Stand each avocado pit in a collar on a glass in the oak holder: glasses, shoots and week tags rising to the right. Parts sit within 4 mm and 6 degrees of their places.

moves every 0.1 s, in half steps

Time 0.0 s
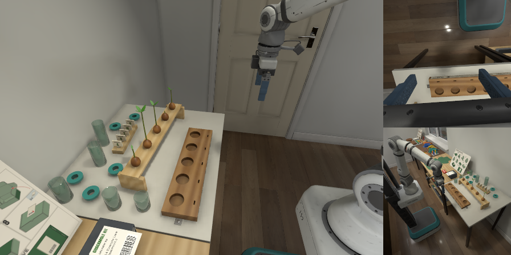C536 R559584416500600499484499401110e594490338

hold
B500500498
B500500492
B500500482
B500500470
R502500500 B500500459
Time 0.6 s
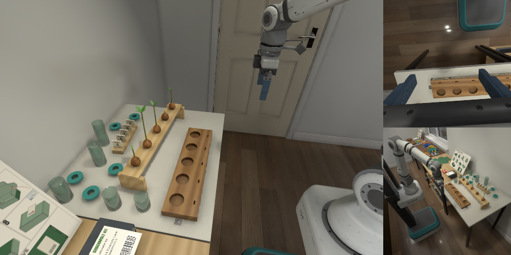C536 R560584417500600499483499402110e595490339

B499500448
R502500500 B499500438
B499499428
B500499418
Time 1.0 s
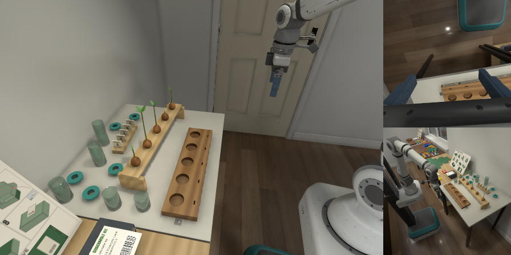C536 R575584423500600499470499404110e599490341

R502500502 B500499409
B500499402
B500499396
B499499392
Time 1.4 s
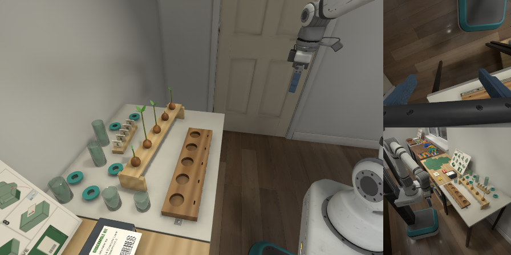C536 R597584430500600499452499412110e604490344

B499498387
R502500500500502500500 B500497383
B499498382
B498499380
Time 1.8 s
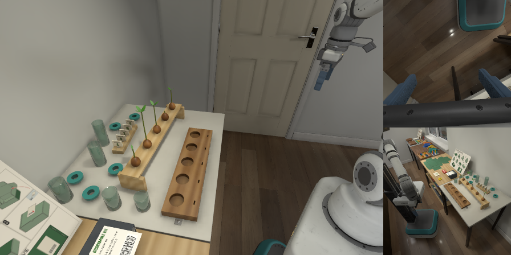C536 R626584431500600499432499427110e612490346

B500496382
B499496385
B497499390
B498495396
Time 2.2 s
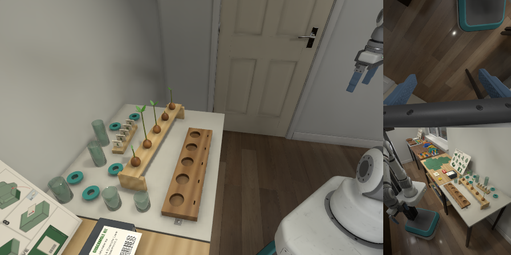C536 R652585427500600499417499444110e621490347

B500493405
R500506508 B498497415
B499496418
R500500502 B502493429
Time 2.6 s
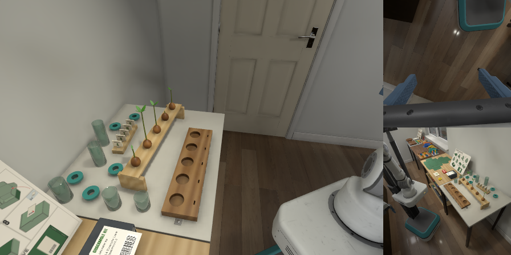C536 R676583415500600500407500464110e628490346

B499497440
B497497446
R497496495 B498494456
B498495463
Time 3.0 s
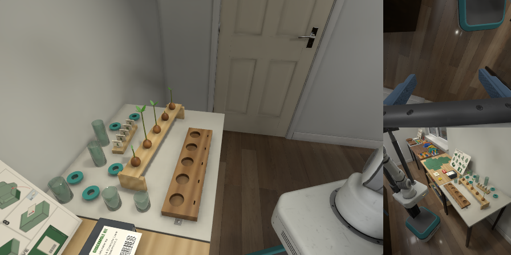C536 R691584408499600499403499478110e632490345

R498500502500498500500 B497495472
hold
R499502504 B502494493
B508494505
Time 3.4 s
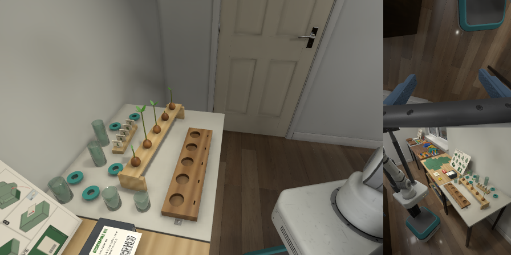C536 R694584405499600499402499481110e633490345

B515495522
B522496540
R500500502 B530497559
R497500504 B536499575
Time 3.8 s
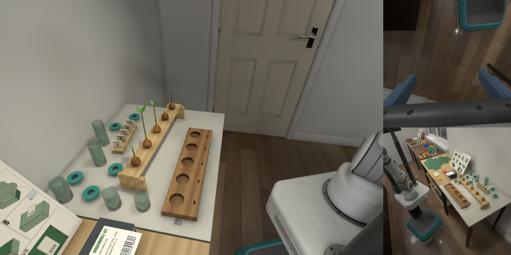C536 R691584414499600500402499480110e630490355

R497500504 B541500590
B545502599
R498500502 B549505606
B551506610
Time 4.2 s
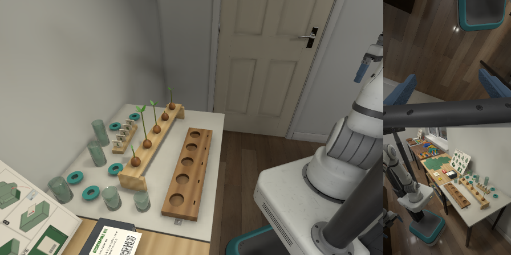C536 R668584446499600499407499464110e619490376

B553508610
R500500498500498500500 B553510609
B553512604
B549510594
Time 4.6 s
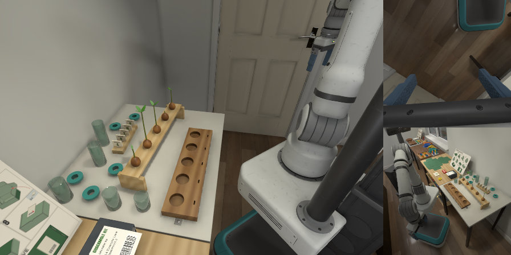C536 R637584474500600499416499445110e601490397

B546513580
B543516559
R494498499 B535513546
B529515531
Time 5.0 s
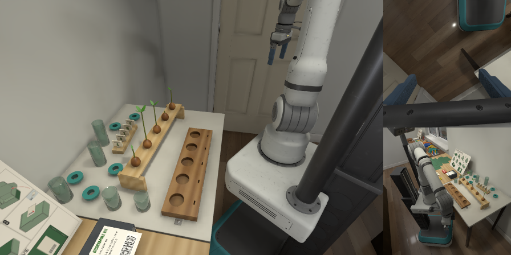C536 R596584497500600499433499426110e583490412

R504500499500502500500 B522517514
B514517508
R508500500 B506518499
hold
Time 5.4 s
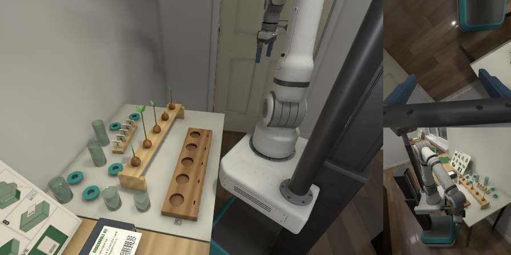C536 R585584502500600499436499423110e576490417

hold
hold
R500500500
hold
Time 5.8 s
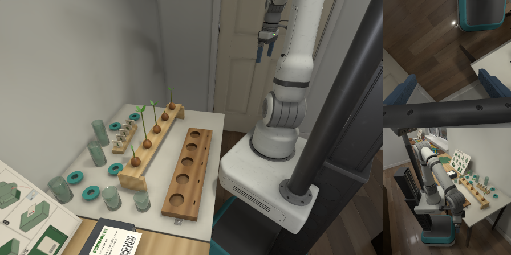C536 R586584502500600499435499424110e576490417

hold
hold
hold
R485504493500504500460 B500500500
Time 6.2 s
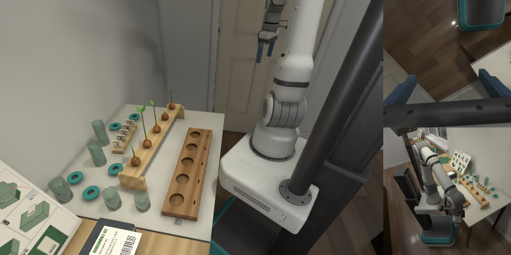C536 R586584502500600499435499424110e576490417

R464508485500510498460
R438514474498514498460
R422520462498516498460
R410524458498516498460
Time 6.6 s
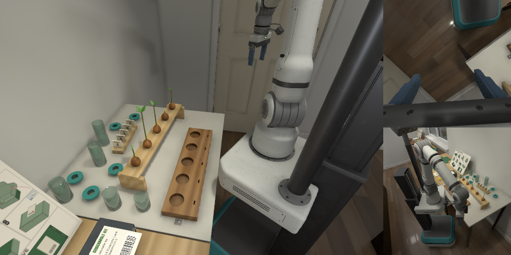C536 R576587498502600498429500429094e573489414

R404524459498514498467
R402524458496514499500
R403524456496514499500
R402526458496514499500
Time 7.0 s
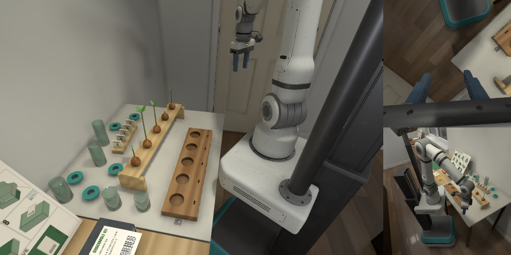C536 R553593488504600496421501438057e569488411

R402526458496514499500
R402526458496514501500
R402526460496514501500
R402526460496514499500
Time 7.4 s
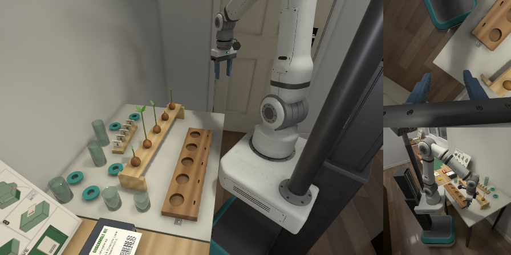C536 R532598479505600493415501447057e564489412

R399528462496514499500
R399528464496514501500
R401528464496514501500
R401528466496514499500
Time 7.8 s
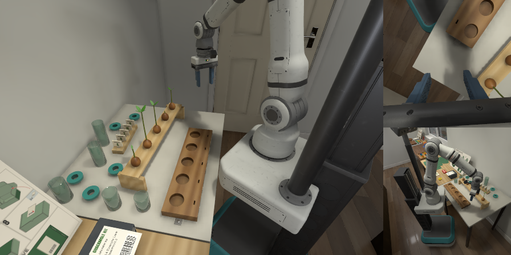C536 R511605470505599490410501456057e555491417

R398528468496514499500
R396530469494516501500
R397530474494516501500
R397532476496516501500
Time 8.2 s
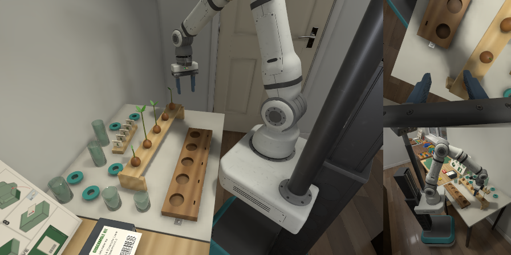C536 R489611464506599487406501467057e542496422

R396534480496518501500
R395534483496518501500
R396534488496518501500
R396536490494518501500
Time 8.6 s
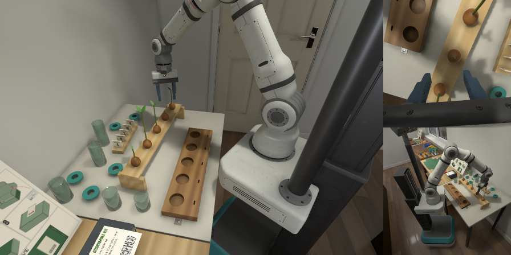C536 R470617460504599484402501478057e526505427

R397538494494518501500
R396540498496518501500
R398540502496518501500
R397542504496518501500
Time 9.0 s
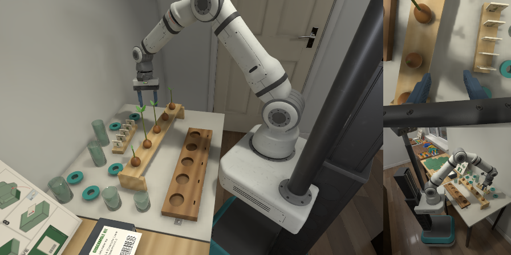C536 R445627459502598479400501493057e511518431

R398546509496518501500
R404548510495518503500
R416548510493518503500
R441542511495514503500
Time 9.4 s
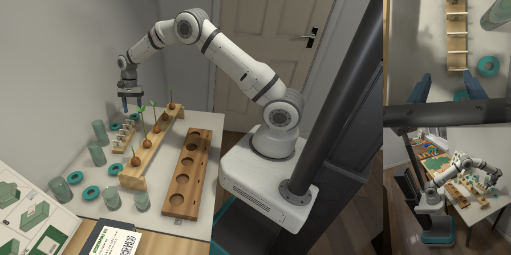C536 R427636460500597476400501505057e498536435

R464534507498510502500
R485518503
R496506501500502502500
hold
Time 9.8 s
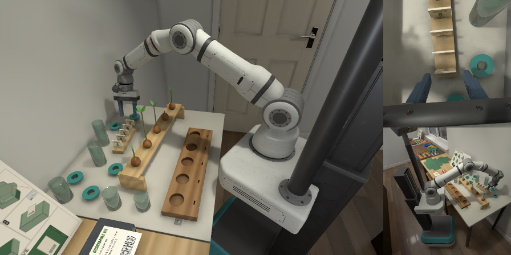C536 R420642461497597474401500511057e495542437

R502498502
hold
hold
R504506491
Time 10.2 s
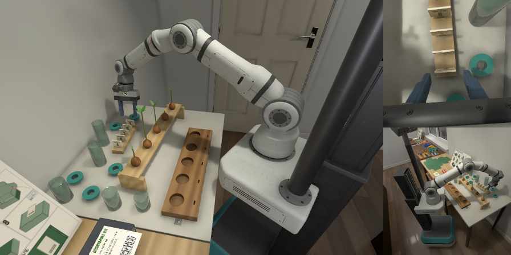C536 R420642461497597474401500511057e495542437

R505514483
R503528486
R501542496
R500544500
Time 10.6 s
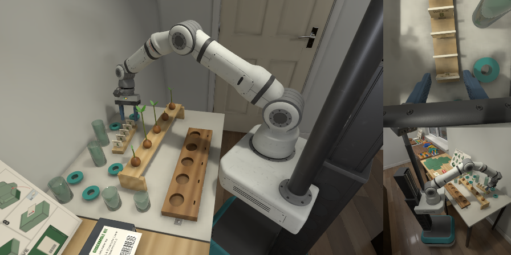C536 R421647459497597474401500511057e494543436

R500532500
R500516500
hold
hold
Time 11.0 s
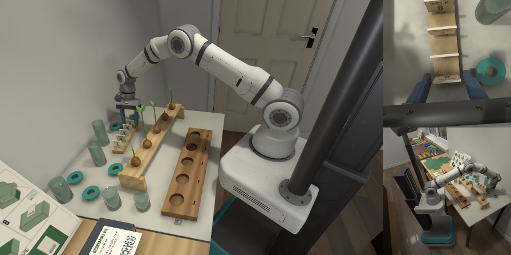C536 R421652459497597474401500511057e493546437

hold
R500500500500500500483
hold
hold
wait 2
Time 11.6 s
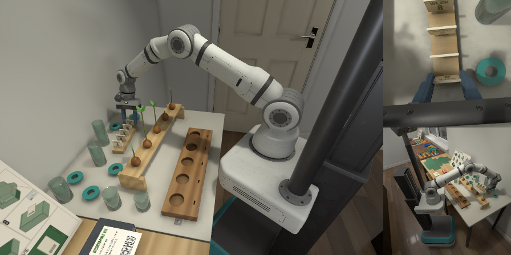C536 R421652459497597474401500511043e493546437

hold
R502488498500500500496
R502472498
R504456499500496500500
R510448500500488500500
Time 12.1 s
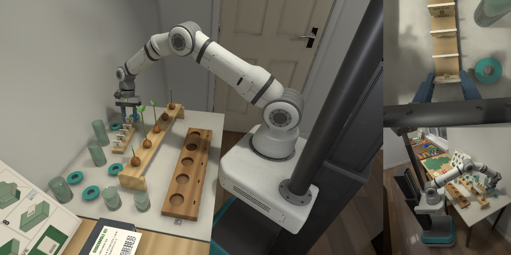C536 R421647459497597474401500510043e494543436

R529440500502480500500
R551426498502474498500
R572420496502470498500
R583424494502470500500
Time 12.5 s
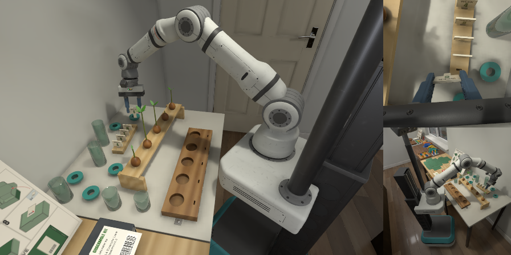C536 R431632458502597476400500492043e502529434

R589430491500470500500
R594434488500470498500
R597442482502468498500
R600452477502468498500
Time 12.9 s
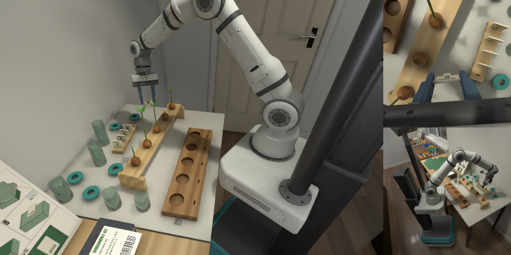C536 R451618455506597478405499469043e516512428

R602464467500468498500
R604476459500468498500
R599488450500468498500
R597502444500466498500
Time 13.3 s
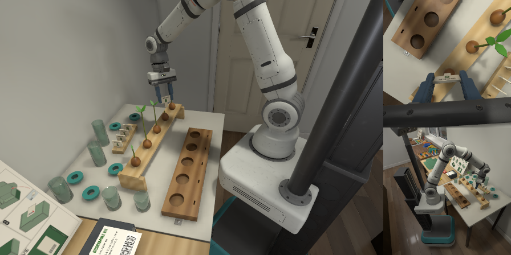C536 R473612447512597481415500448043e531500420

R588514434500466498500
R582524426500468498500
R573532421498466500500
R563538419498466500500
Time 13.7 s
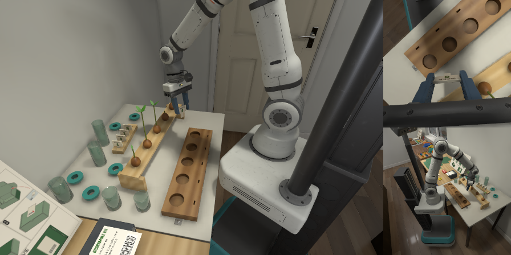C536 R491617431516597484431500428043e540494411

R557544417498466498500
R552548414498466498500
R548550414498464498500
R544552413498464500500
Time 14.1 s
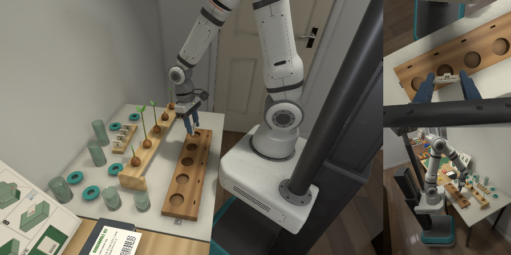C536 R502627413522597489452500412043e540493404

R539556418498464500500
R534558423498464498500
R526552440498470498500
R518544463498480500500
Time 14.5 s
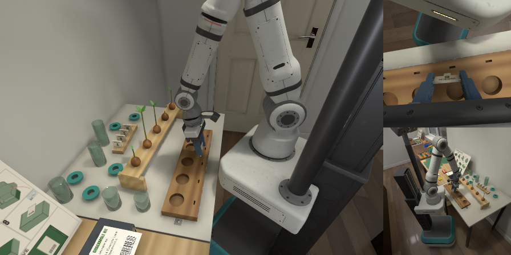C536 R509638398525597494474501403043e531496397

R510530482498488500500
hold
hold
hold
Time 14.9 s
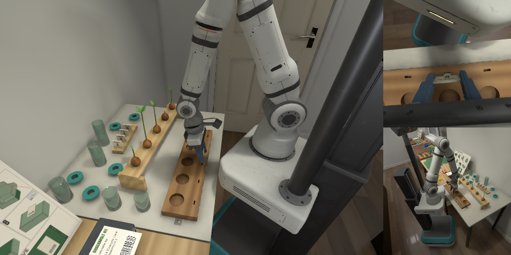C536 R511643394526597495482500402043e527498396

hold
R498508502
R498516502
R498520502
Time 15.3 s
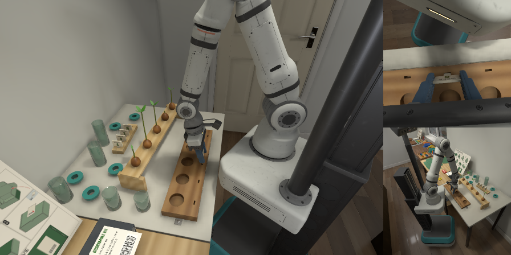C536 R511644395526597495482500402043e525500396

R498520502
R500518500
R500516500
R500512500
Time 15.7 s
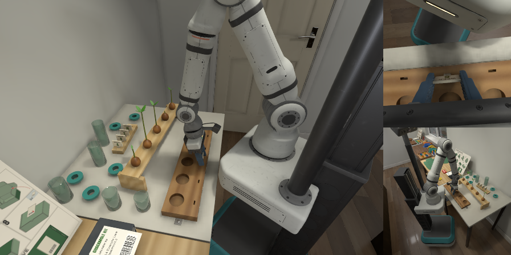C536 R511649395526597495482500402043e520502397

R500508500
hold
hold
hold
R500500500500500500514
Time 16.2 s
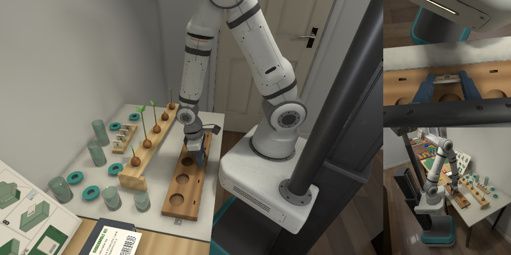C536 R511650395526597495482500402043e519503397

hold
hold
hold
hold
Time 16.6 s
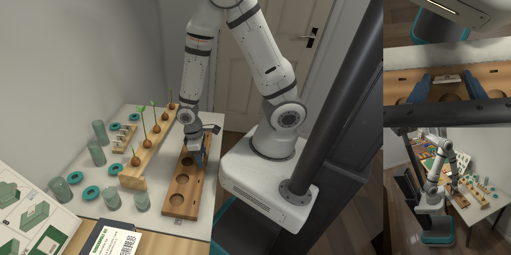C536 R511650395526597495482500402057e519503397

hold
R500490500
R500472500
R499456504502504500500
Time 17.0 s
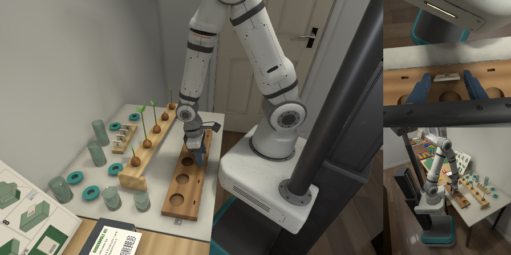C536 R510646395526597495481500402057e522501397

R498450510500510500500
R491448527500518500500
R484446548500528500500
R477448565500536500500
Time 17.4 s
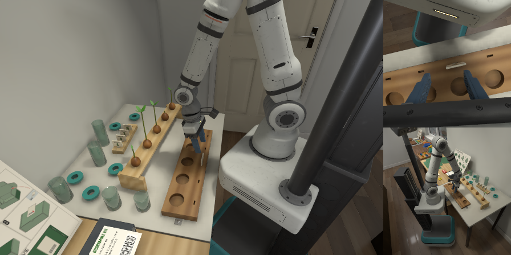C536 R508635402524597491465500406057e534495400

R473454576500538500500
R468458581500538500500
R463460584500538500500
R458462588502536500500
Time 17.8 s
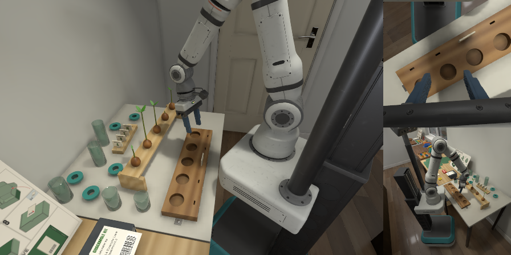C536 R500625420520597484440499420057e540494407

R452464588502536498500
R444466587500536498500
R433472581500536500500
R423478572500536500500
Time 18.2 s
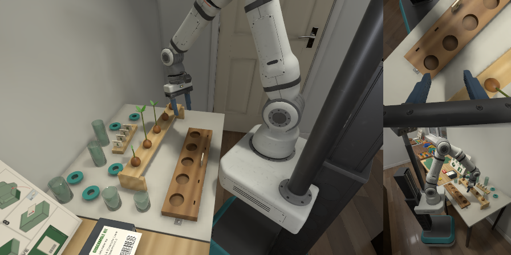C536 R487619438516597479420500439057e537496415

R414486563500534500500
R404494552502532500500
R398502541502532500500
R395512528500532502500
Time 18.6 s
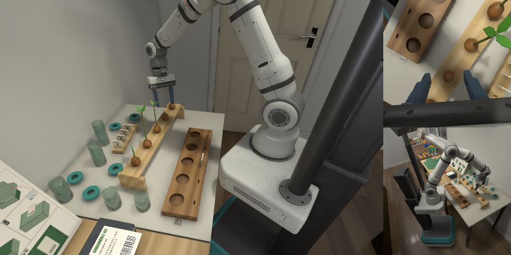C536 R466618449511597476408501461057e526504423

R393522516500530502500
R393530507500530502500
R394538501500530502500
R397544496500528502500
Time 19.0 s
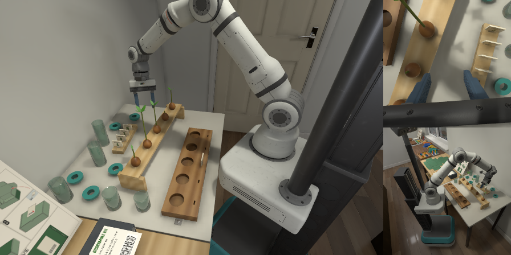C536 R443625451505596474402500483057e511516428

R400548492500528502500
R404552491502528502500
R412558491502530502500
R431554490500526502500
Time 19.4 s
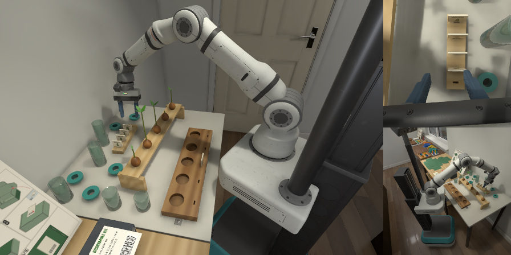C536 R425635450500597474400500502057e498531430

R459544492500520500500
R482526497500512500500
R494510499
R498502500502502502500
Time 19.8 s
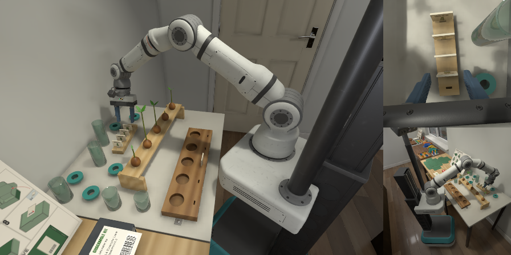C536 R420641449498597474401501511057e494538431

hold
hold
R502510498
R502522498
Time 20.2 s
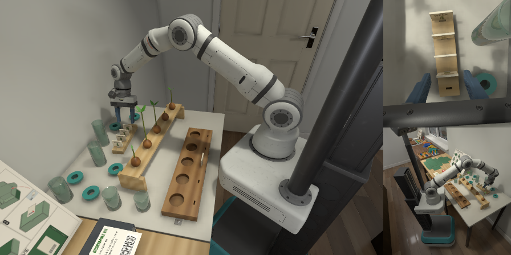C536 R420643449497597475401500512057e494537431

R500536498
R500542500
R500536500
R500524500
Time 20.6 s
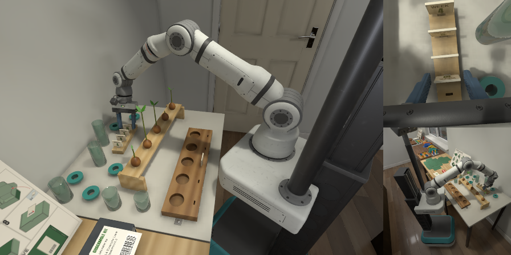C536 R420651449497597475401500512057e492541431

R500512500
hold
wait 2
R500500500500500500482
hold
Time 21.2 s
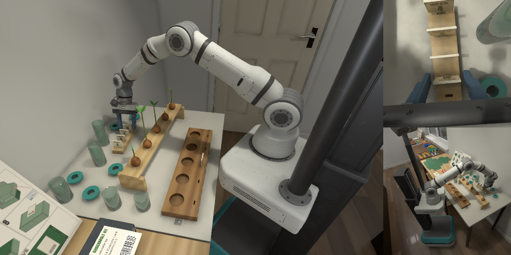C536 R420652449497597475401500512057e492542432

hold
hold
hold
hold
R500490500
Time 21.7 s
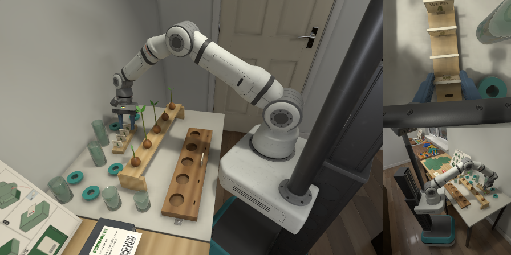C536 R420652449497597475401500512043e492543432

R502472500
R504456499500496500500
R508450500498488500500
R525444499498478500500
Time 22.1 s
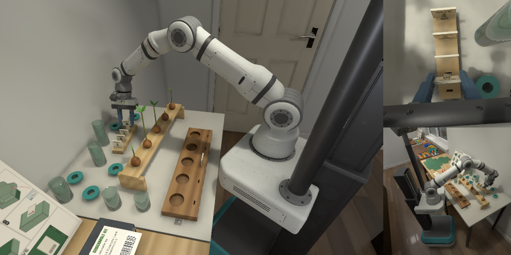C536 R421644448498597474400500508043e494538431

R549430499498472500500
R569422499496468499500
R582424500494466499500
R588432499496464497500
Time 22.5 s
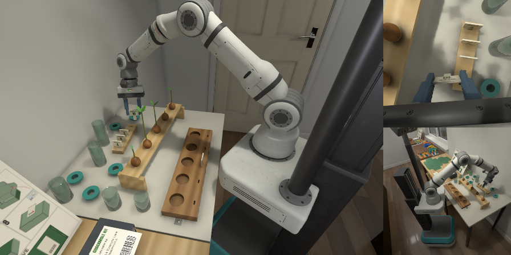C536 R432630448503596472401499488043e503525429

R594436498496464497500
R598444497496464497500
R602454498496462497500
R607468495498462498500
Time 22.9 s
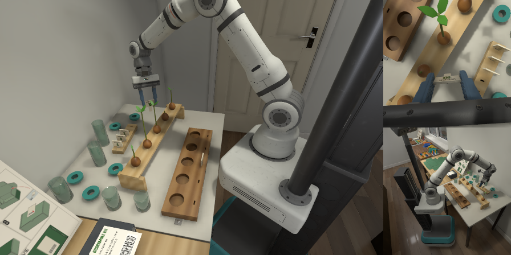C536 R455616448512595472409499459043e517511426

R607482495500462498500
R605498492500462498500
R604514492500462498500
R602526491502462500500
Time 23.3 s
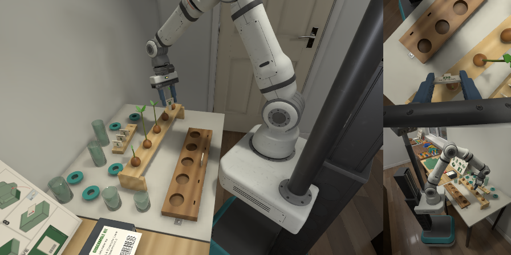C536 R477615446520595476424500435043e528502422

R598534489502462500500
R594542486502462500500
R591552483504462501500
R587558482504462503500
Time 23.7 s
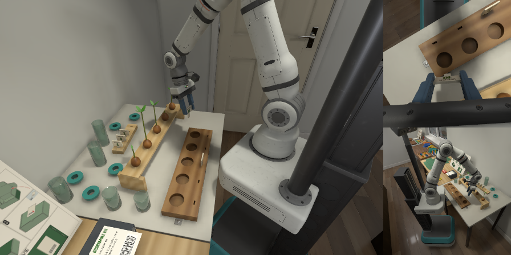C536 R498625443524596484446500416043e535498419

R585562480502462502500
R579564483502464502500
R566564485502466502500
R547554489502470502500
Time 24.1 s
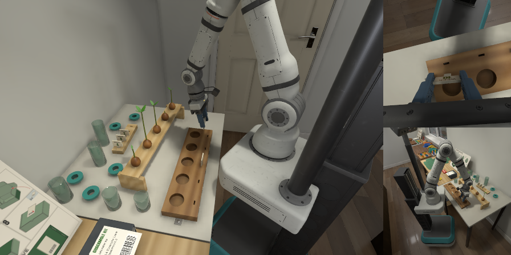C536 R515639439525596492471500404043e535499421

R525538495502478502500
R508520500500486502500
R502508498500494500500
hold
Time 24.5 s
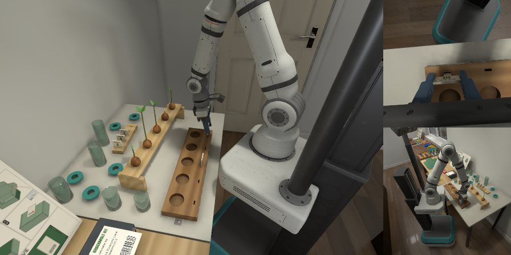C536 R519644439525597495482500402043e532500422

hold
hold
R500504502500502500500
R500510502
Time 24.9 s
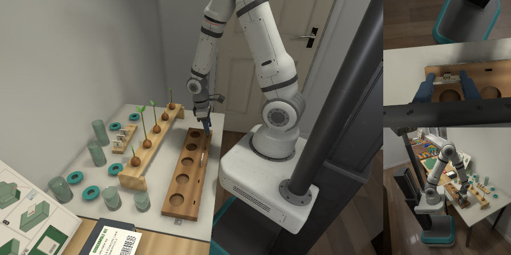C536 R519645439525597495481500402043e532501423

R500514502
R500518500
R502518500
R500524498
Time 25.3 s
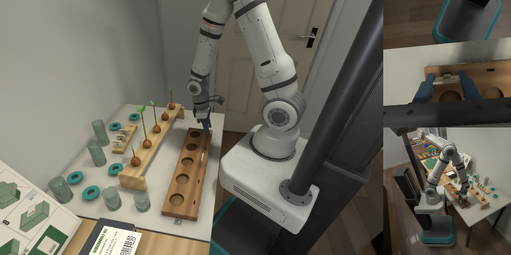C536 R519646439525597495481500402043e530502424

R500528498
R502528498500500500504
R502514500
hold
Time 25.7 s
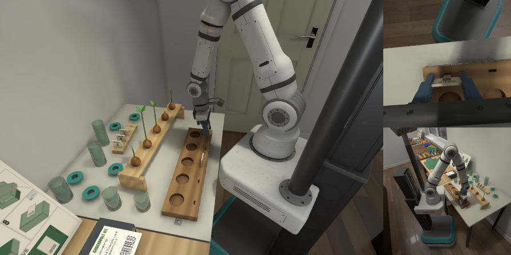C536 R518649439525597495481500402044e528503425

hold
hold
hold
R502500500
R502492500
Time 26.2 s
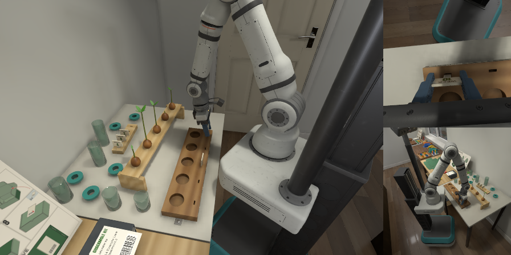C536 R518648439525597495481500402044e528503425

R502490498
hold
hold
hold
R500502500
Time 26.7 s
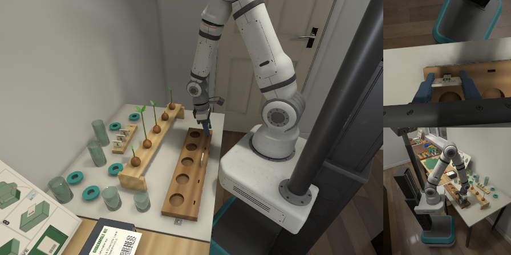C536 R519647439525597495481500402044e529502424

R500508500500498500500
R500510502
R500510500
R500512500
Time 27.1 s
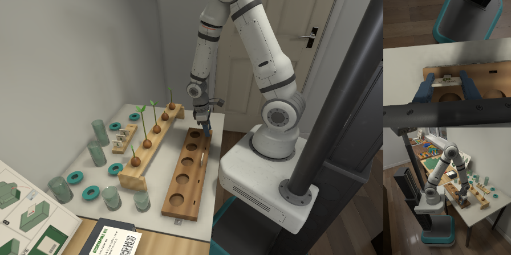C536 R519649439526597496482500402044e528504425

R500514500
R500514500
R500512500
R500508500
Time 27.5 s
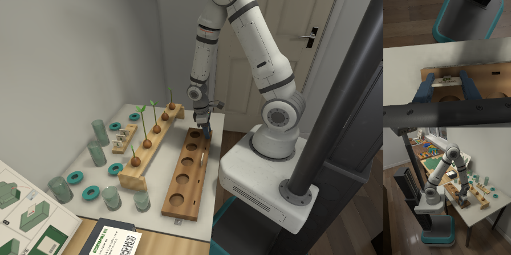C536 R519652439525597496482500402044e525506427

R500506500
hold
hold
R500502500500500500514
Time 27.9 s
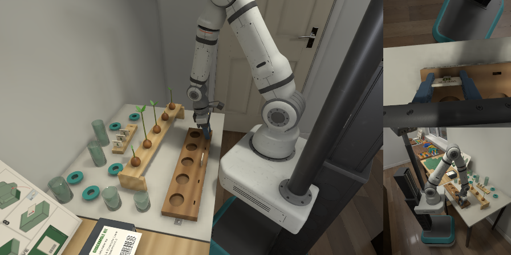C536 R519653439525597496482500402044e525506427

hold
hold
R500502500
hold
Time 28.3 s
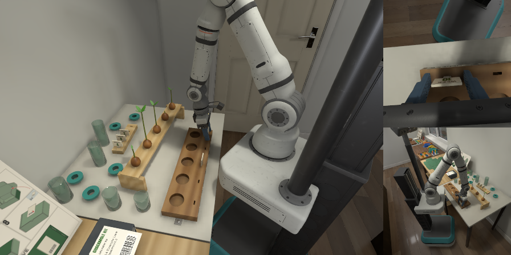C536 R519653439525597496482500402058e524506427

hold
R500490500
R500472500
R500460500500504500500
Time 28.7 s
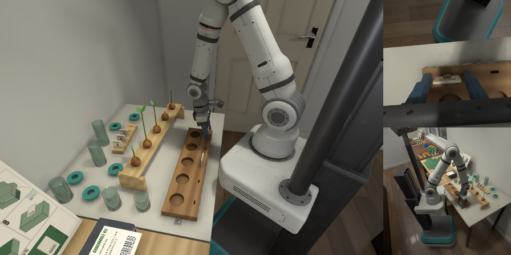C536 R519649439525597496482500402058e527504426

R498458500498512500500
R487454502498520500500
R471442504500528500500
R449432510500534500500
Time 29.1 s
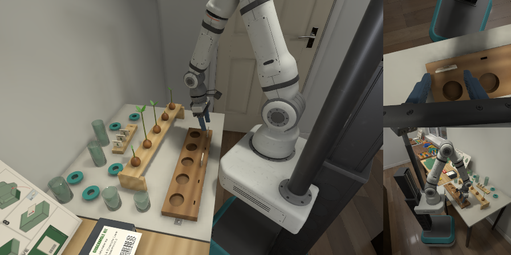C536 R516640439524597492468500405058e534499421

R429430517500538502500
R418434525502538502500
R411442527502538502500
R409452527501538504500
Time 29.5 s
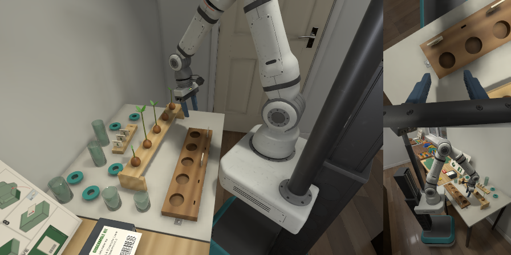C536 R498625444520597487443500418058e537497419

R405462526503538505500
R402472523503538505500
R398480519505538505500
R398492512505538505500
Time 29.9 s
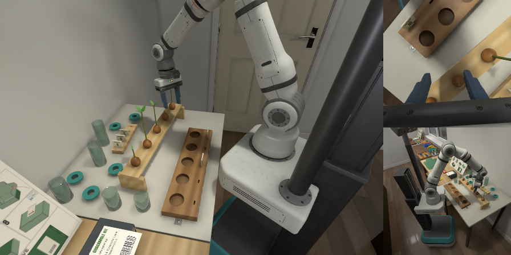C536 R474619450512598485420501440058e530501421

R395502506505538505500
R392512499507538505500
R392522491509538506500
R395532483509536506500
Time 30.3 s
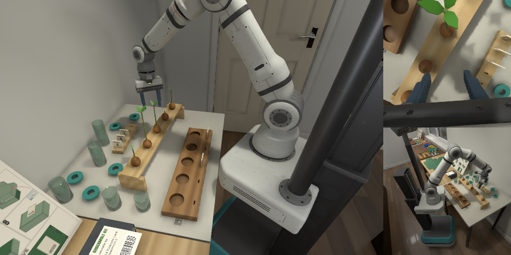C536 R451622449505599488406501466058e518508422

R398540478509534504500
R401546474509534504500
R404550471509534504500
R410554472509534504500
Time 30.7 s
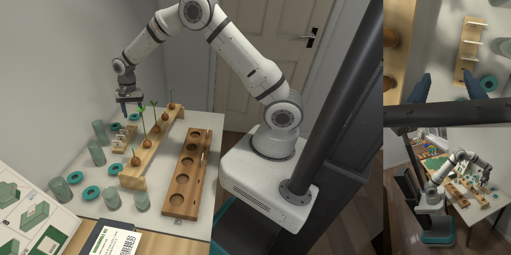C536 R430632443501600494400501491058e504520421

R420558474510534502500
R441552478508530502500
R468538488506522501500
R489522496504512501500
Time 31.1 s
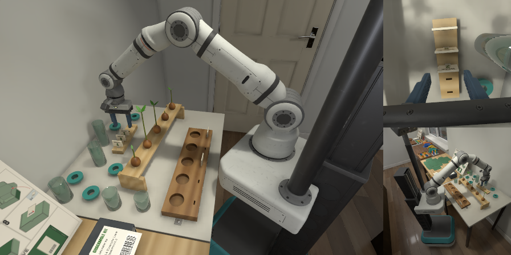C536 R419641440501600499400501510058e494531418

R496510499
hold
hold
hold
hold
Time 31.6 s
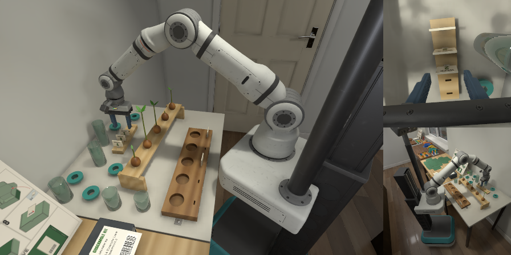C536 R419643440500600500401500511058e493532418

R502510500
R502520500
R502532500
R500536500
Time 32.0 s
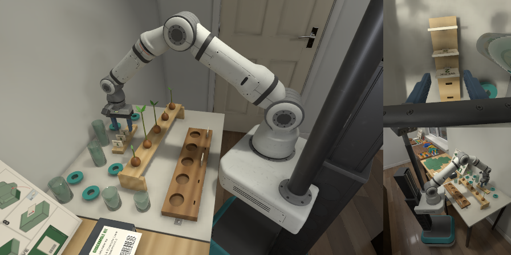C536 R419648440500600500401500511058e492534418

R500532500
R500524500
hold
R500502500
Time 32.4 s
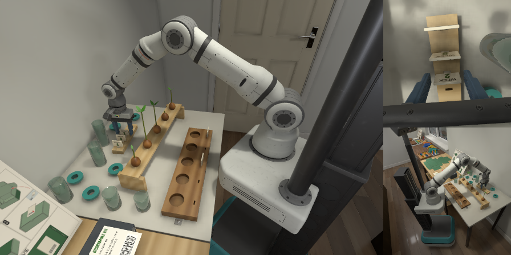C536 R419652440500600500401500511058e490537419

hold
hold
R500500500500502500482
hold
hold
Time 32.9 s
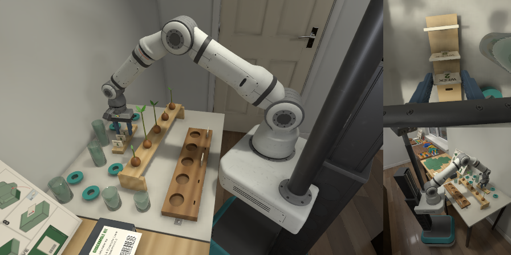C536 R419652440500600500401500512045e490537419

R500498500
hold
hold
R500490500500500500496
R500472500
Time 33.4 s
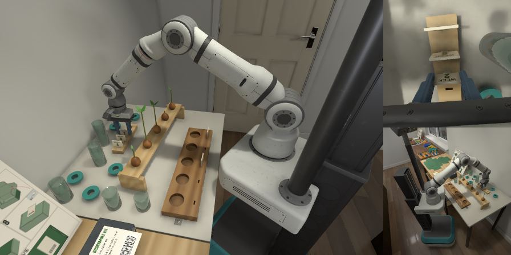C536 R419651440500600500401500512043e490536419

R500452498500496500500
R503440494500488500500
R505426487500482500500
R505408473500478500500
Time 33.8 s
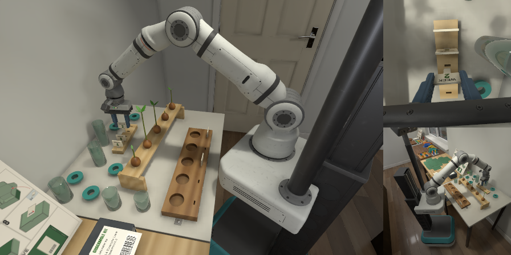C536 R419639438500600500400500504043e495529417

R509402455500474500500
R512408439500472500500
R512420427500472500500
R517430416500472498500
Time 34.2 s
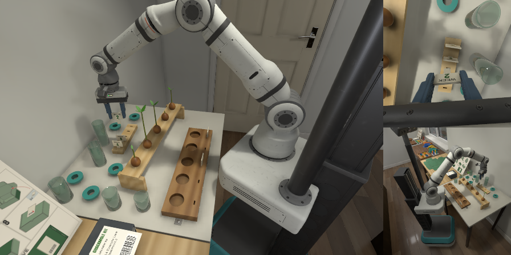C536 R421621428499600500401499487043e503517409

R520440408500470498500
R527448405498470500500
R533454405498472500500
R539460404500472500500
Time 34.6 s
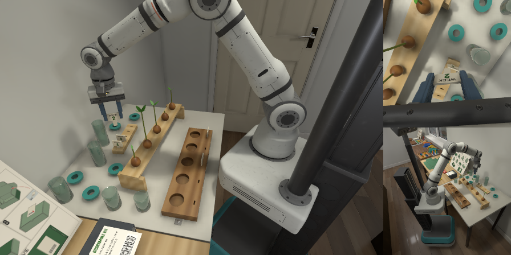C536 R427607406500600500407500463043e511509399

R548470403500470500500
R557478405498470500500
R564486411498470498500
R572496416500470498500
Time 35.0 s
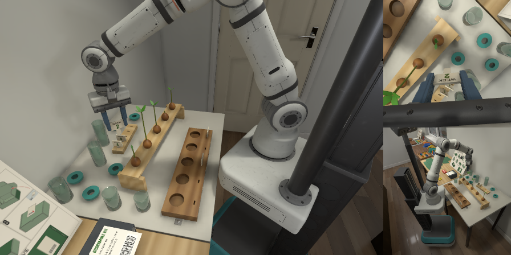C536 R439602386500600500418500443043e522501391

R577508421500470500500
R583518429498470500500
R586528437498472500500
R586540446500472500500
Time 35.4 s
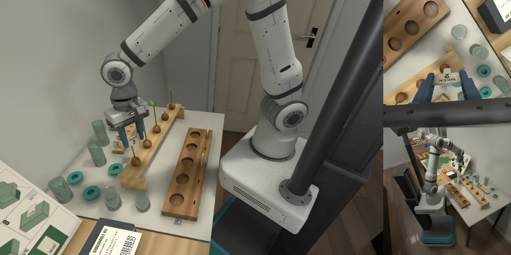C536 R456606370500600500433500426043e533496386

R587548452500472498500
R588554456500474498500
R585558462500474500500
R584562466498474500500
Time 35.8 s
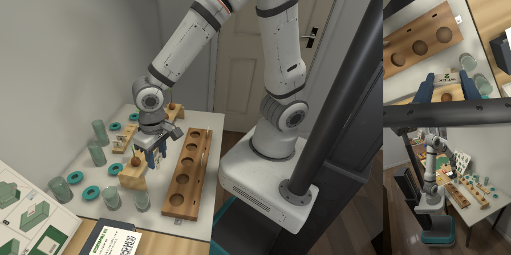C536 R475617360500600501449500414043e539494382

R584566468498474500500
R581570471500472500500
R576572474500472500500
R572574475500472498500
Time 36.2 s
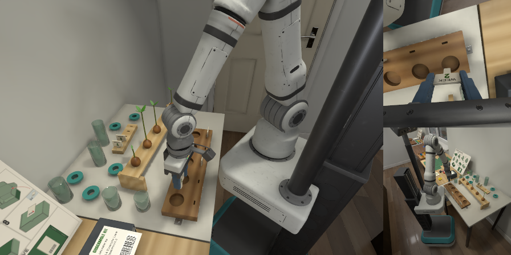C536 R493632354499600500468500405043e538495376

R559566481500476498500
R537550489498482500500
R519530496498490500500
R506512499
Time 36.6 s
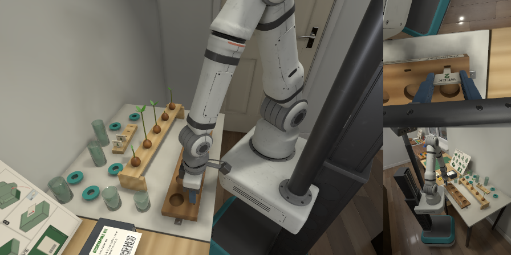C536 R502644351500600500481500402043e533499370

hold
R500500500
hold
R498502500
R498508502
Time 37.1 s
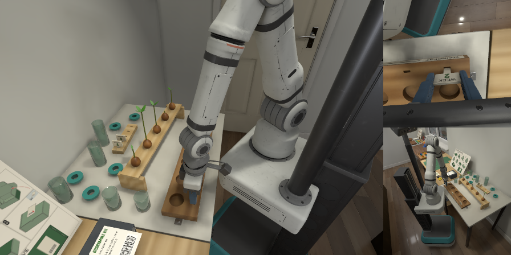C536 R502644351500600500482500402043e532499369

R498512502
R500512500
R500510500
R500512500
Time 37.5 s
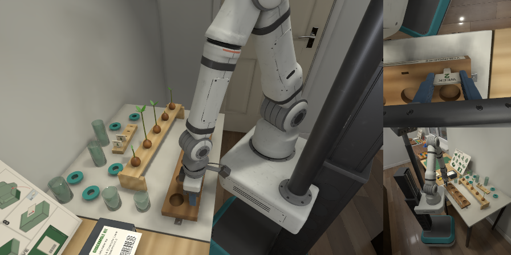C536 R502647351500600500482500402043e530501368

R500514500
R500514500
R500510500
R500508500
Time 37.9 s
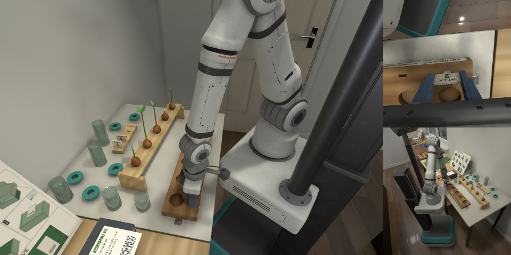C536 R502649351500600500482500402043e527502367

hold
hold
R500500500500500500514
hold
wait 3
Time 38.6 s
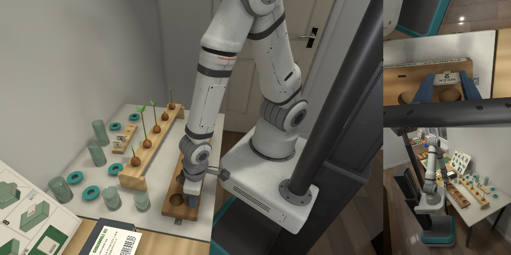C536 R502650351500600500481500402043e527503366

hold
hold
hold
R500498500
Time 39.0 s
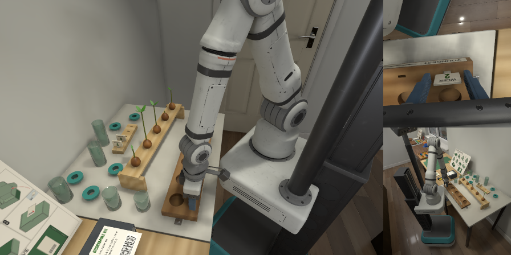C536 R502650351500600500481500402057e527503366

R500482500
R500466500
R500460502500494500500
R495460505500484498500
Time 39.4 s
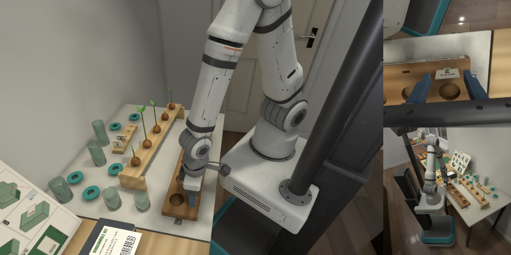C536 R502645351500600500482500402057e532499369

R477450514499476494500
R460438525500470492500
R444432536502468490500
R433434542502470490500
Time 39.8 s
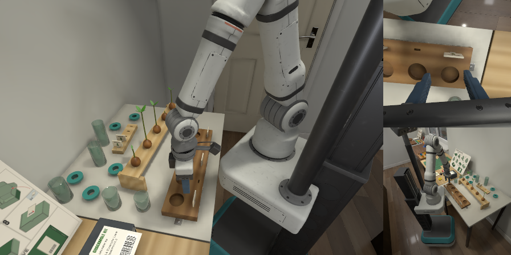C536 R494632356506600500504500400057e537495377

R426438546502472492500
R423442548502470492500
R423446550504470493500
R421452552504470493500
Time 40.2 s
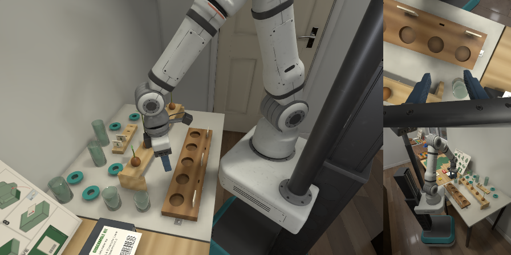C536 R478619366512599503526500403057e535495383

R418458553504468493500
R415464557505466493500
R415472559505466495500
R414480563505466495500
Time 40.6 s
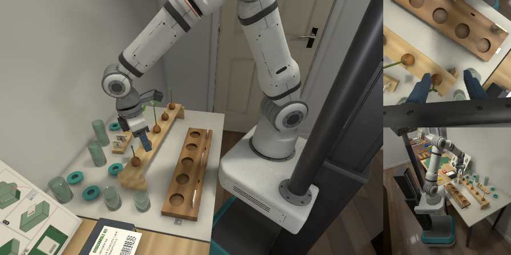C536 R459611379516598509549500413057e525499386

R416490565505466495500
R415500567505464495500
R419510572505464497500
R422520574504464499500
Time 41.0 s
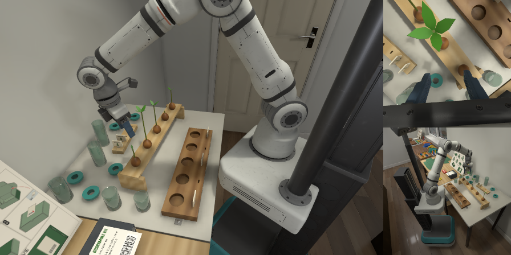C536 R443610391517597515568499427057e512508390

R428534576504464499500
R436544577504464499500
R444554577504464501500
R452560576502464500500
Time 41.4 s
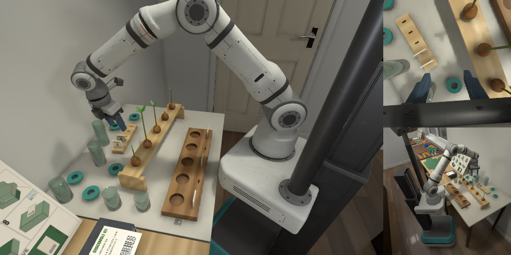C536 R427619410513597522587499450057e501518396

R461566576502464500500
R467570575502466502500
R475568566502466502500
R479564553502468502500
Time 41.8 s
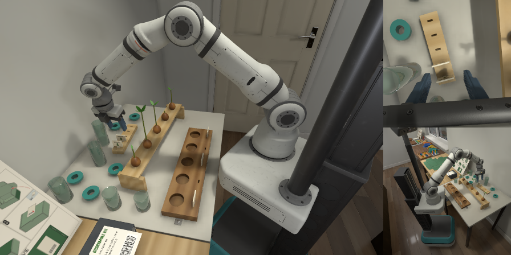C536 R420632425508597525596499471057e494527403

R488548530500474502500
R495530513500482502500
R499512504
R500504500500498500500
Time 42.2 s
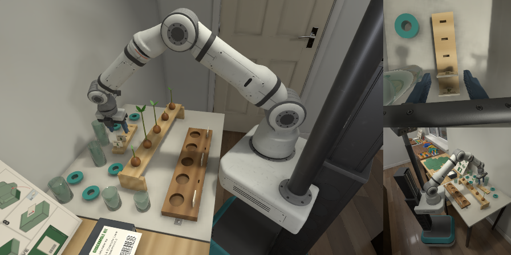C536 R418641431503597526599500488057e491530406

hold
hold
hold
hold
R500510498
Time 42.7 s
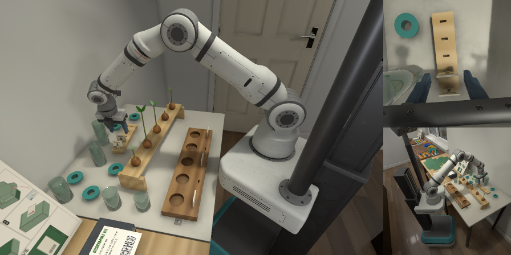C536 R418641431503597525599500488057e491530406

R500522498
R498536500
R498540500
R500536500
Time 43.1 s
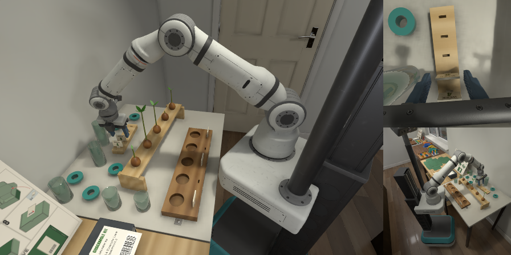C536 R418647431503597525599500488057e489534406

R500524500
R500512500
R500504500
hold
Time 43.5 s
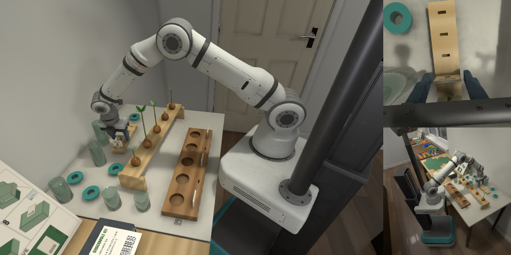C536 R418652430503597525599500488057e488536406

hold
R500498500500500500482
hold
hold
hold
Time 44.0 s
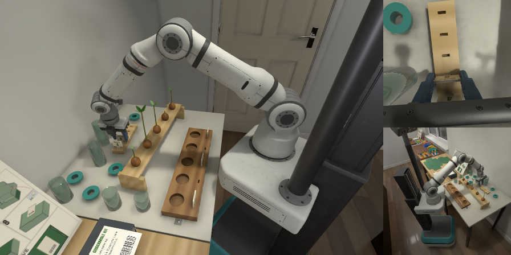C536 R418652430503597525599500488044e488536406

hold
hold
R502490500
R502472500
R504458503500504500500
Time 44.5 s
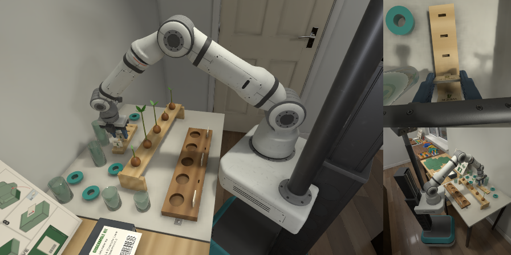C536 R418648431503597526599500488043e489534406

R507454505498512500500
R519444518498522502500
R536430534496530501500
R552422547496536501500
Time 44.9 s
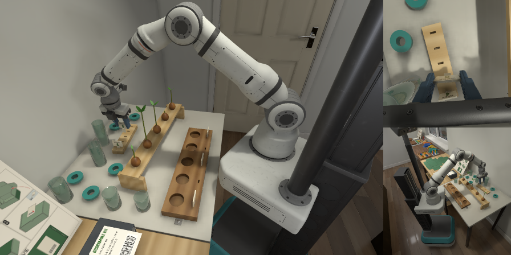C536 R423634436506597522595501470043e494527408

R561426555496538501500
R567432554496536499500
R573436553496536499500
R581442546498538502500
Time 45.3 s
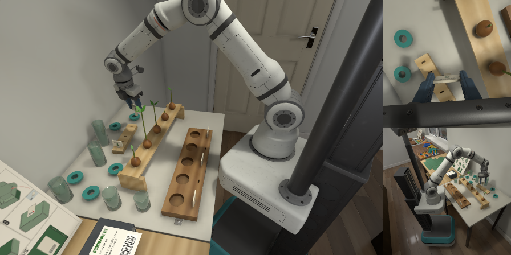C536 R438620447511598517583500445043e506515414

R588450540498538502500
R593460526498538502500
R595474513498538500500
R600488497498538500500
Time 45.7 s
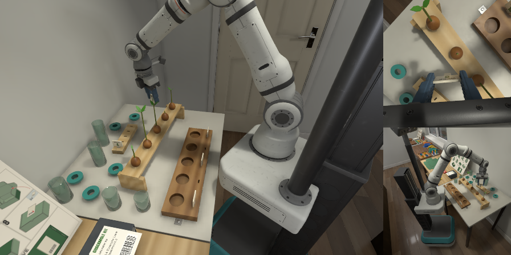C536 R456613452513598513567500426043e521504415

R603502484500540500500
R604514470500540498500
R600524459500538498500
R595534451500536498500
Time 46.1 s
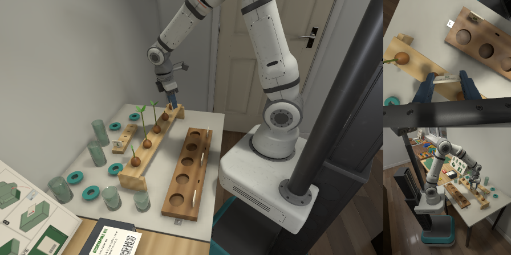C536 R481616445517598508539501408043e533497412

R590540446499536496500
R583546441499536496500
R579552438501534496500
R576554437501532496500
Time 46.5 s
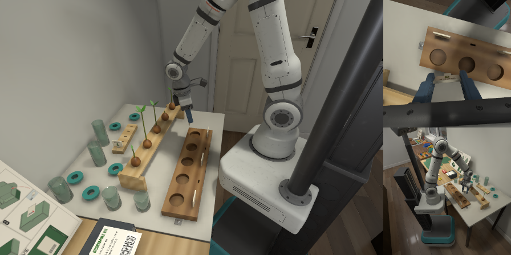C536 R497625434521598504517501401043e538495409

R572558435499532496500
R565560437499532496500
R558562442499532496500
R543554456499528496500
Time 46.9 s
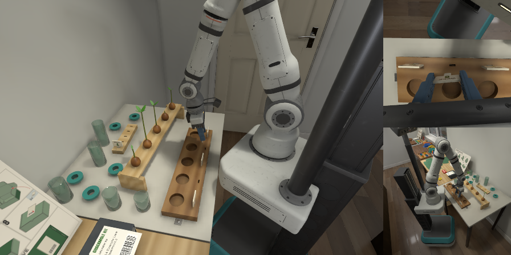C536 R513640419525597498490501400043e533496408

R525538476498522498500
R510520492498514498500
R502508498
hold
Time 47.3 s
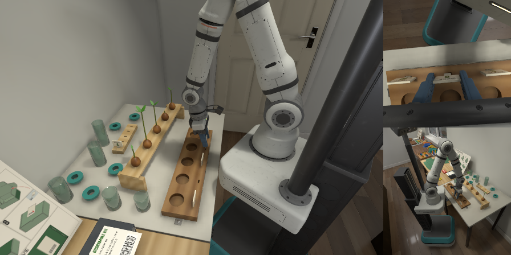C536 R515644417526596495482500402043e528499410

hold
hold
R500504500
R498508500
R498510500
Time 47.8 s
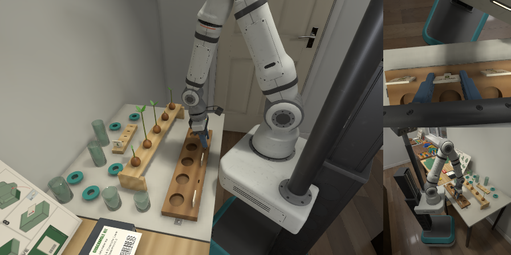C536 R515645417526597495482500402043e527500410

R500510500
R500512500
R500514500
R500514500
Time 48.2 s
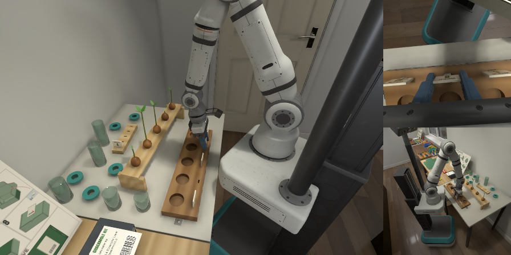C536 R515648417526597495482500402043e524501411

R500512500
R500508500
R500506500
hold
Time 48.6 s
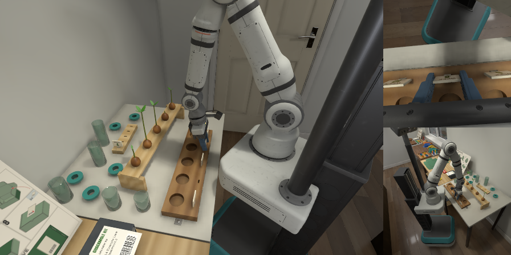C536 R515650417526597495482500402043e522503412

hold
R500502500500500500514
hold
hold
hold
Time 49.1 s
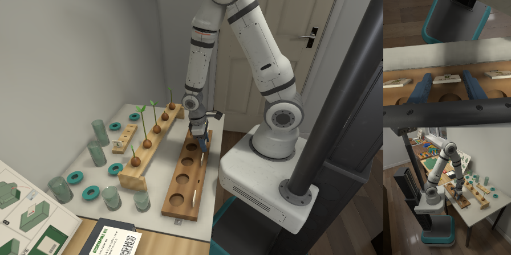C536 R515650417526597495482500402057e522503412

R500496500
R500480500
R500464500
R500458502500506500500
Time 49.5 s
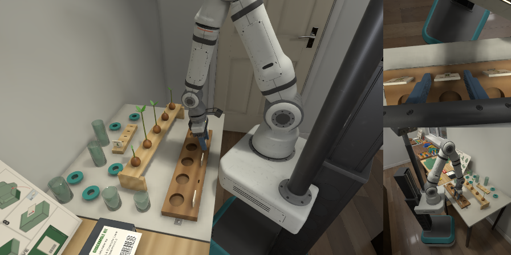C536 R515646417526597495482500402057e526500410

R495456507500512500500
R479450522498522498500
R466444538498530498500
R455446552498534498500
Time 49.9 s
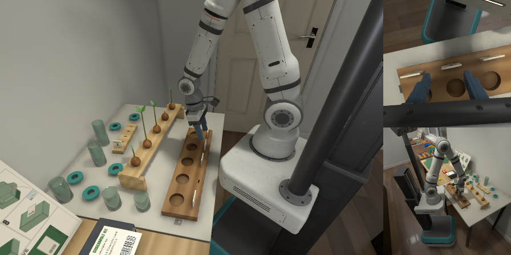C536 R510635421525596491467500406057e535496410

R445448561498536498500
R436452565498536498500
R430456566498536498500
R426460565498538498500
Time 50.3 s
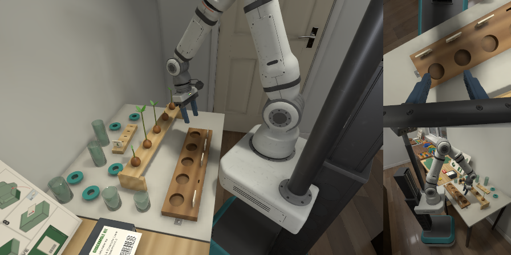C536 R499626433524596484445499416057e535497416

R421464560498538498500
R413472550500536498500
R405480538500536500500
R398492521500536500500
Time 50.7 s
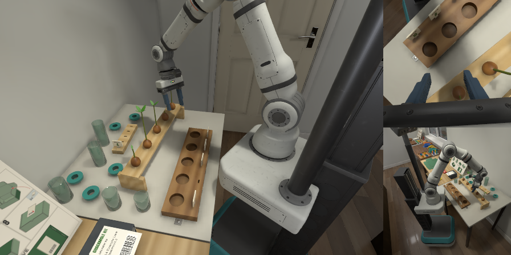C536 R481619445520595477424500435057e528503422

R395502504500536500500
R392514487500534502500
R395520475502534502500
R399526462502532502500
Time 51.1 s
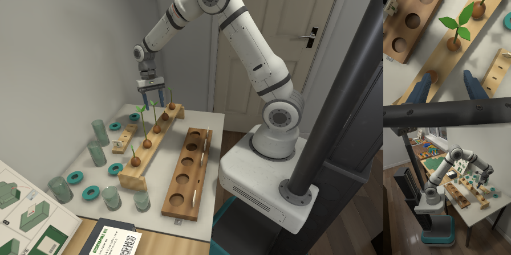C536 R455621445513595473408501460057e516511425

R403532452502530502500
R408536447502530502500
R413536444502530502500
R418538439502530502500
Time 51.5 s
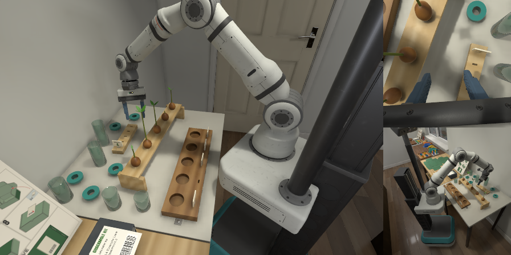C536 R435628434506596472402501482057e504520422

R421542436502530502500
R426546439504530503500
R437546445504528501500
R458538463502524500500
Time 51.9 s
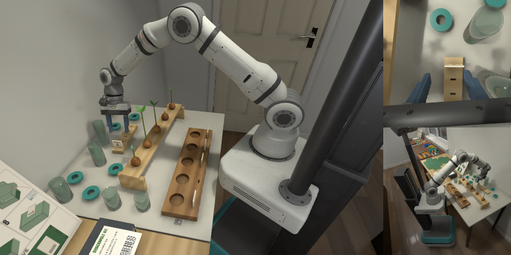C536 R419637421500596474400501504057e495529416

R479528482502516502500
R493514493502508502500
R500504498
hold
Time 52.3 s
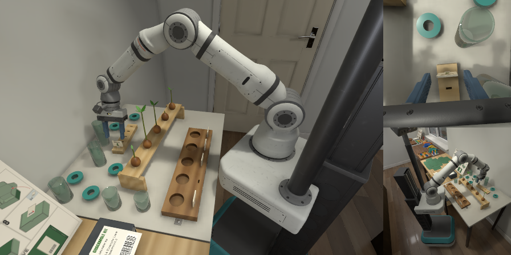C536 R416641419497597475401500512057e493531415

hold
hold
R500500500
R500506500
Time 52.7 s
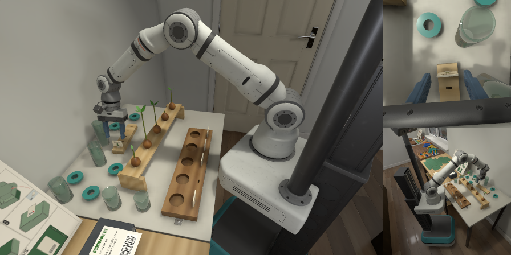C536 R417641419497597475401500511057e493531415

R502516500
R502528500
R500540500
R500540500
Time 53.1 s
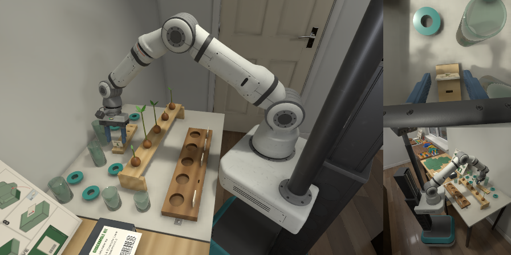C536 R417648419497597475401500511057e491534415

R500532500
R502518500
R500506500
hold
R500500500
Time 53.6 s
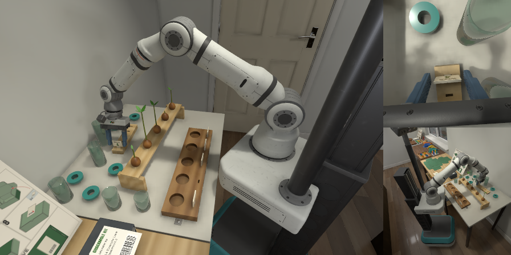C536 R417652419497597475401500511057e489537416

hold
R500500500500500500482
hold
hold
hold
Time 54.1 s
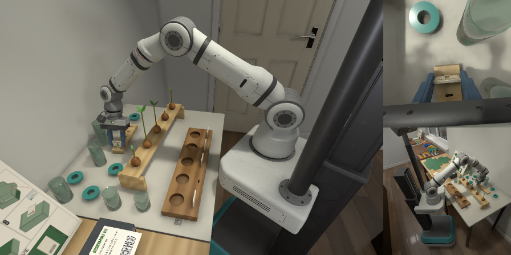C536 R417652419497597475401500511044e489537416

hold
hold
R500490500
R500474500
R502458498500496500500
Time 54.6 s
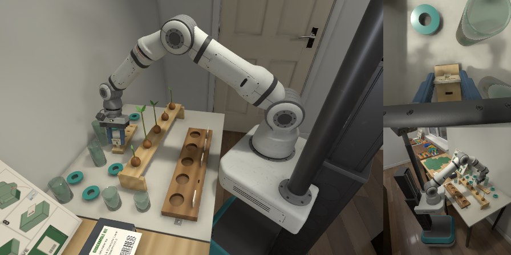C536 R417650419497597475401500511043e490536416

R504452493498490500500
R508442479498484500500
R511426463500476500500
R518416449500470500500
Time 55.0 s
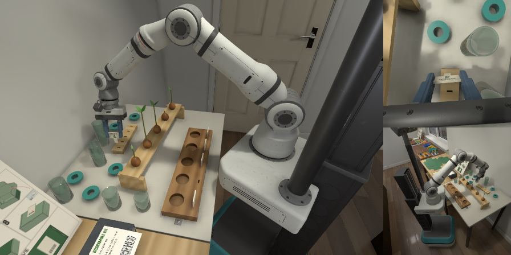C536 R419634413500597474400499496043e494528413

R522416439498470500500
R527420436498470498500
R533422435500470498500
R539424434500470500500
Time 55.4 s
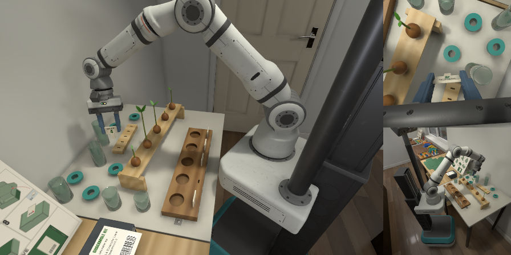C536 R425617400507597475403500474043e501518405

R548430434498468500500
R557438436498468498500
R569448438498468498500
R582462445500466500500
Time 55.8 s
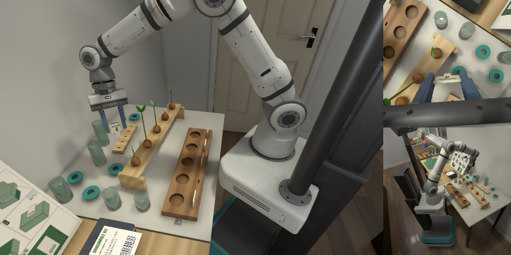C536 R438604386513596476413500451043e512508397

R593478453500466500500
R598496460500466498500
R598512466500468498500
R597526474500468498500
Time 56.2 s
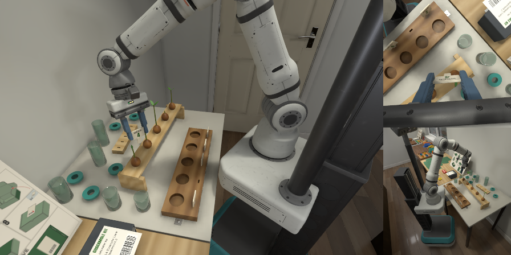C536 R457604378518596480425500433043e526499393

R596538480500468500500
R593550484500470500500
R590556487500472500500
R585562490500472500500
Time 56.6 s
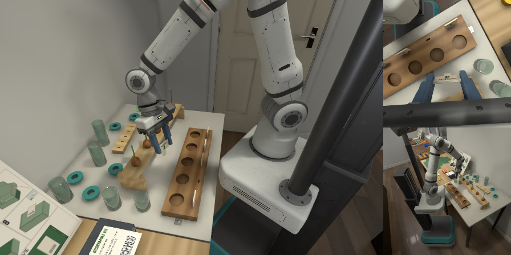C536 R479616374522596485445500417043e533495390

R583566494500472500500
R580568495500472500500
R578570495500470500500
R574570496502470500500
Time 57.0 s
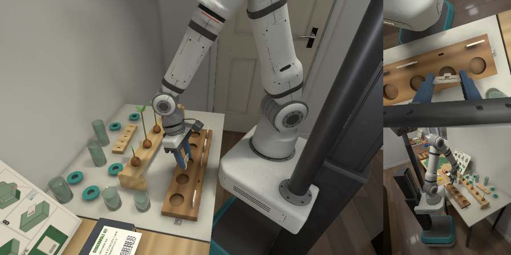C536 R497631373525596490465500406043e533496388

R568572497502472500500
R551564498500476500500
R531548500500482500500
R514528501500488502500
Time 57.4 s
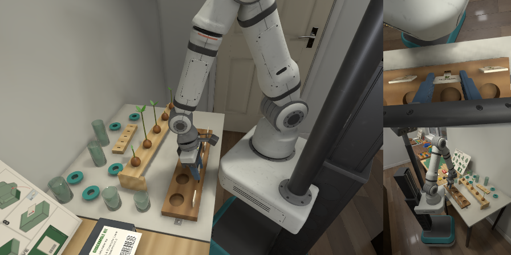C536 R507643373526597495480500402043e526499384

R506512501
R502502500
hold
hold
R500504500
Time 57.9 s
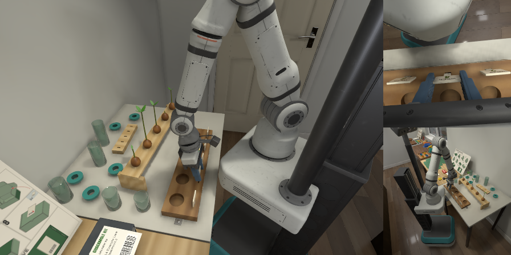C536 R507644373525597495482500402043e525500383

R498510500
R498512500
R500510500
R500510500
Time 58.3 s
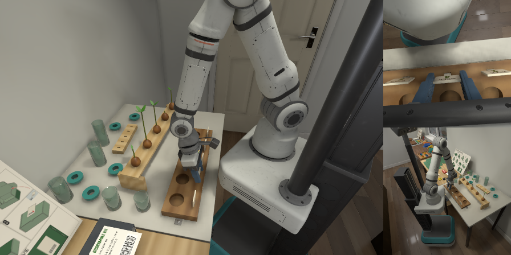C536 R507646373525597495481500402043e522501383

R500512500
R500514500
R500512500
R500510500
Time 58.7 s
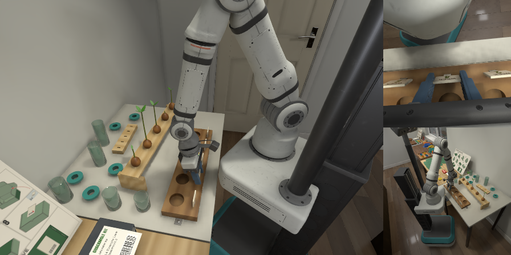C536 R507649373525597495481500402043e520503382

R500506500
hold
R500500500
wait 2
R500500500500500500520
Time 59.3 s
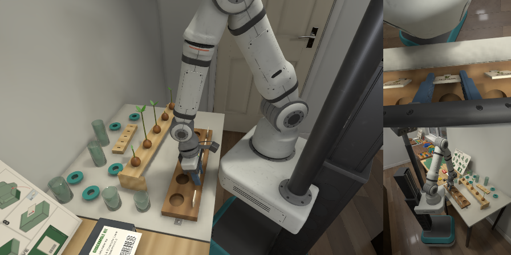C536 R507650373525597495481500402043e519504382

hold
hold
hold
hold
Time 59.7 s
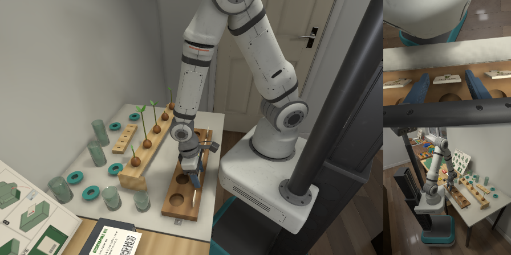C536 R507650373525597495481500402063e519504382

hold
R500490500
R500474500
R498460500
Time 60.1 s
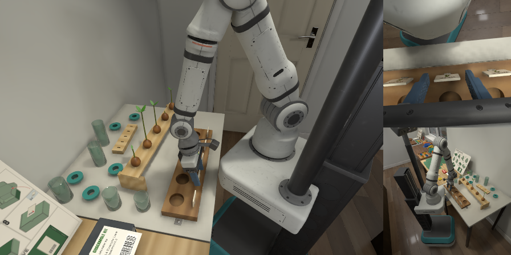C536 R507646373525597495481500402063e521502382

R493450496502500502500
R471452490501500504500
R446464483501500506500
R425476479500500508500
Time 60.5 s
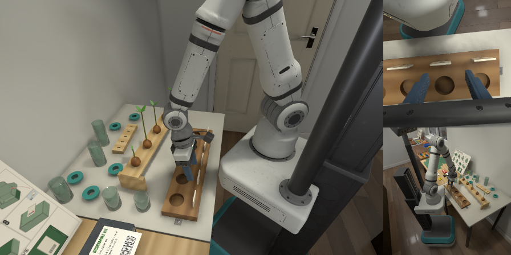C536 R498637370521598496481500402063e529498383

R409484474502498509500
R404488471502500509500
R402488470502500509500
R400488472500500510500
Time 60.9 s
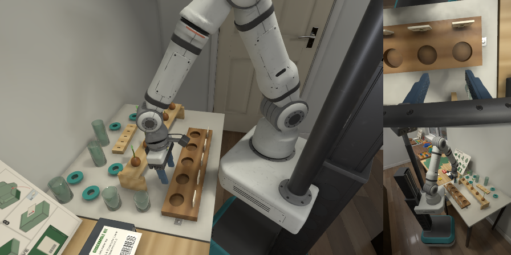C536 R480635365516599498482501402063e523501381

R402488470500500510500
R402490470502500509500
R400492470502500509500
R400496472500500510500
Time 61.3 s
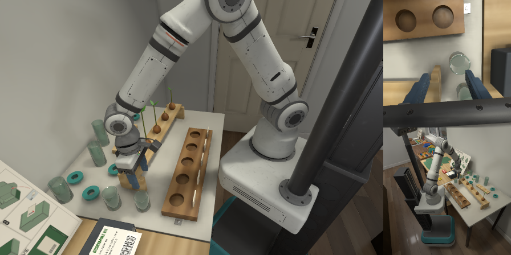C536 R456633358509600499482500402063e515507377

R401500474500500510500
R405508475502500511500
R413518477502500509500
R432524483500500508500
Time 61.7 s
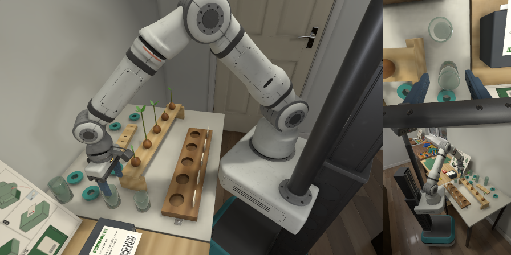C536 R436635353503600500482500402063e505516374

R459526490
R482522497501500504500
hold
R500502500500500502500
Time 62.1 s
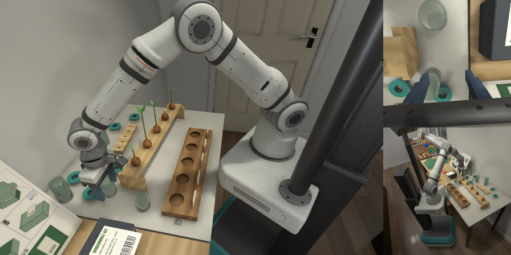C536 R432639352500600501482501402063e501521373

hold
hold
R491486513
R480476527
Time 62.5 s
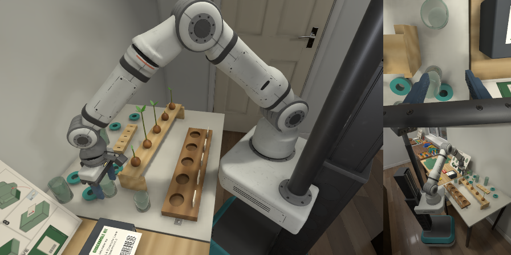C536 R431637354500600500482500402063e501521373

R469484543
R465500552
R472514548
R483518533
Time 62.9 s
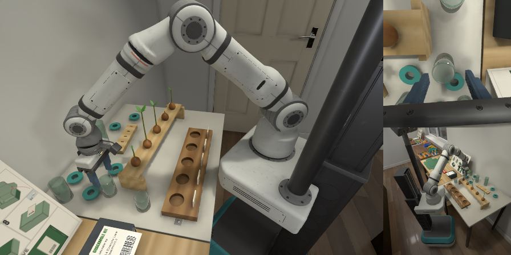C536 R425637363500600500482500402063e498523378

R495514515
R499504504
hold
hold
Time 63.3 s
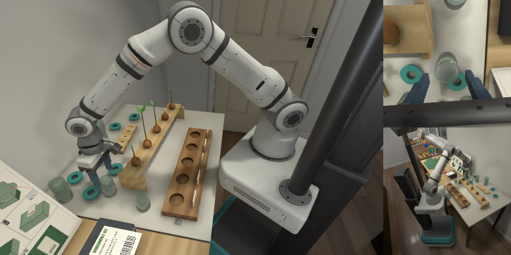C536 R424639365500600500482500402063e497524379

R500510500
R500520500
R500532500
R500538500
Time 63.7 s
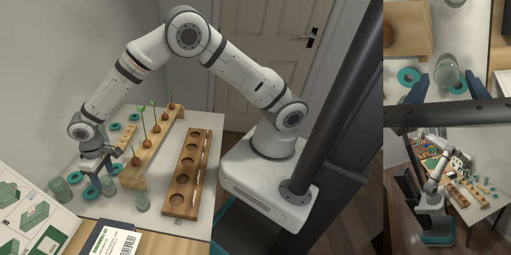C536 R424644365500600500482500402063e495526379

R500534500
R500522500
R500512500
hold
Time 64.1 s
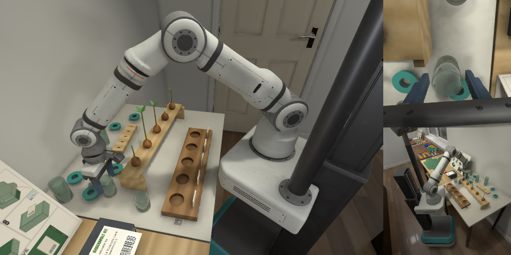C536 R424649365500600500482500402063e493528379

hold
hold
R500498500500500500481
hold
hold
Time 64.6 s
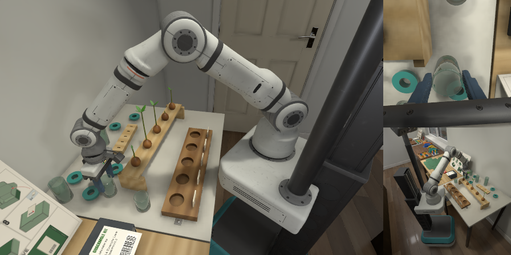C536 R424648365500600500482500402053e493528379

hold
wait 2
R500492500
R500476498500496500500
R503458486500494500500
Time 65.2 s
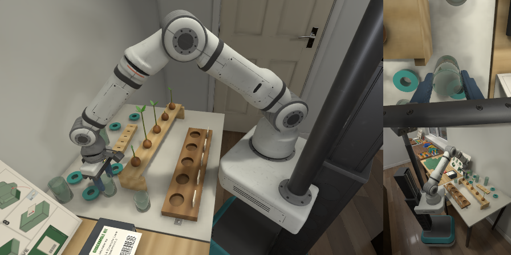C536 R424646365500600500483500401048e494527379

R504442468500492500500
R513436454500492500500
R530442449
R555450458
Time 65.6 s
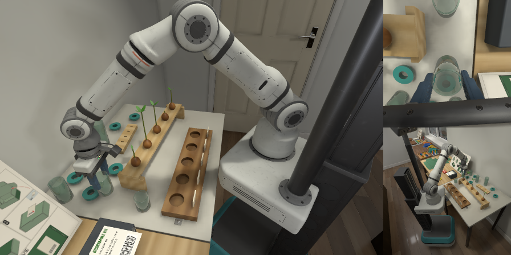C536 R426635358500600500488500401048e501520375

R579456473
R594464488
R602472500
R604482510
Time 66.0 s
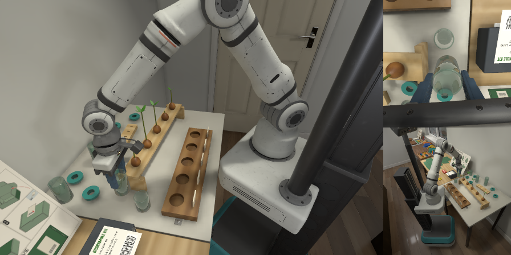C536 R446626353499600500488500401048e515508375

R604490522
R602502532500502498500
R596512541
R590522550500502498500
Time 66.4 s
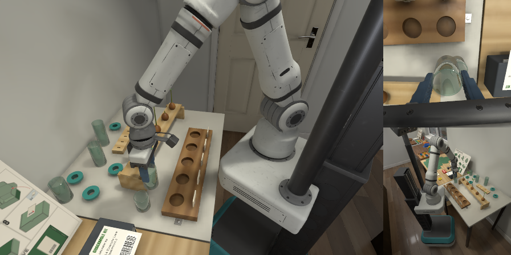C536 R468626359500600500487500401048e528499379

R586526558500504500500
R580532561500506500500
R572536559500506498500
R554538547500504498500
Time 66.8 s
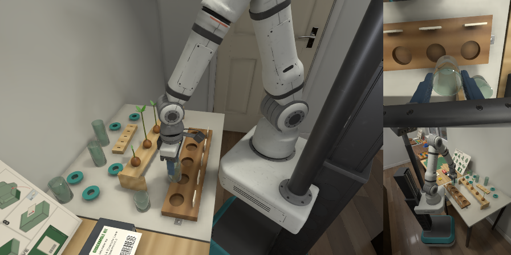C536 R486633372500600500483500401048e534495384

R533536529
R516526513502502500500
R505512505
hold
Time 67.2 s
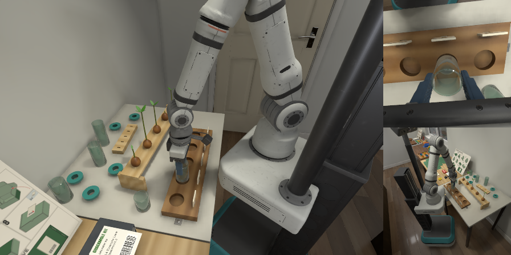C536 R491639376500600500482500402048e531497385

hold
hold
R498504500
R498512500
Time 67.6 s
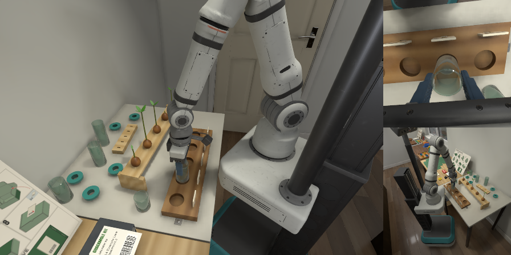C536 R491639376500600500482500402048e531497385

R500518500
R500520500
R500518500
R500514500
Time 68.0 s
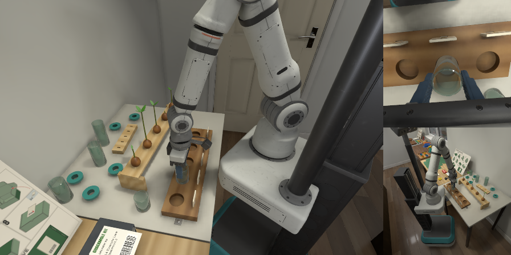C536 R490644376500600500482500402048e526499384

R500510500
R500506500
hold
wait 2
R500500500500500500515
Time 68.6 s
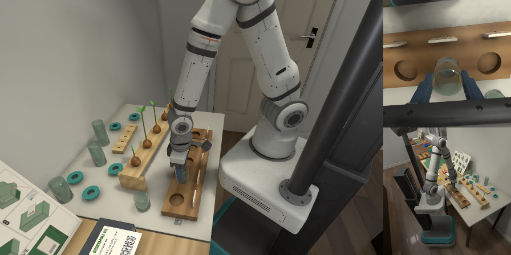C536 R490645376500600500482500402048e525500383

hold
hold
hold
hold
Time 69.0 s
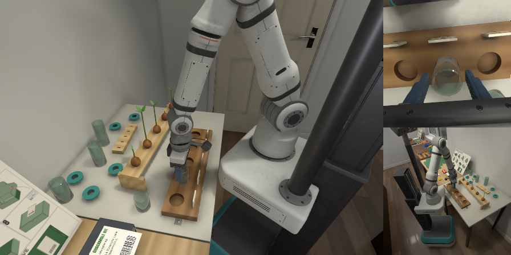C536 R490645376500600500482500402063e525500383

hold
R502492500
R502474500
R498458498500502500500
R493450495500508500500
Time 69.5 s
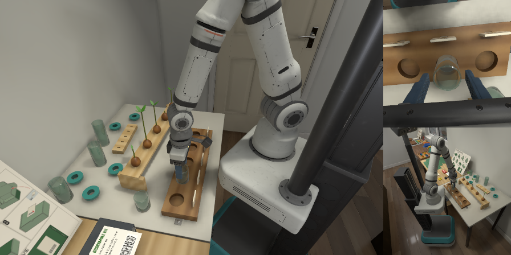C536 R491642376500600500481500402063e530497384

R480454486500512500500
R463464472498516500500
R443478458498520500500
R427494445500522500500
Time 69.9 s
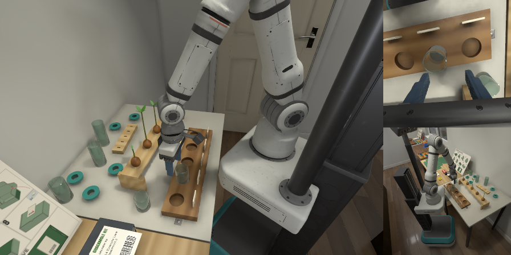C536 R483632370500600500470500405063e533496383

R420510439500524500500
R419522437500526500500
R424528442500524500500
R431530448498522500500
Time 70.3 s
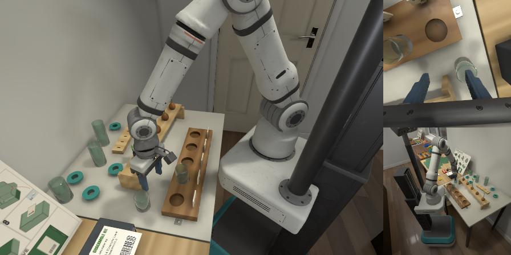C536 R465636357500600501453501412063e520504376

R447530459498518502500
R470530478500514502500
R487524491500508500500
hold
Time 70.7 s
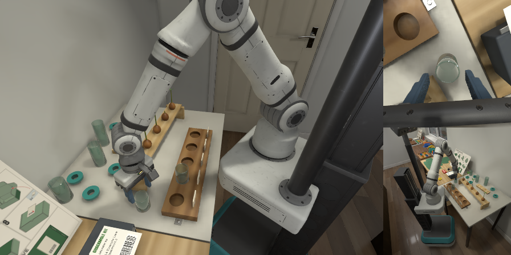C536 R458642351500600501444501417063e512511371

R500502500
R502498500500500502500
hold
R500500500
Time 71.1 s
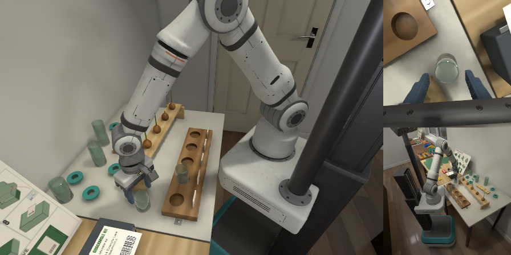C536 R458643351500600500443500418063e512511371

R500506500
R502516500
R502526500
R500534500
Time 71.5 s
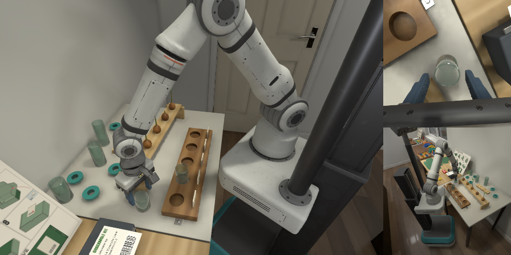C536 R458646351500600500443500418063e510513371

R500536500
R500530500
R500516500
R500506500
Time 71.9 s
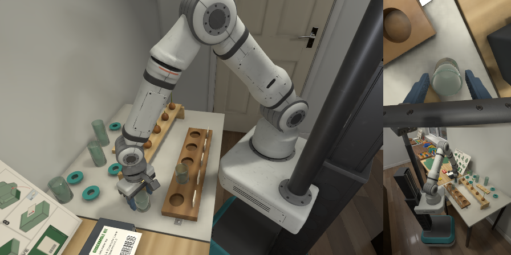C536 R458652351500600500443500418063e507516370

hold
hold
R500500500500500500482
hold
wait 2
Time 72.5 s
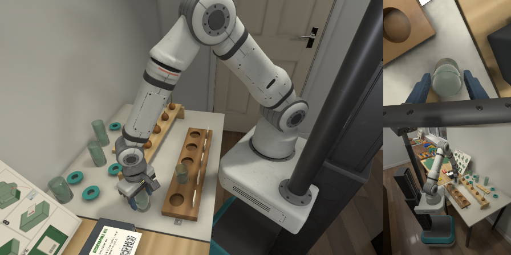C536 R458652351500600500443500418053e507516369

hold
hold
R500496500
R502478500500500500495
R510458502
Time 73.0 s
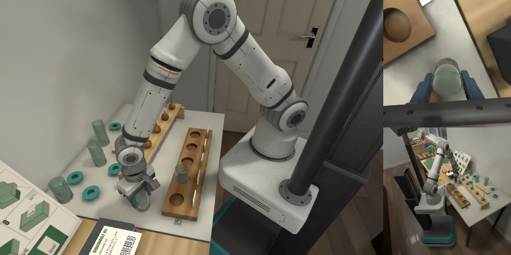C536 R458651351500600500443500418049e508515370

R532444504
R554440507
R576456509
R588476509
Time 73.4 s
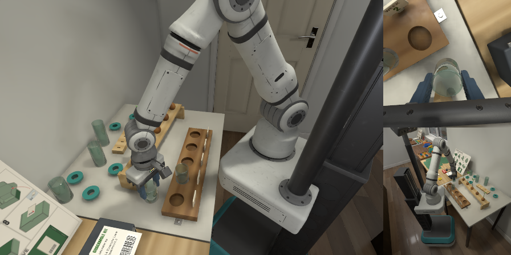C536 R469640353500600500443500418049e519505373

R588496507
R585508504
R558518503
R530522502
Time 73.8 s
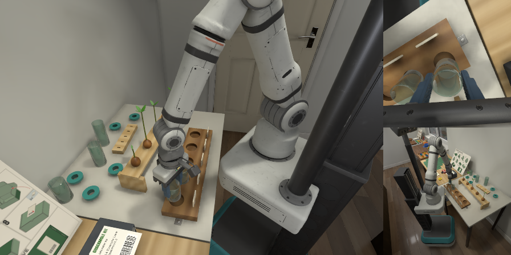C536 R485640354500600500443500418049e527501373

R510516500
hold
hold
hold
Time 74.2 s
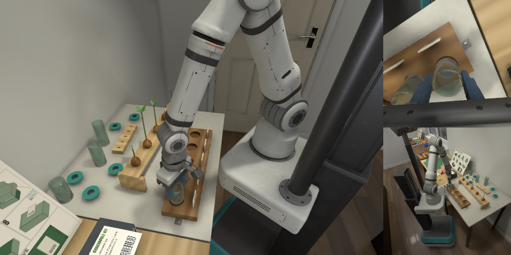C536 R487643354500600500443500418049e526501372

R500508500
R500514500
R500518500
R500518500
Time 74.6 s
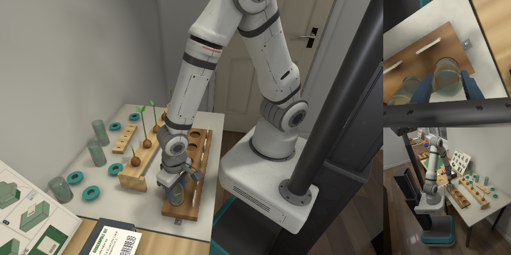C536 R487645354500600500443500418049e524503371

R500518500
R500516500
R500512500
R500506500
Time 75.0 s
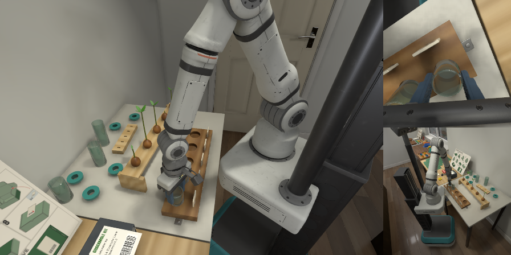C536 R487649354500600500443500418049e521505370

hold
R500500502
hold
R500500500
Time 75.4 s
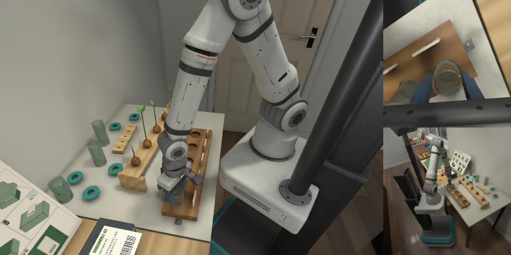C536 R487649354500600500443500418049e521505370

R500500500500500500515
hold
hold
hold
hold
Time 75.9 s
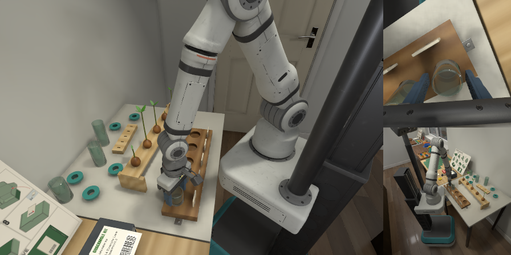C536 R487649354500600500443500418064e521505370

hold
R500498500
R500484500
R500466500
R494454499500496500500
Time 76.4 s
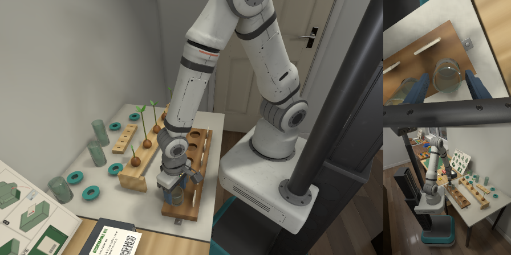C536 R487646354500600500443500418064e524503371

R484452501500490500500
R455456501500486500500
R428462502500482500500
R409474505502480502500
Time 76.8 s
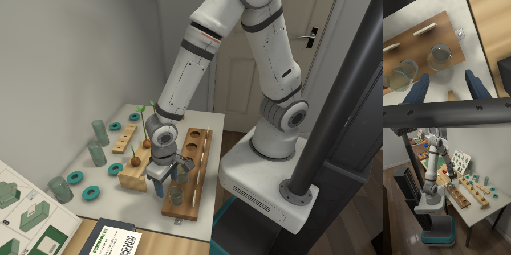C536 R478636354500600500452500412064e526501374

R401482507502480502500
R396486508502480502500
R396490508501478504500
R396492510501478504500
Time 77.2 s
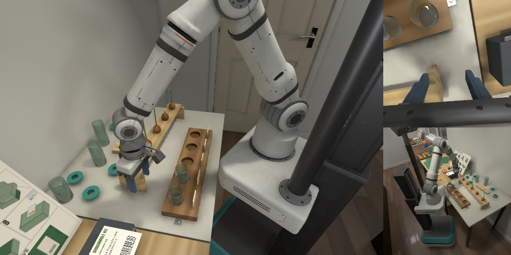C536 R456633356498600501466500406064e517506375

R396494512501478504500
R396496512501478504500
R398496512501478504500
R398498512501480504500
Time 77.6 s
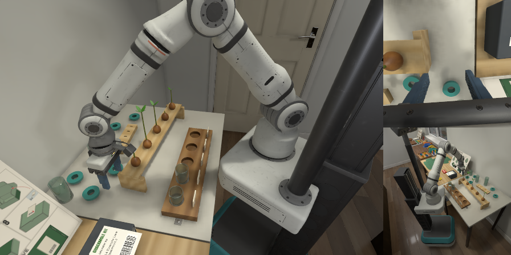C536 R436632358496600501480500402064e506515376

R398500512501480504500
R396500510501478504500
R397498506499478504500
R396496502499478504500
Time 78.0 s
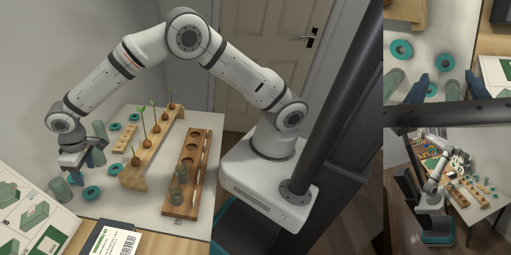C536 R410632360494600500499500400064e494528377

R396498498501478504500
R404500491501480504500
R414504489500482502500
R441512490500486502500
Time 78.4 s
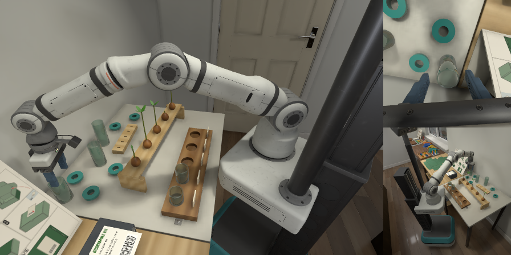C536 R390632359493600499514500401064e482549377

R467518493500492502500
R487510495
R496502499
R500498500500500502500
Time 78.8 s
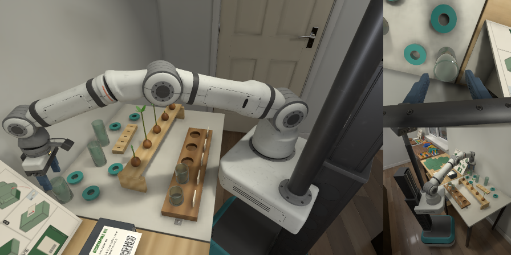C536 R385635358492600499518500402064e479556376

R500498500
hold
R500502500
R502510502
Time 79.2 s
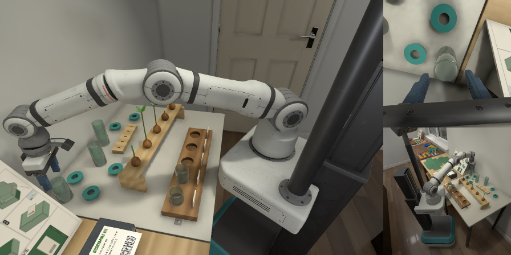C536 R385635358491600498518500402064e479556376

R502520502
R500532502
R500538500
R500534500
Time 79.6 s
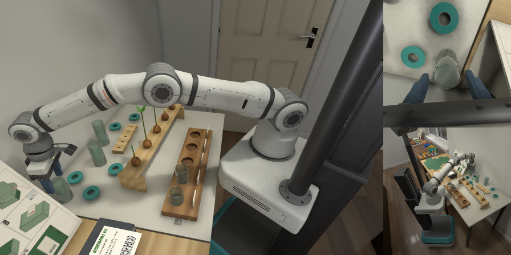C536 R385641359492600499518500402064e479558377

R500524500
R500512500
hold
hold
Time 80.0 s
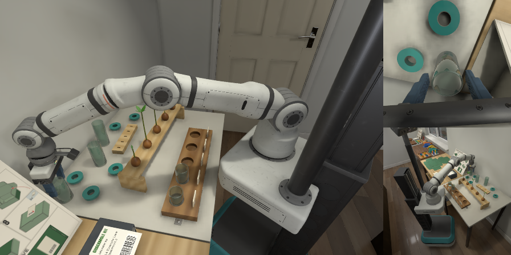C536 R385645359491600498518500402064e478560376

R500498500500500500481
hold
hold
hold
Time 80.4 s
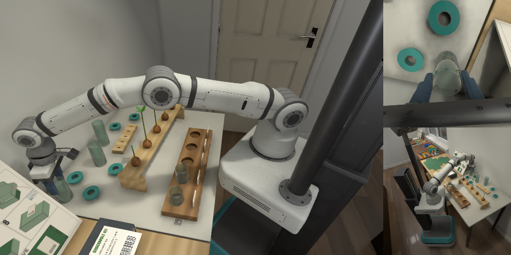C536 R385645359491600498518500402049e478560376

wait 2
R502498500
R502486500500500502500
R504472501499500506500
R519454506498500510500
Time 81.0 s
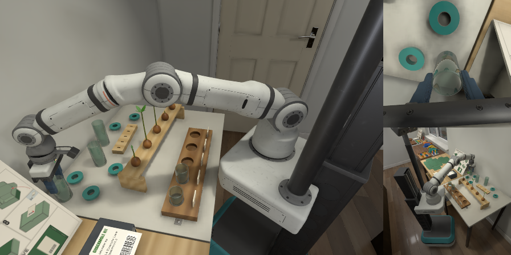C536 R386643359490600498518500402049e479556377

R543444510498502510500
R566440515498504508500
R582446516499504506500
R591452514
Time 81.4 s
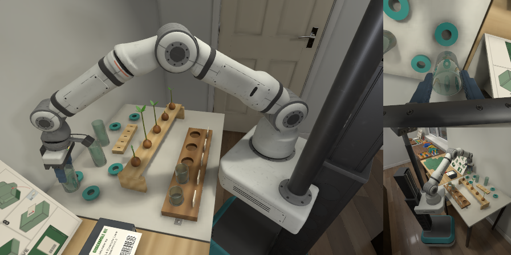C536 R396632361483599497516500401049e491532379

R594456508500502500500
R596458501
R599460495500502498500
R600464491
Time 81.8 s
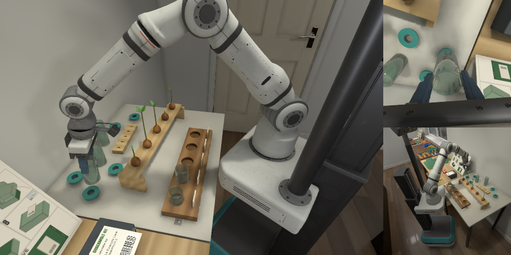C536 R419621362482598497514500401049e507513380

R600468491
R599470493
R600474497
R600480508
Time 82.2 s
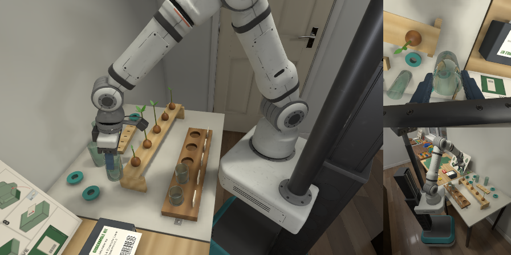C536 R441615361482598497514500401049e524501381

R600488522500502500500
R594498541500506500500
R585506555500508500500
R572516569500510500500
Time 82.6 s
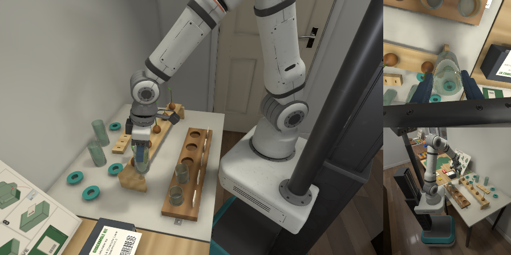C536 R461614369481598498510500401049e539493386

R564522578500512500500
R559528581500514500500
R560534579502514498500
R566540570503512496500
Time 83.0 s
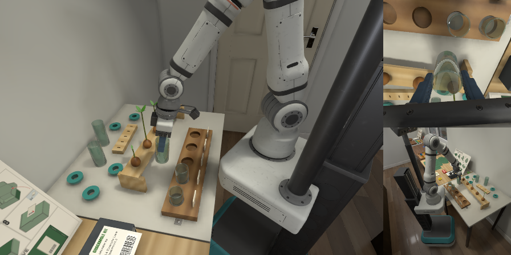C536 R475620386481598500501500400049e545491391

R570542561501510494500
R574544547500508492500
R571548534500506490500
R551544520500502490500
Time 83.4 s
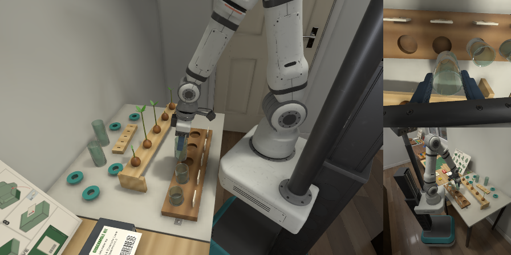C536 R490630396486599500495500400049e545491395

R529534510500500490500
R511518504
R504504501
R502498500500500498500
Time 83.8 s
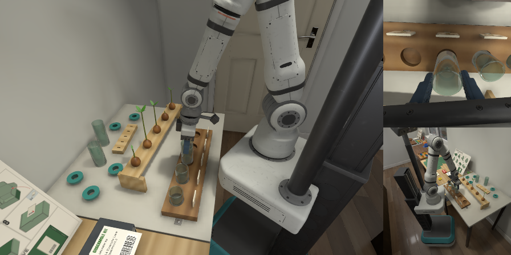C536 R494635398491600500495500400049e540492396

hold
hold
R498506500
R498514500
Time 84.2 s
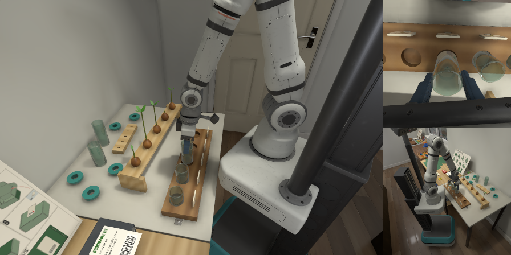C536 R494635398492600500495500400049e539493396

R498518500
R500518500
R500518500
R500516500
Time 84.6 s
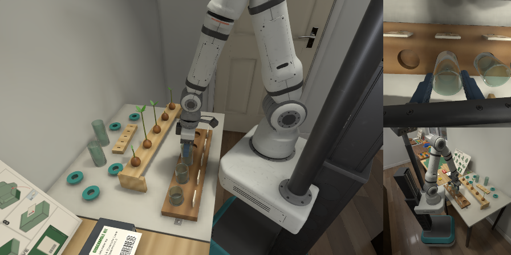C536 R494640398492600500495500400049e534495396

R500512500
R500506500
hold
hold
R500502500500500500515
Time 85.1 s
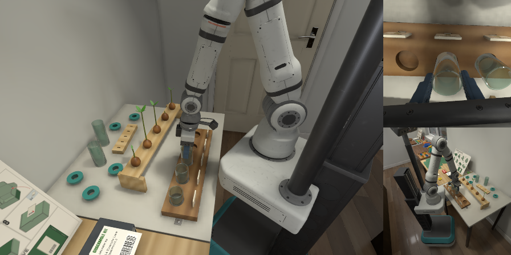C536 R494641398492600501495500400049e532496396

hold
hold
hold
hold
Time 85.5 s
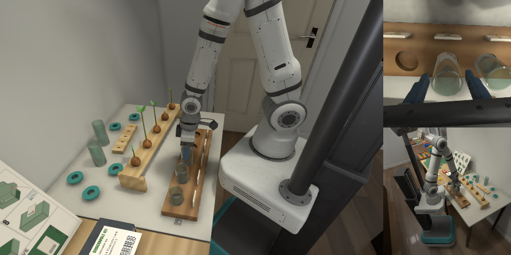C536 R494642398492600501495500400064e532496396

hold
R502490500
R502472500
R497454495500502500500
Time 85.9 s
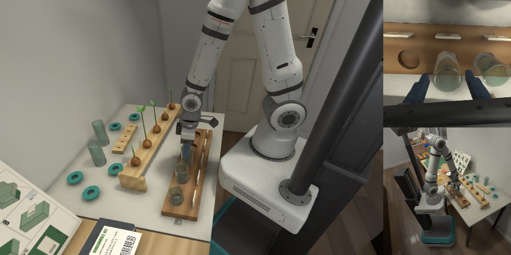C536 R494638398492600501494500400064e535494396

R488442489500504500500
R468438475500504500500
R447436459
R431440448
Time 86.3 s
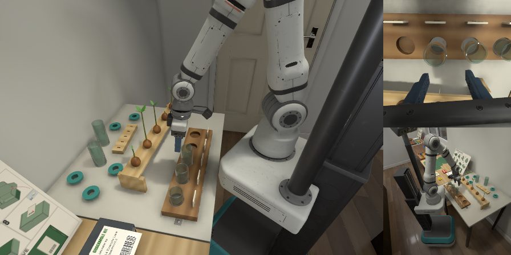C536 R488626393491600501492500400064e546491393

R421444444
R417452447498502500500
R412456452
R404462461
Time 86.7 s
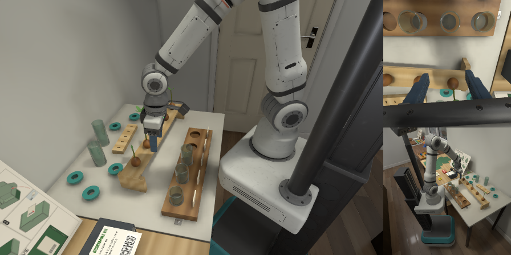C536 R467614380492600501491500400064e541492390

R398470472500502498500
R395482485498504498500
R394496501498504498500
R394506520498506498500
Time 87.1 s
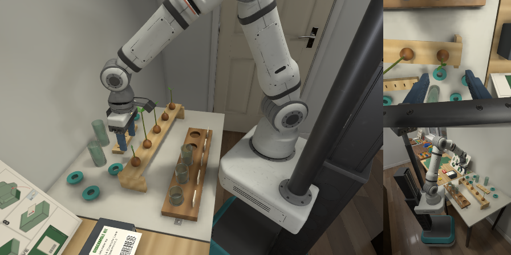C536 R447611378494600501489500401064e526499388

R396516530501506496500
R400526540501504496500
R406532545498504498500
R410536552498504498500
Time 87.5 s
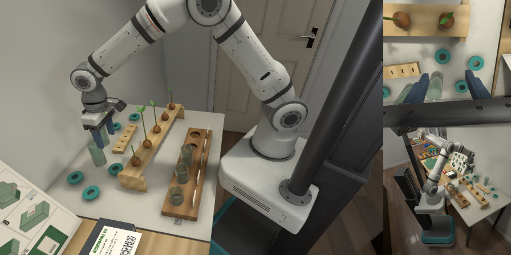C536 R423617387498600500485500401064e508511390

R412540554500504498500
R416544553500504498500
R422546552
R439544543500502500500
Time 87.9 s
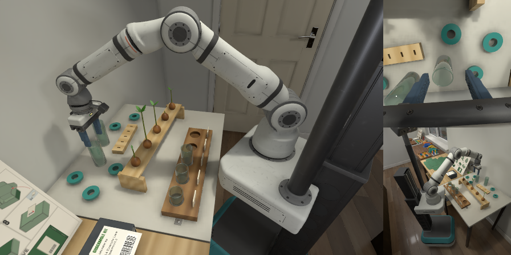C536 R407625397500600500483500402064e492528396

R462540527500502500500
R481528513
hold
hold
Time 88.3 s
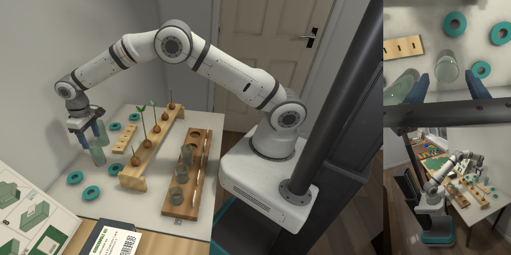C536 R401631401500600500482500402064e487536398

hold
hold
R502510500
R502522500
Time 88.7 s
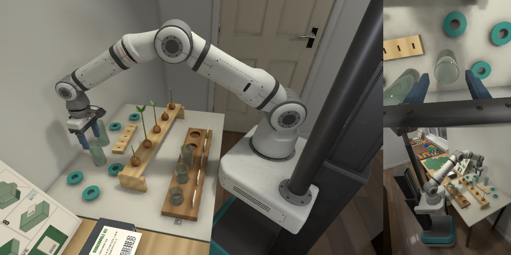C536 R402633401500600500482500402064e487536398

R502532500
R500536500
R500532500
R500524500
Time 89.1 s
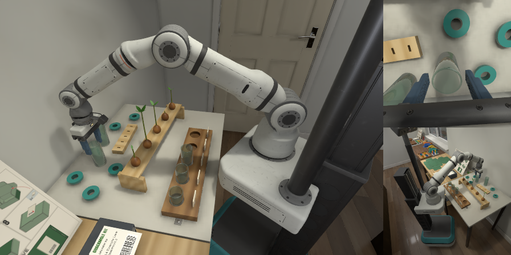C536 R402640401500600500482500402064e485539398

R500512500
hold
hold
R500498500500500500481
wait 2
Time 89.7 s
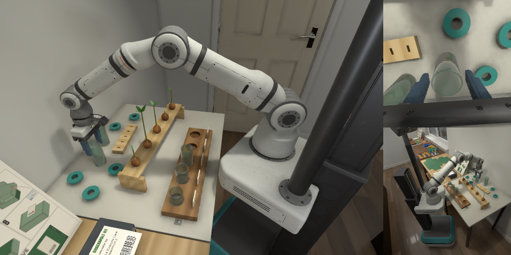C536 R402641401500600500482500402063e485540398

hold
hold
hold
R502496500
R504480503500500500496
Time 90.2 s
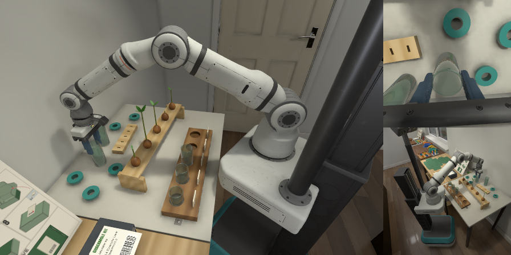C536 R402641401500600500482500402049e485540398

R510460510
R526442532
R545434552
R556434566
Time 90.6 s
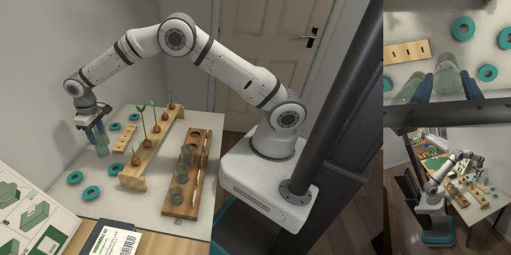C536 R407630408500600500482500402049e491530401

R561440573
R565444576
R567448576
R569448575
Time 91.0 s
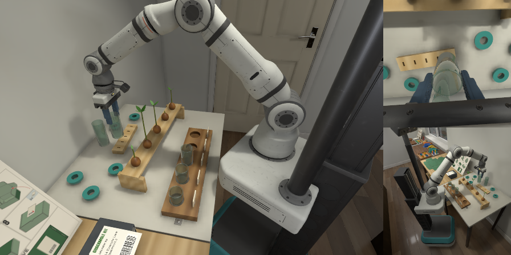C536 R419619422500600500482499402049e503517408

R569448573
R572450571
R574452570
R579454566502502498500
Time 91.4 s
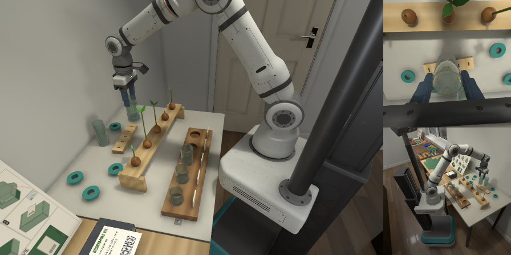C536 R436607439500600499482499402049e516507413

R586456560
R592462549
R599472536
R604488512
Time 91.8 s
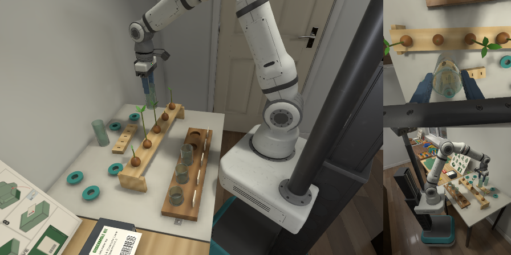C536 R456599450500600500481500402049e532498414

R606506490
R598526466
R587542450
R576552437
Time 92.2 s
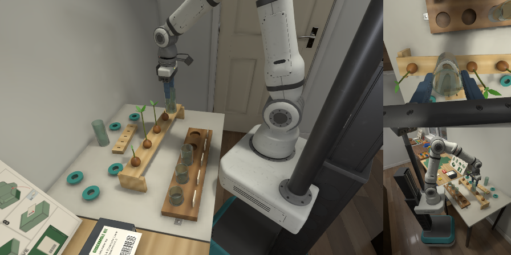C536 R477604444500600501481500402049e545492408

R568556434
R562562433498498500500
R556566432
R552568435
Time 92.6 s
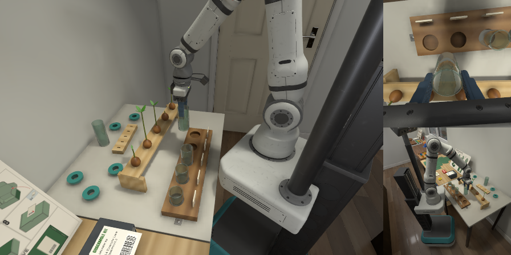C536 R490616431500600500482500402049e549490404

R544566441500498500500
R531556457
R517540475498502500500
R508520491
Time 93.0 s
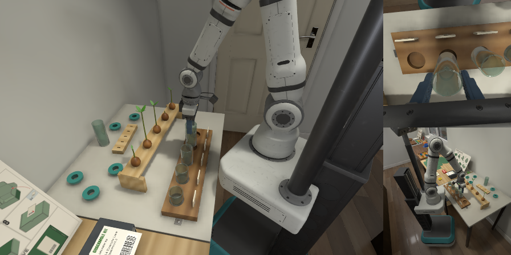C536 R498629420500600500483500402049e545492404

R502506498
hold
hold
R498504500
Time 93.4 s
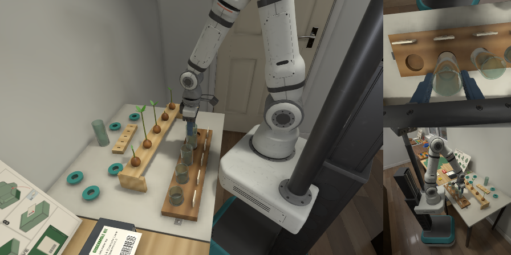C536 R499631420500600500481500402049e544492404

R498512500
R498518502
R500520500
R500516500
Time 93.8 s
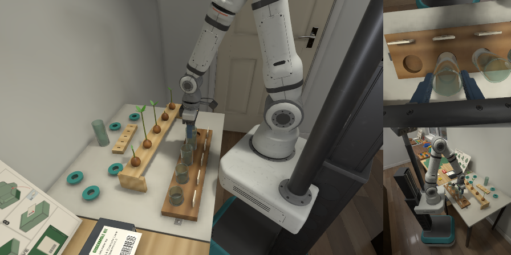C536 R498635420500600500481500402049e540493406

R500514500
R500512500
R500508500
hold
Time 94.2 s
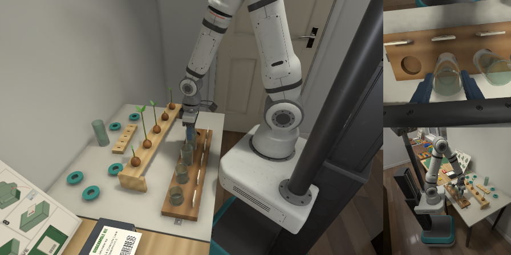C536 R498637420500600500482500402049e537495407

hold
R502502500500500500515
hold
hold
R500500500
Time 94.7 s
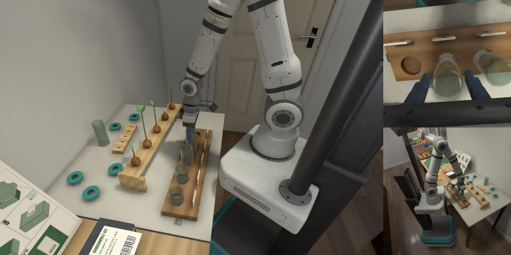C536 R499638420500600500482500402064e537495407

hold
hold
R500488500
R500470500
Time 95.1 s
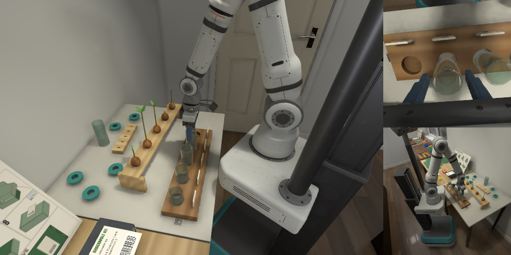C536 R498636420500600500482500402064e538494406

R494446501
R483424505
R467410510
R452408515
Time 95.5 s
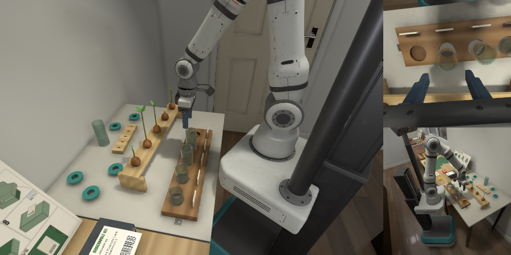C536 R493619421500600500481500402064e550490402

R440412517
R431416519
R425422520
R418432521
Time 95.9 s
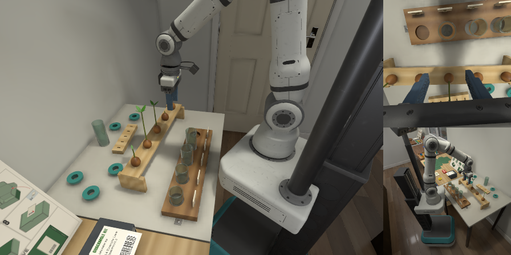C536 R478601425500600500482500402064e552490401

R408446521
R400464521
R396484520
R395502516
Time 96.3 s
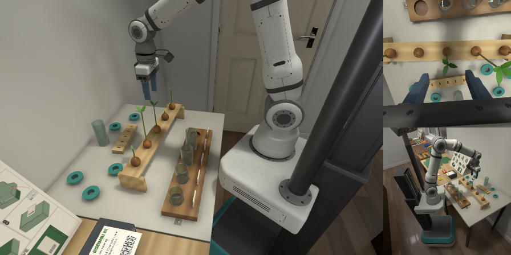C536 R456595430500600500481500402064e539494405

R394518512
R394530510
R396538508
R399544507
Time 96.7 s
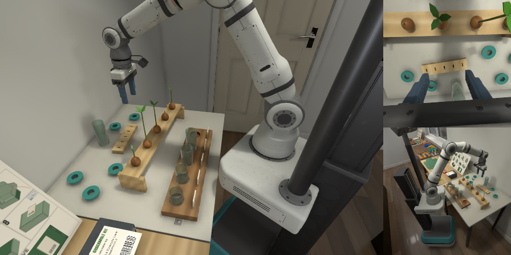C536 R434601432501600500481500402064e519504409

R402548503
R402552501
R404554501
R404554501
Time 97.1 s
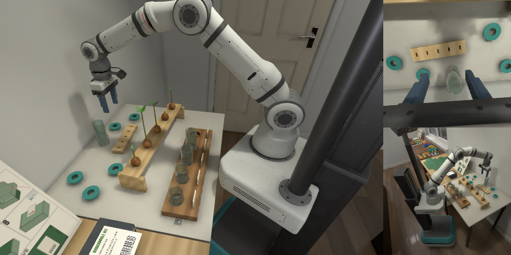C536 R413613432501600500481500402064e500521412

R408556500
R415558497
R431554499
R457546500
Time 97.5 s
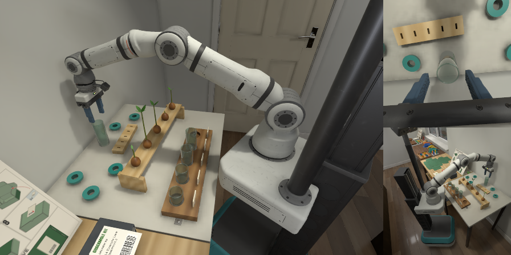C536 R396625432501600500481500402064e485543413

R480530500
hold
hold
hold
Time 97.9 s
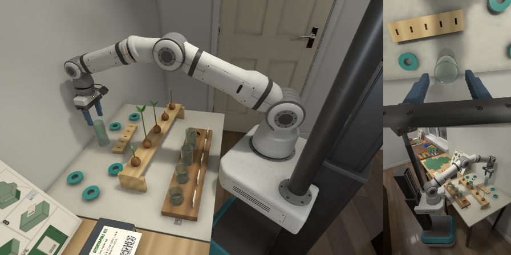C536 R394627432500600500481500402064e483547414

R500500500
R500502500
R502510502
R502520502
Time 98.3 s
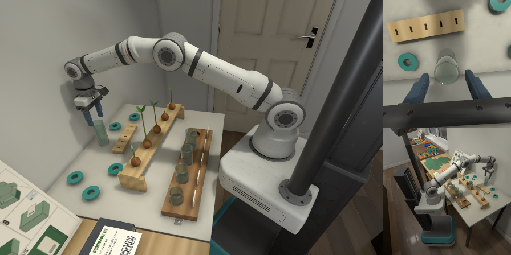C536 R395628432500600500481500402064e483548414

R502530500
R500536500
R500532500
R500524500
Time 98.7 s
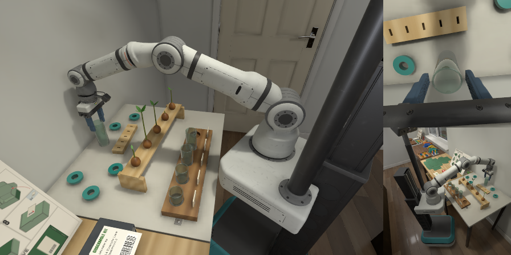C536 R395636433500600500481500402064e482550414

R500512500
hold
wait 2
R502498500500500500481
hold
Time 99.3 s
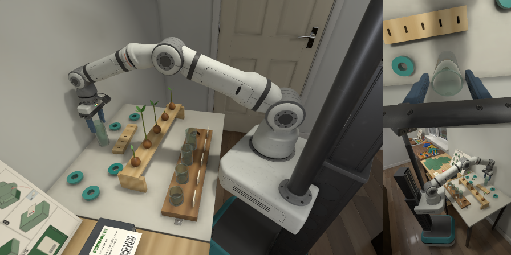C536 R395637433500600500481500402064e482551414

hold
hold
hold
hold
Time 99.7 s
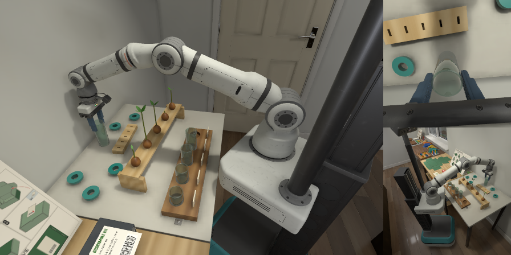C536 R395637433500600500481500402049e482551414

R502490500
R504472501500500500496
R521448506
R548432518
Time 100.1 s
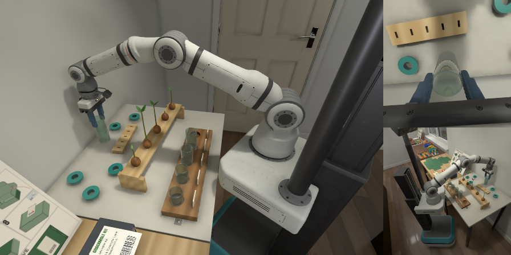C536 R398630434500600500482500402049e484546414

R568428526
R582434528
R588440530
R590442530
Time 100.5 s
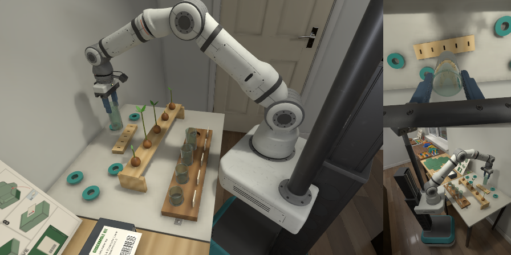C536 R415616440499600500482500402049e497525416

R590444530
R592446528
R595448527
R597450525
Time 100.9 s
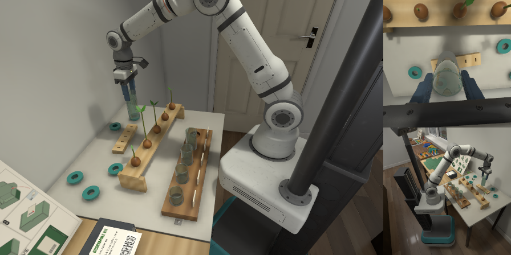C536 R436605446499600500481499402049e514510416

R598454521
R601458516
R604466510
R607476507
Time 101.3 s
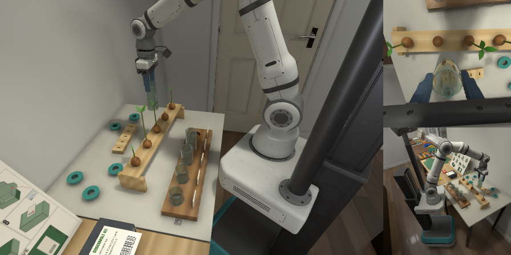C536 R458597449499600500482499402049e532498413

R606492500
R605510494
R602530490
R595548484
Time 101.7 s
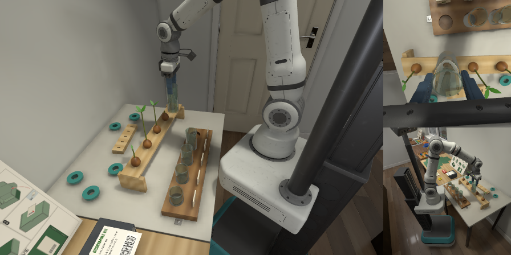C536 R480601447499600500481499402049e547492409

R585562482
R579572481
R571576483
R562578484502500498500
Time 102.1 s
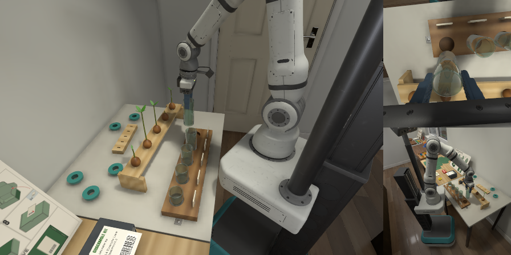C536 R495614444500600500482499402049e551490408

R547570487
R528554491
R513532496
R504512499
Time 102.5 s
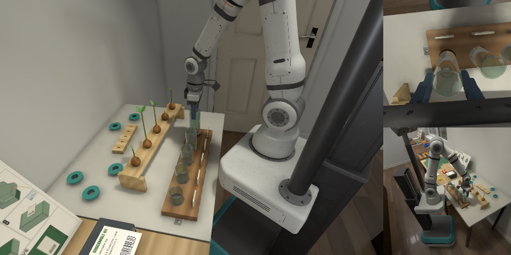C536 R502627442500600500482500402049e547492411

hold
hold
hold
R500506500
R500514500
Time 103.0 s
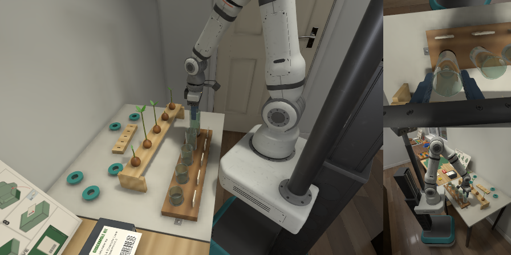C536 R502627442500600501482501402049e547492412

R500518500
R500518500
R500516500
R500516500
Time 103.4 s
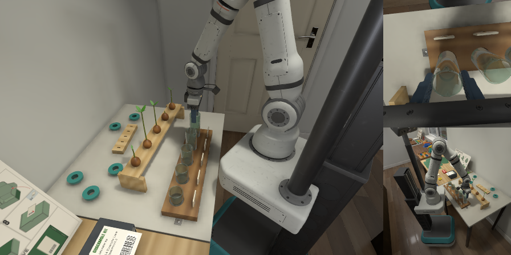C536 R502631442500600500482501402049e543494414

R500512500
R500506500
R500502500
hold
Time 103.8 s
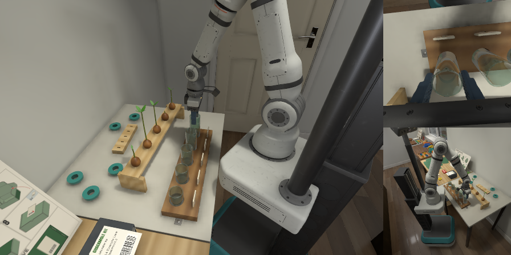C536 R502633442500600500482500402049e542494415

hold
R500500500500500500523
hold
hold
hold
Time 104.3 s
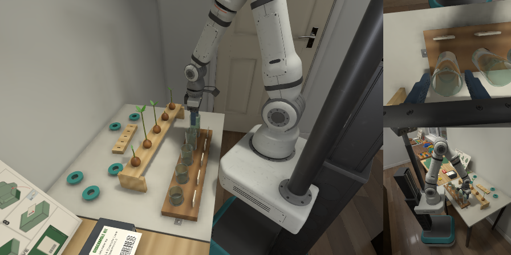C536 R502633442500600500482500402066e542494415

hold
hold
R500490500
R500474500
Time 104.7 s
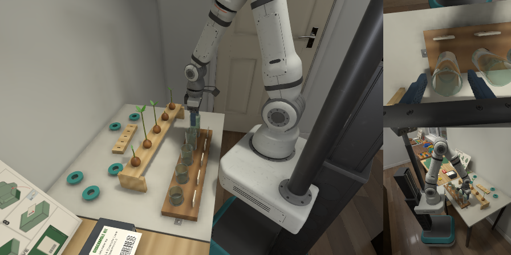C536 R502633442500600500482500402072e542494415

R496458501500498500500
R487448504500492500500
R465446511500488500500
R437450520500484500500
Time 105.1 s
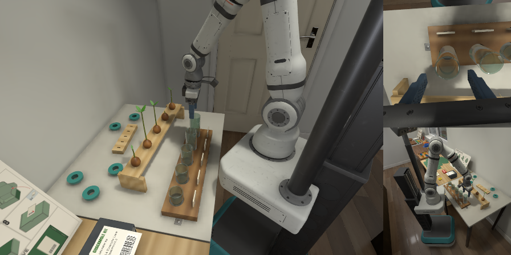C536 R499622443500600500486500401072e548492410

R415460526500484500500
R404470530500484500500
R402480534500486500500
R401488538500490500500
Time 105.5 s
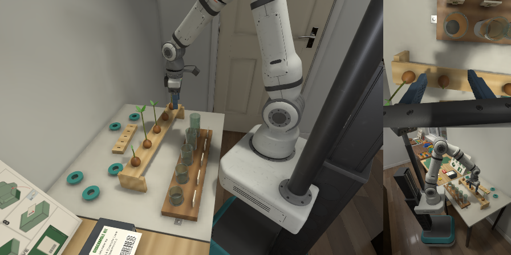C536 R482616448500600500497500400072e539495414

R402500540500494502500
R404514540500496502500
R408528543500500500500
R411538546500504500500
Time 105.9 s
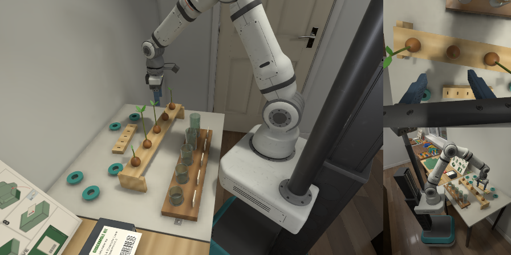C536 R458618458501600500501500400072e524504422

R417546547500506502500
R423552548502508502500
R425556548502510502500
R427560549500510502500
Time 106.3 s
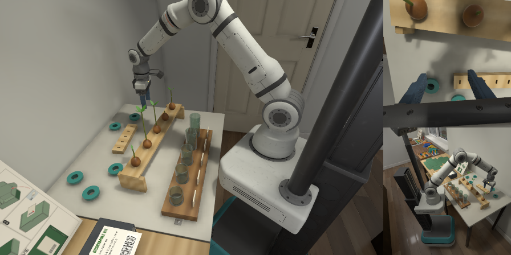C536 R441629469500600500496500400072e509519430

R429562549500510500500
R431562550502512500500
R433564548502512502500
R438566545500512502500
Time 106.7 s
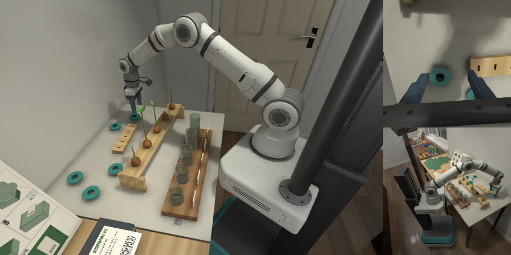C536 R426643479501600500488500401072e497540438

R452560535500510502500
R471548521502508502500
R488528510
hold
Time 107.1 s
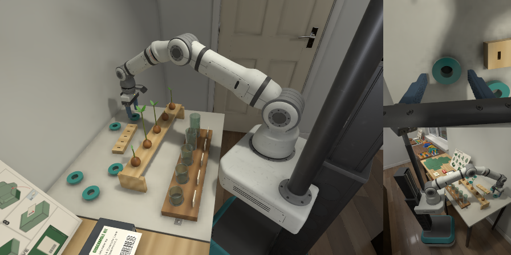C536 R419653484500600500482500402072e492554442

hold
hold
hold
R502514500
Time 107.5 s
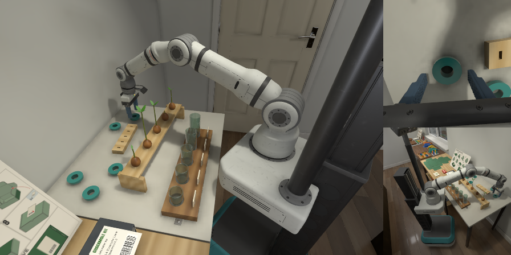C536 R418653484500600500482500402072e492554442

R502530500
R502536500
R500528500
R500516500
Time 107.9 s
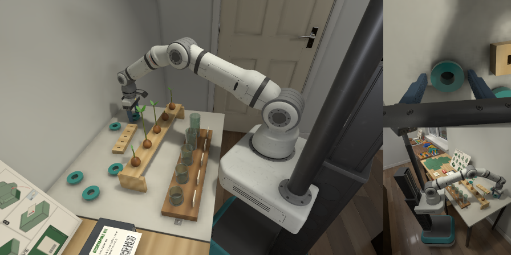C536 R419659485500600500482500402072e491558443

hold
hold
hold
hold
R500498498500500500478
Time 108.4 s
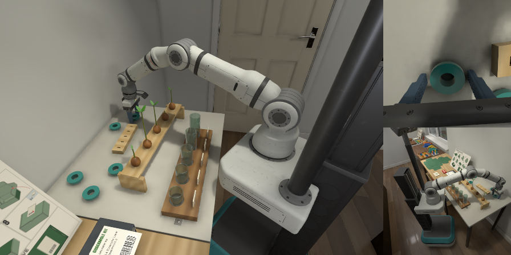C536 R419661485500600500482500402072e490559443

hold
hold
hold
hold
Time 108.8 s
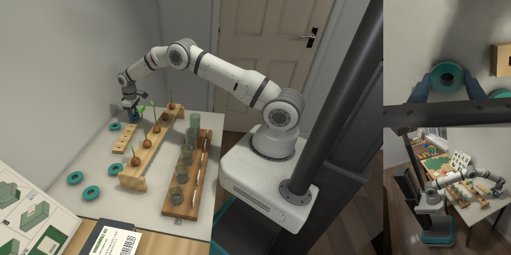C536 R419660484500600500482500402055e490558443

hold
R502498500
R502482498498502498494
R507460495
R526440483501500496500
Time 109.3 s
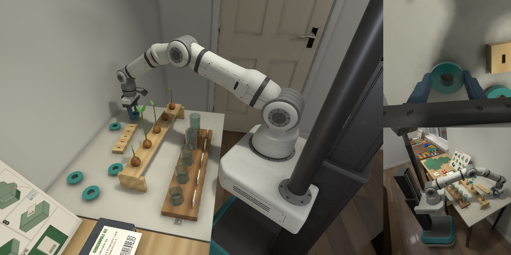C536 R420655484501600500481500402055e491556442

R545428466499498496500
R560426455499500496500
R567430450499500494500
R572434447
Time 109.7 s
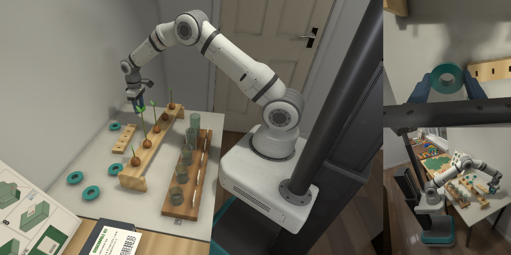C536 R433640474504600500482500402055e499535436

R574436447499500496500
R577438450499500496500
R579440450497500493500
R581444453
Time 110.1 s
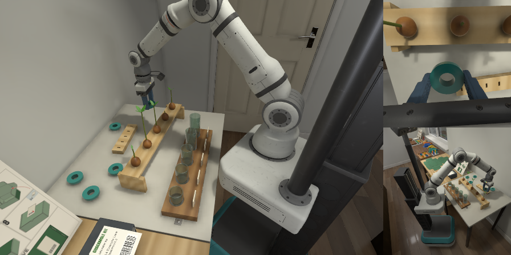C536 R449627463507600499482500402055e511516428

R583446453499500496500
R588452456499500494500
R594460457497500493500
R598474460498500491500
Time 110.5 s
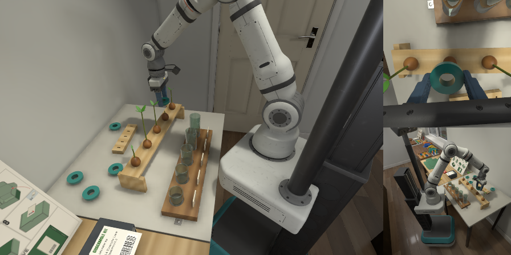C536 R469617454510599498482500402055e526503420

R603484463498502491500
R605496466498502491500
R605506466498500489500
R598518466498500489500
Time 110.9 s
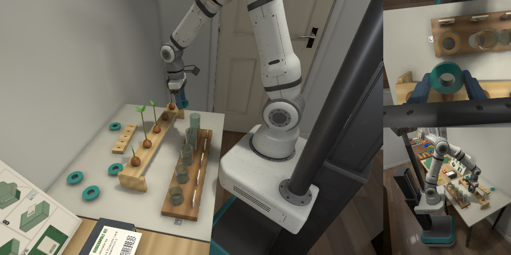C536 R491617446516599497481500402055e539495414

R587526470498500489500
R561530479498500491500
R535528489500500492500
R513518494
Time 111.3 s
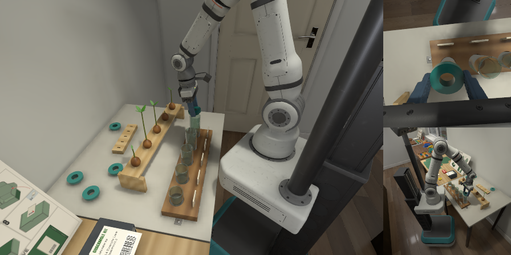C536 R502623442522598496481500402055e541494413

hold
R500500500
hold
hold
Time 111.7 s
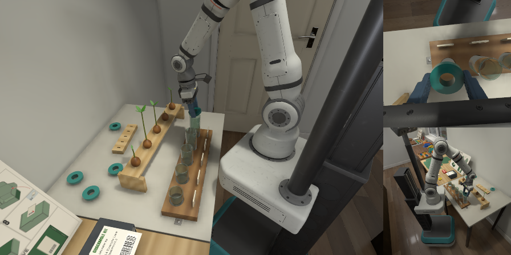C536 R503624442522597496481500402055e541494413

R500506502
R500510502
R498512502500498502500
R498510500501498506500
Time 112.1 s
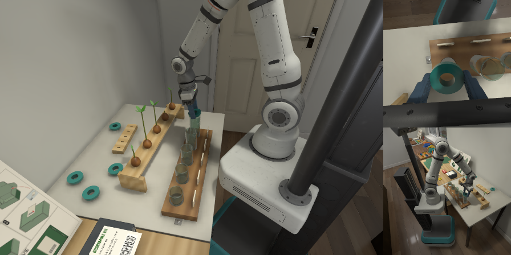C536 R502626442521598496482500402055e539495414

R498508500502500513500
R498508500504500519500
R500508500505500525500
R502508500504500529500
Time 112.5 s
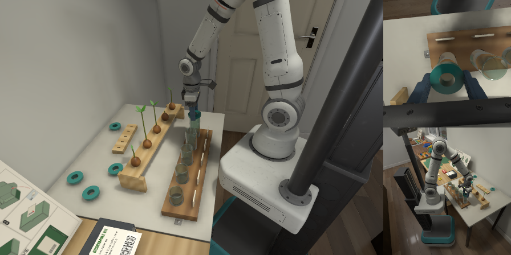C536 R502628442506600499482500402055e543494413

R502504500502500519500
hold
hold
R500500500500500500506
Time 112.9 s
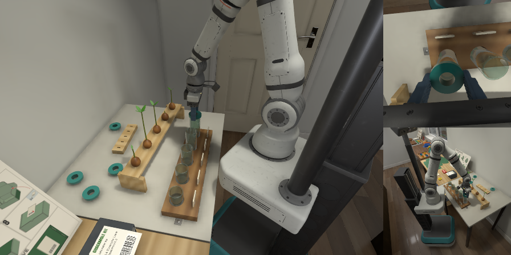C536 R502628442500600500482500402053e546493412

R502500500500502500518
hold
R500500500500500500500
hold
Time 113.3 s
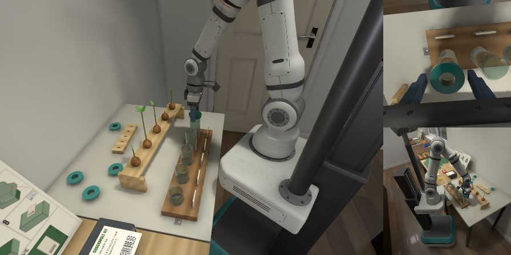C536 R502628442500600500482500402071e546493412

R500498498
R500482498
R498464502500498500500
R482452507500492500500
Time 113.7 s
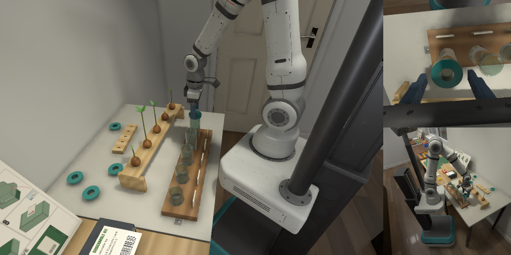C536 R502623442500600500483500401071e549491410

R461450513500488500500
R431458521500484500500
R409468529500484500500
R397482537500486500500
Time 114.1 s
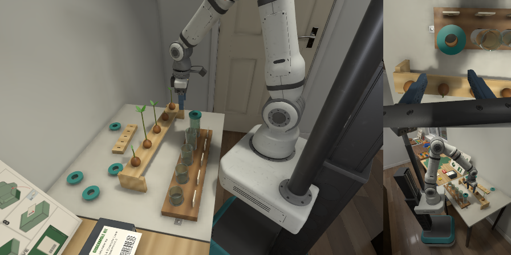C536 R489615446500600500493500400071e546492411

R395492538500488500500
R395502538500488500500
R395510536500492502500
R396520532500496502500
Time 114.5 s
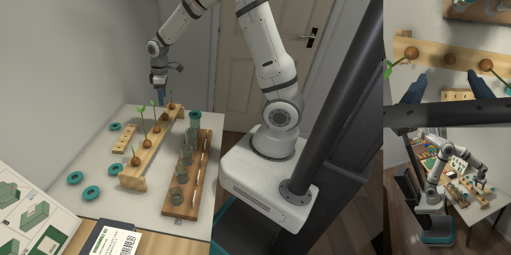C536 R463616456500600499501499400071e530500418

R397530529502496500500
R400540523
R400546519
R401550515500500502500
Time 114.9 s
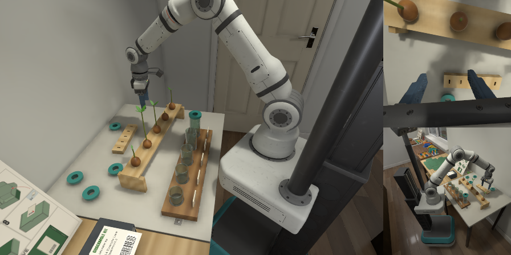C536 R444623460501600500503500400071e513513425

R402552511
R403554507
R404556503
R404558501
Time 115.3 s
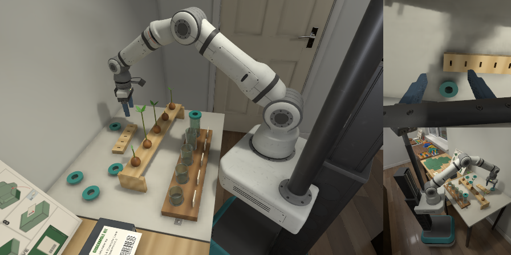C536 R422635462501600500503500400071e497532429

R404558501
R408558500
R418558500
R443552499
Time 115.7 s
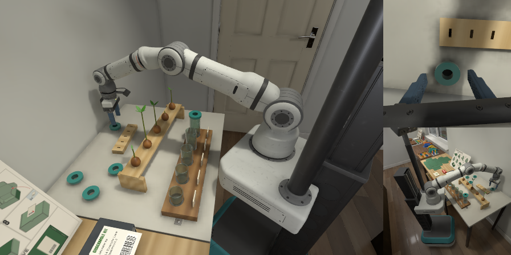C536 R401649462501600500503500400071e484558430

R469540500
R487520502
hold
R500500500
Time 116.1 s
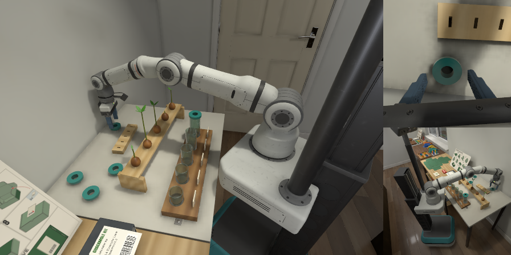C536 R399653462500600500503500400071e482568430

hold
R500502500
R500514500
R502526500
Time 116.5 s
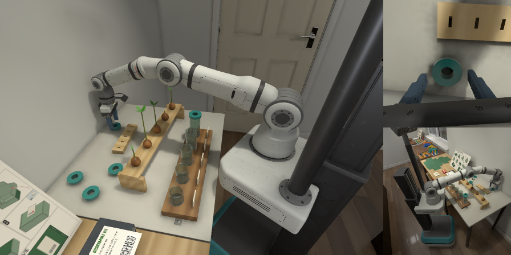C536 R399656462500600500503500400071e482568430

R502532500
R500528500
R500518500
hold
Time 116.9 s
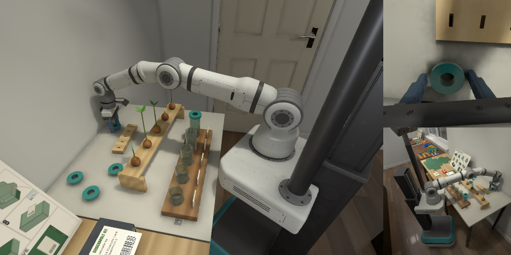C536 R399661462500600500503500400071e481572430

hold
hold
R500500500500500500478
hold
hold
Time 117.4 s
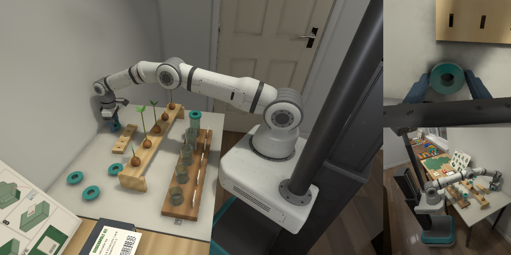C536 R399661462500600500503500400060e481572430

hold
hold
hold
R500496500
R504482501500498500500
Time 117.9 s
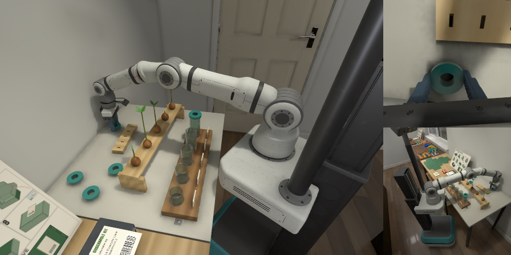C536 R399660462500600500503500400054e481572430

R510464500500496500500
R529446500500494500500
R553436500500494498500
R573430502500494498500
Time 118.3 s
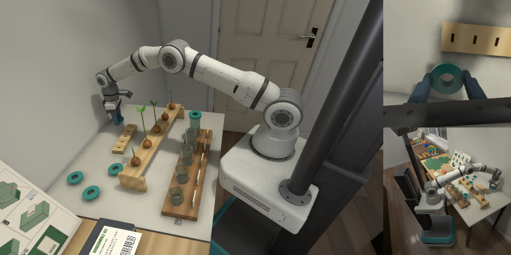C536 R405650462500600500507500400054e485556430

R586434501500496498500
R590440499500496498500
R592442500
R594444498498498498500
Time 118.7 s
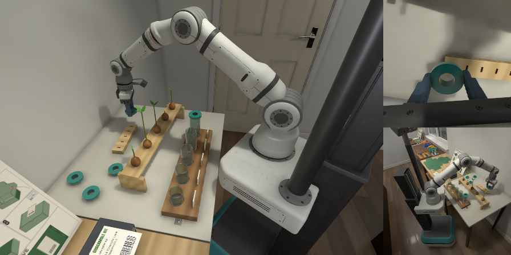C536 R424637462501600501509501400054e497532429

R595446496498498498500
R593446492500498498500
R594448488500498498500
R595450482
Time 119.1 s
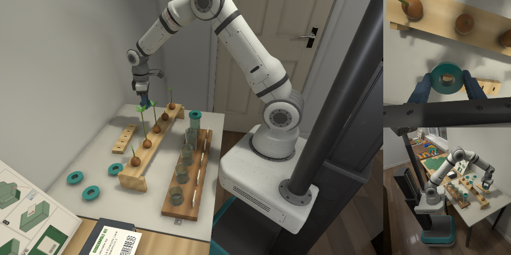C536 R447624460501600500511500401054e512514425

R594454478501498496500
R594460468501496494500
R592466457499496494500
R588476444499494494500
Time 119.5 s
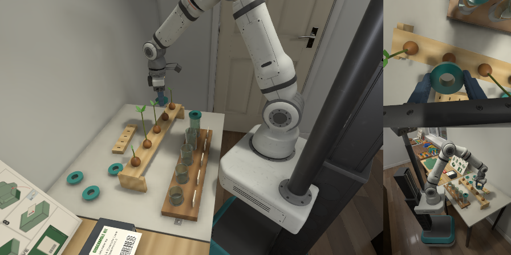C536 R465617454504600501513500401054e528501418

R582486435500494492500
R574496425502492492500
R571506420502490490500
R569516418500490488500
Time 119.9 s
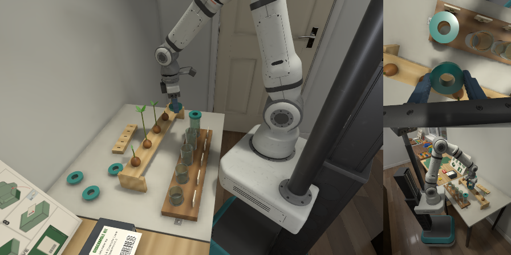C536 R482616438509600503519501402054e539494409

R567526419500492488500
R563536427502494488500
R559542438502496488500
R543540459500500488500
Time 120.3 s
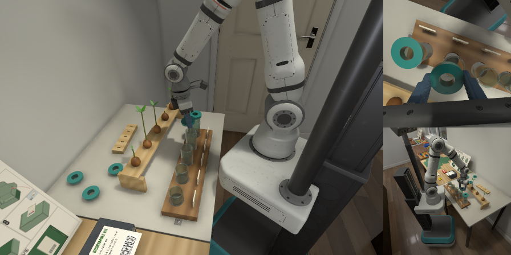C536 R497624421519598505524500403054e542492403

R524534480500502490500
R509520494
hold
R500498500
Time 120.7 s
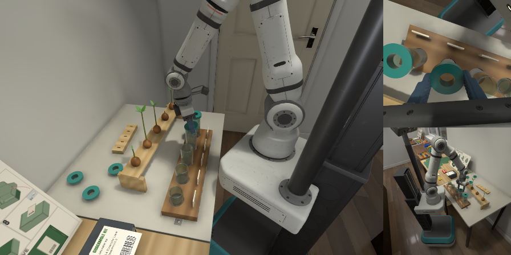C536 R499627420522597505523500403054e538494403

hold
hold
hold
R500504500
R498510498
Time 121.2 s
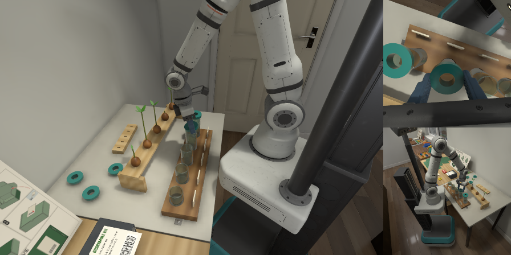C536 R499628420522597505523500403054e538494403

R498512498
R496512499499500504500
R496510501497500514500
R498508500496500522500
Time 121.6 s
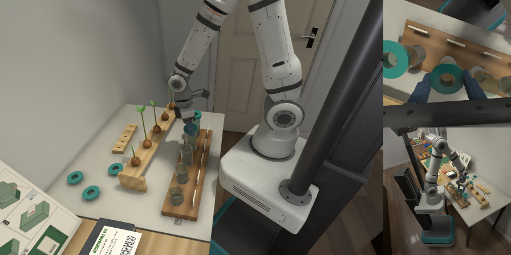C536 R498630420518598504523500403054e537494404

R502508498495500526500
R502508500495500527500
R502504502497500518500
hold
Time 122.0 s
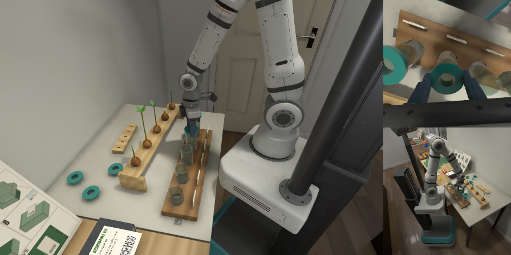C536 R498632420500600500523500403053e542492404

hold
hold
R500500500500500500518
hold
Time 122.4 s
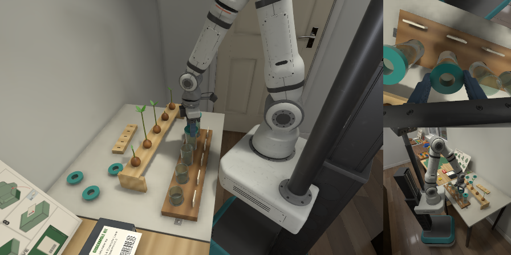C536 R498632420500600501523500403054e542492404

hold
hold
R500496500
R500484500
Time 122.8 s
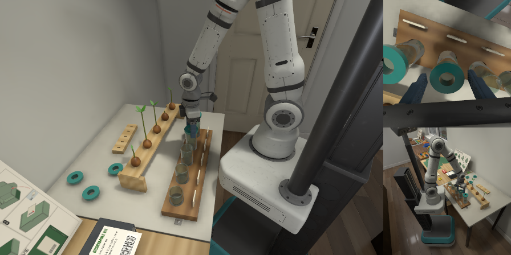C536 R498631420500600500523500403071e542492404

R500468498
R494456487500502500500
R485452471
R470452447498498500500
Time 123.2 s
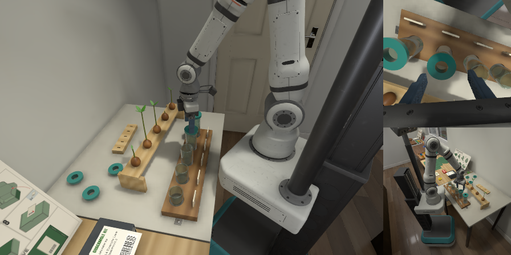C536 R496622415500600501523501403071e550490401

R459456429498492500500
R449462419500490500500
R443466415500488500500
R439470417498490500500
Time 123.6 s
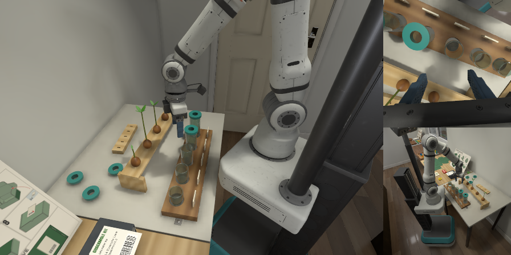C536 R485614398500600501530501405071e551489395

R434472420498492502500
R429476425498494502500
R422480432498496500500
R414486440
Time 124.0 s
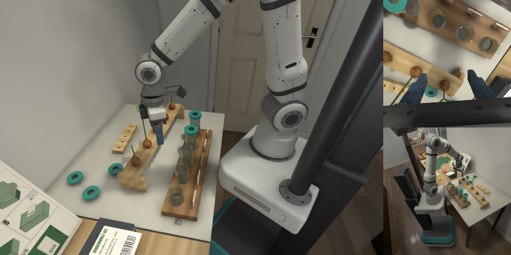C536 R471609384500600500533500406071e543492391

R408492451500498500500
R403502465
R399512474
R399524486
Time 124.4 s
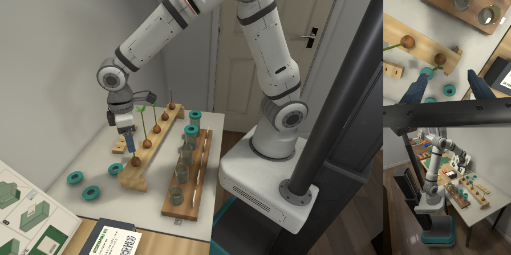C536 R450609376501600501534500406071e526499387

R403536495
R409550505
R416562512
R427572520
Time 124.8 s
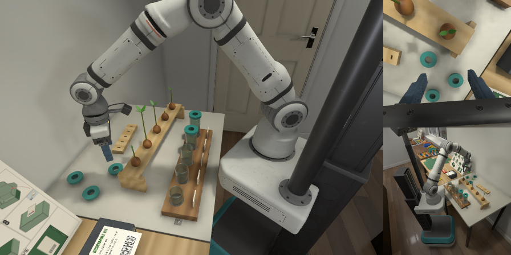C536 R430620376501600501534500406071e508511386

R442580527
R460588537500498502500
R477592544
R495590548500496502500
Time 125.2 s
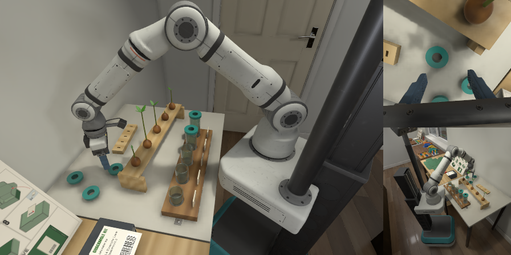C536 R421639383501600500535500406071e495524389

R506580542500492502500
R508560530500488500500
R507540516500488500500
R503520505
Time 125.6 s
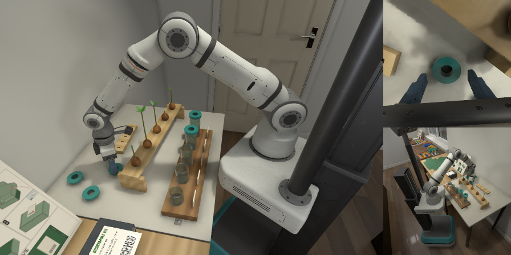C536 R422653390501600500543499410071e490531392

hold
R500498500
hold
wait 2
R500514500
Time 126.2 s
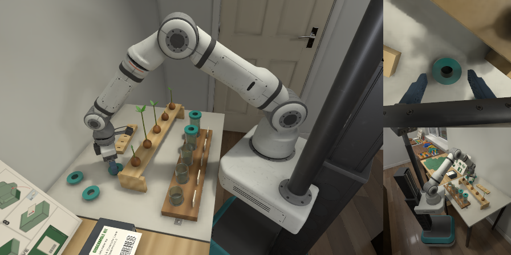C536 R422653390500600500543500410071e490531392

R502530500
R502534500
R500530500
R500516500
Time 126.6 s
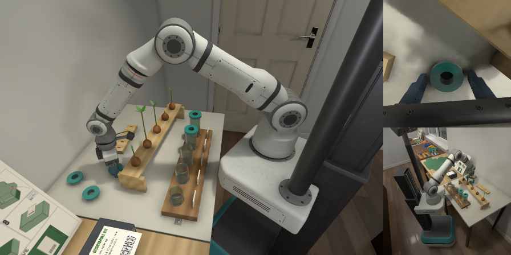C536 R422659390500600500543500410071e488535392

R500506500
hold
hold
R500500500500500500478
hold
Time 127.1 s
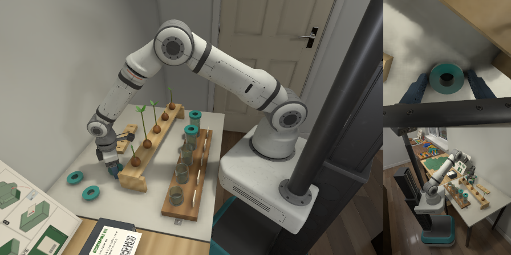C536 R422660390500600500543500410070e487535392

hold
hold
hold
hold
R500490500502500500491
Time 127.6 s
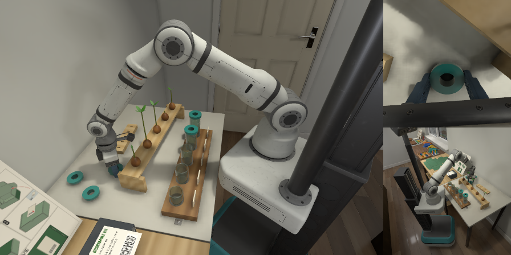C536 R422660390500600500543500410057e487535392

R500474500503500496500
R501450494504500493500
R500426488504500489500
R502408478507500487500
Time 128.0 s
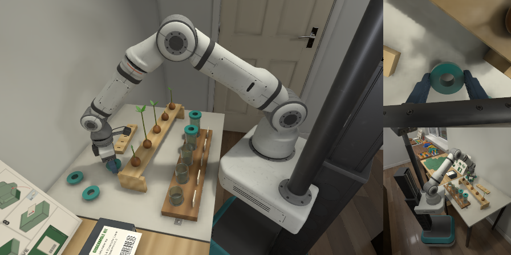C536 R422653389504600502543500410057e490531391

R504400470506498489500
R509396465504498491500
R517396465502498492500
R531400465501498494500
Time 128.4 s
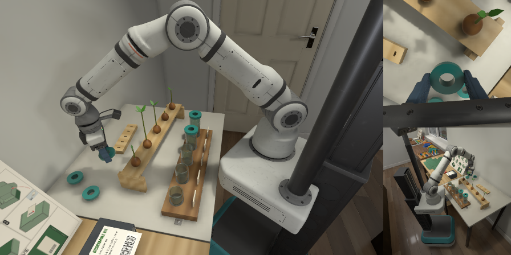C536 R424628382512599506544500410057e497523387

R549408469503500494500
R568422475503500496500
R585440482501498496500
R600460491
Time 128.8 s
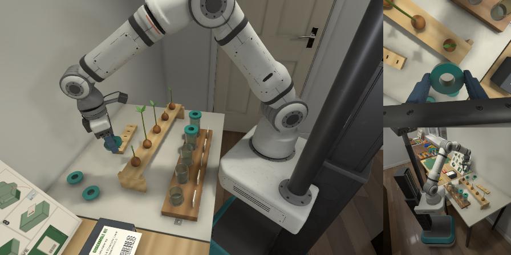C536 R438611376514599508545500410057e511509385

R608482501501498496500
R609502513
R606518521500498498500
R602528530500498498500
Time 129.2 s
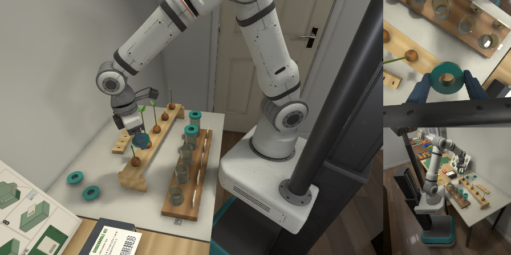C536 R458610378515598508545500411057e527499386

R597534537501500496500
R591540544503502496500
R588546552503504496500
R581548555
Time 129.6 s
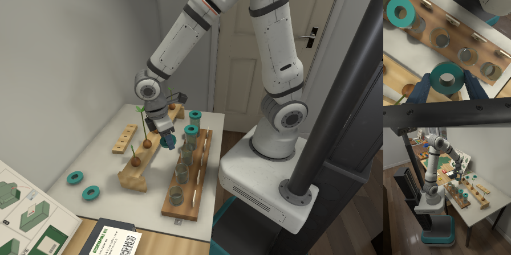C536 R481619388518598509545500411057e535494390

R573550553501504496500
R557548544503504496500
R535542529503502496500
R517528516
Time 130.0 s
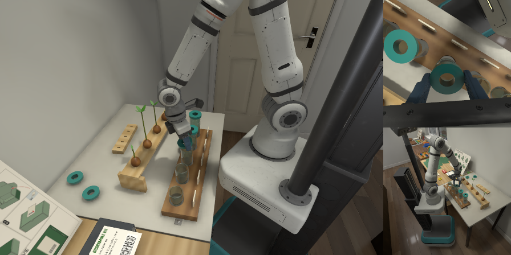C536 R494630397520598509543500410057e534495393

hold
hold
R500500498
hold
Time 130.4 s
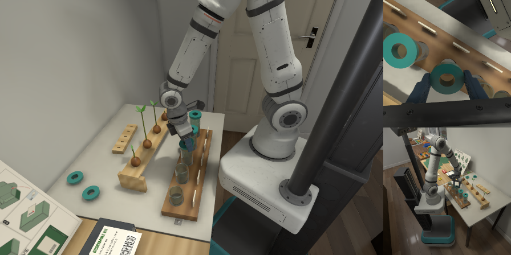C536 R495631398520597510543500410057e533495393

hold
R500504500
R500510500
R498512500500500502500
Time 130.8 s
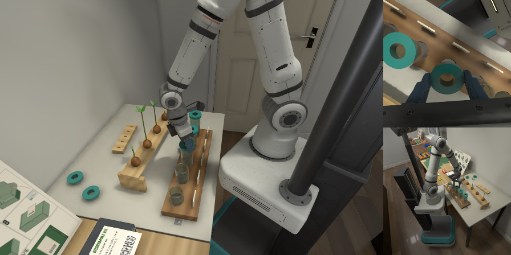C536 R495633398520597510543500410057e532496393

R498510500497500504500
R498508500494500511500
R496508499492500519500
R500508500489500524500
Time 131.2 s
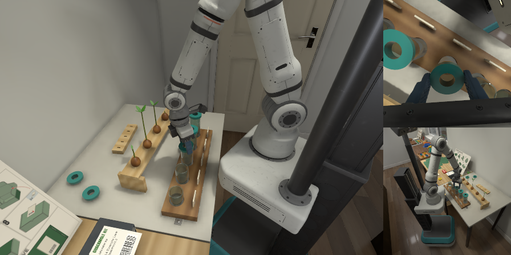C536 R494635398515599507543500410057e533495394

R502508500487498526500
R502504502493500517500
hold
R500500498500500500500
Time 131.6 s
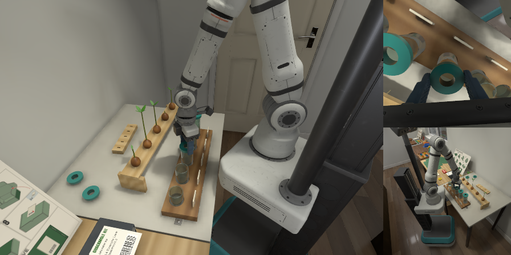C536 R494636398500600500543500410057e536494396

hold
hold
R500500500500500500514
hold
hold
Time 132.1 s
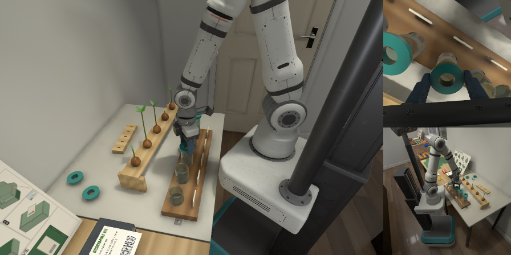C536 R494636398500600500543500410062e536494396

hold
R500496500
R500480500
R496460497
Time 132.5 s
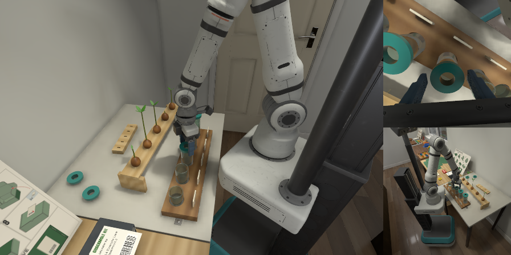C536 R494634398500600500543500410071e538493396

R483440484500496500500
R463430470500492500500
R443432458500490500500
R428440449500488500500
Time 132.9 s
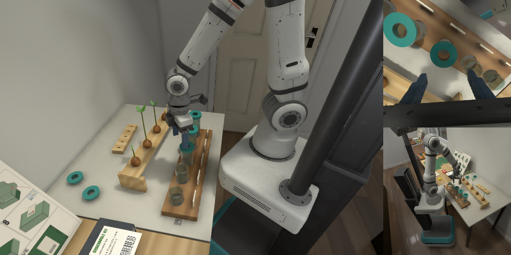C536 R487621392500600500547500412071e547490393

R417448447500488500500
R410456450500488500500
R405466457498490500500
R399478462498494500500
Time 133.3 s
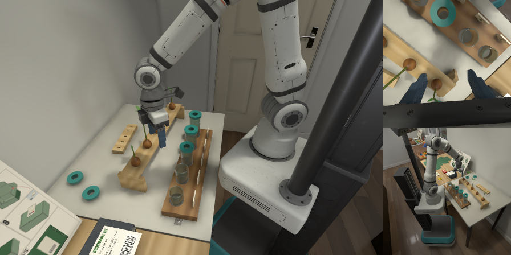C536 R468611381500600500555500416071e539493390

R394494471500496500500
R390508480500496502500
R392522489
R395532496
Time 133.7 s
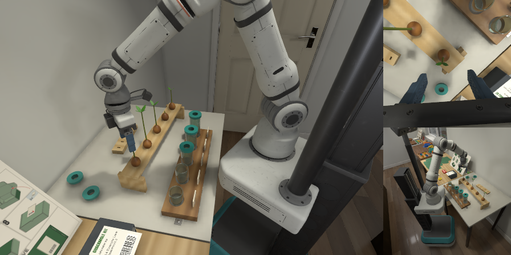C536 R444612377500600500557500418071e521502387

R396542498
R400550501
R404556503
R405560506
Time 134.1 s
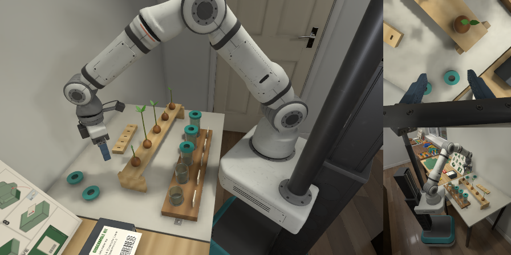C536 R423622376501600500557500418071e502517386

R405564506
R407566506500498502500
R409568507
R413568507500498500500
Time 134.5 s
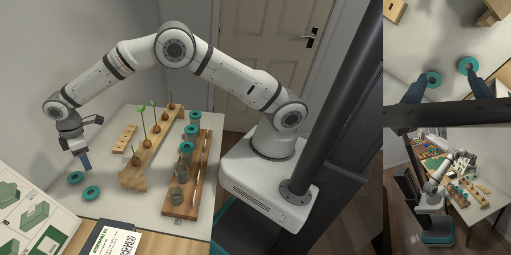C536 R405634377501600500558500418071e486538386

R417570506500496500500
R425570506500496502500
R448558504500496502500
R471542502502496502500
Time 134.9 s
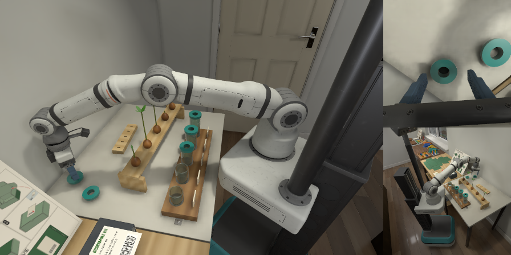C536 R387651379501600500560499420071e476565386

R487520502
R496506501
hold
R500500500
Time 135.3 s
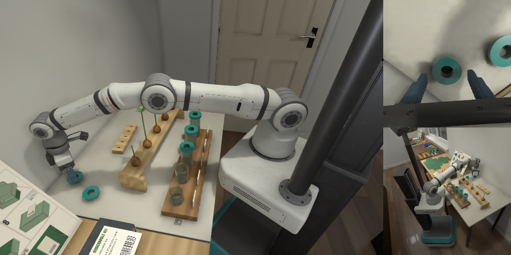C536 R386653379500600501561500421071e475569386

R500502500
R500514500
R500528502
R500534502
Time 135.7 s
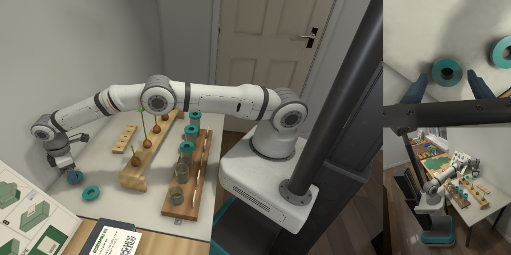C536 R385656379500600501561500421071e474571386

R502530500
R502516500
R500506500
hold
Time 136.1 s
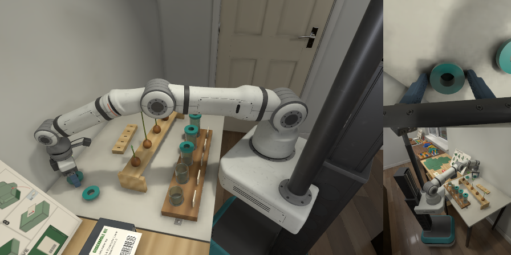C536 R386661379500600501561500421071e474574386

hold
R500498498500500500479
hold
hold
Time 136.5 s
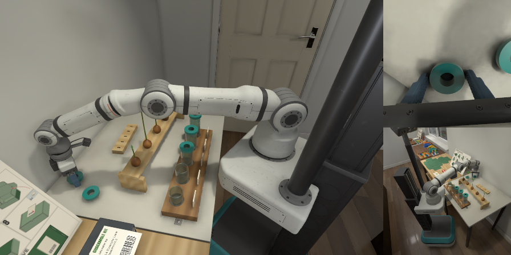C536 R386661379500600501561500421068e474574386

hold
hold
hold
R502496500500500500492
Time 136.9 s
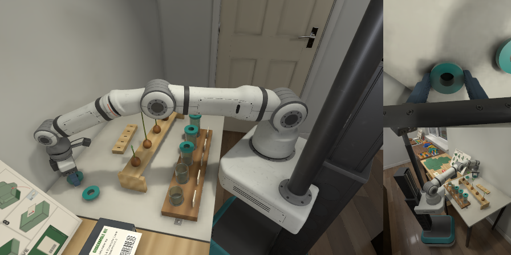C536 R386661379500600501561500421056e474574386

R504482499
R509464496500500498500
R531448486503500496500
R556442474503500494500
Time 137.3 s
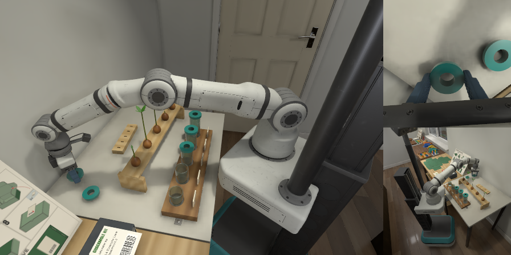C536 R388654378501600501561500421056e476565385

R576442464503498494500
R585452460503498494500
R590460459503498494500
R594462459503500494500
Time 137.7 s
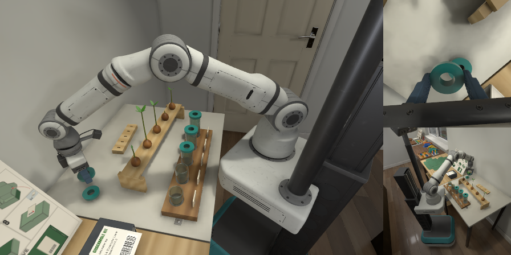C536 R409643368505600504562500421056e485541380

R595464464503498494500
R596466466503498494500
R600470471503498494500
R603472475503498494500
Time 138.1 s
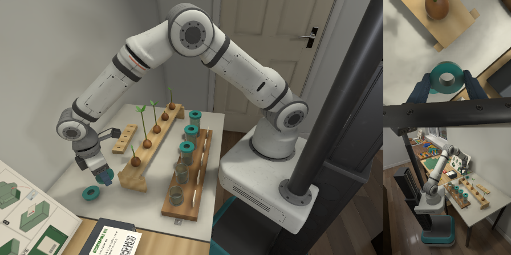C536 R427636362507600506563500422056e497524376

R603478484503498494500
R604482492503500494500
R606486500503500494500
R606490509503500494500
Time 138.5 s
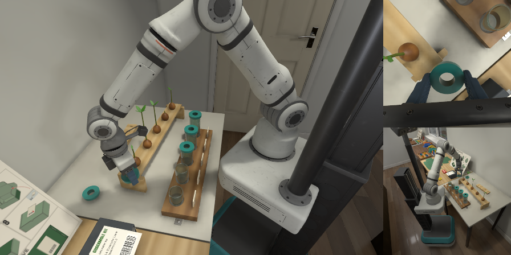C536 R453632360511599509563500423056e510512375

R604494520503500494500
R602496528503500494500
R601498538503502494500
R597502544505504495500
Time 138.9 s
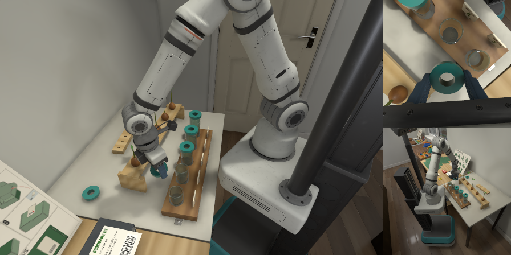C536 R475631367514598511563500422056e522502378

R588506548505504495500
R579510544503504494500
R557516534503502496500
R531520520503500496500
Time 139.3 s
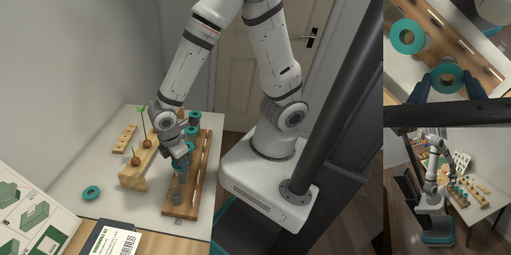C536 R489634375517598513561500421056e529498381

R513514509
hold
hold
R500500498
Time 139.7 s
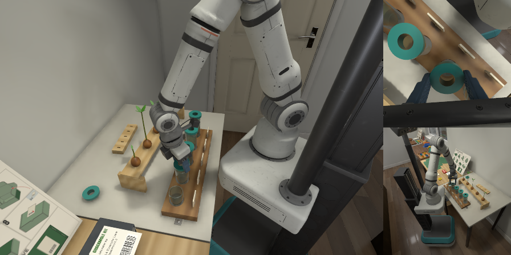C536 R491635376518597514561500421056e527499381

hold
R498506500
R498510500
R498512500500500502500
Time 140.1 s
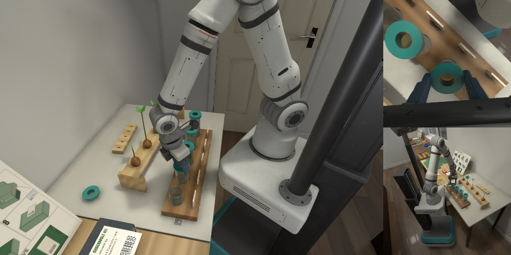C536 R491637376518597514561500421056e526500381

R498510498497500504500
R496508497492500511500
R496508499489500516500
R500508500484500521500
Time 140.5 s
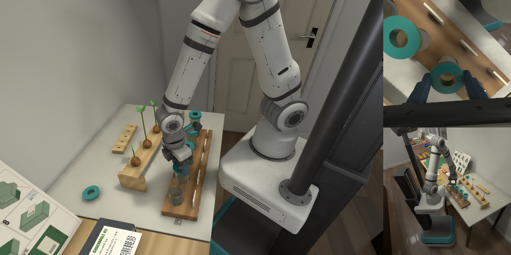C536 R490639375511599509561500421056e527499382

R502508500481500523500
R502504502489500514500
R502502502497500506500
hold
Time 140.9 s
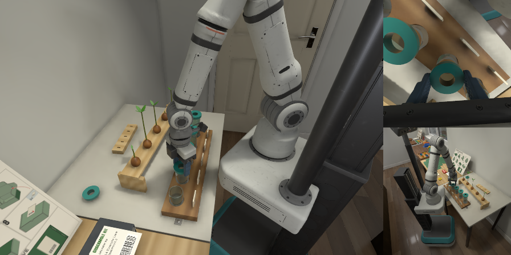C536 R490640376500600500561500421056e530497384

hold
R500500500500500500515
hold
hold
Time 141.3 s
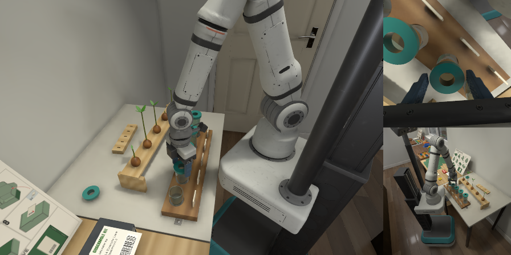C536 R490640376500600500561500421071e530497384

hold
R500498500
R500480500
R496462497
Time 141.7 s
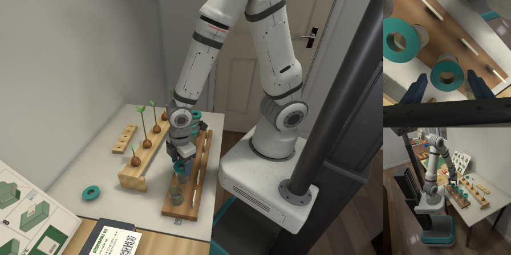C536 R490637375500600500561500421071e531497385

R484456489
R466460477
R438476461
R418492451
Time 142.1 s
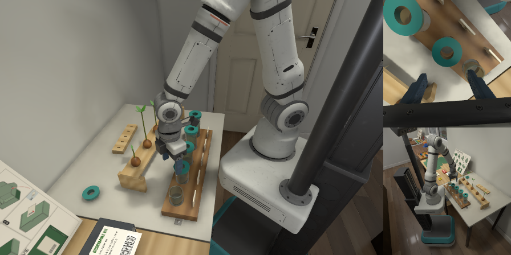C536 R480631369500600500561500421071e534495384

R405502447
R402504448
R399506454
R396510461
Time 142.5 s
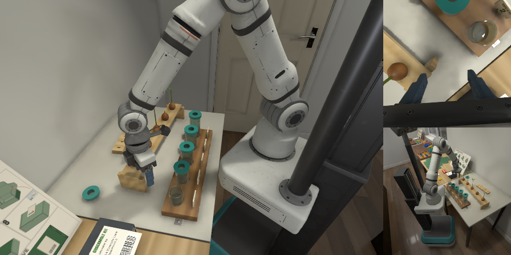C536 R459632359500600501561500421071e521503378

R394514471
R394518481
R393526493
R395534504
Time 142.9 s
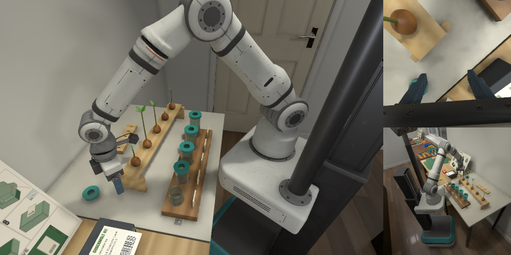C536 R435637355500600501561500421071e506516375

R397540514
R400544521
R406548524
R416550524
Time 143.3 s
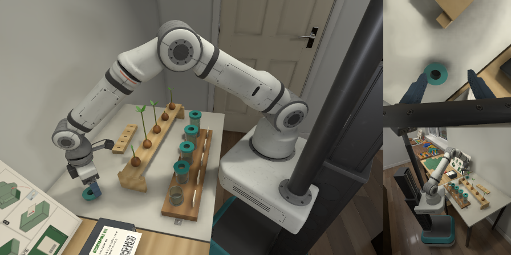C536 R417645359500600500561500421071e491533376

R444546517
R469538510
R489520504
R498506502
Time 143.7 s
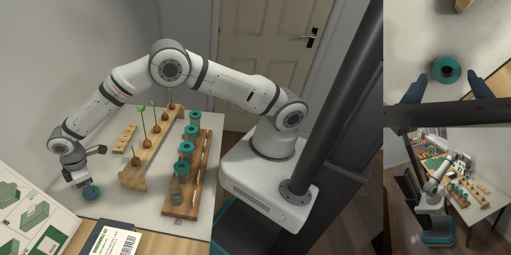C536 R408653362500600500561500421071e485543377

hold
hold
R500514500
R500530502
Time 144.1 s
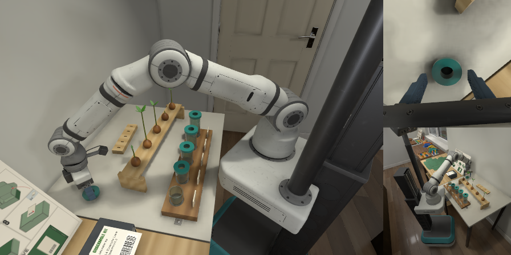C536 R408655362500600500561500421071e484544377

R502536502
R500528500
R500516500
R500506500
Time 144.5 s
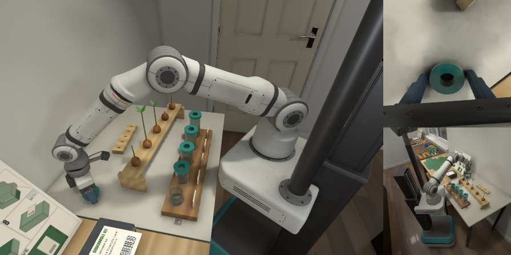C536 R408661362500600500561500421071e483547377

hold
hold
hold
R500498500500500500479
hold
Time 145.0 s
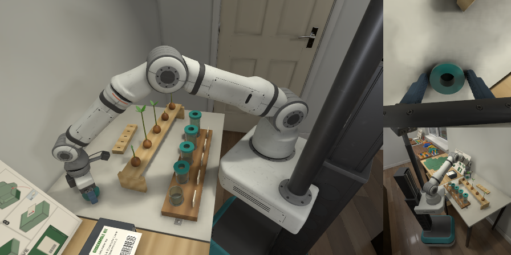C536 R408661362500600500561500421070e483547377

hold
hold
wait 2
R502498500
R504482499500502498490
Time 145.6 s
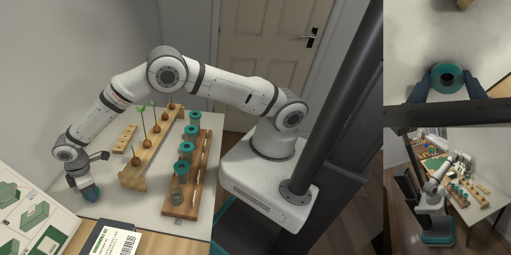C536 R408660362500600500561500421057e483547377

R509464496500504498500
R533452490503504496500
R558452483503506494500
R581456473503506494500
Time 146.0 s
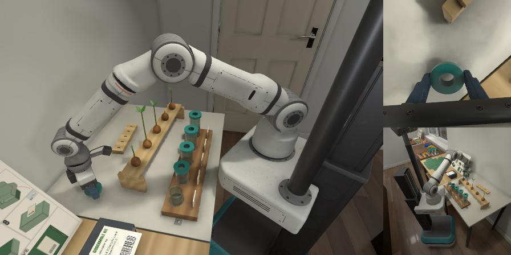C536 R415652360502600502558500419057e488538375

R596466468503504494500
R602470467503504494500
R603470471503504494500
R605470474504506493500
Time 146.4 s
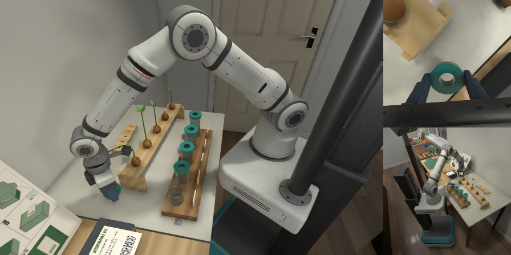C536 R434645354505600504556500417057e499523372

R606472478504506493500
R609474485504506491500
R609476493504508491500
R609478503506508491500
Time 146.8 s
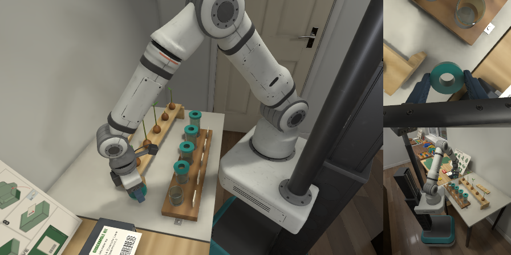C536 R460639350511599507551500414057e512512370

R610482511506510491500
R605492515504510491500
R593502516504508491500
R563514512504506493500
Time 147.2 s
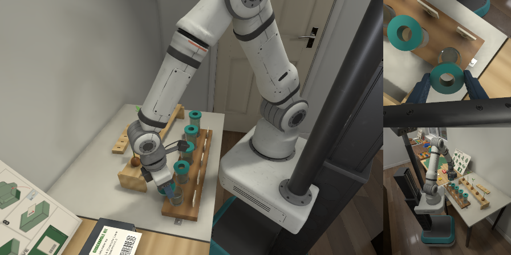C536 R480637352517598509546500411057e522504371

R533520507501506494500
R513514505501504496500
R504504503
hold
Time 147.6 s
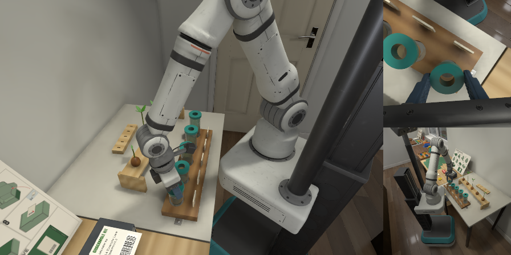C536 R487640354520597510543500410057e522505370

hold
R498506500
R498512500
R498512500500500502500
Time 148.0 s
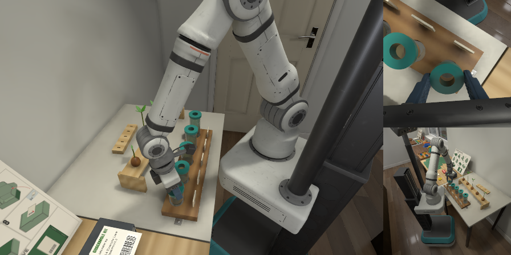C536 R487641354520597510543500410057e521505370

R498510500497500504500
R498508498494500511500
R496508497492500519500
R500506500489500524500
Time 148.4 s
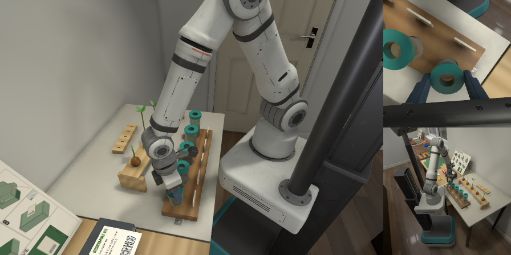C536 R486643354513599506543500410057e522505370

R502508500487500526500
R502506502493500517500
R502502500497500506500
hold
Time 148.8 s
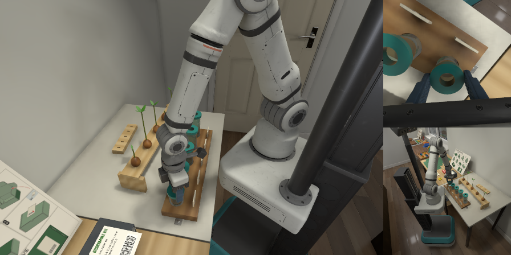C536 R487644354500600500543500410057e525502372

R500502500
R500502500500500500514
hold
hold
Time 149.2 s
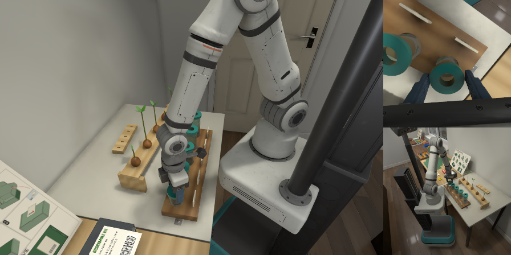C536 R486644354500600500543500410067e525502372

hold
R500496500
R500482500
R498464502500500498500
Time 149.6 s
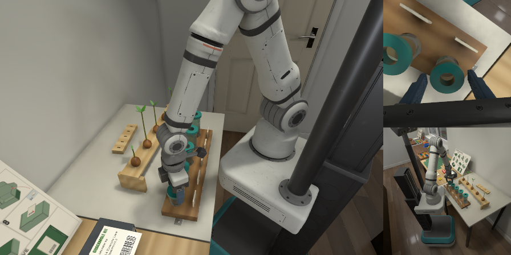C536 R486643354500600500543500410071e526501372

R493448507504500493500
R481438513507502485500
R463428523510506480500
R446424534511510478500
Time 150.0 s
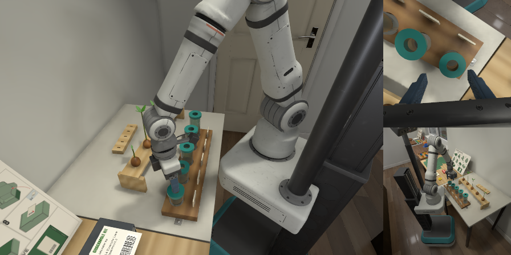C536 R482630356510599504541500409071e530498376

R435428542511512476500
R429434549511514474500
R426442555509516473500
R425450561509516475500
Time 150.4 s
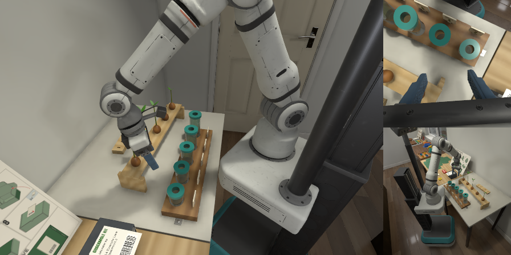C536 R469616365526596509533500406071e522502380

R424462567509514475500
R423474568507514473500
R425486573507514473500
R427496579507514475500
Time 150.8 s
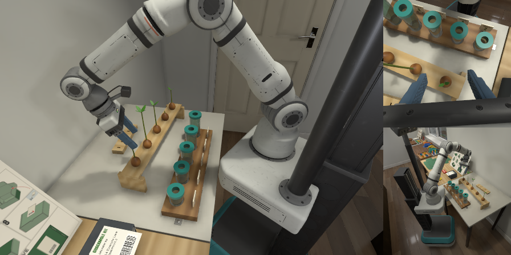C536 R451608381548587510521500402071e505514386

R435512583505514474500
R445528583505514473500
R467546573505512473500
R490562559503510474500
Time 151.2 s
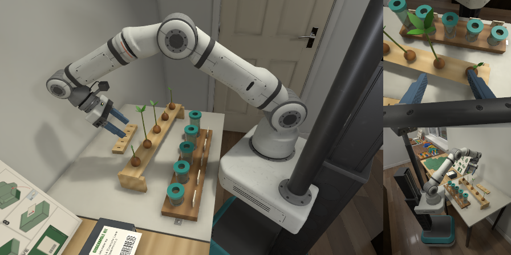C536 R439613398565576507511500401071e488534394

R517576540503510476500
R534582523502510478500
R539566510502508482500
R530540504501504486500
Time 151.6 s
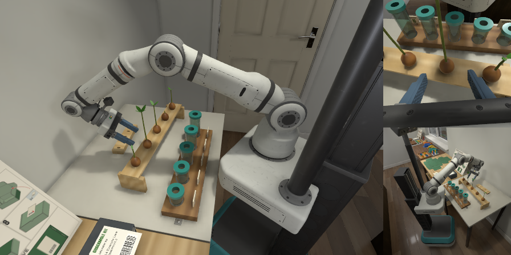C536 R445628404577564503503500400071e482546399

R516518499
R506506499
hold
hold
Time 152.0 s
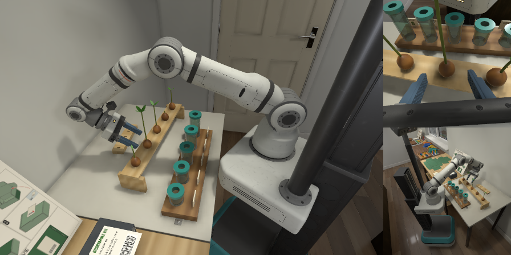C536 R447631404579561502503500400071e481547399

R508506502500502500480
R520514502
R530522502500500500500
R535526501
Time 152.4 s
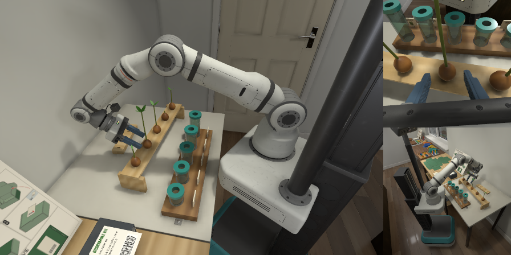C536 R451633405579561502502500400053e482545399

R531524500
R522516500
R512508500
R504502501
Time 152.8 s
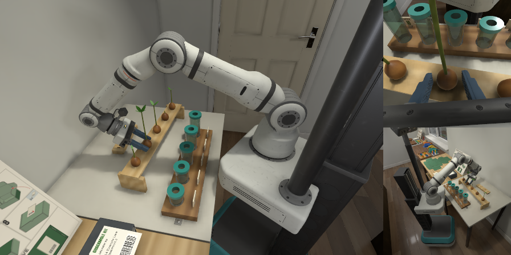C536 R456637405579561502502500400051e483544399

hold
hold
R500500500500500500497
hold
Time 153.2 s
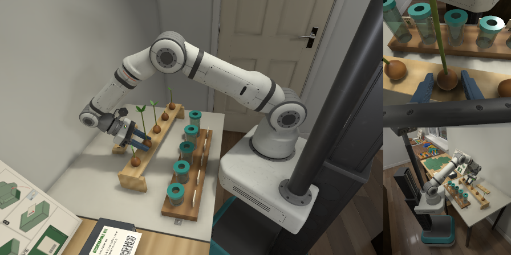C536 R456637405579561502502500400048e483544400

R500498500500500500497
hold
R500500500500500500497
hold
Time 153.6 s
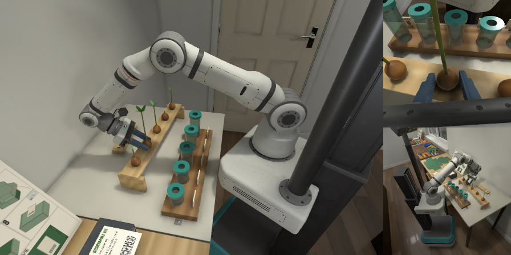C536 R456637405579561502502500400042e483544400

R500500500500500500497
hold
R500498500500500500497
hold
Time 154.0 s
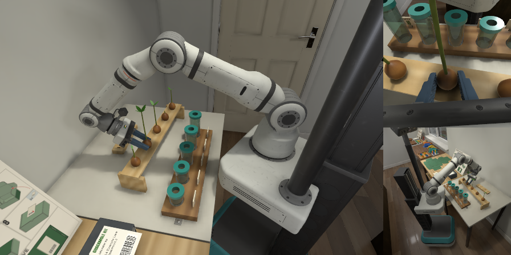C536 R456637405579561502502500400036e483544400

R500500500500500500497
hold
R500498500
R500484500
R500470500
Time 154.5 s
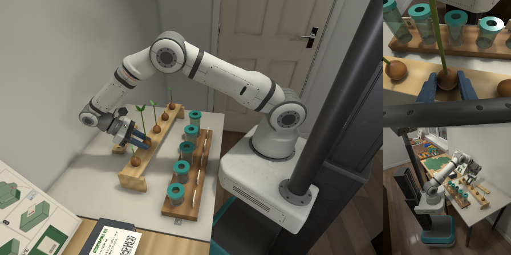C536 R456636405579561502502500400036e483543400

R502458500
R502450500
R500444500
R500440498
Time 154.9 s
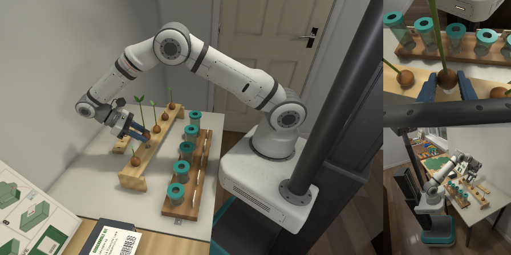C536 R456626405579561502502500400036e487537399

R504436499500504500500
R515434499500506502500
R538436503500510502500
R562438508500512502500
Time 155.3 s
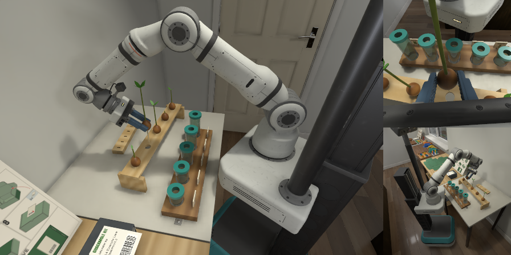C536 R460612405578562498498500400036e493527400

R577446521500514500500
R583456533500516500500
R583466547500518500500
R578474560500518500500
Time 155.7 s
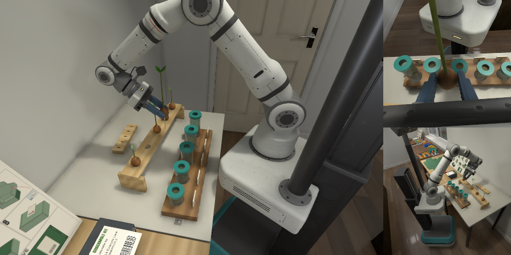C536 R477602411577563489486500401036e508512405

R572484569500518498500
R568490577500518498500
R566492578500518498500
R564494578500518498500
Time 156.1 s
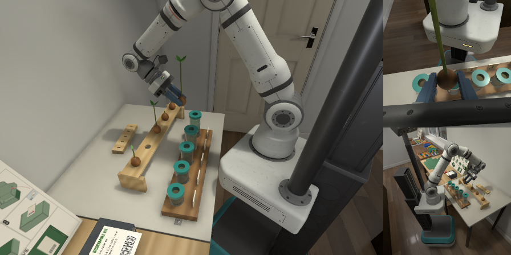C536 R492599427575562478472500404036e518506414

R559498573500516498500
R551502563500514498500
R535512541500508498500
R518520522500504498500
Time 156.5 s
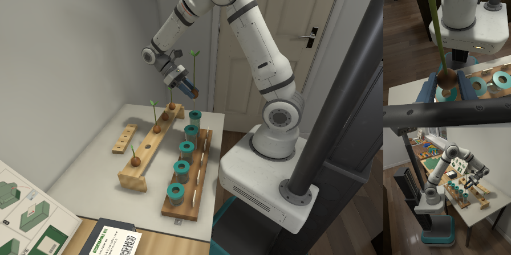C536 R503600440573562470462500407036e523505422

R505514507
hold
R500500500
R500500500
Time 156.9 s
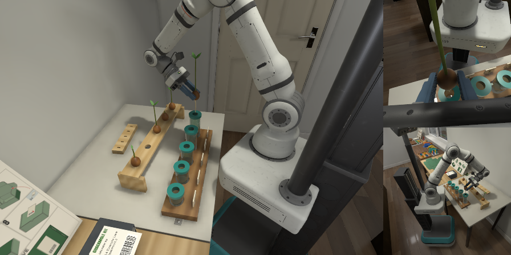C536 R504602441573561470462500408036e523506423

hold
R500506500
R500514500
R500524502
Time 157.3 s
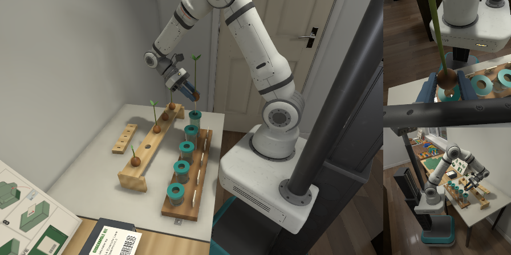C536 R504604441573561470462500408036e522506424

R500530502
R500538500
R500544500
R500546500
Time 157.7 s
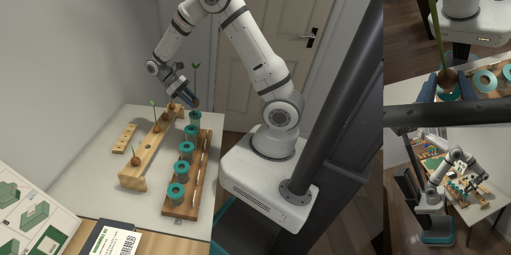C536 R504612441573561470462500408036e518510426

R500544500
R500538500
R500532500
R500522498
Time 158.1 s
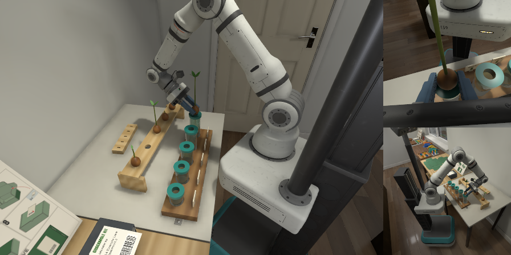C536 R504621441573561470462500408036e514514428

R500512500
R500504500
hold
hold
R500500500500500502516
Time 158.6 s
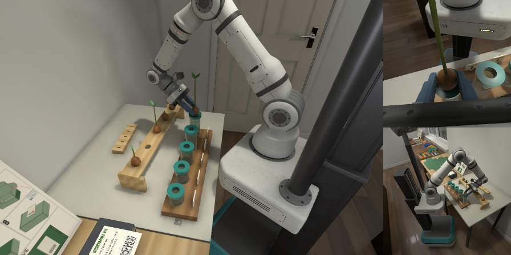C536 R504622441573561470462500408036e513515429

hold
hold
R500500500
hold
hold
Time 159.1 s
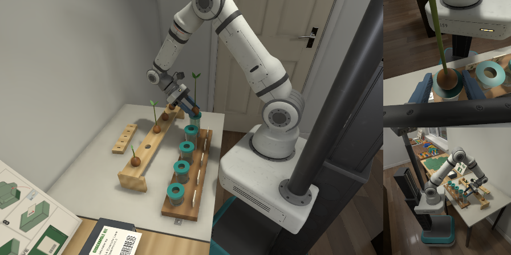C536 R504622441573562470462500408052e514515429

R493494503
R482484507
R467474514500502500500
R451464519502502502500
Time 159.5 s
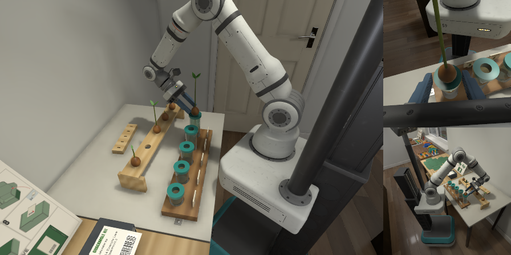C536 R499618444572562470461500408052e513515429

R436464524502502502500
R419470529502502502500
R407486527
R403504518
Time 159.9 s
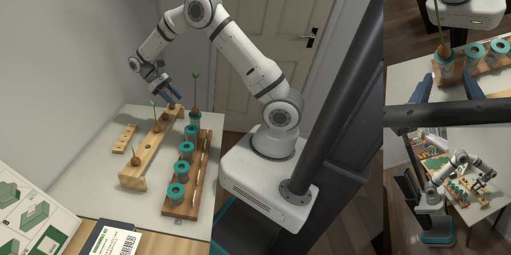C536 R483613449571563469460500408052e508521430

R404520503
R404530489
R412538470
R422542452
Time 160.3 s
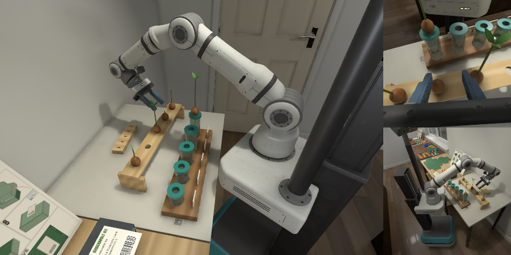C536 R463618447571563470460501408052e495536431

R439544439498500500500
R456546432498498500500
R479542441498498498500
R500532459
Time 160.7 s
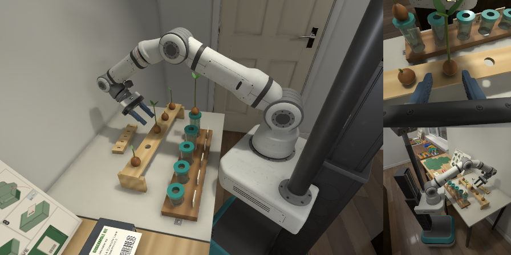C536 R453629433573562470462500408052e487546425

R510520480
R507508493500500500500
R502502498
hold
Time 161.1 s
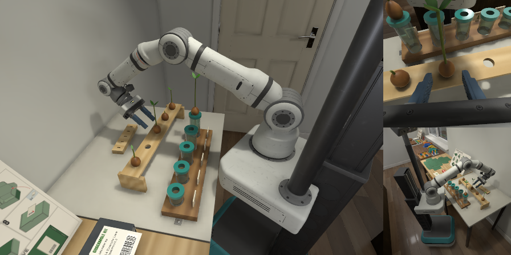C536 R454631431573562470462500408052e487546424

hold
R509506498
R520514494
R529522489
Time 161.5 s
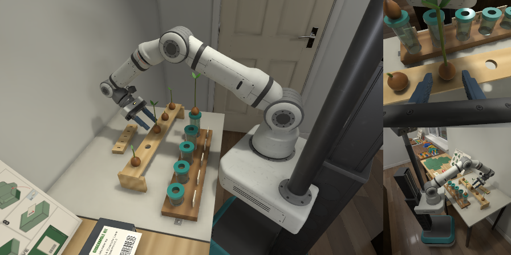C536 R457633430573562470462500408052e487545423

R531526486
R527522487
R520516492
R511508496
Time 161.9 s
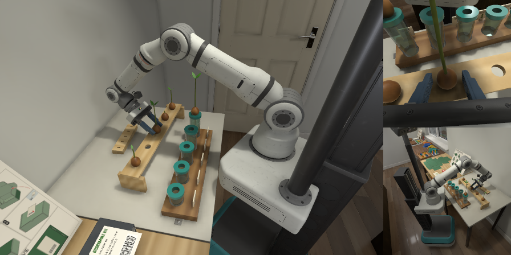C536 R462637428573562470462500408052e488543423

hold
hold
R500500500500500500497
hold
hold
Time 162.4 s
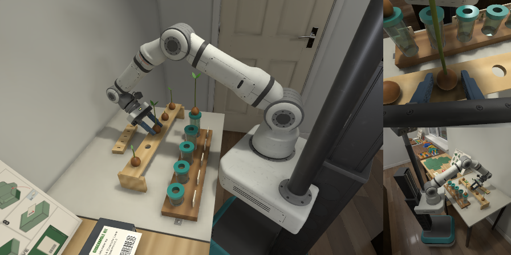C536 R462637428573562470462500408049e488542423

R500498500500500500497
hold
R500500500500500500497
hold
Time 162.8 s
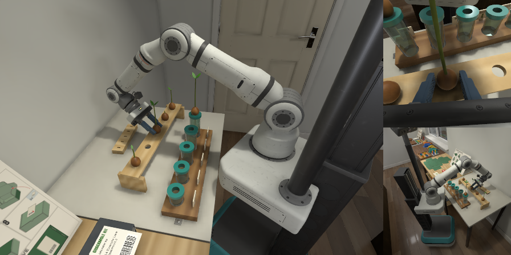C536 R462637428573562470462500408043e488542423

R502500500500500500497
hold
R500498500500500500497
hold
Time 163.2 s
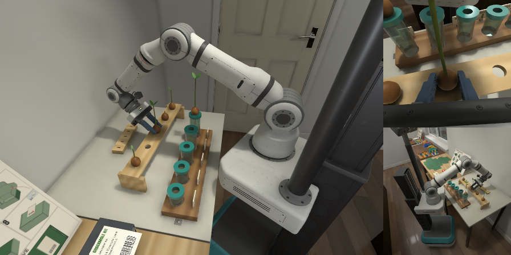C536 R462637428573562470462500408037e488542423

R500500500500500500497
hold
hold
R500496500
R500484500
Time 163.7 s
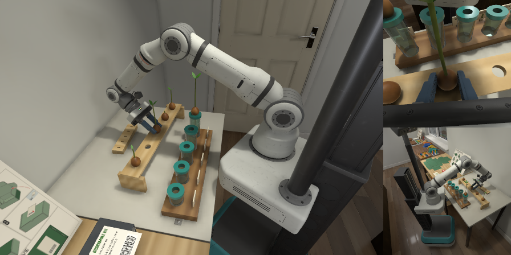C536 R462637428573562470462500408036e488542423

R500468500
R500452500
R500444498
R502436498
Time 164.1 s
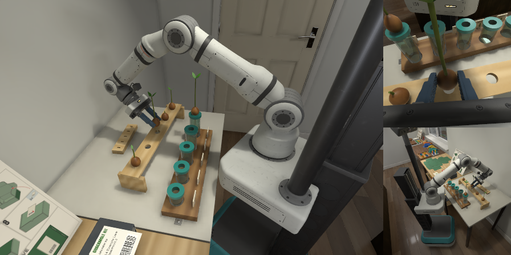C536 R462626428573562470462500408036e491537422

R506432499
R523438496
R545452490
R569460483
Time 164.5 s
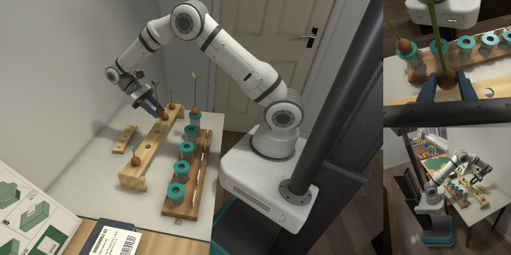C536 R469614426573562470461500408036e498527420

R588464479
R601466475
R603468475
R594478478
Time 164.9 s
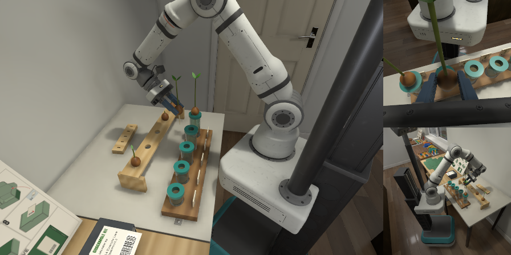C536 R490607421573562470461500408036e512511416

R579492483
R553510490
R527520495
R509514498
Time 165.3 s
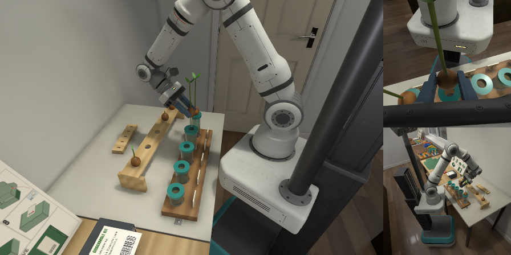C536 R500610419573562470462500408036e518506414

hold
R500500500
hold
R500500500
R500504500503500507500
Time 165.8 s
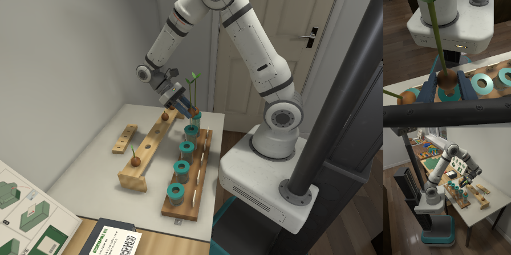C536 R500610419573562470462500408036e518506415

R500508500504500511500
R500506500
R500508500502500502500
R500522500
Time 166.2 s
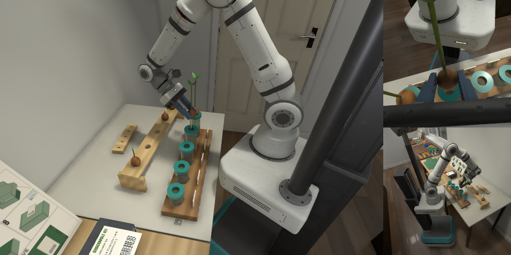C536 R500611419570566471462500408036e519505414

R500534498
R500542500
R500546500
R500544500
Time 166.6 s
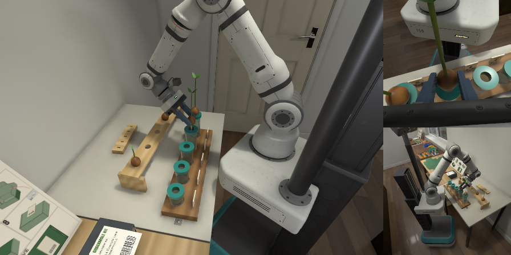C536 R500619419570566471462500408036e514509416

R500538500
R500524500
R500512500
R500504500
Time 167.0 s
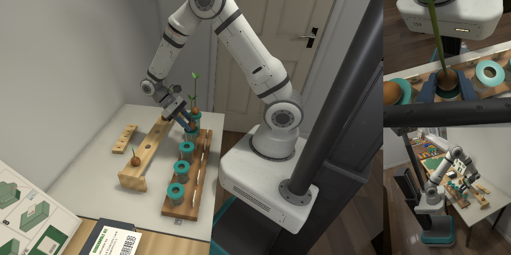C536 R500626419570566471462500408036e511512417

hold
hold
R500502500500500500515
hold
hold
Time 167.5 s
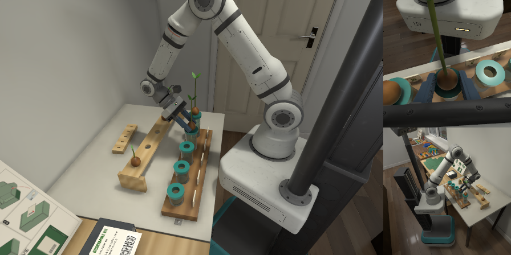C536 R500626419570566471462500408045e511512417

hold
hold
hold
R493492503
R484482507
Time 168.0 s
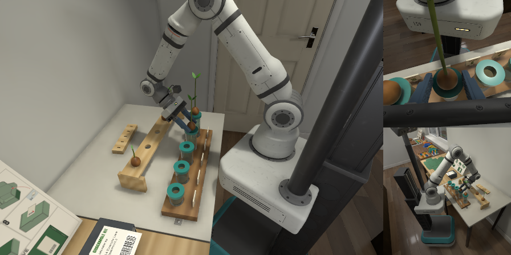C536 R500626419570566471462500408051e511512417

R473474513500498500500
R466470518500496500500
R453472532500492500500
R441478552500488498500
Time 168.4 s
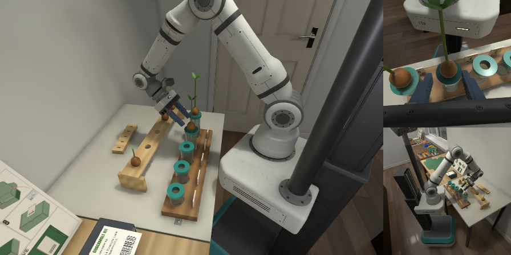C536 R493621422570566473464500407051e510513417

R436488567498486498500
R434496575498484498500
R436502577500484498500
R436504579500484498500
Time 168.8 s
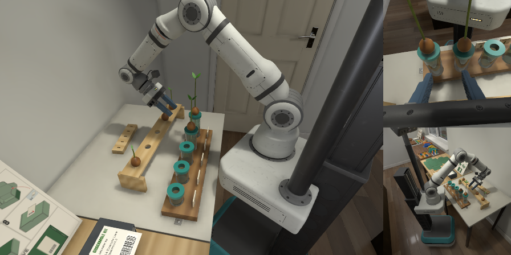C536 R478618439574565481475500403051e502523423

R437506581500484498500
R439508584500484498500
R448514586500482498500
R462524590500482498500
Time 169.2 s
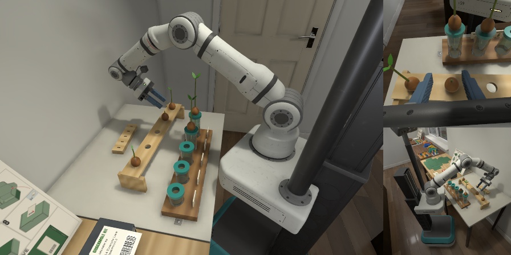C536 R465620457577563490487500401051e494537430

R480532590500482498500
R501540586500482498500
R515540566500484498500
R523534539500488498500
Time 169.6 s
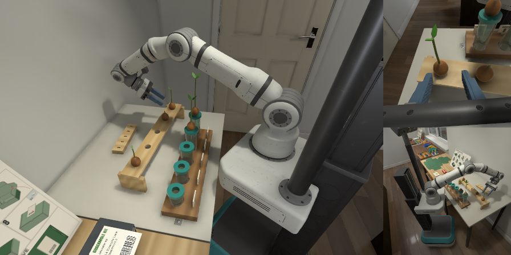C536 R463627473578562498498500400051e491549437

R519520516500492498500
R509508504
hold
R500500500
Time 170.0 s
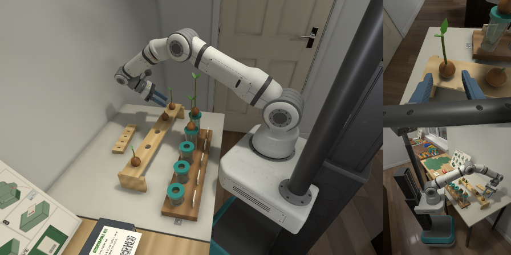C536 R466631477579561502502500400051e491549438

hold
R504504499
R514510501
R524518501
R533524500
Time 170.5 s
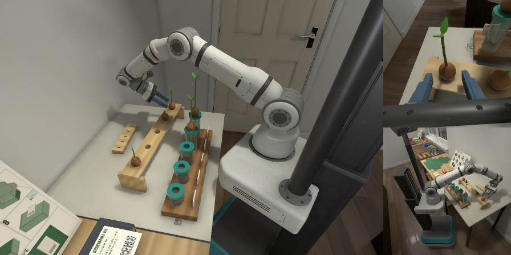C536 R469633477579561502502500400051e492548438

R533524500
R526520501
R518512502
hold
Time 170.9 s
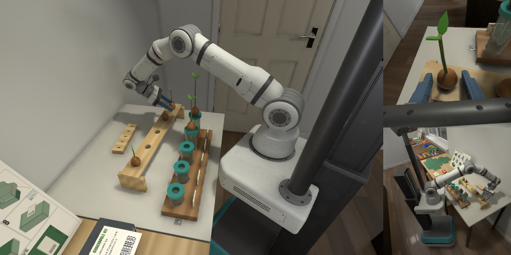C536 R474637477579561502502500400051e494546439

hold
hold
R500500500500500500497
hold
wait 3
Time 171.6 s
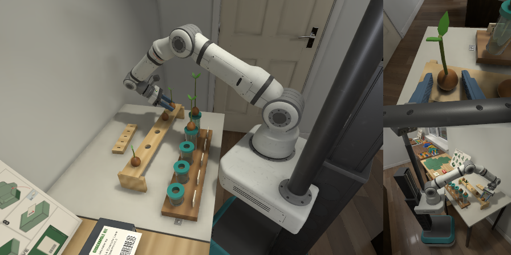C536 R475637477579561502502500400051e494546439

hold
R500500498500500500497
hold
R500498500500500500497
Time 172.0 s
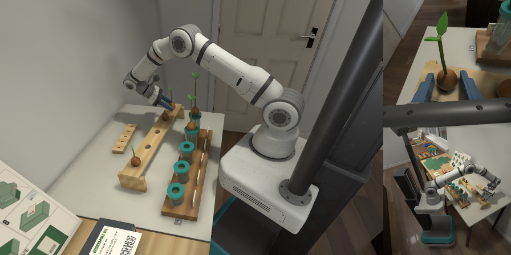C536 R475637477579561502502500400045e494546439

hold
R500500500500500500497
hold
R500500500500500500497
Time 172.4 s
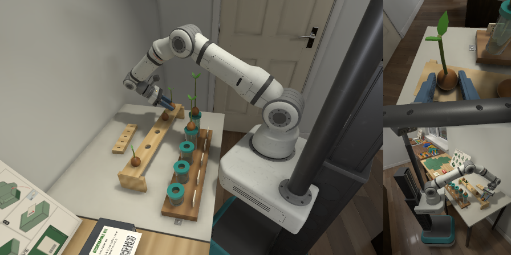C536 R474637477579561502502500400039e494546439

hold
R500500500500500500497
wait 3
R500490500
R500474500
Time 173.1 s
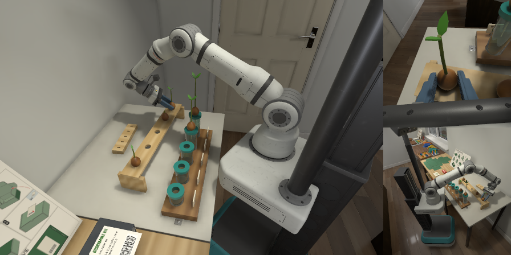C536 R474636477579561502502500400036e494546439

R500458500
R500444500
R504440493
R506440481501500496500
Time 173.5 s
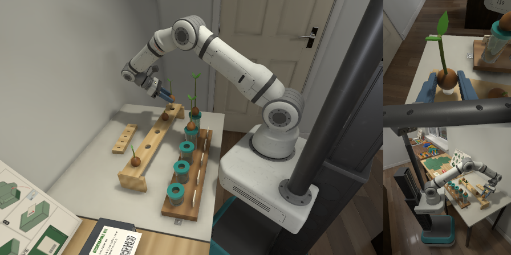C536 R475626477579561502502500400036e497539437

R510448457
R516462428501500496500
R519474406501500496500
R517484395
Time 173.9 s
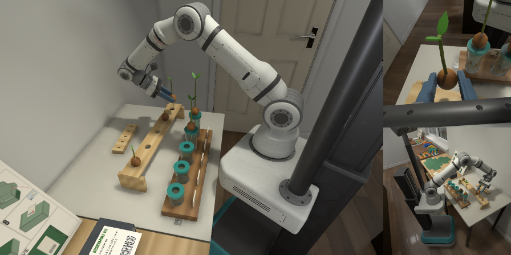C536 R478617460581559503503501400036e499529429

R511490392
R508492389
R506494389
R504494389498502500500
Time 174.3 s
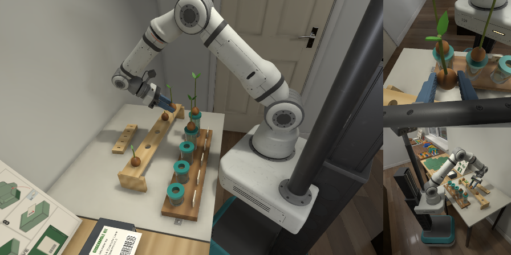C536 R480615436581559503503501400036e501521416

R506496389
R511496390
R523496392
R539496398
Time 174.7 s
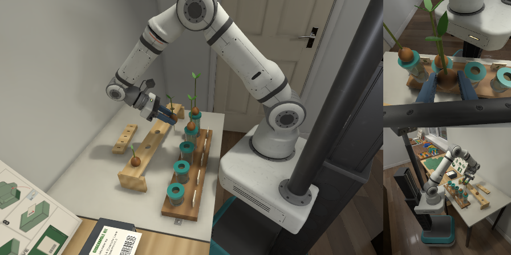C536 R482614416581559502503501400036e503517404

R552496410500500502500
R561500426499500504500
R556508446
R537518469499502504500
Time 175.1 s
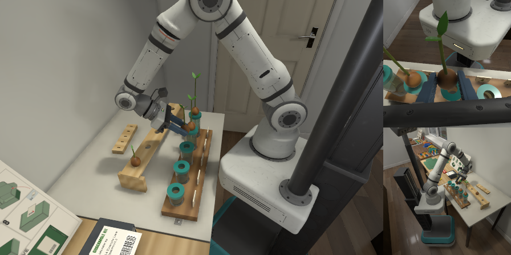C536 R495615399580560503503501400036e509510396

R515518487499502504500
R505508497
hold
hold
R500506500
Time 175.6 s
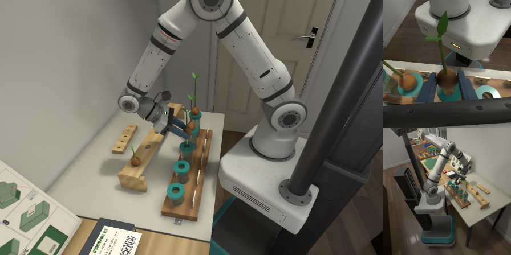C536 R496617398579561502502500400036e510509395

R498514500
R498522500
R500528500
R500534500
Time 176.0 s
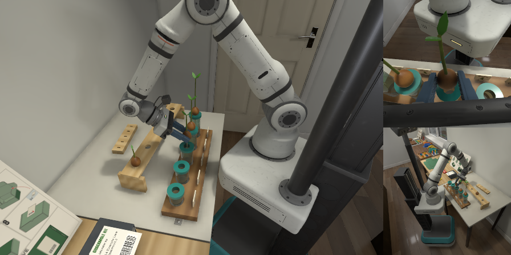C536 R496621398579561502502500400036e507512395

R500536500
R500534500
R500526500
R500518500500500502500
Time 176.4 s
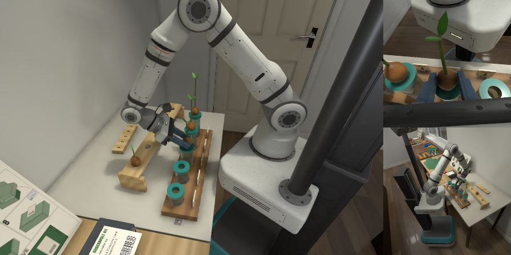C536 R496628398579561502502500400036e503516396

R500510500
R500504500
R500502500
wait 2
R500502500500500500515
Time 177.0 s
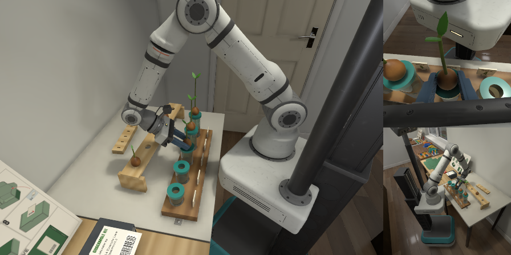C536 R496630398579562502502500400036e502516396

hold
hold
hold
hold
hold
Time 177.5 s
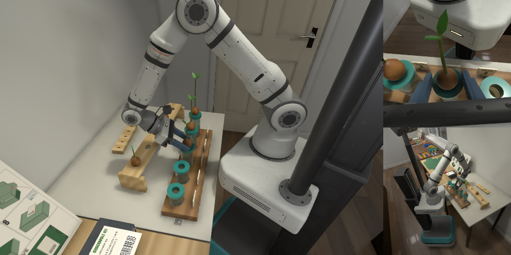C536 R496630398579562502502500400051e502517396

R492492500
R480482500
R464474499500500502500
R451470501499504506500
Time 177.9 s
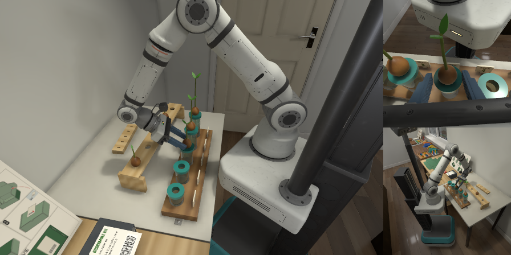C536 R492627398578562502502500400051e502516396

R433474507500508510500
R415482520500512512500
R399494525500514512500
R393506524502516513500
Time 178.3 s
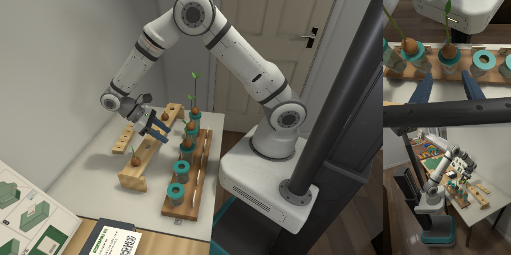C536 R474623401573568496494500400051e500519399

R391516513502514513500
R392524501502512511500
R395528485502510509500
R400530468501510506500
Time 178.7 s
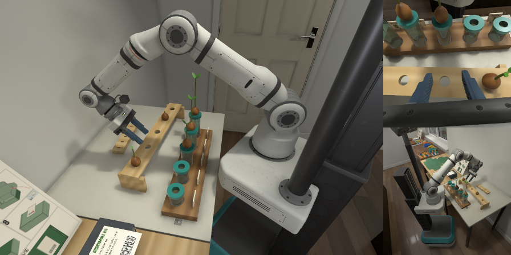C536 R451627402567574490485500401051e489533401

R418526449501508506500
R442518433
R474504428500502502500
R503488431
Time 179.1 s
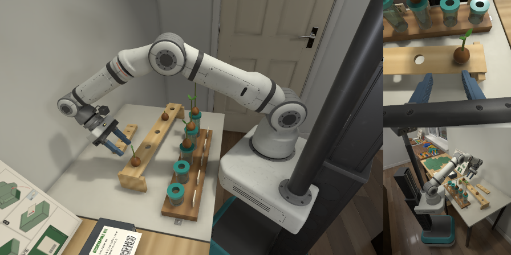C536 R437631389565575488481500402051e483544395

R522484449
R528494471498498498500
R523504486499498496500
hold
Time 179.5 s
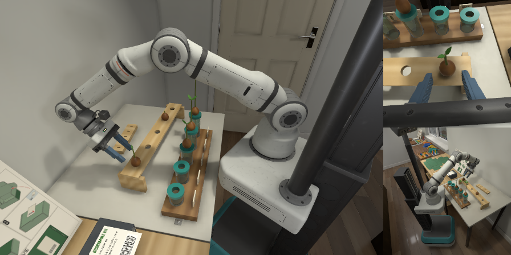C536 R442629382566574488482500402051e485540391

hold
hold
hold
R508508500
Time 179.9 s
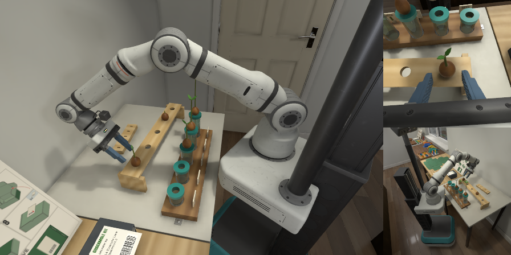C536 R443630381566574488482500402051e485540391

R517518497
R525528495
R529532496
R525526495
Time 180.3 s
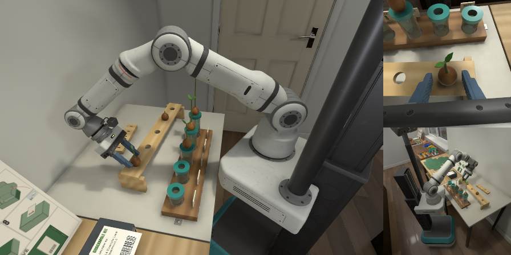C536 R448636381566574488482500402051e486538391

R517518495
R509510498
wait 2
R500500500500500500497
hold
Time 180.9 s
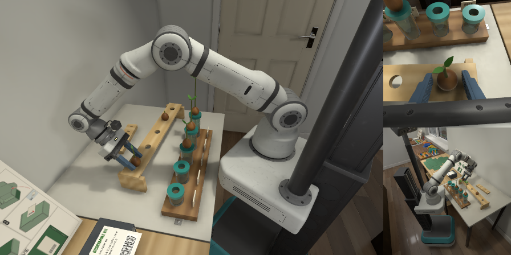C536 R450638380566574488482500402051e486538391

hold
R500500500500500500497
R500500500500500500497
R500498500500500500497
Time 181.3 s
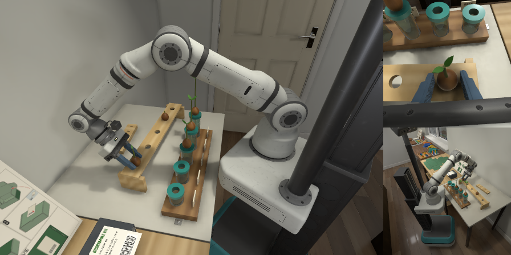C536 R450638380566574488482500402045e486538391

R500498500500500500497
R500500500500500500497
R500500500500500500497
R500500500500500500497
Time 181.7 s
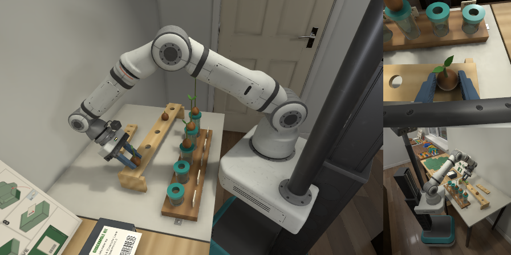C536 R450638380566574488482500402039e486538391

R502500500500500500497
R502500500500500500497
hold
R500500500500500500497
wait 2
R500496500
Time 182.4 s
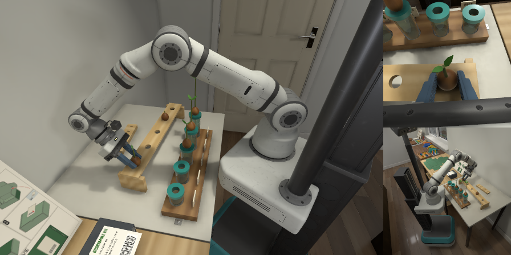C536 R450638380566574488482500402036e486538391

R500482500
R502462500
R504446499
R511440498
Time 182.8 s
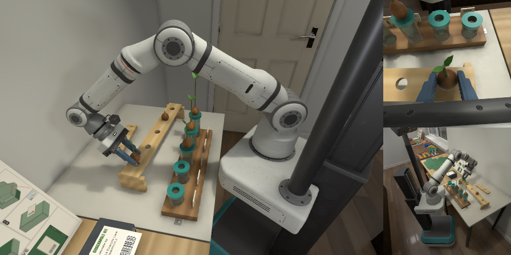C536 R450632380566574488482500402036e488534391

R531454496
R554472494
R581486492
R600492487
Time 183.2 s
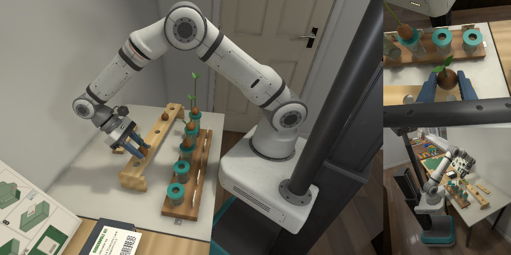C536 R461624379566574488482500402036e496523390

R611492487
R609492487
R598494489
R583498492
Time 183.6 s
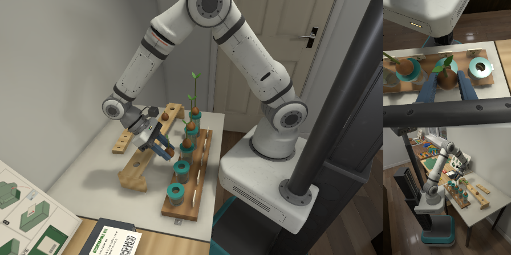C536 R484622376566574488482500402036e509510389

R556510495
R529518498
R509514498
hold
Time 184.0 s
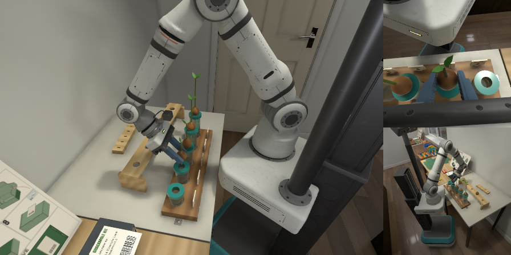C536 R492625375566574488482500402036e511508388

R500500500
hold
hold
R500506500498500498500
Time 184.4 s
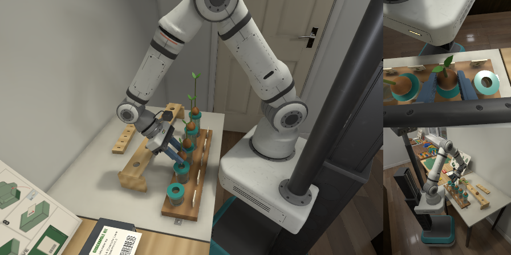C536 R492625375566574488482500402036e511508388

R500512500499500494500
R500522502
R500528500
R502530500
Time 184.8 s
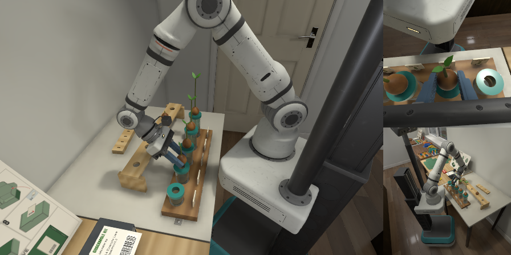C536 R492630375568572488482500402036e507512388

R500530500
R500522500
R500510500
R500504500
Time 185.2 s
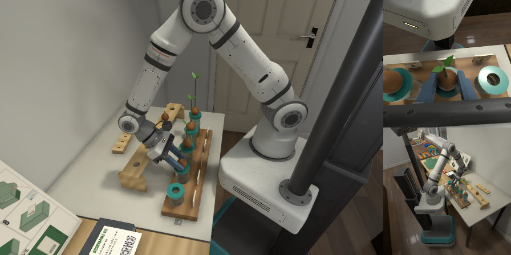C536 R492634375568572488482500402036e504514388

hold
hold
R500500500500500500516
hold
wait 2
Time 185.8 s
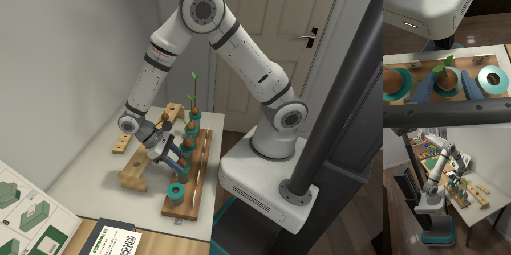C536 R492634375568572487482500402052e504515388

hold
R500500500
R494494501
R483480505
R470470508500500502500
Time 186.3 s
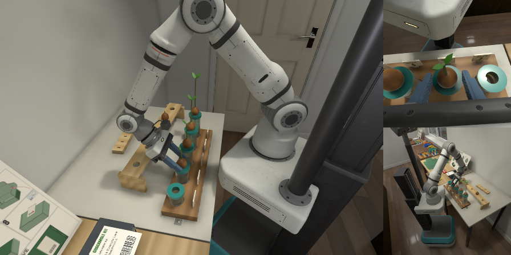C536 R490632376568572488482500402052e505514388

R461470511501500506500
R451484523500500508500
R441506543501498506500
R436518567501496504500
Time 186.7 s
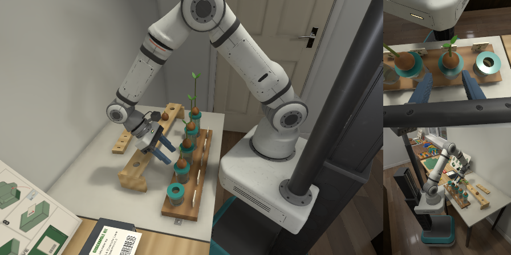C536 R480629381565575488482500402052e503515391

R439520582502492502500
R449512594502492502500
R456502599500492500500
R463492605500490500500
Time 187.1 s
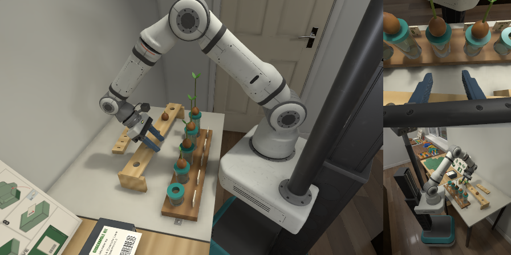C536 R469632398564576491487500401052e497522400

R467486606502490500500
R469484606502490502500
R469484606502490502500
R473486607502490500500
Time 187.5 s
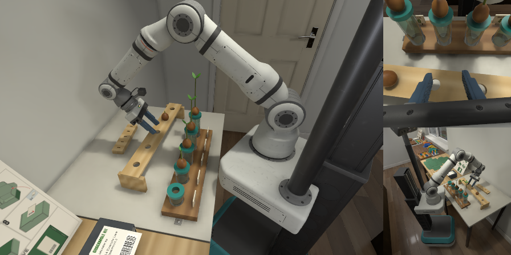C536 R461629424564577496495500400052e495526411

R477486608500488500500
R486490603500490500500
R499496598502492500500
R512506576
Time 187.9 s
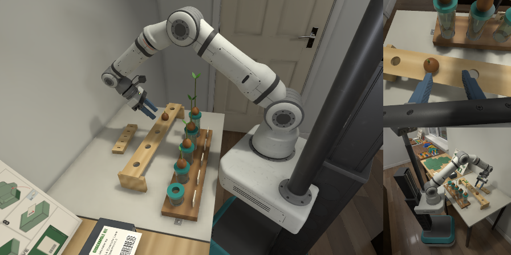C536 R458627444564577500501500400052e495531421

R519514547
R518514520500498500500
R509508506
hold
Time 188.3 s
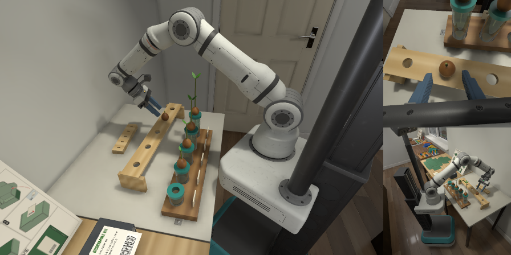C536 R461629453564577501503500400052e495532424

hold
R508508500
R516518499
R524528501
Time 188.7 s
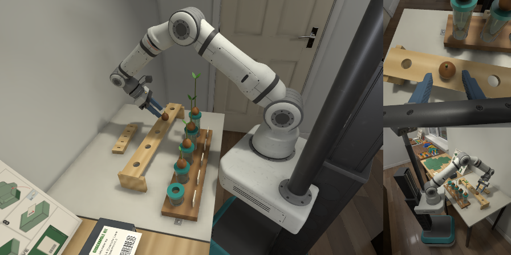C536 R463631453564577502503500400052e496532425

R528532501
R524528501
R518520500
hold
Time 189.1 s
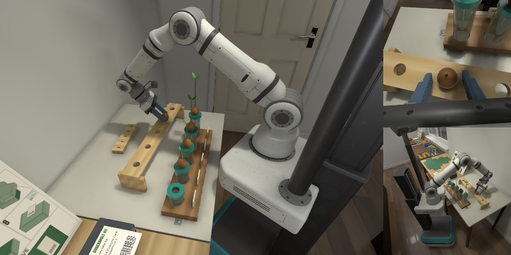C536 R468637453564577502503500400052e496532426

hold
R500500500
hold
R500500500500500500497
hold
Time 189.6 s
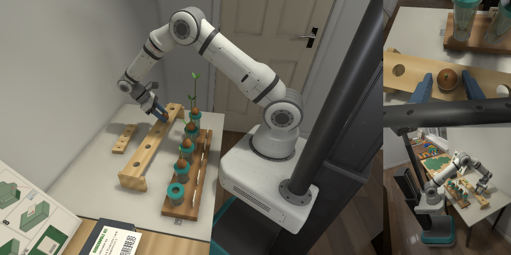C536 R468638453564577502503500400052e496532426

hold
R500500500500500500497
hold
R502498500500500500497
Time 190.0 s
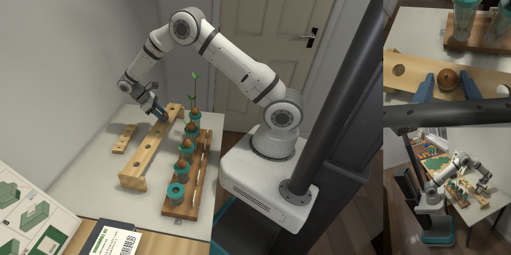C536 R468638453564577502503500400046e496532426

hold
R500500500500500500497
hold
R500500498500500500497
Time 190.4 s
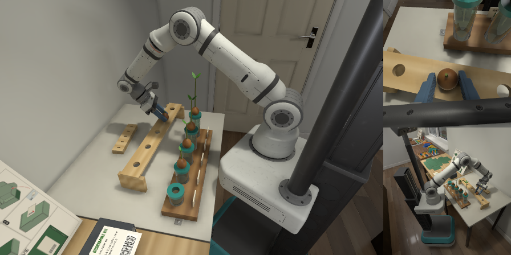C536 R468638453564577502503500400037e496532426

hold
R500498500500500500497
R500500500
hold
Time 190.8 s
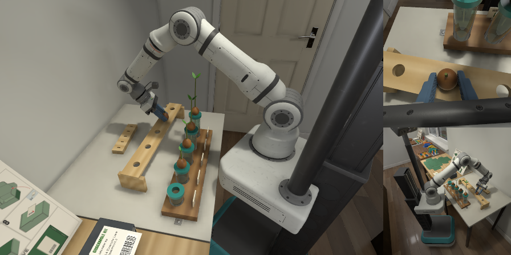C536 R468638453564577502503500400036e496532426

R500496500
R500478500
R501460496
R502454480
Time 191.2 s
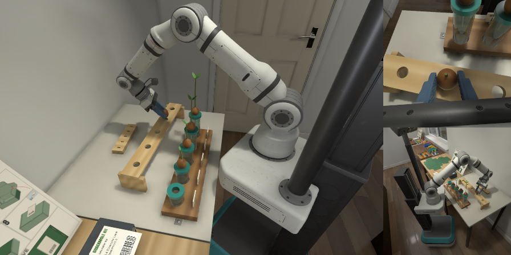C536 R468632452564577502503500400036e498529425

R502458460
R502470429
R505484403
R507494391
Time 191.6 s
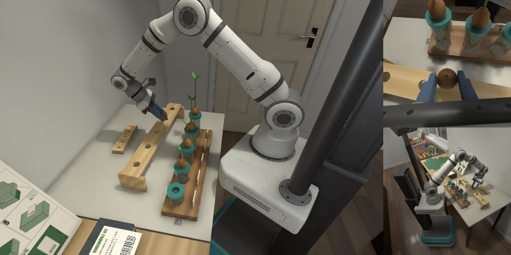C536 R469627436564577502503500400036e500523417

R508498389
R508500387
R508500385
R508500387
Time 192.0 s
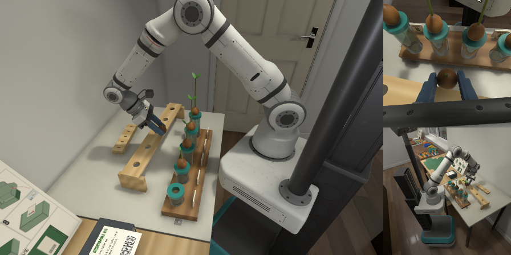C536 R471627411564577502503500400036e501519404

R510498388
R512498388
R514498389
R518498389
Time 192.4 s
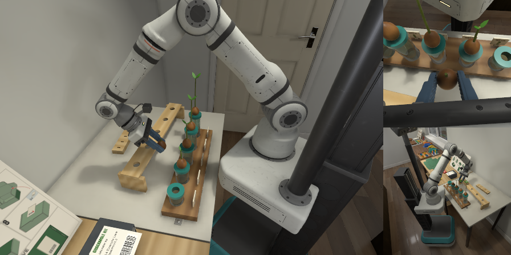C536 R473627387564577502503501400036e502517391

R522500388
R530502392
R537504395
R547510405
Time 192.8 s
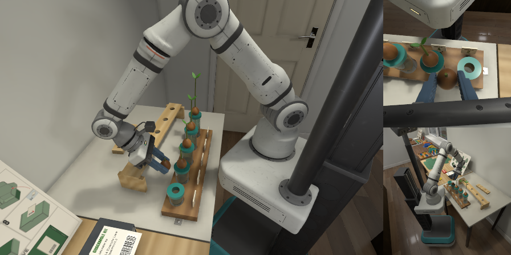C536 R480627364564577503503501400036e505515379

R553516419
R541524447
R524526472
R508518489
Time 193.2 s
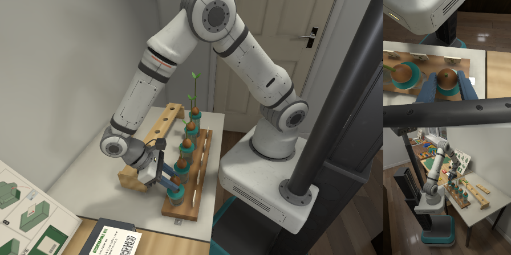C536 R488632354564577502503501400036e507515372

R503506496
hold
hold
R500506502499500496500
R500512502499500494500
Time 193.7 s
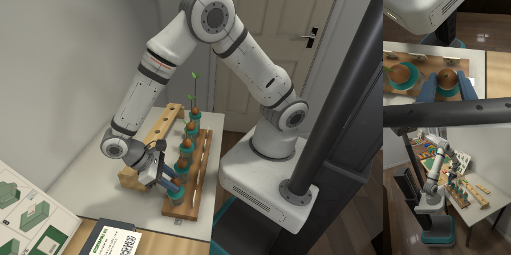C536 R488633354565576502503500400036e506516372

R498516502
R500514500
R500514500
R500514500
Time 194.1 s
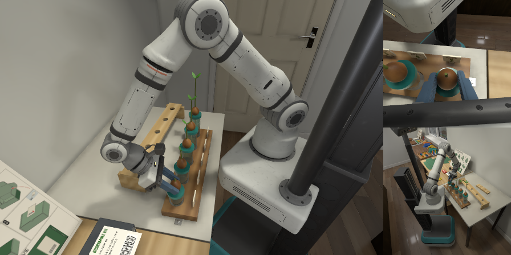C536 R488636354566575502503500400036e503519371

R500512500
R500508500
hold
hold
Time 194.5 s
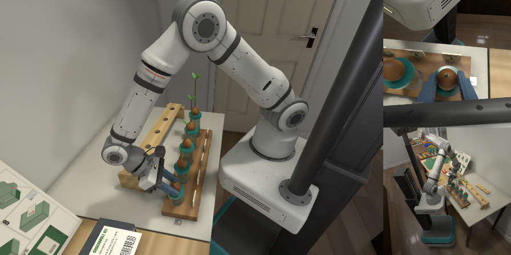C536 R488638354566575502503500400036e502520371

hold
R500500500500500500515
hold
hold
hold
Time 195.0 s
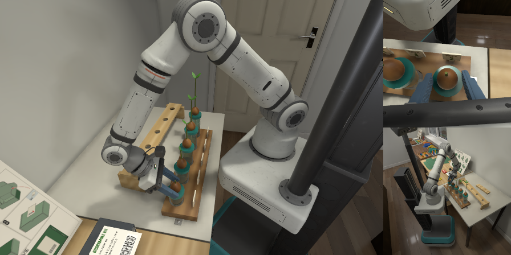C536 R488638354566575502503500400051e502520371

R494490501
R484476501
R471454500
R464428499
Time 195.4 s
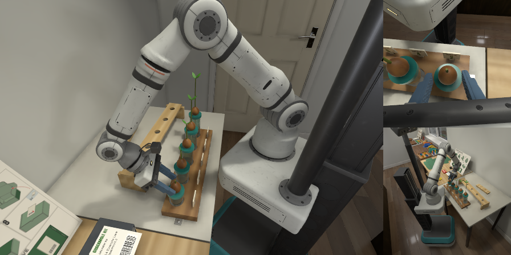C536 R485635354566575502503500400051e503519372

R464410499
R472404499
R482414498
R492436500
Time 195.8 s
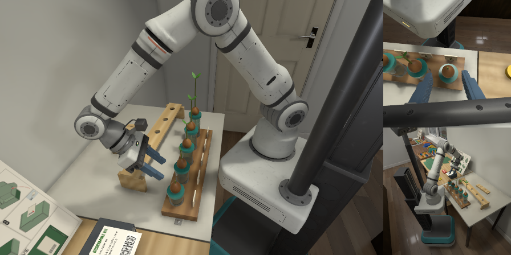C536 R478614353566575502503500400051e509512374

R498462500
R498484500
hold
hold
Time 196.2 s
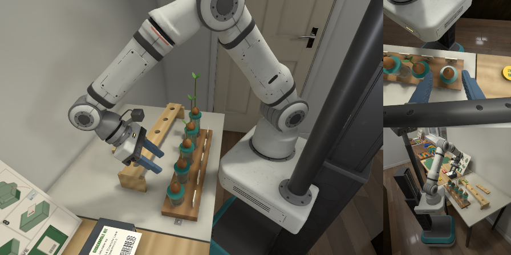C536 R477609354566575502503500400051e511511375

hold
hold
hold
hold
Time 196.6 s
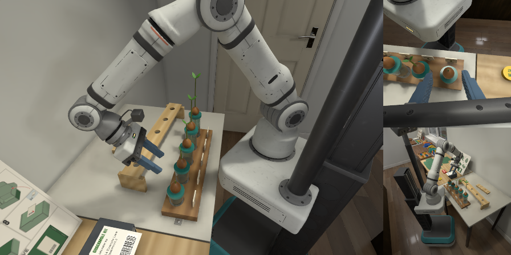C536 R477609354566575502503500400051e511511375

hold
hold
hold
hold
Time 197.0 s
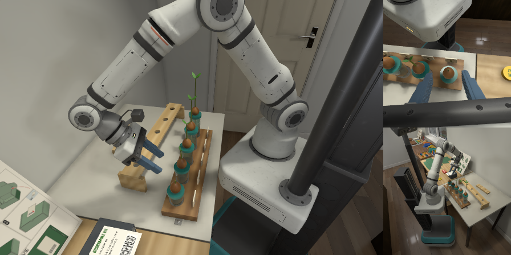C536 R477609354566575502503500400051e511511375

done
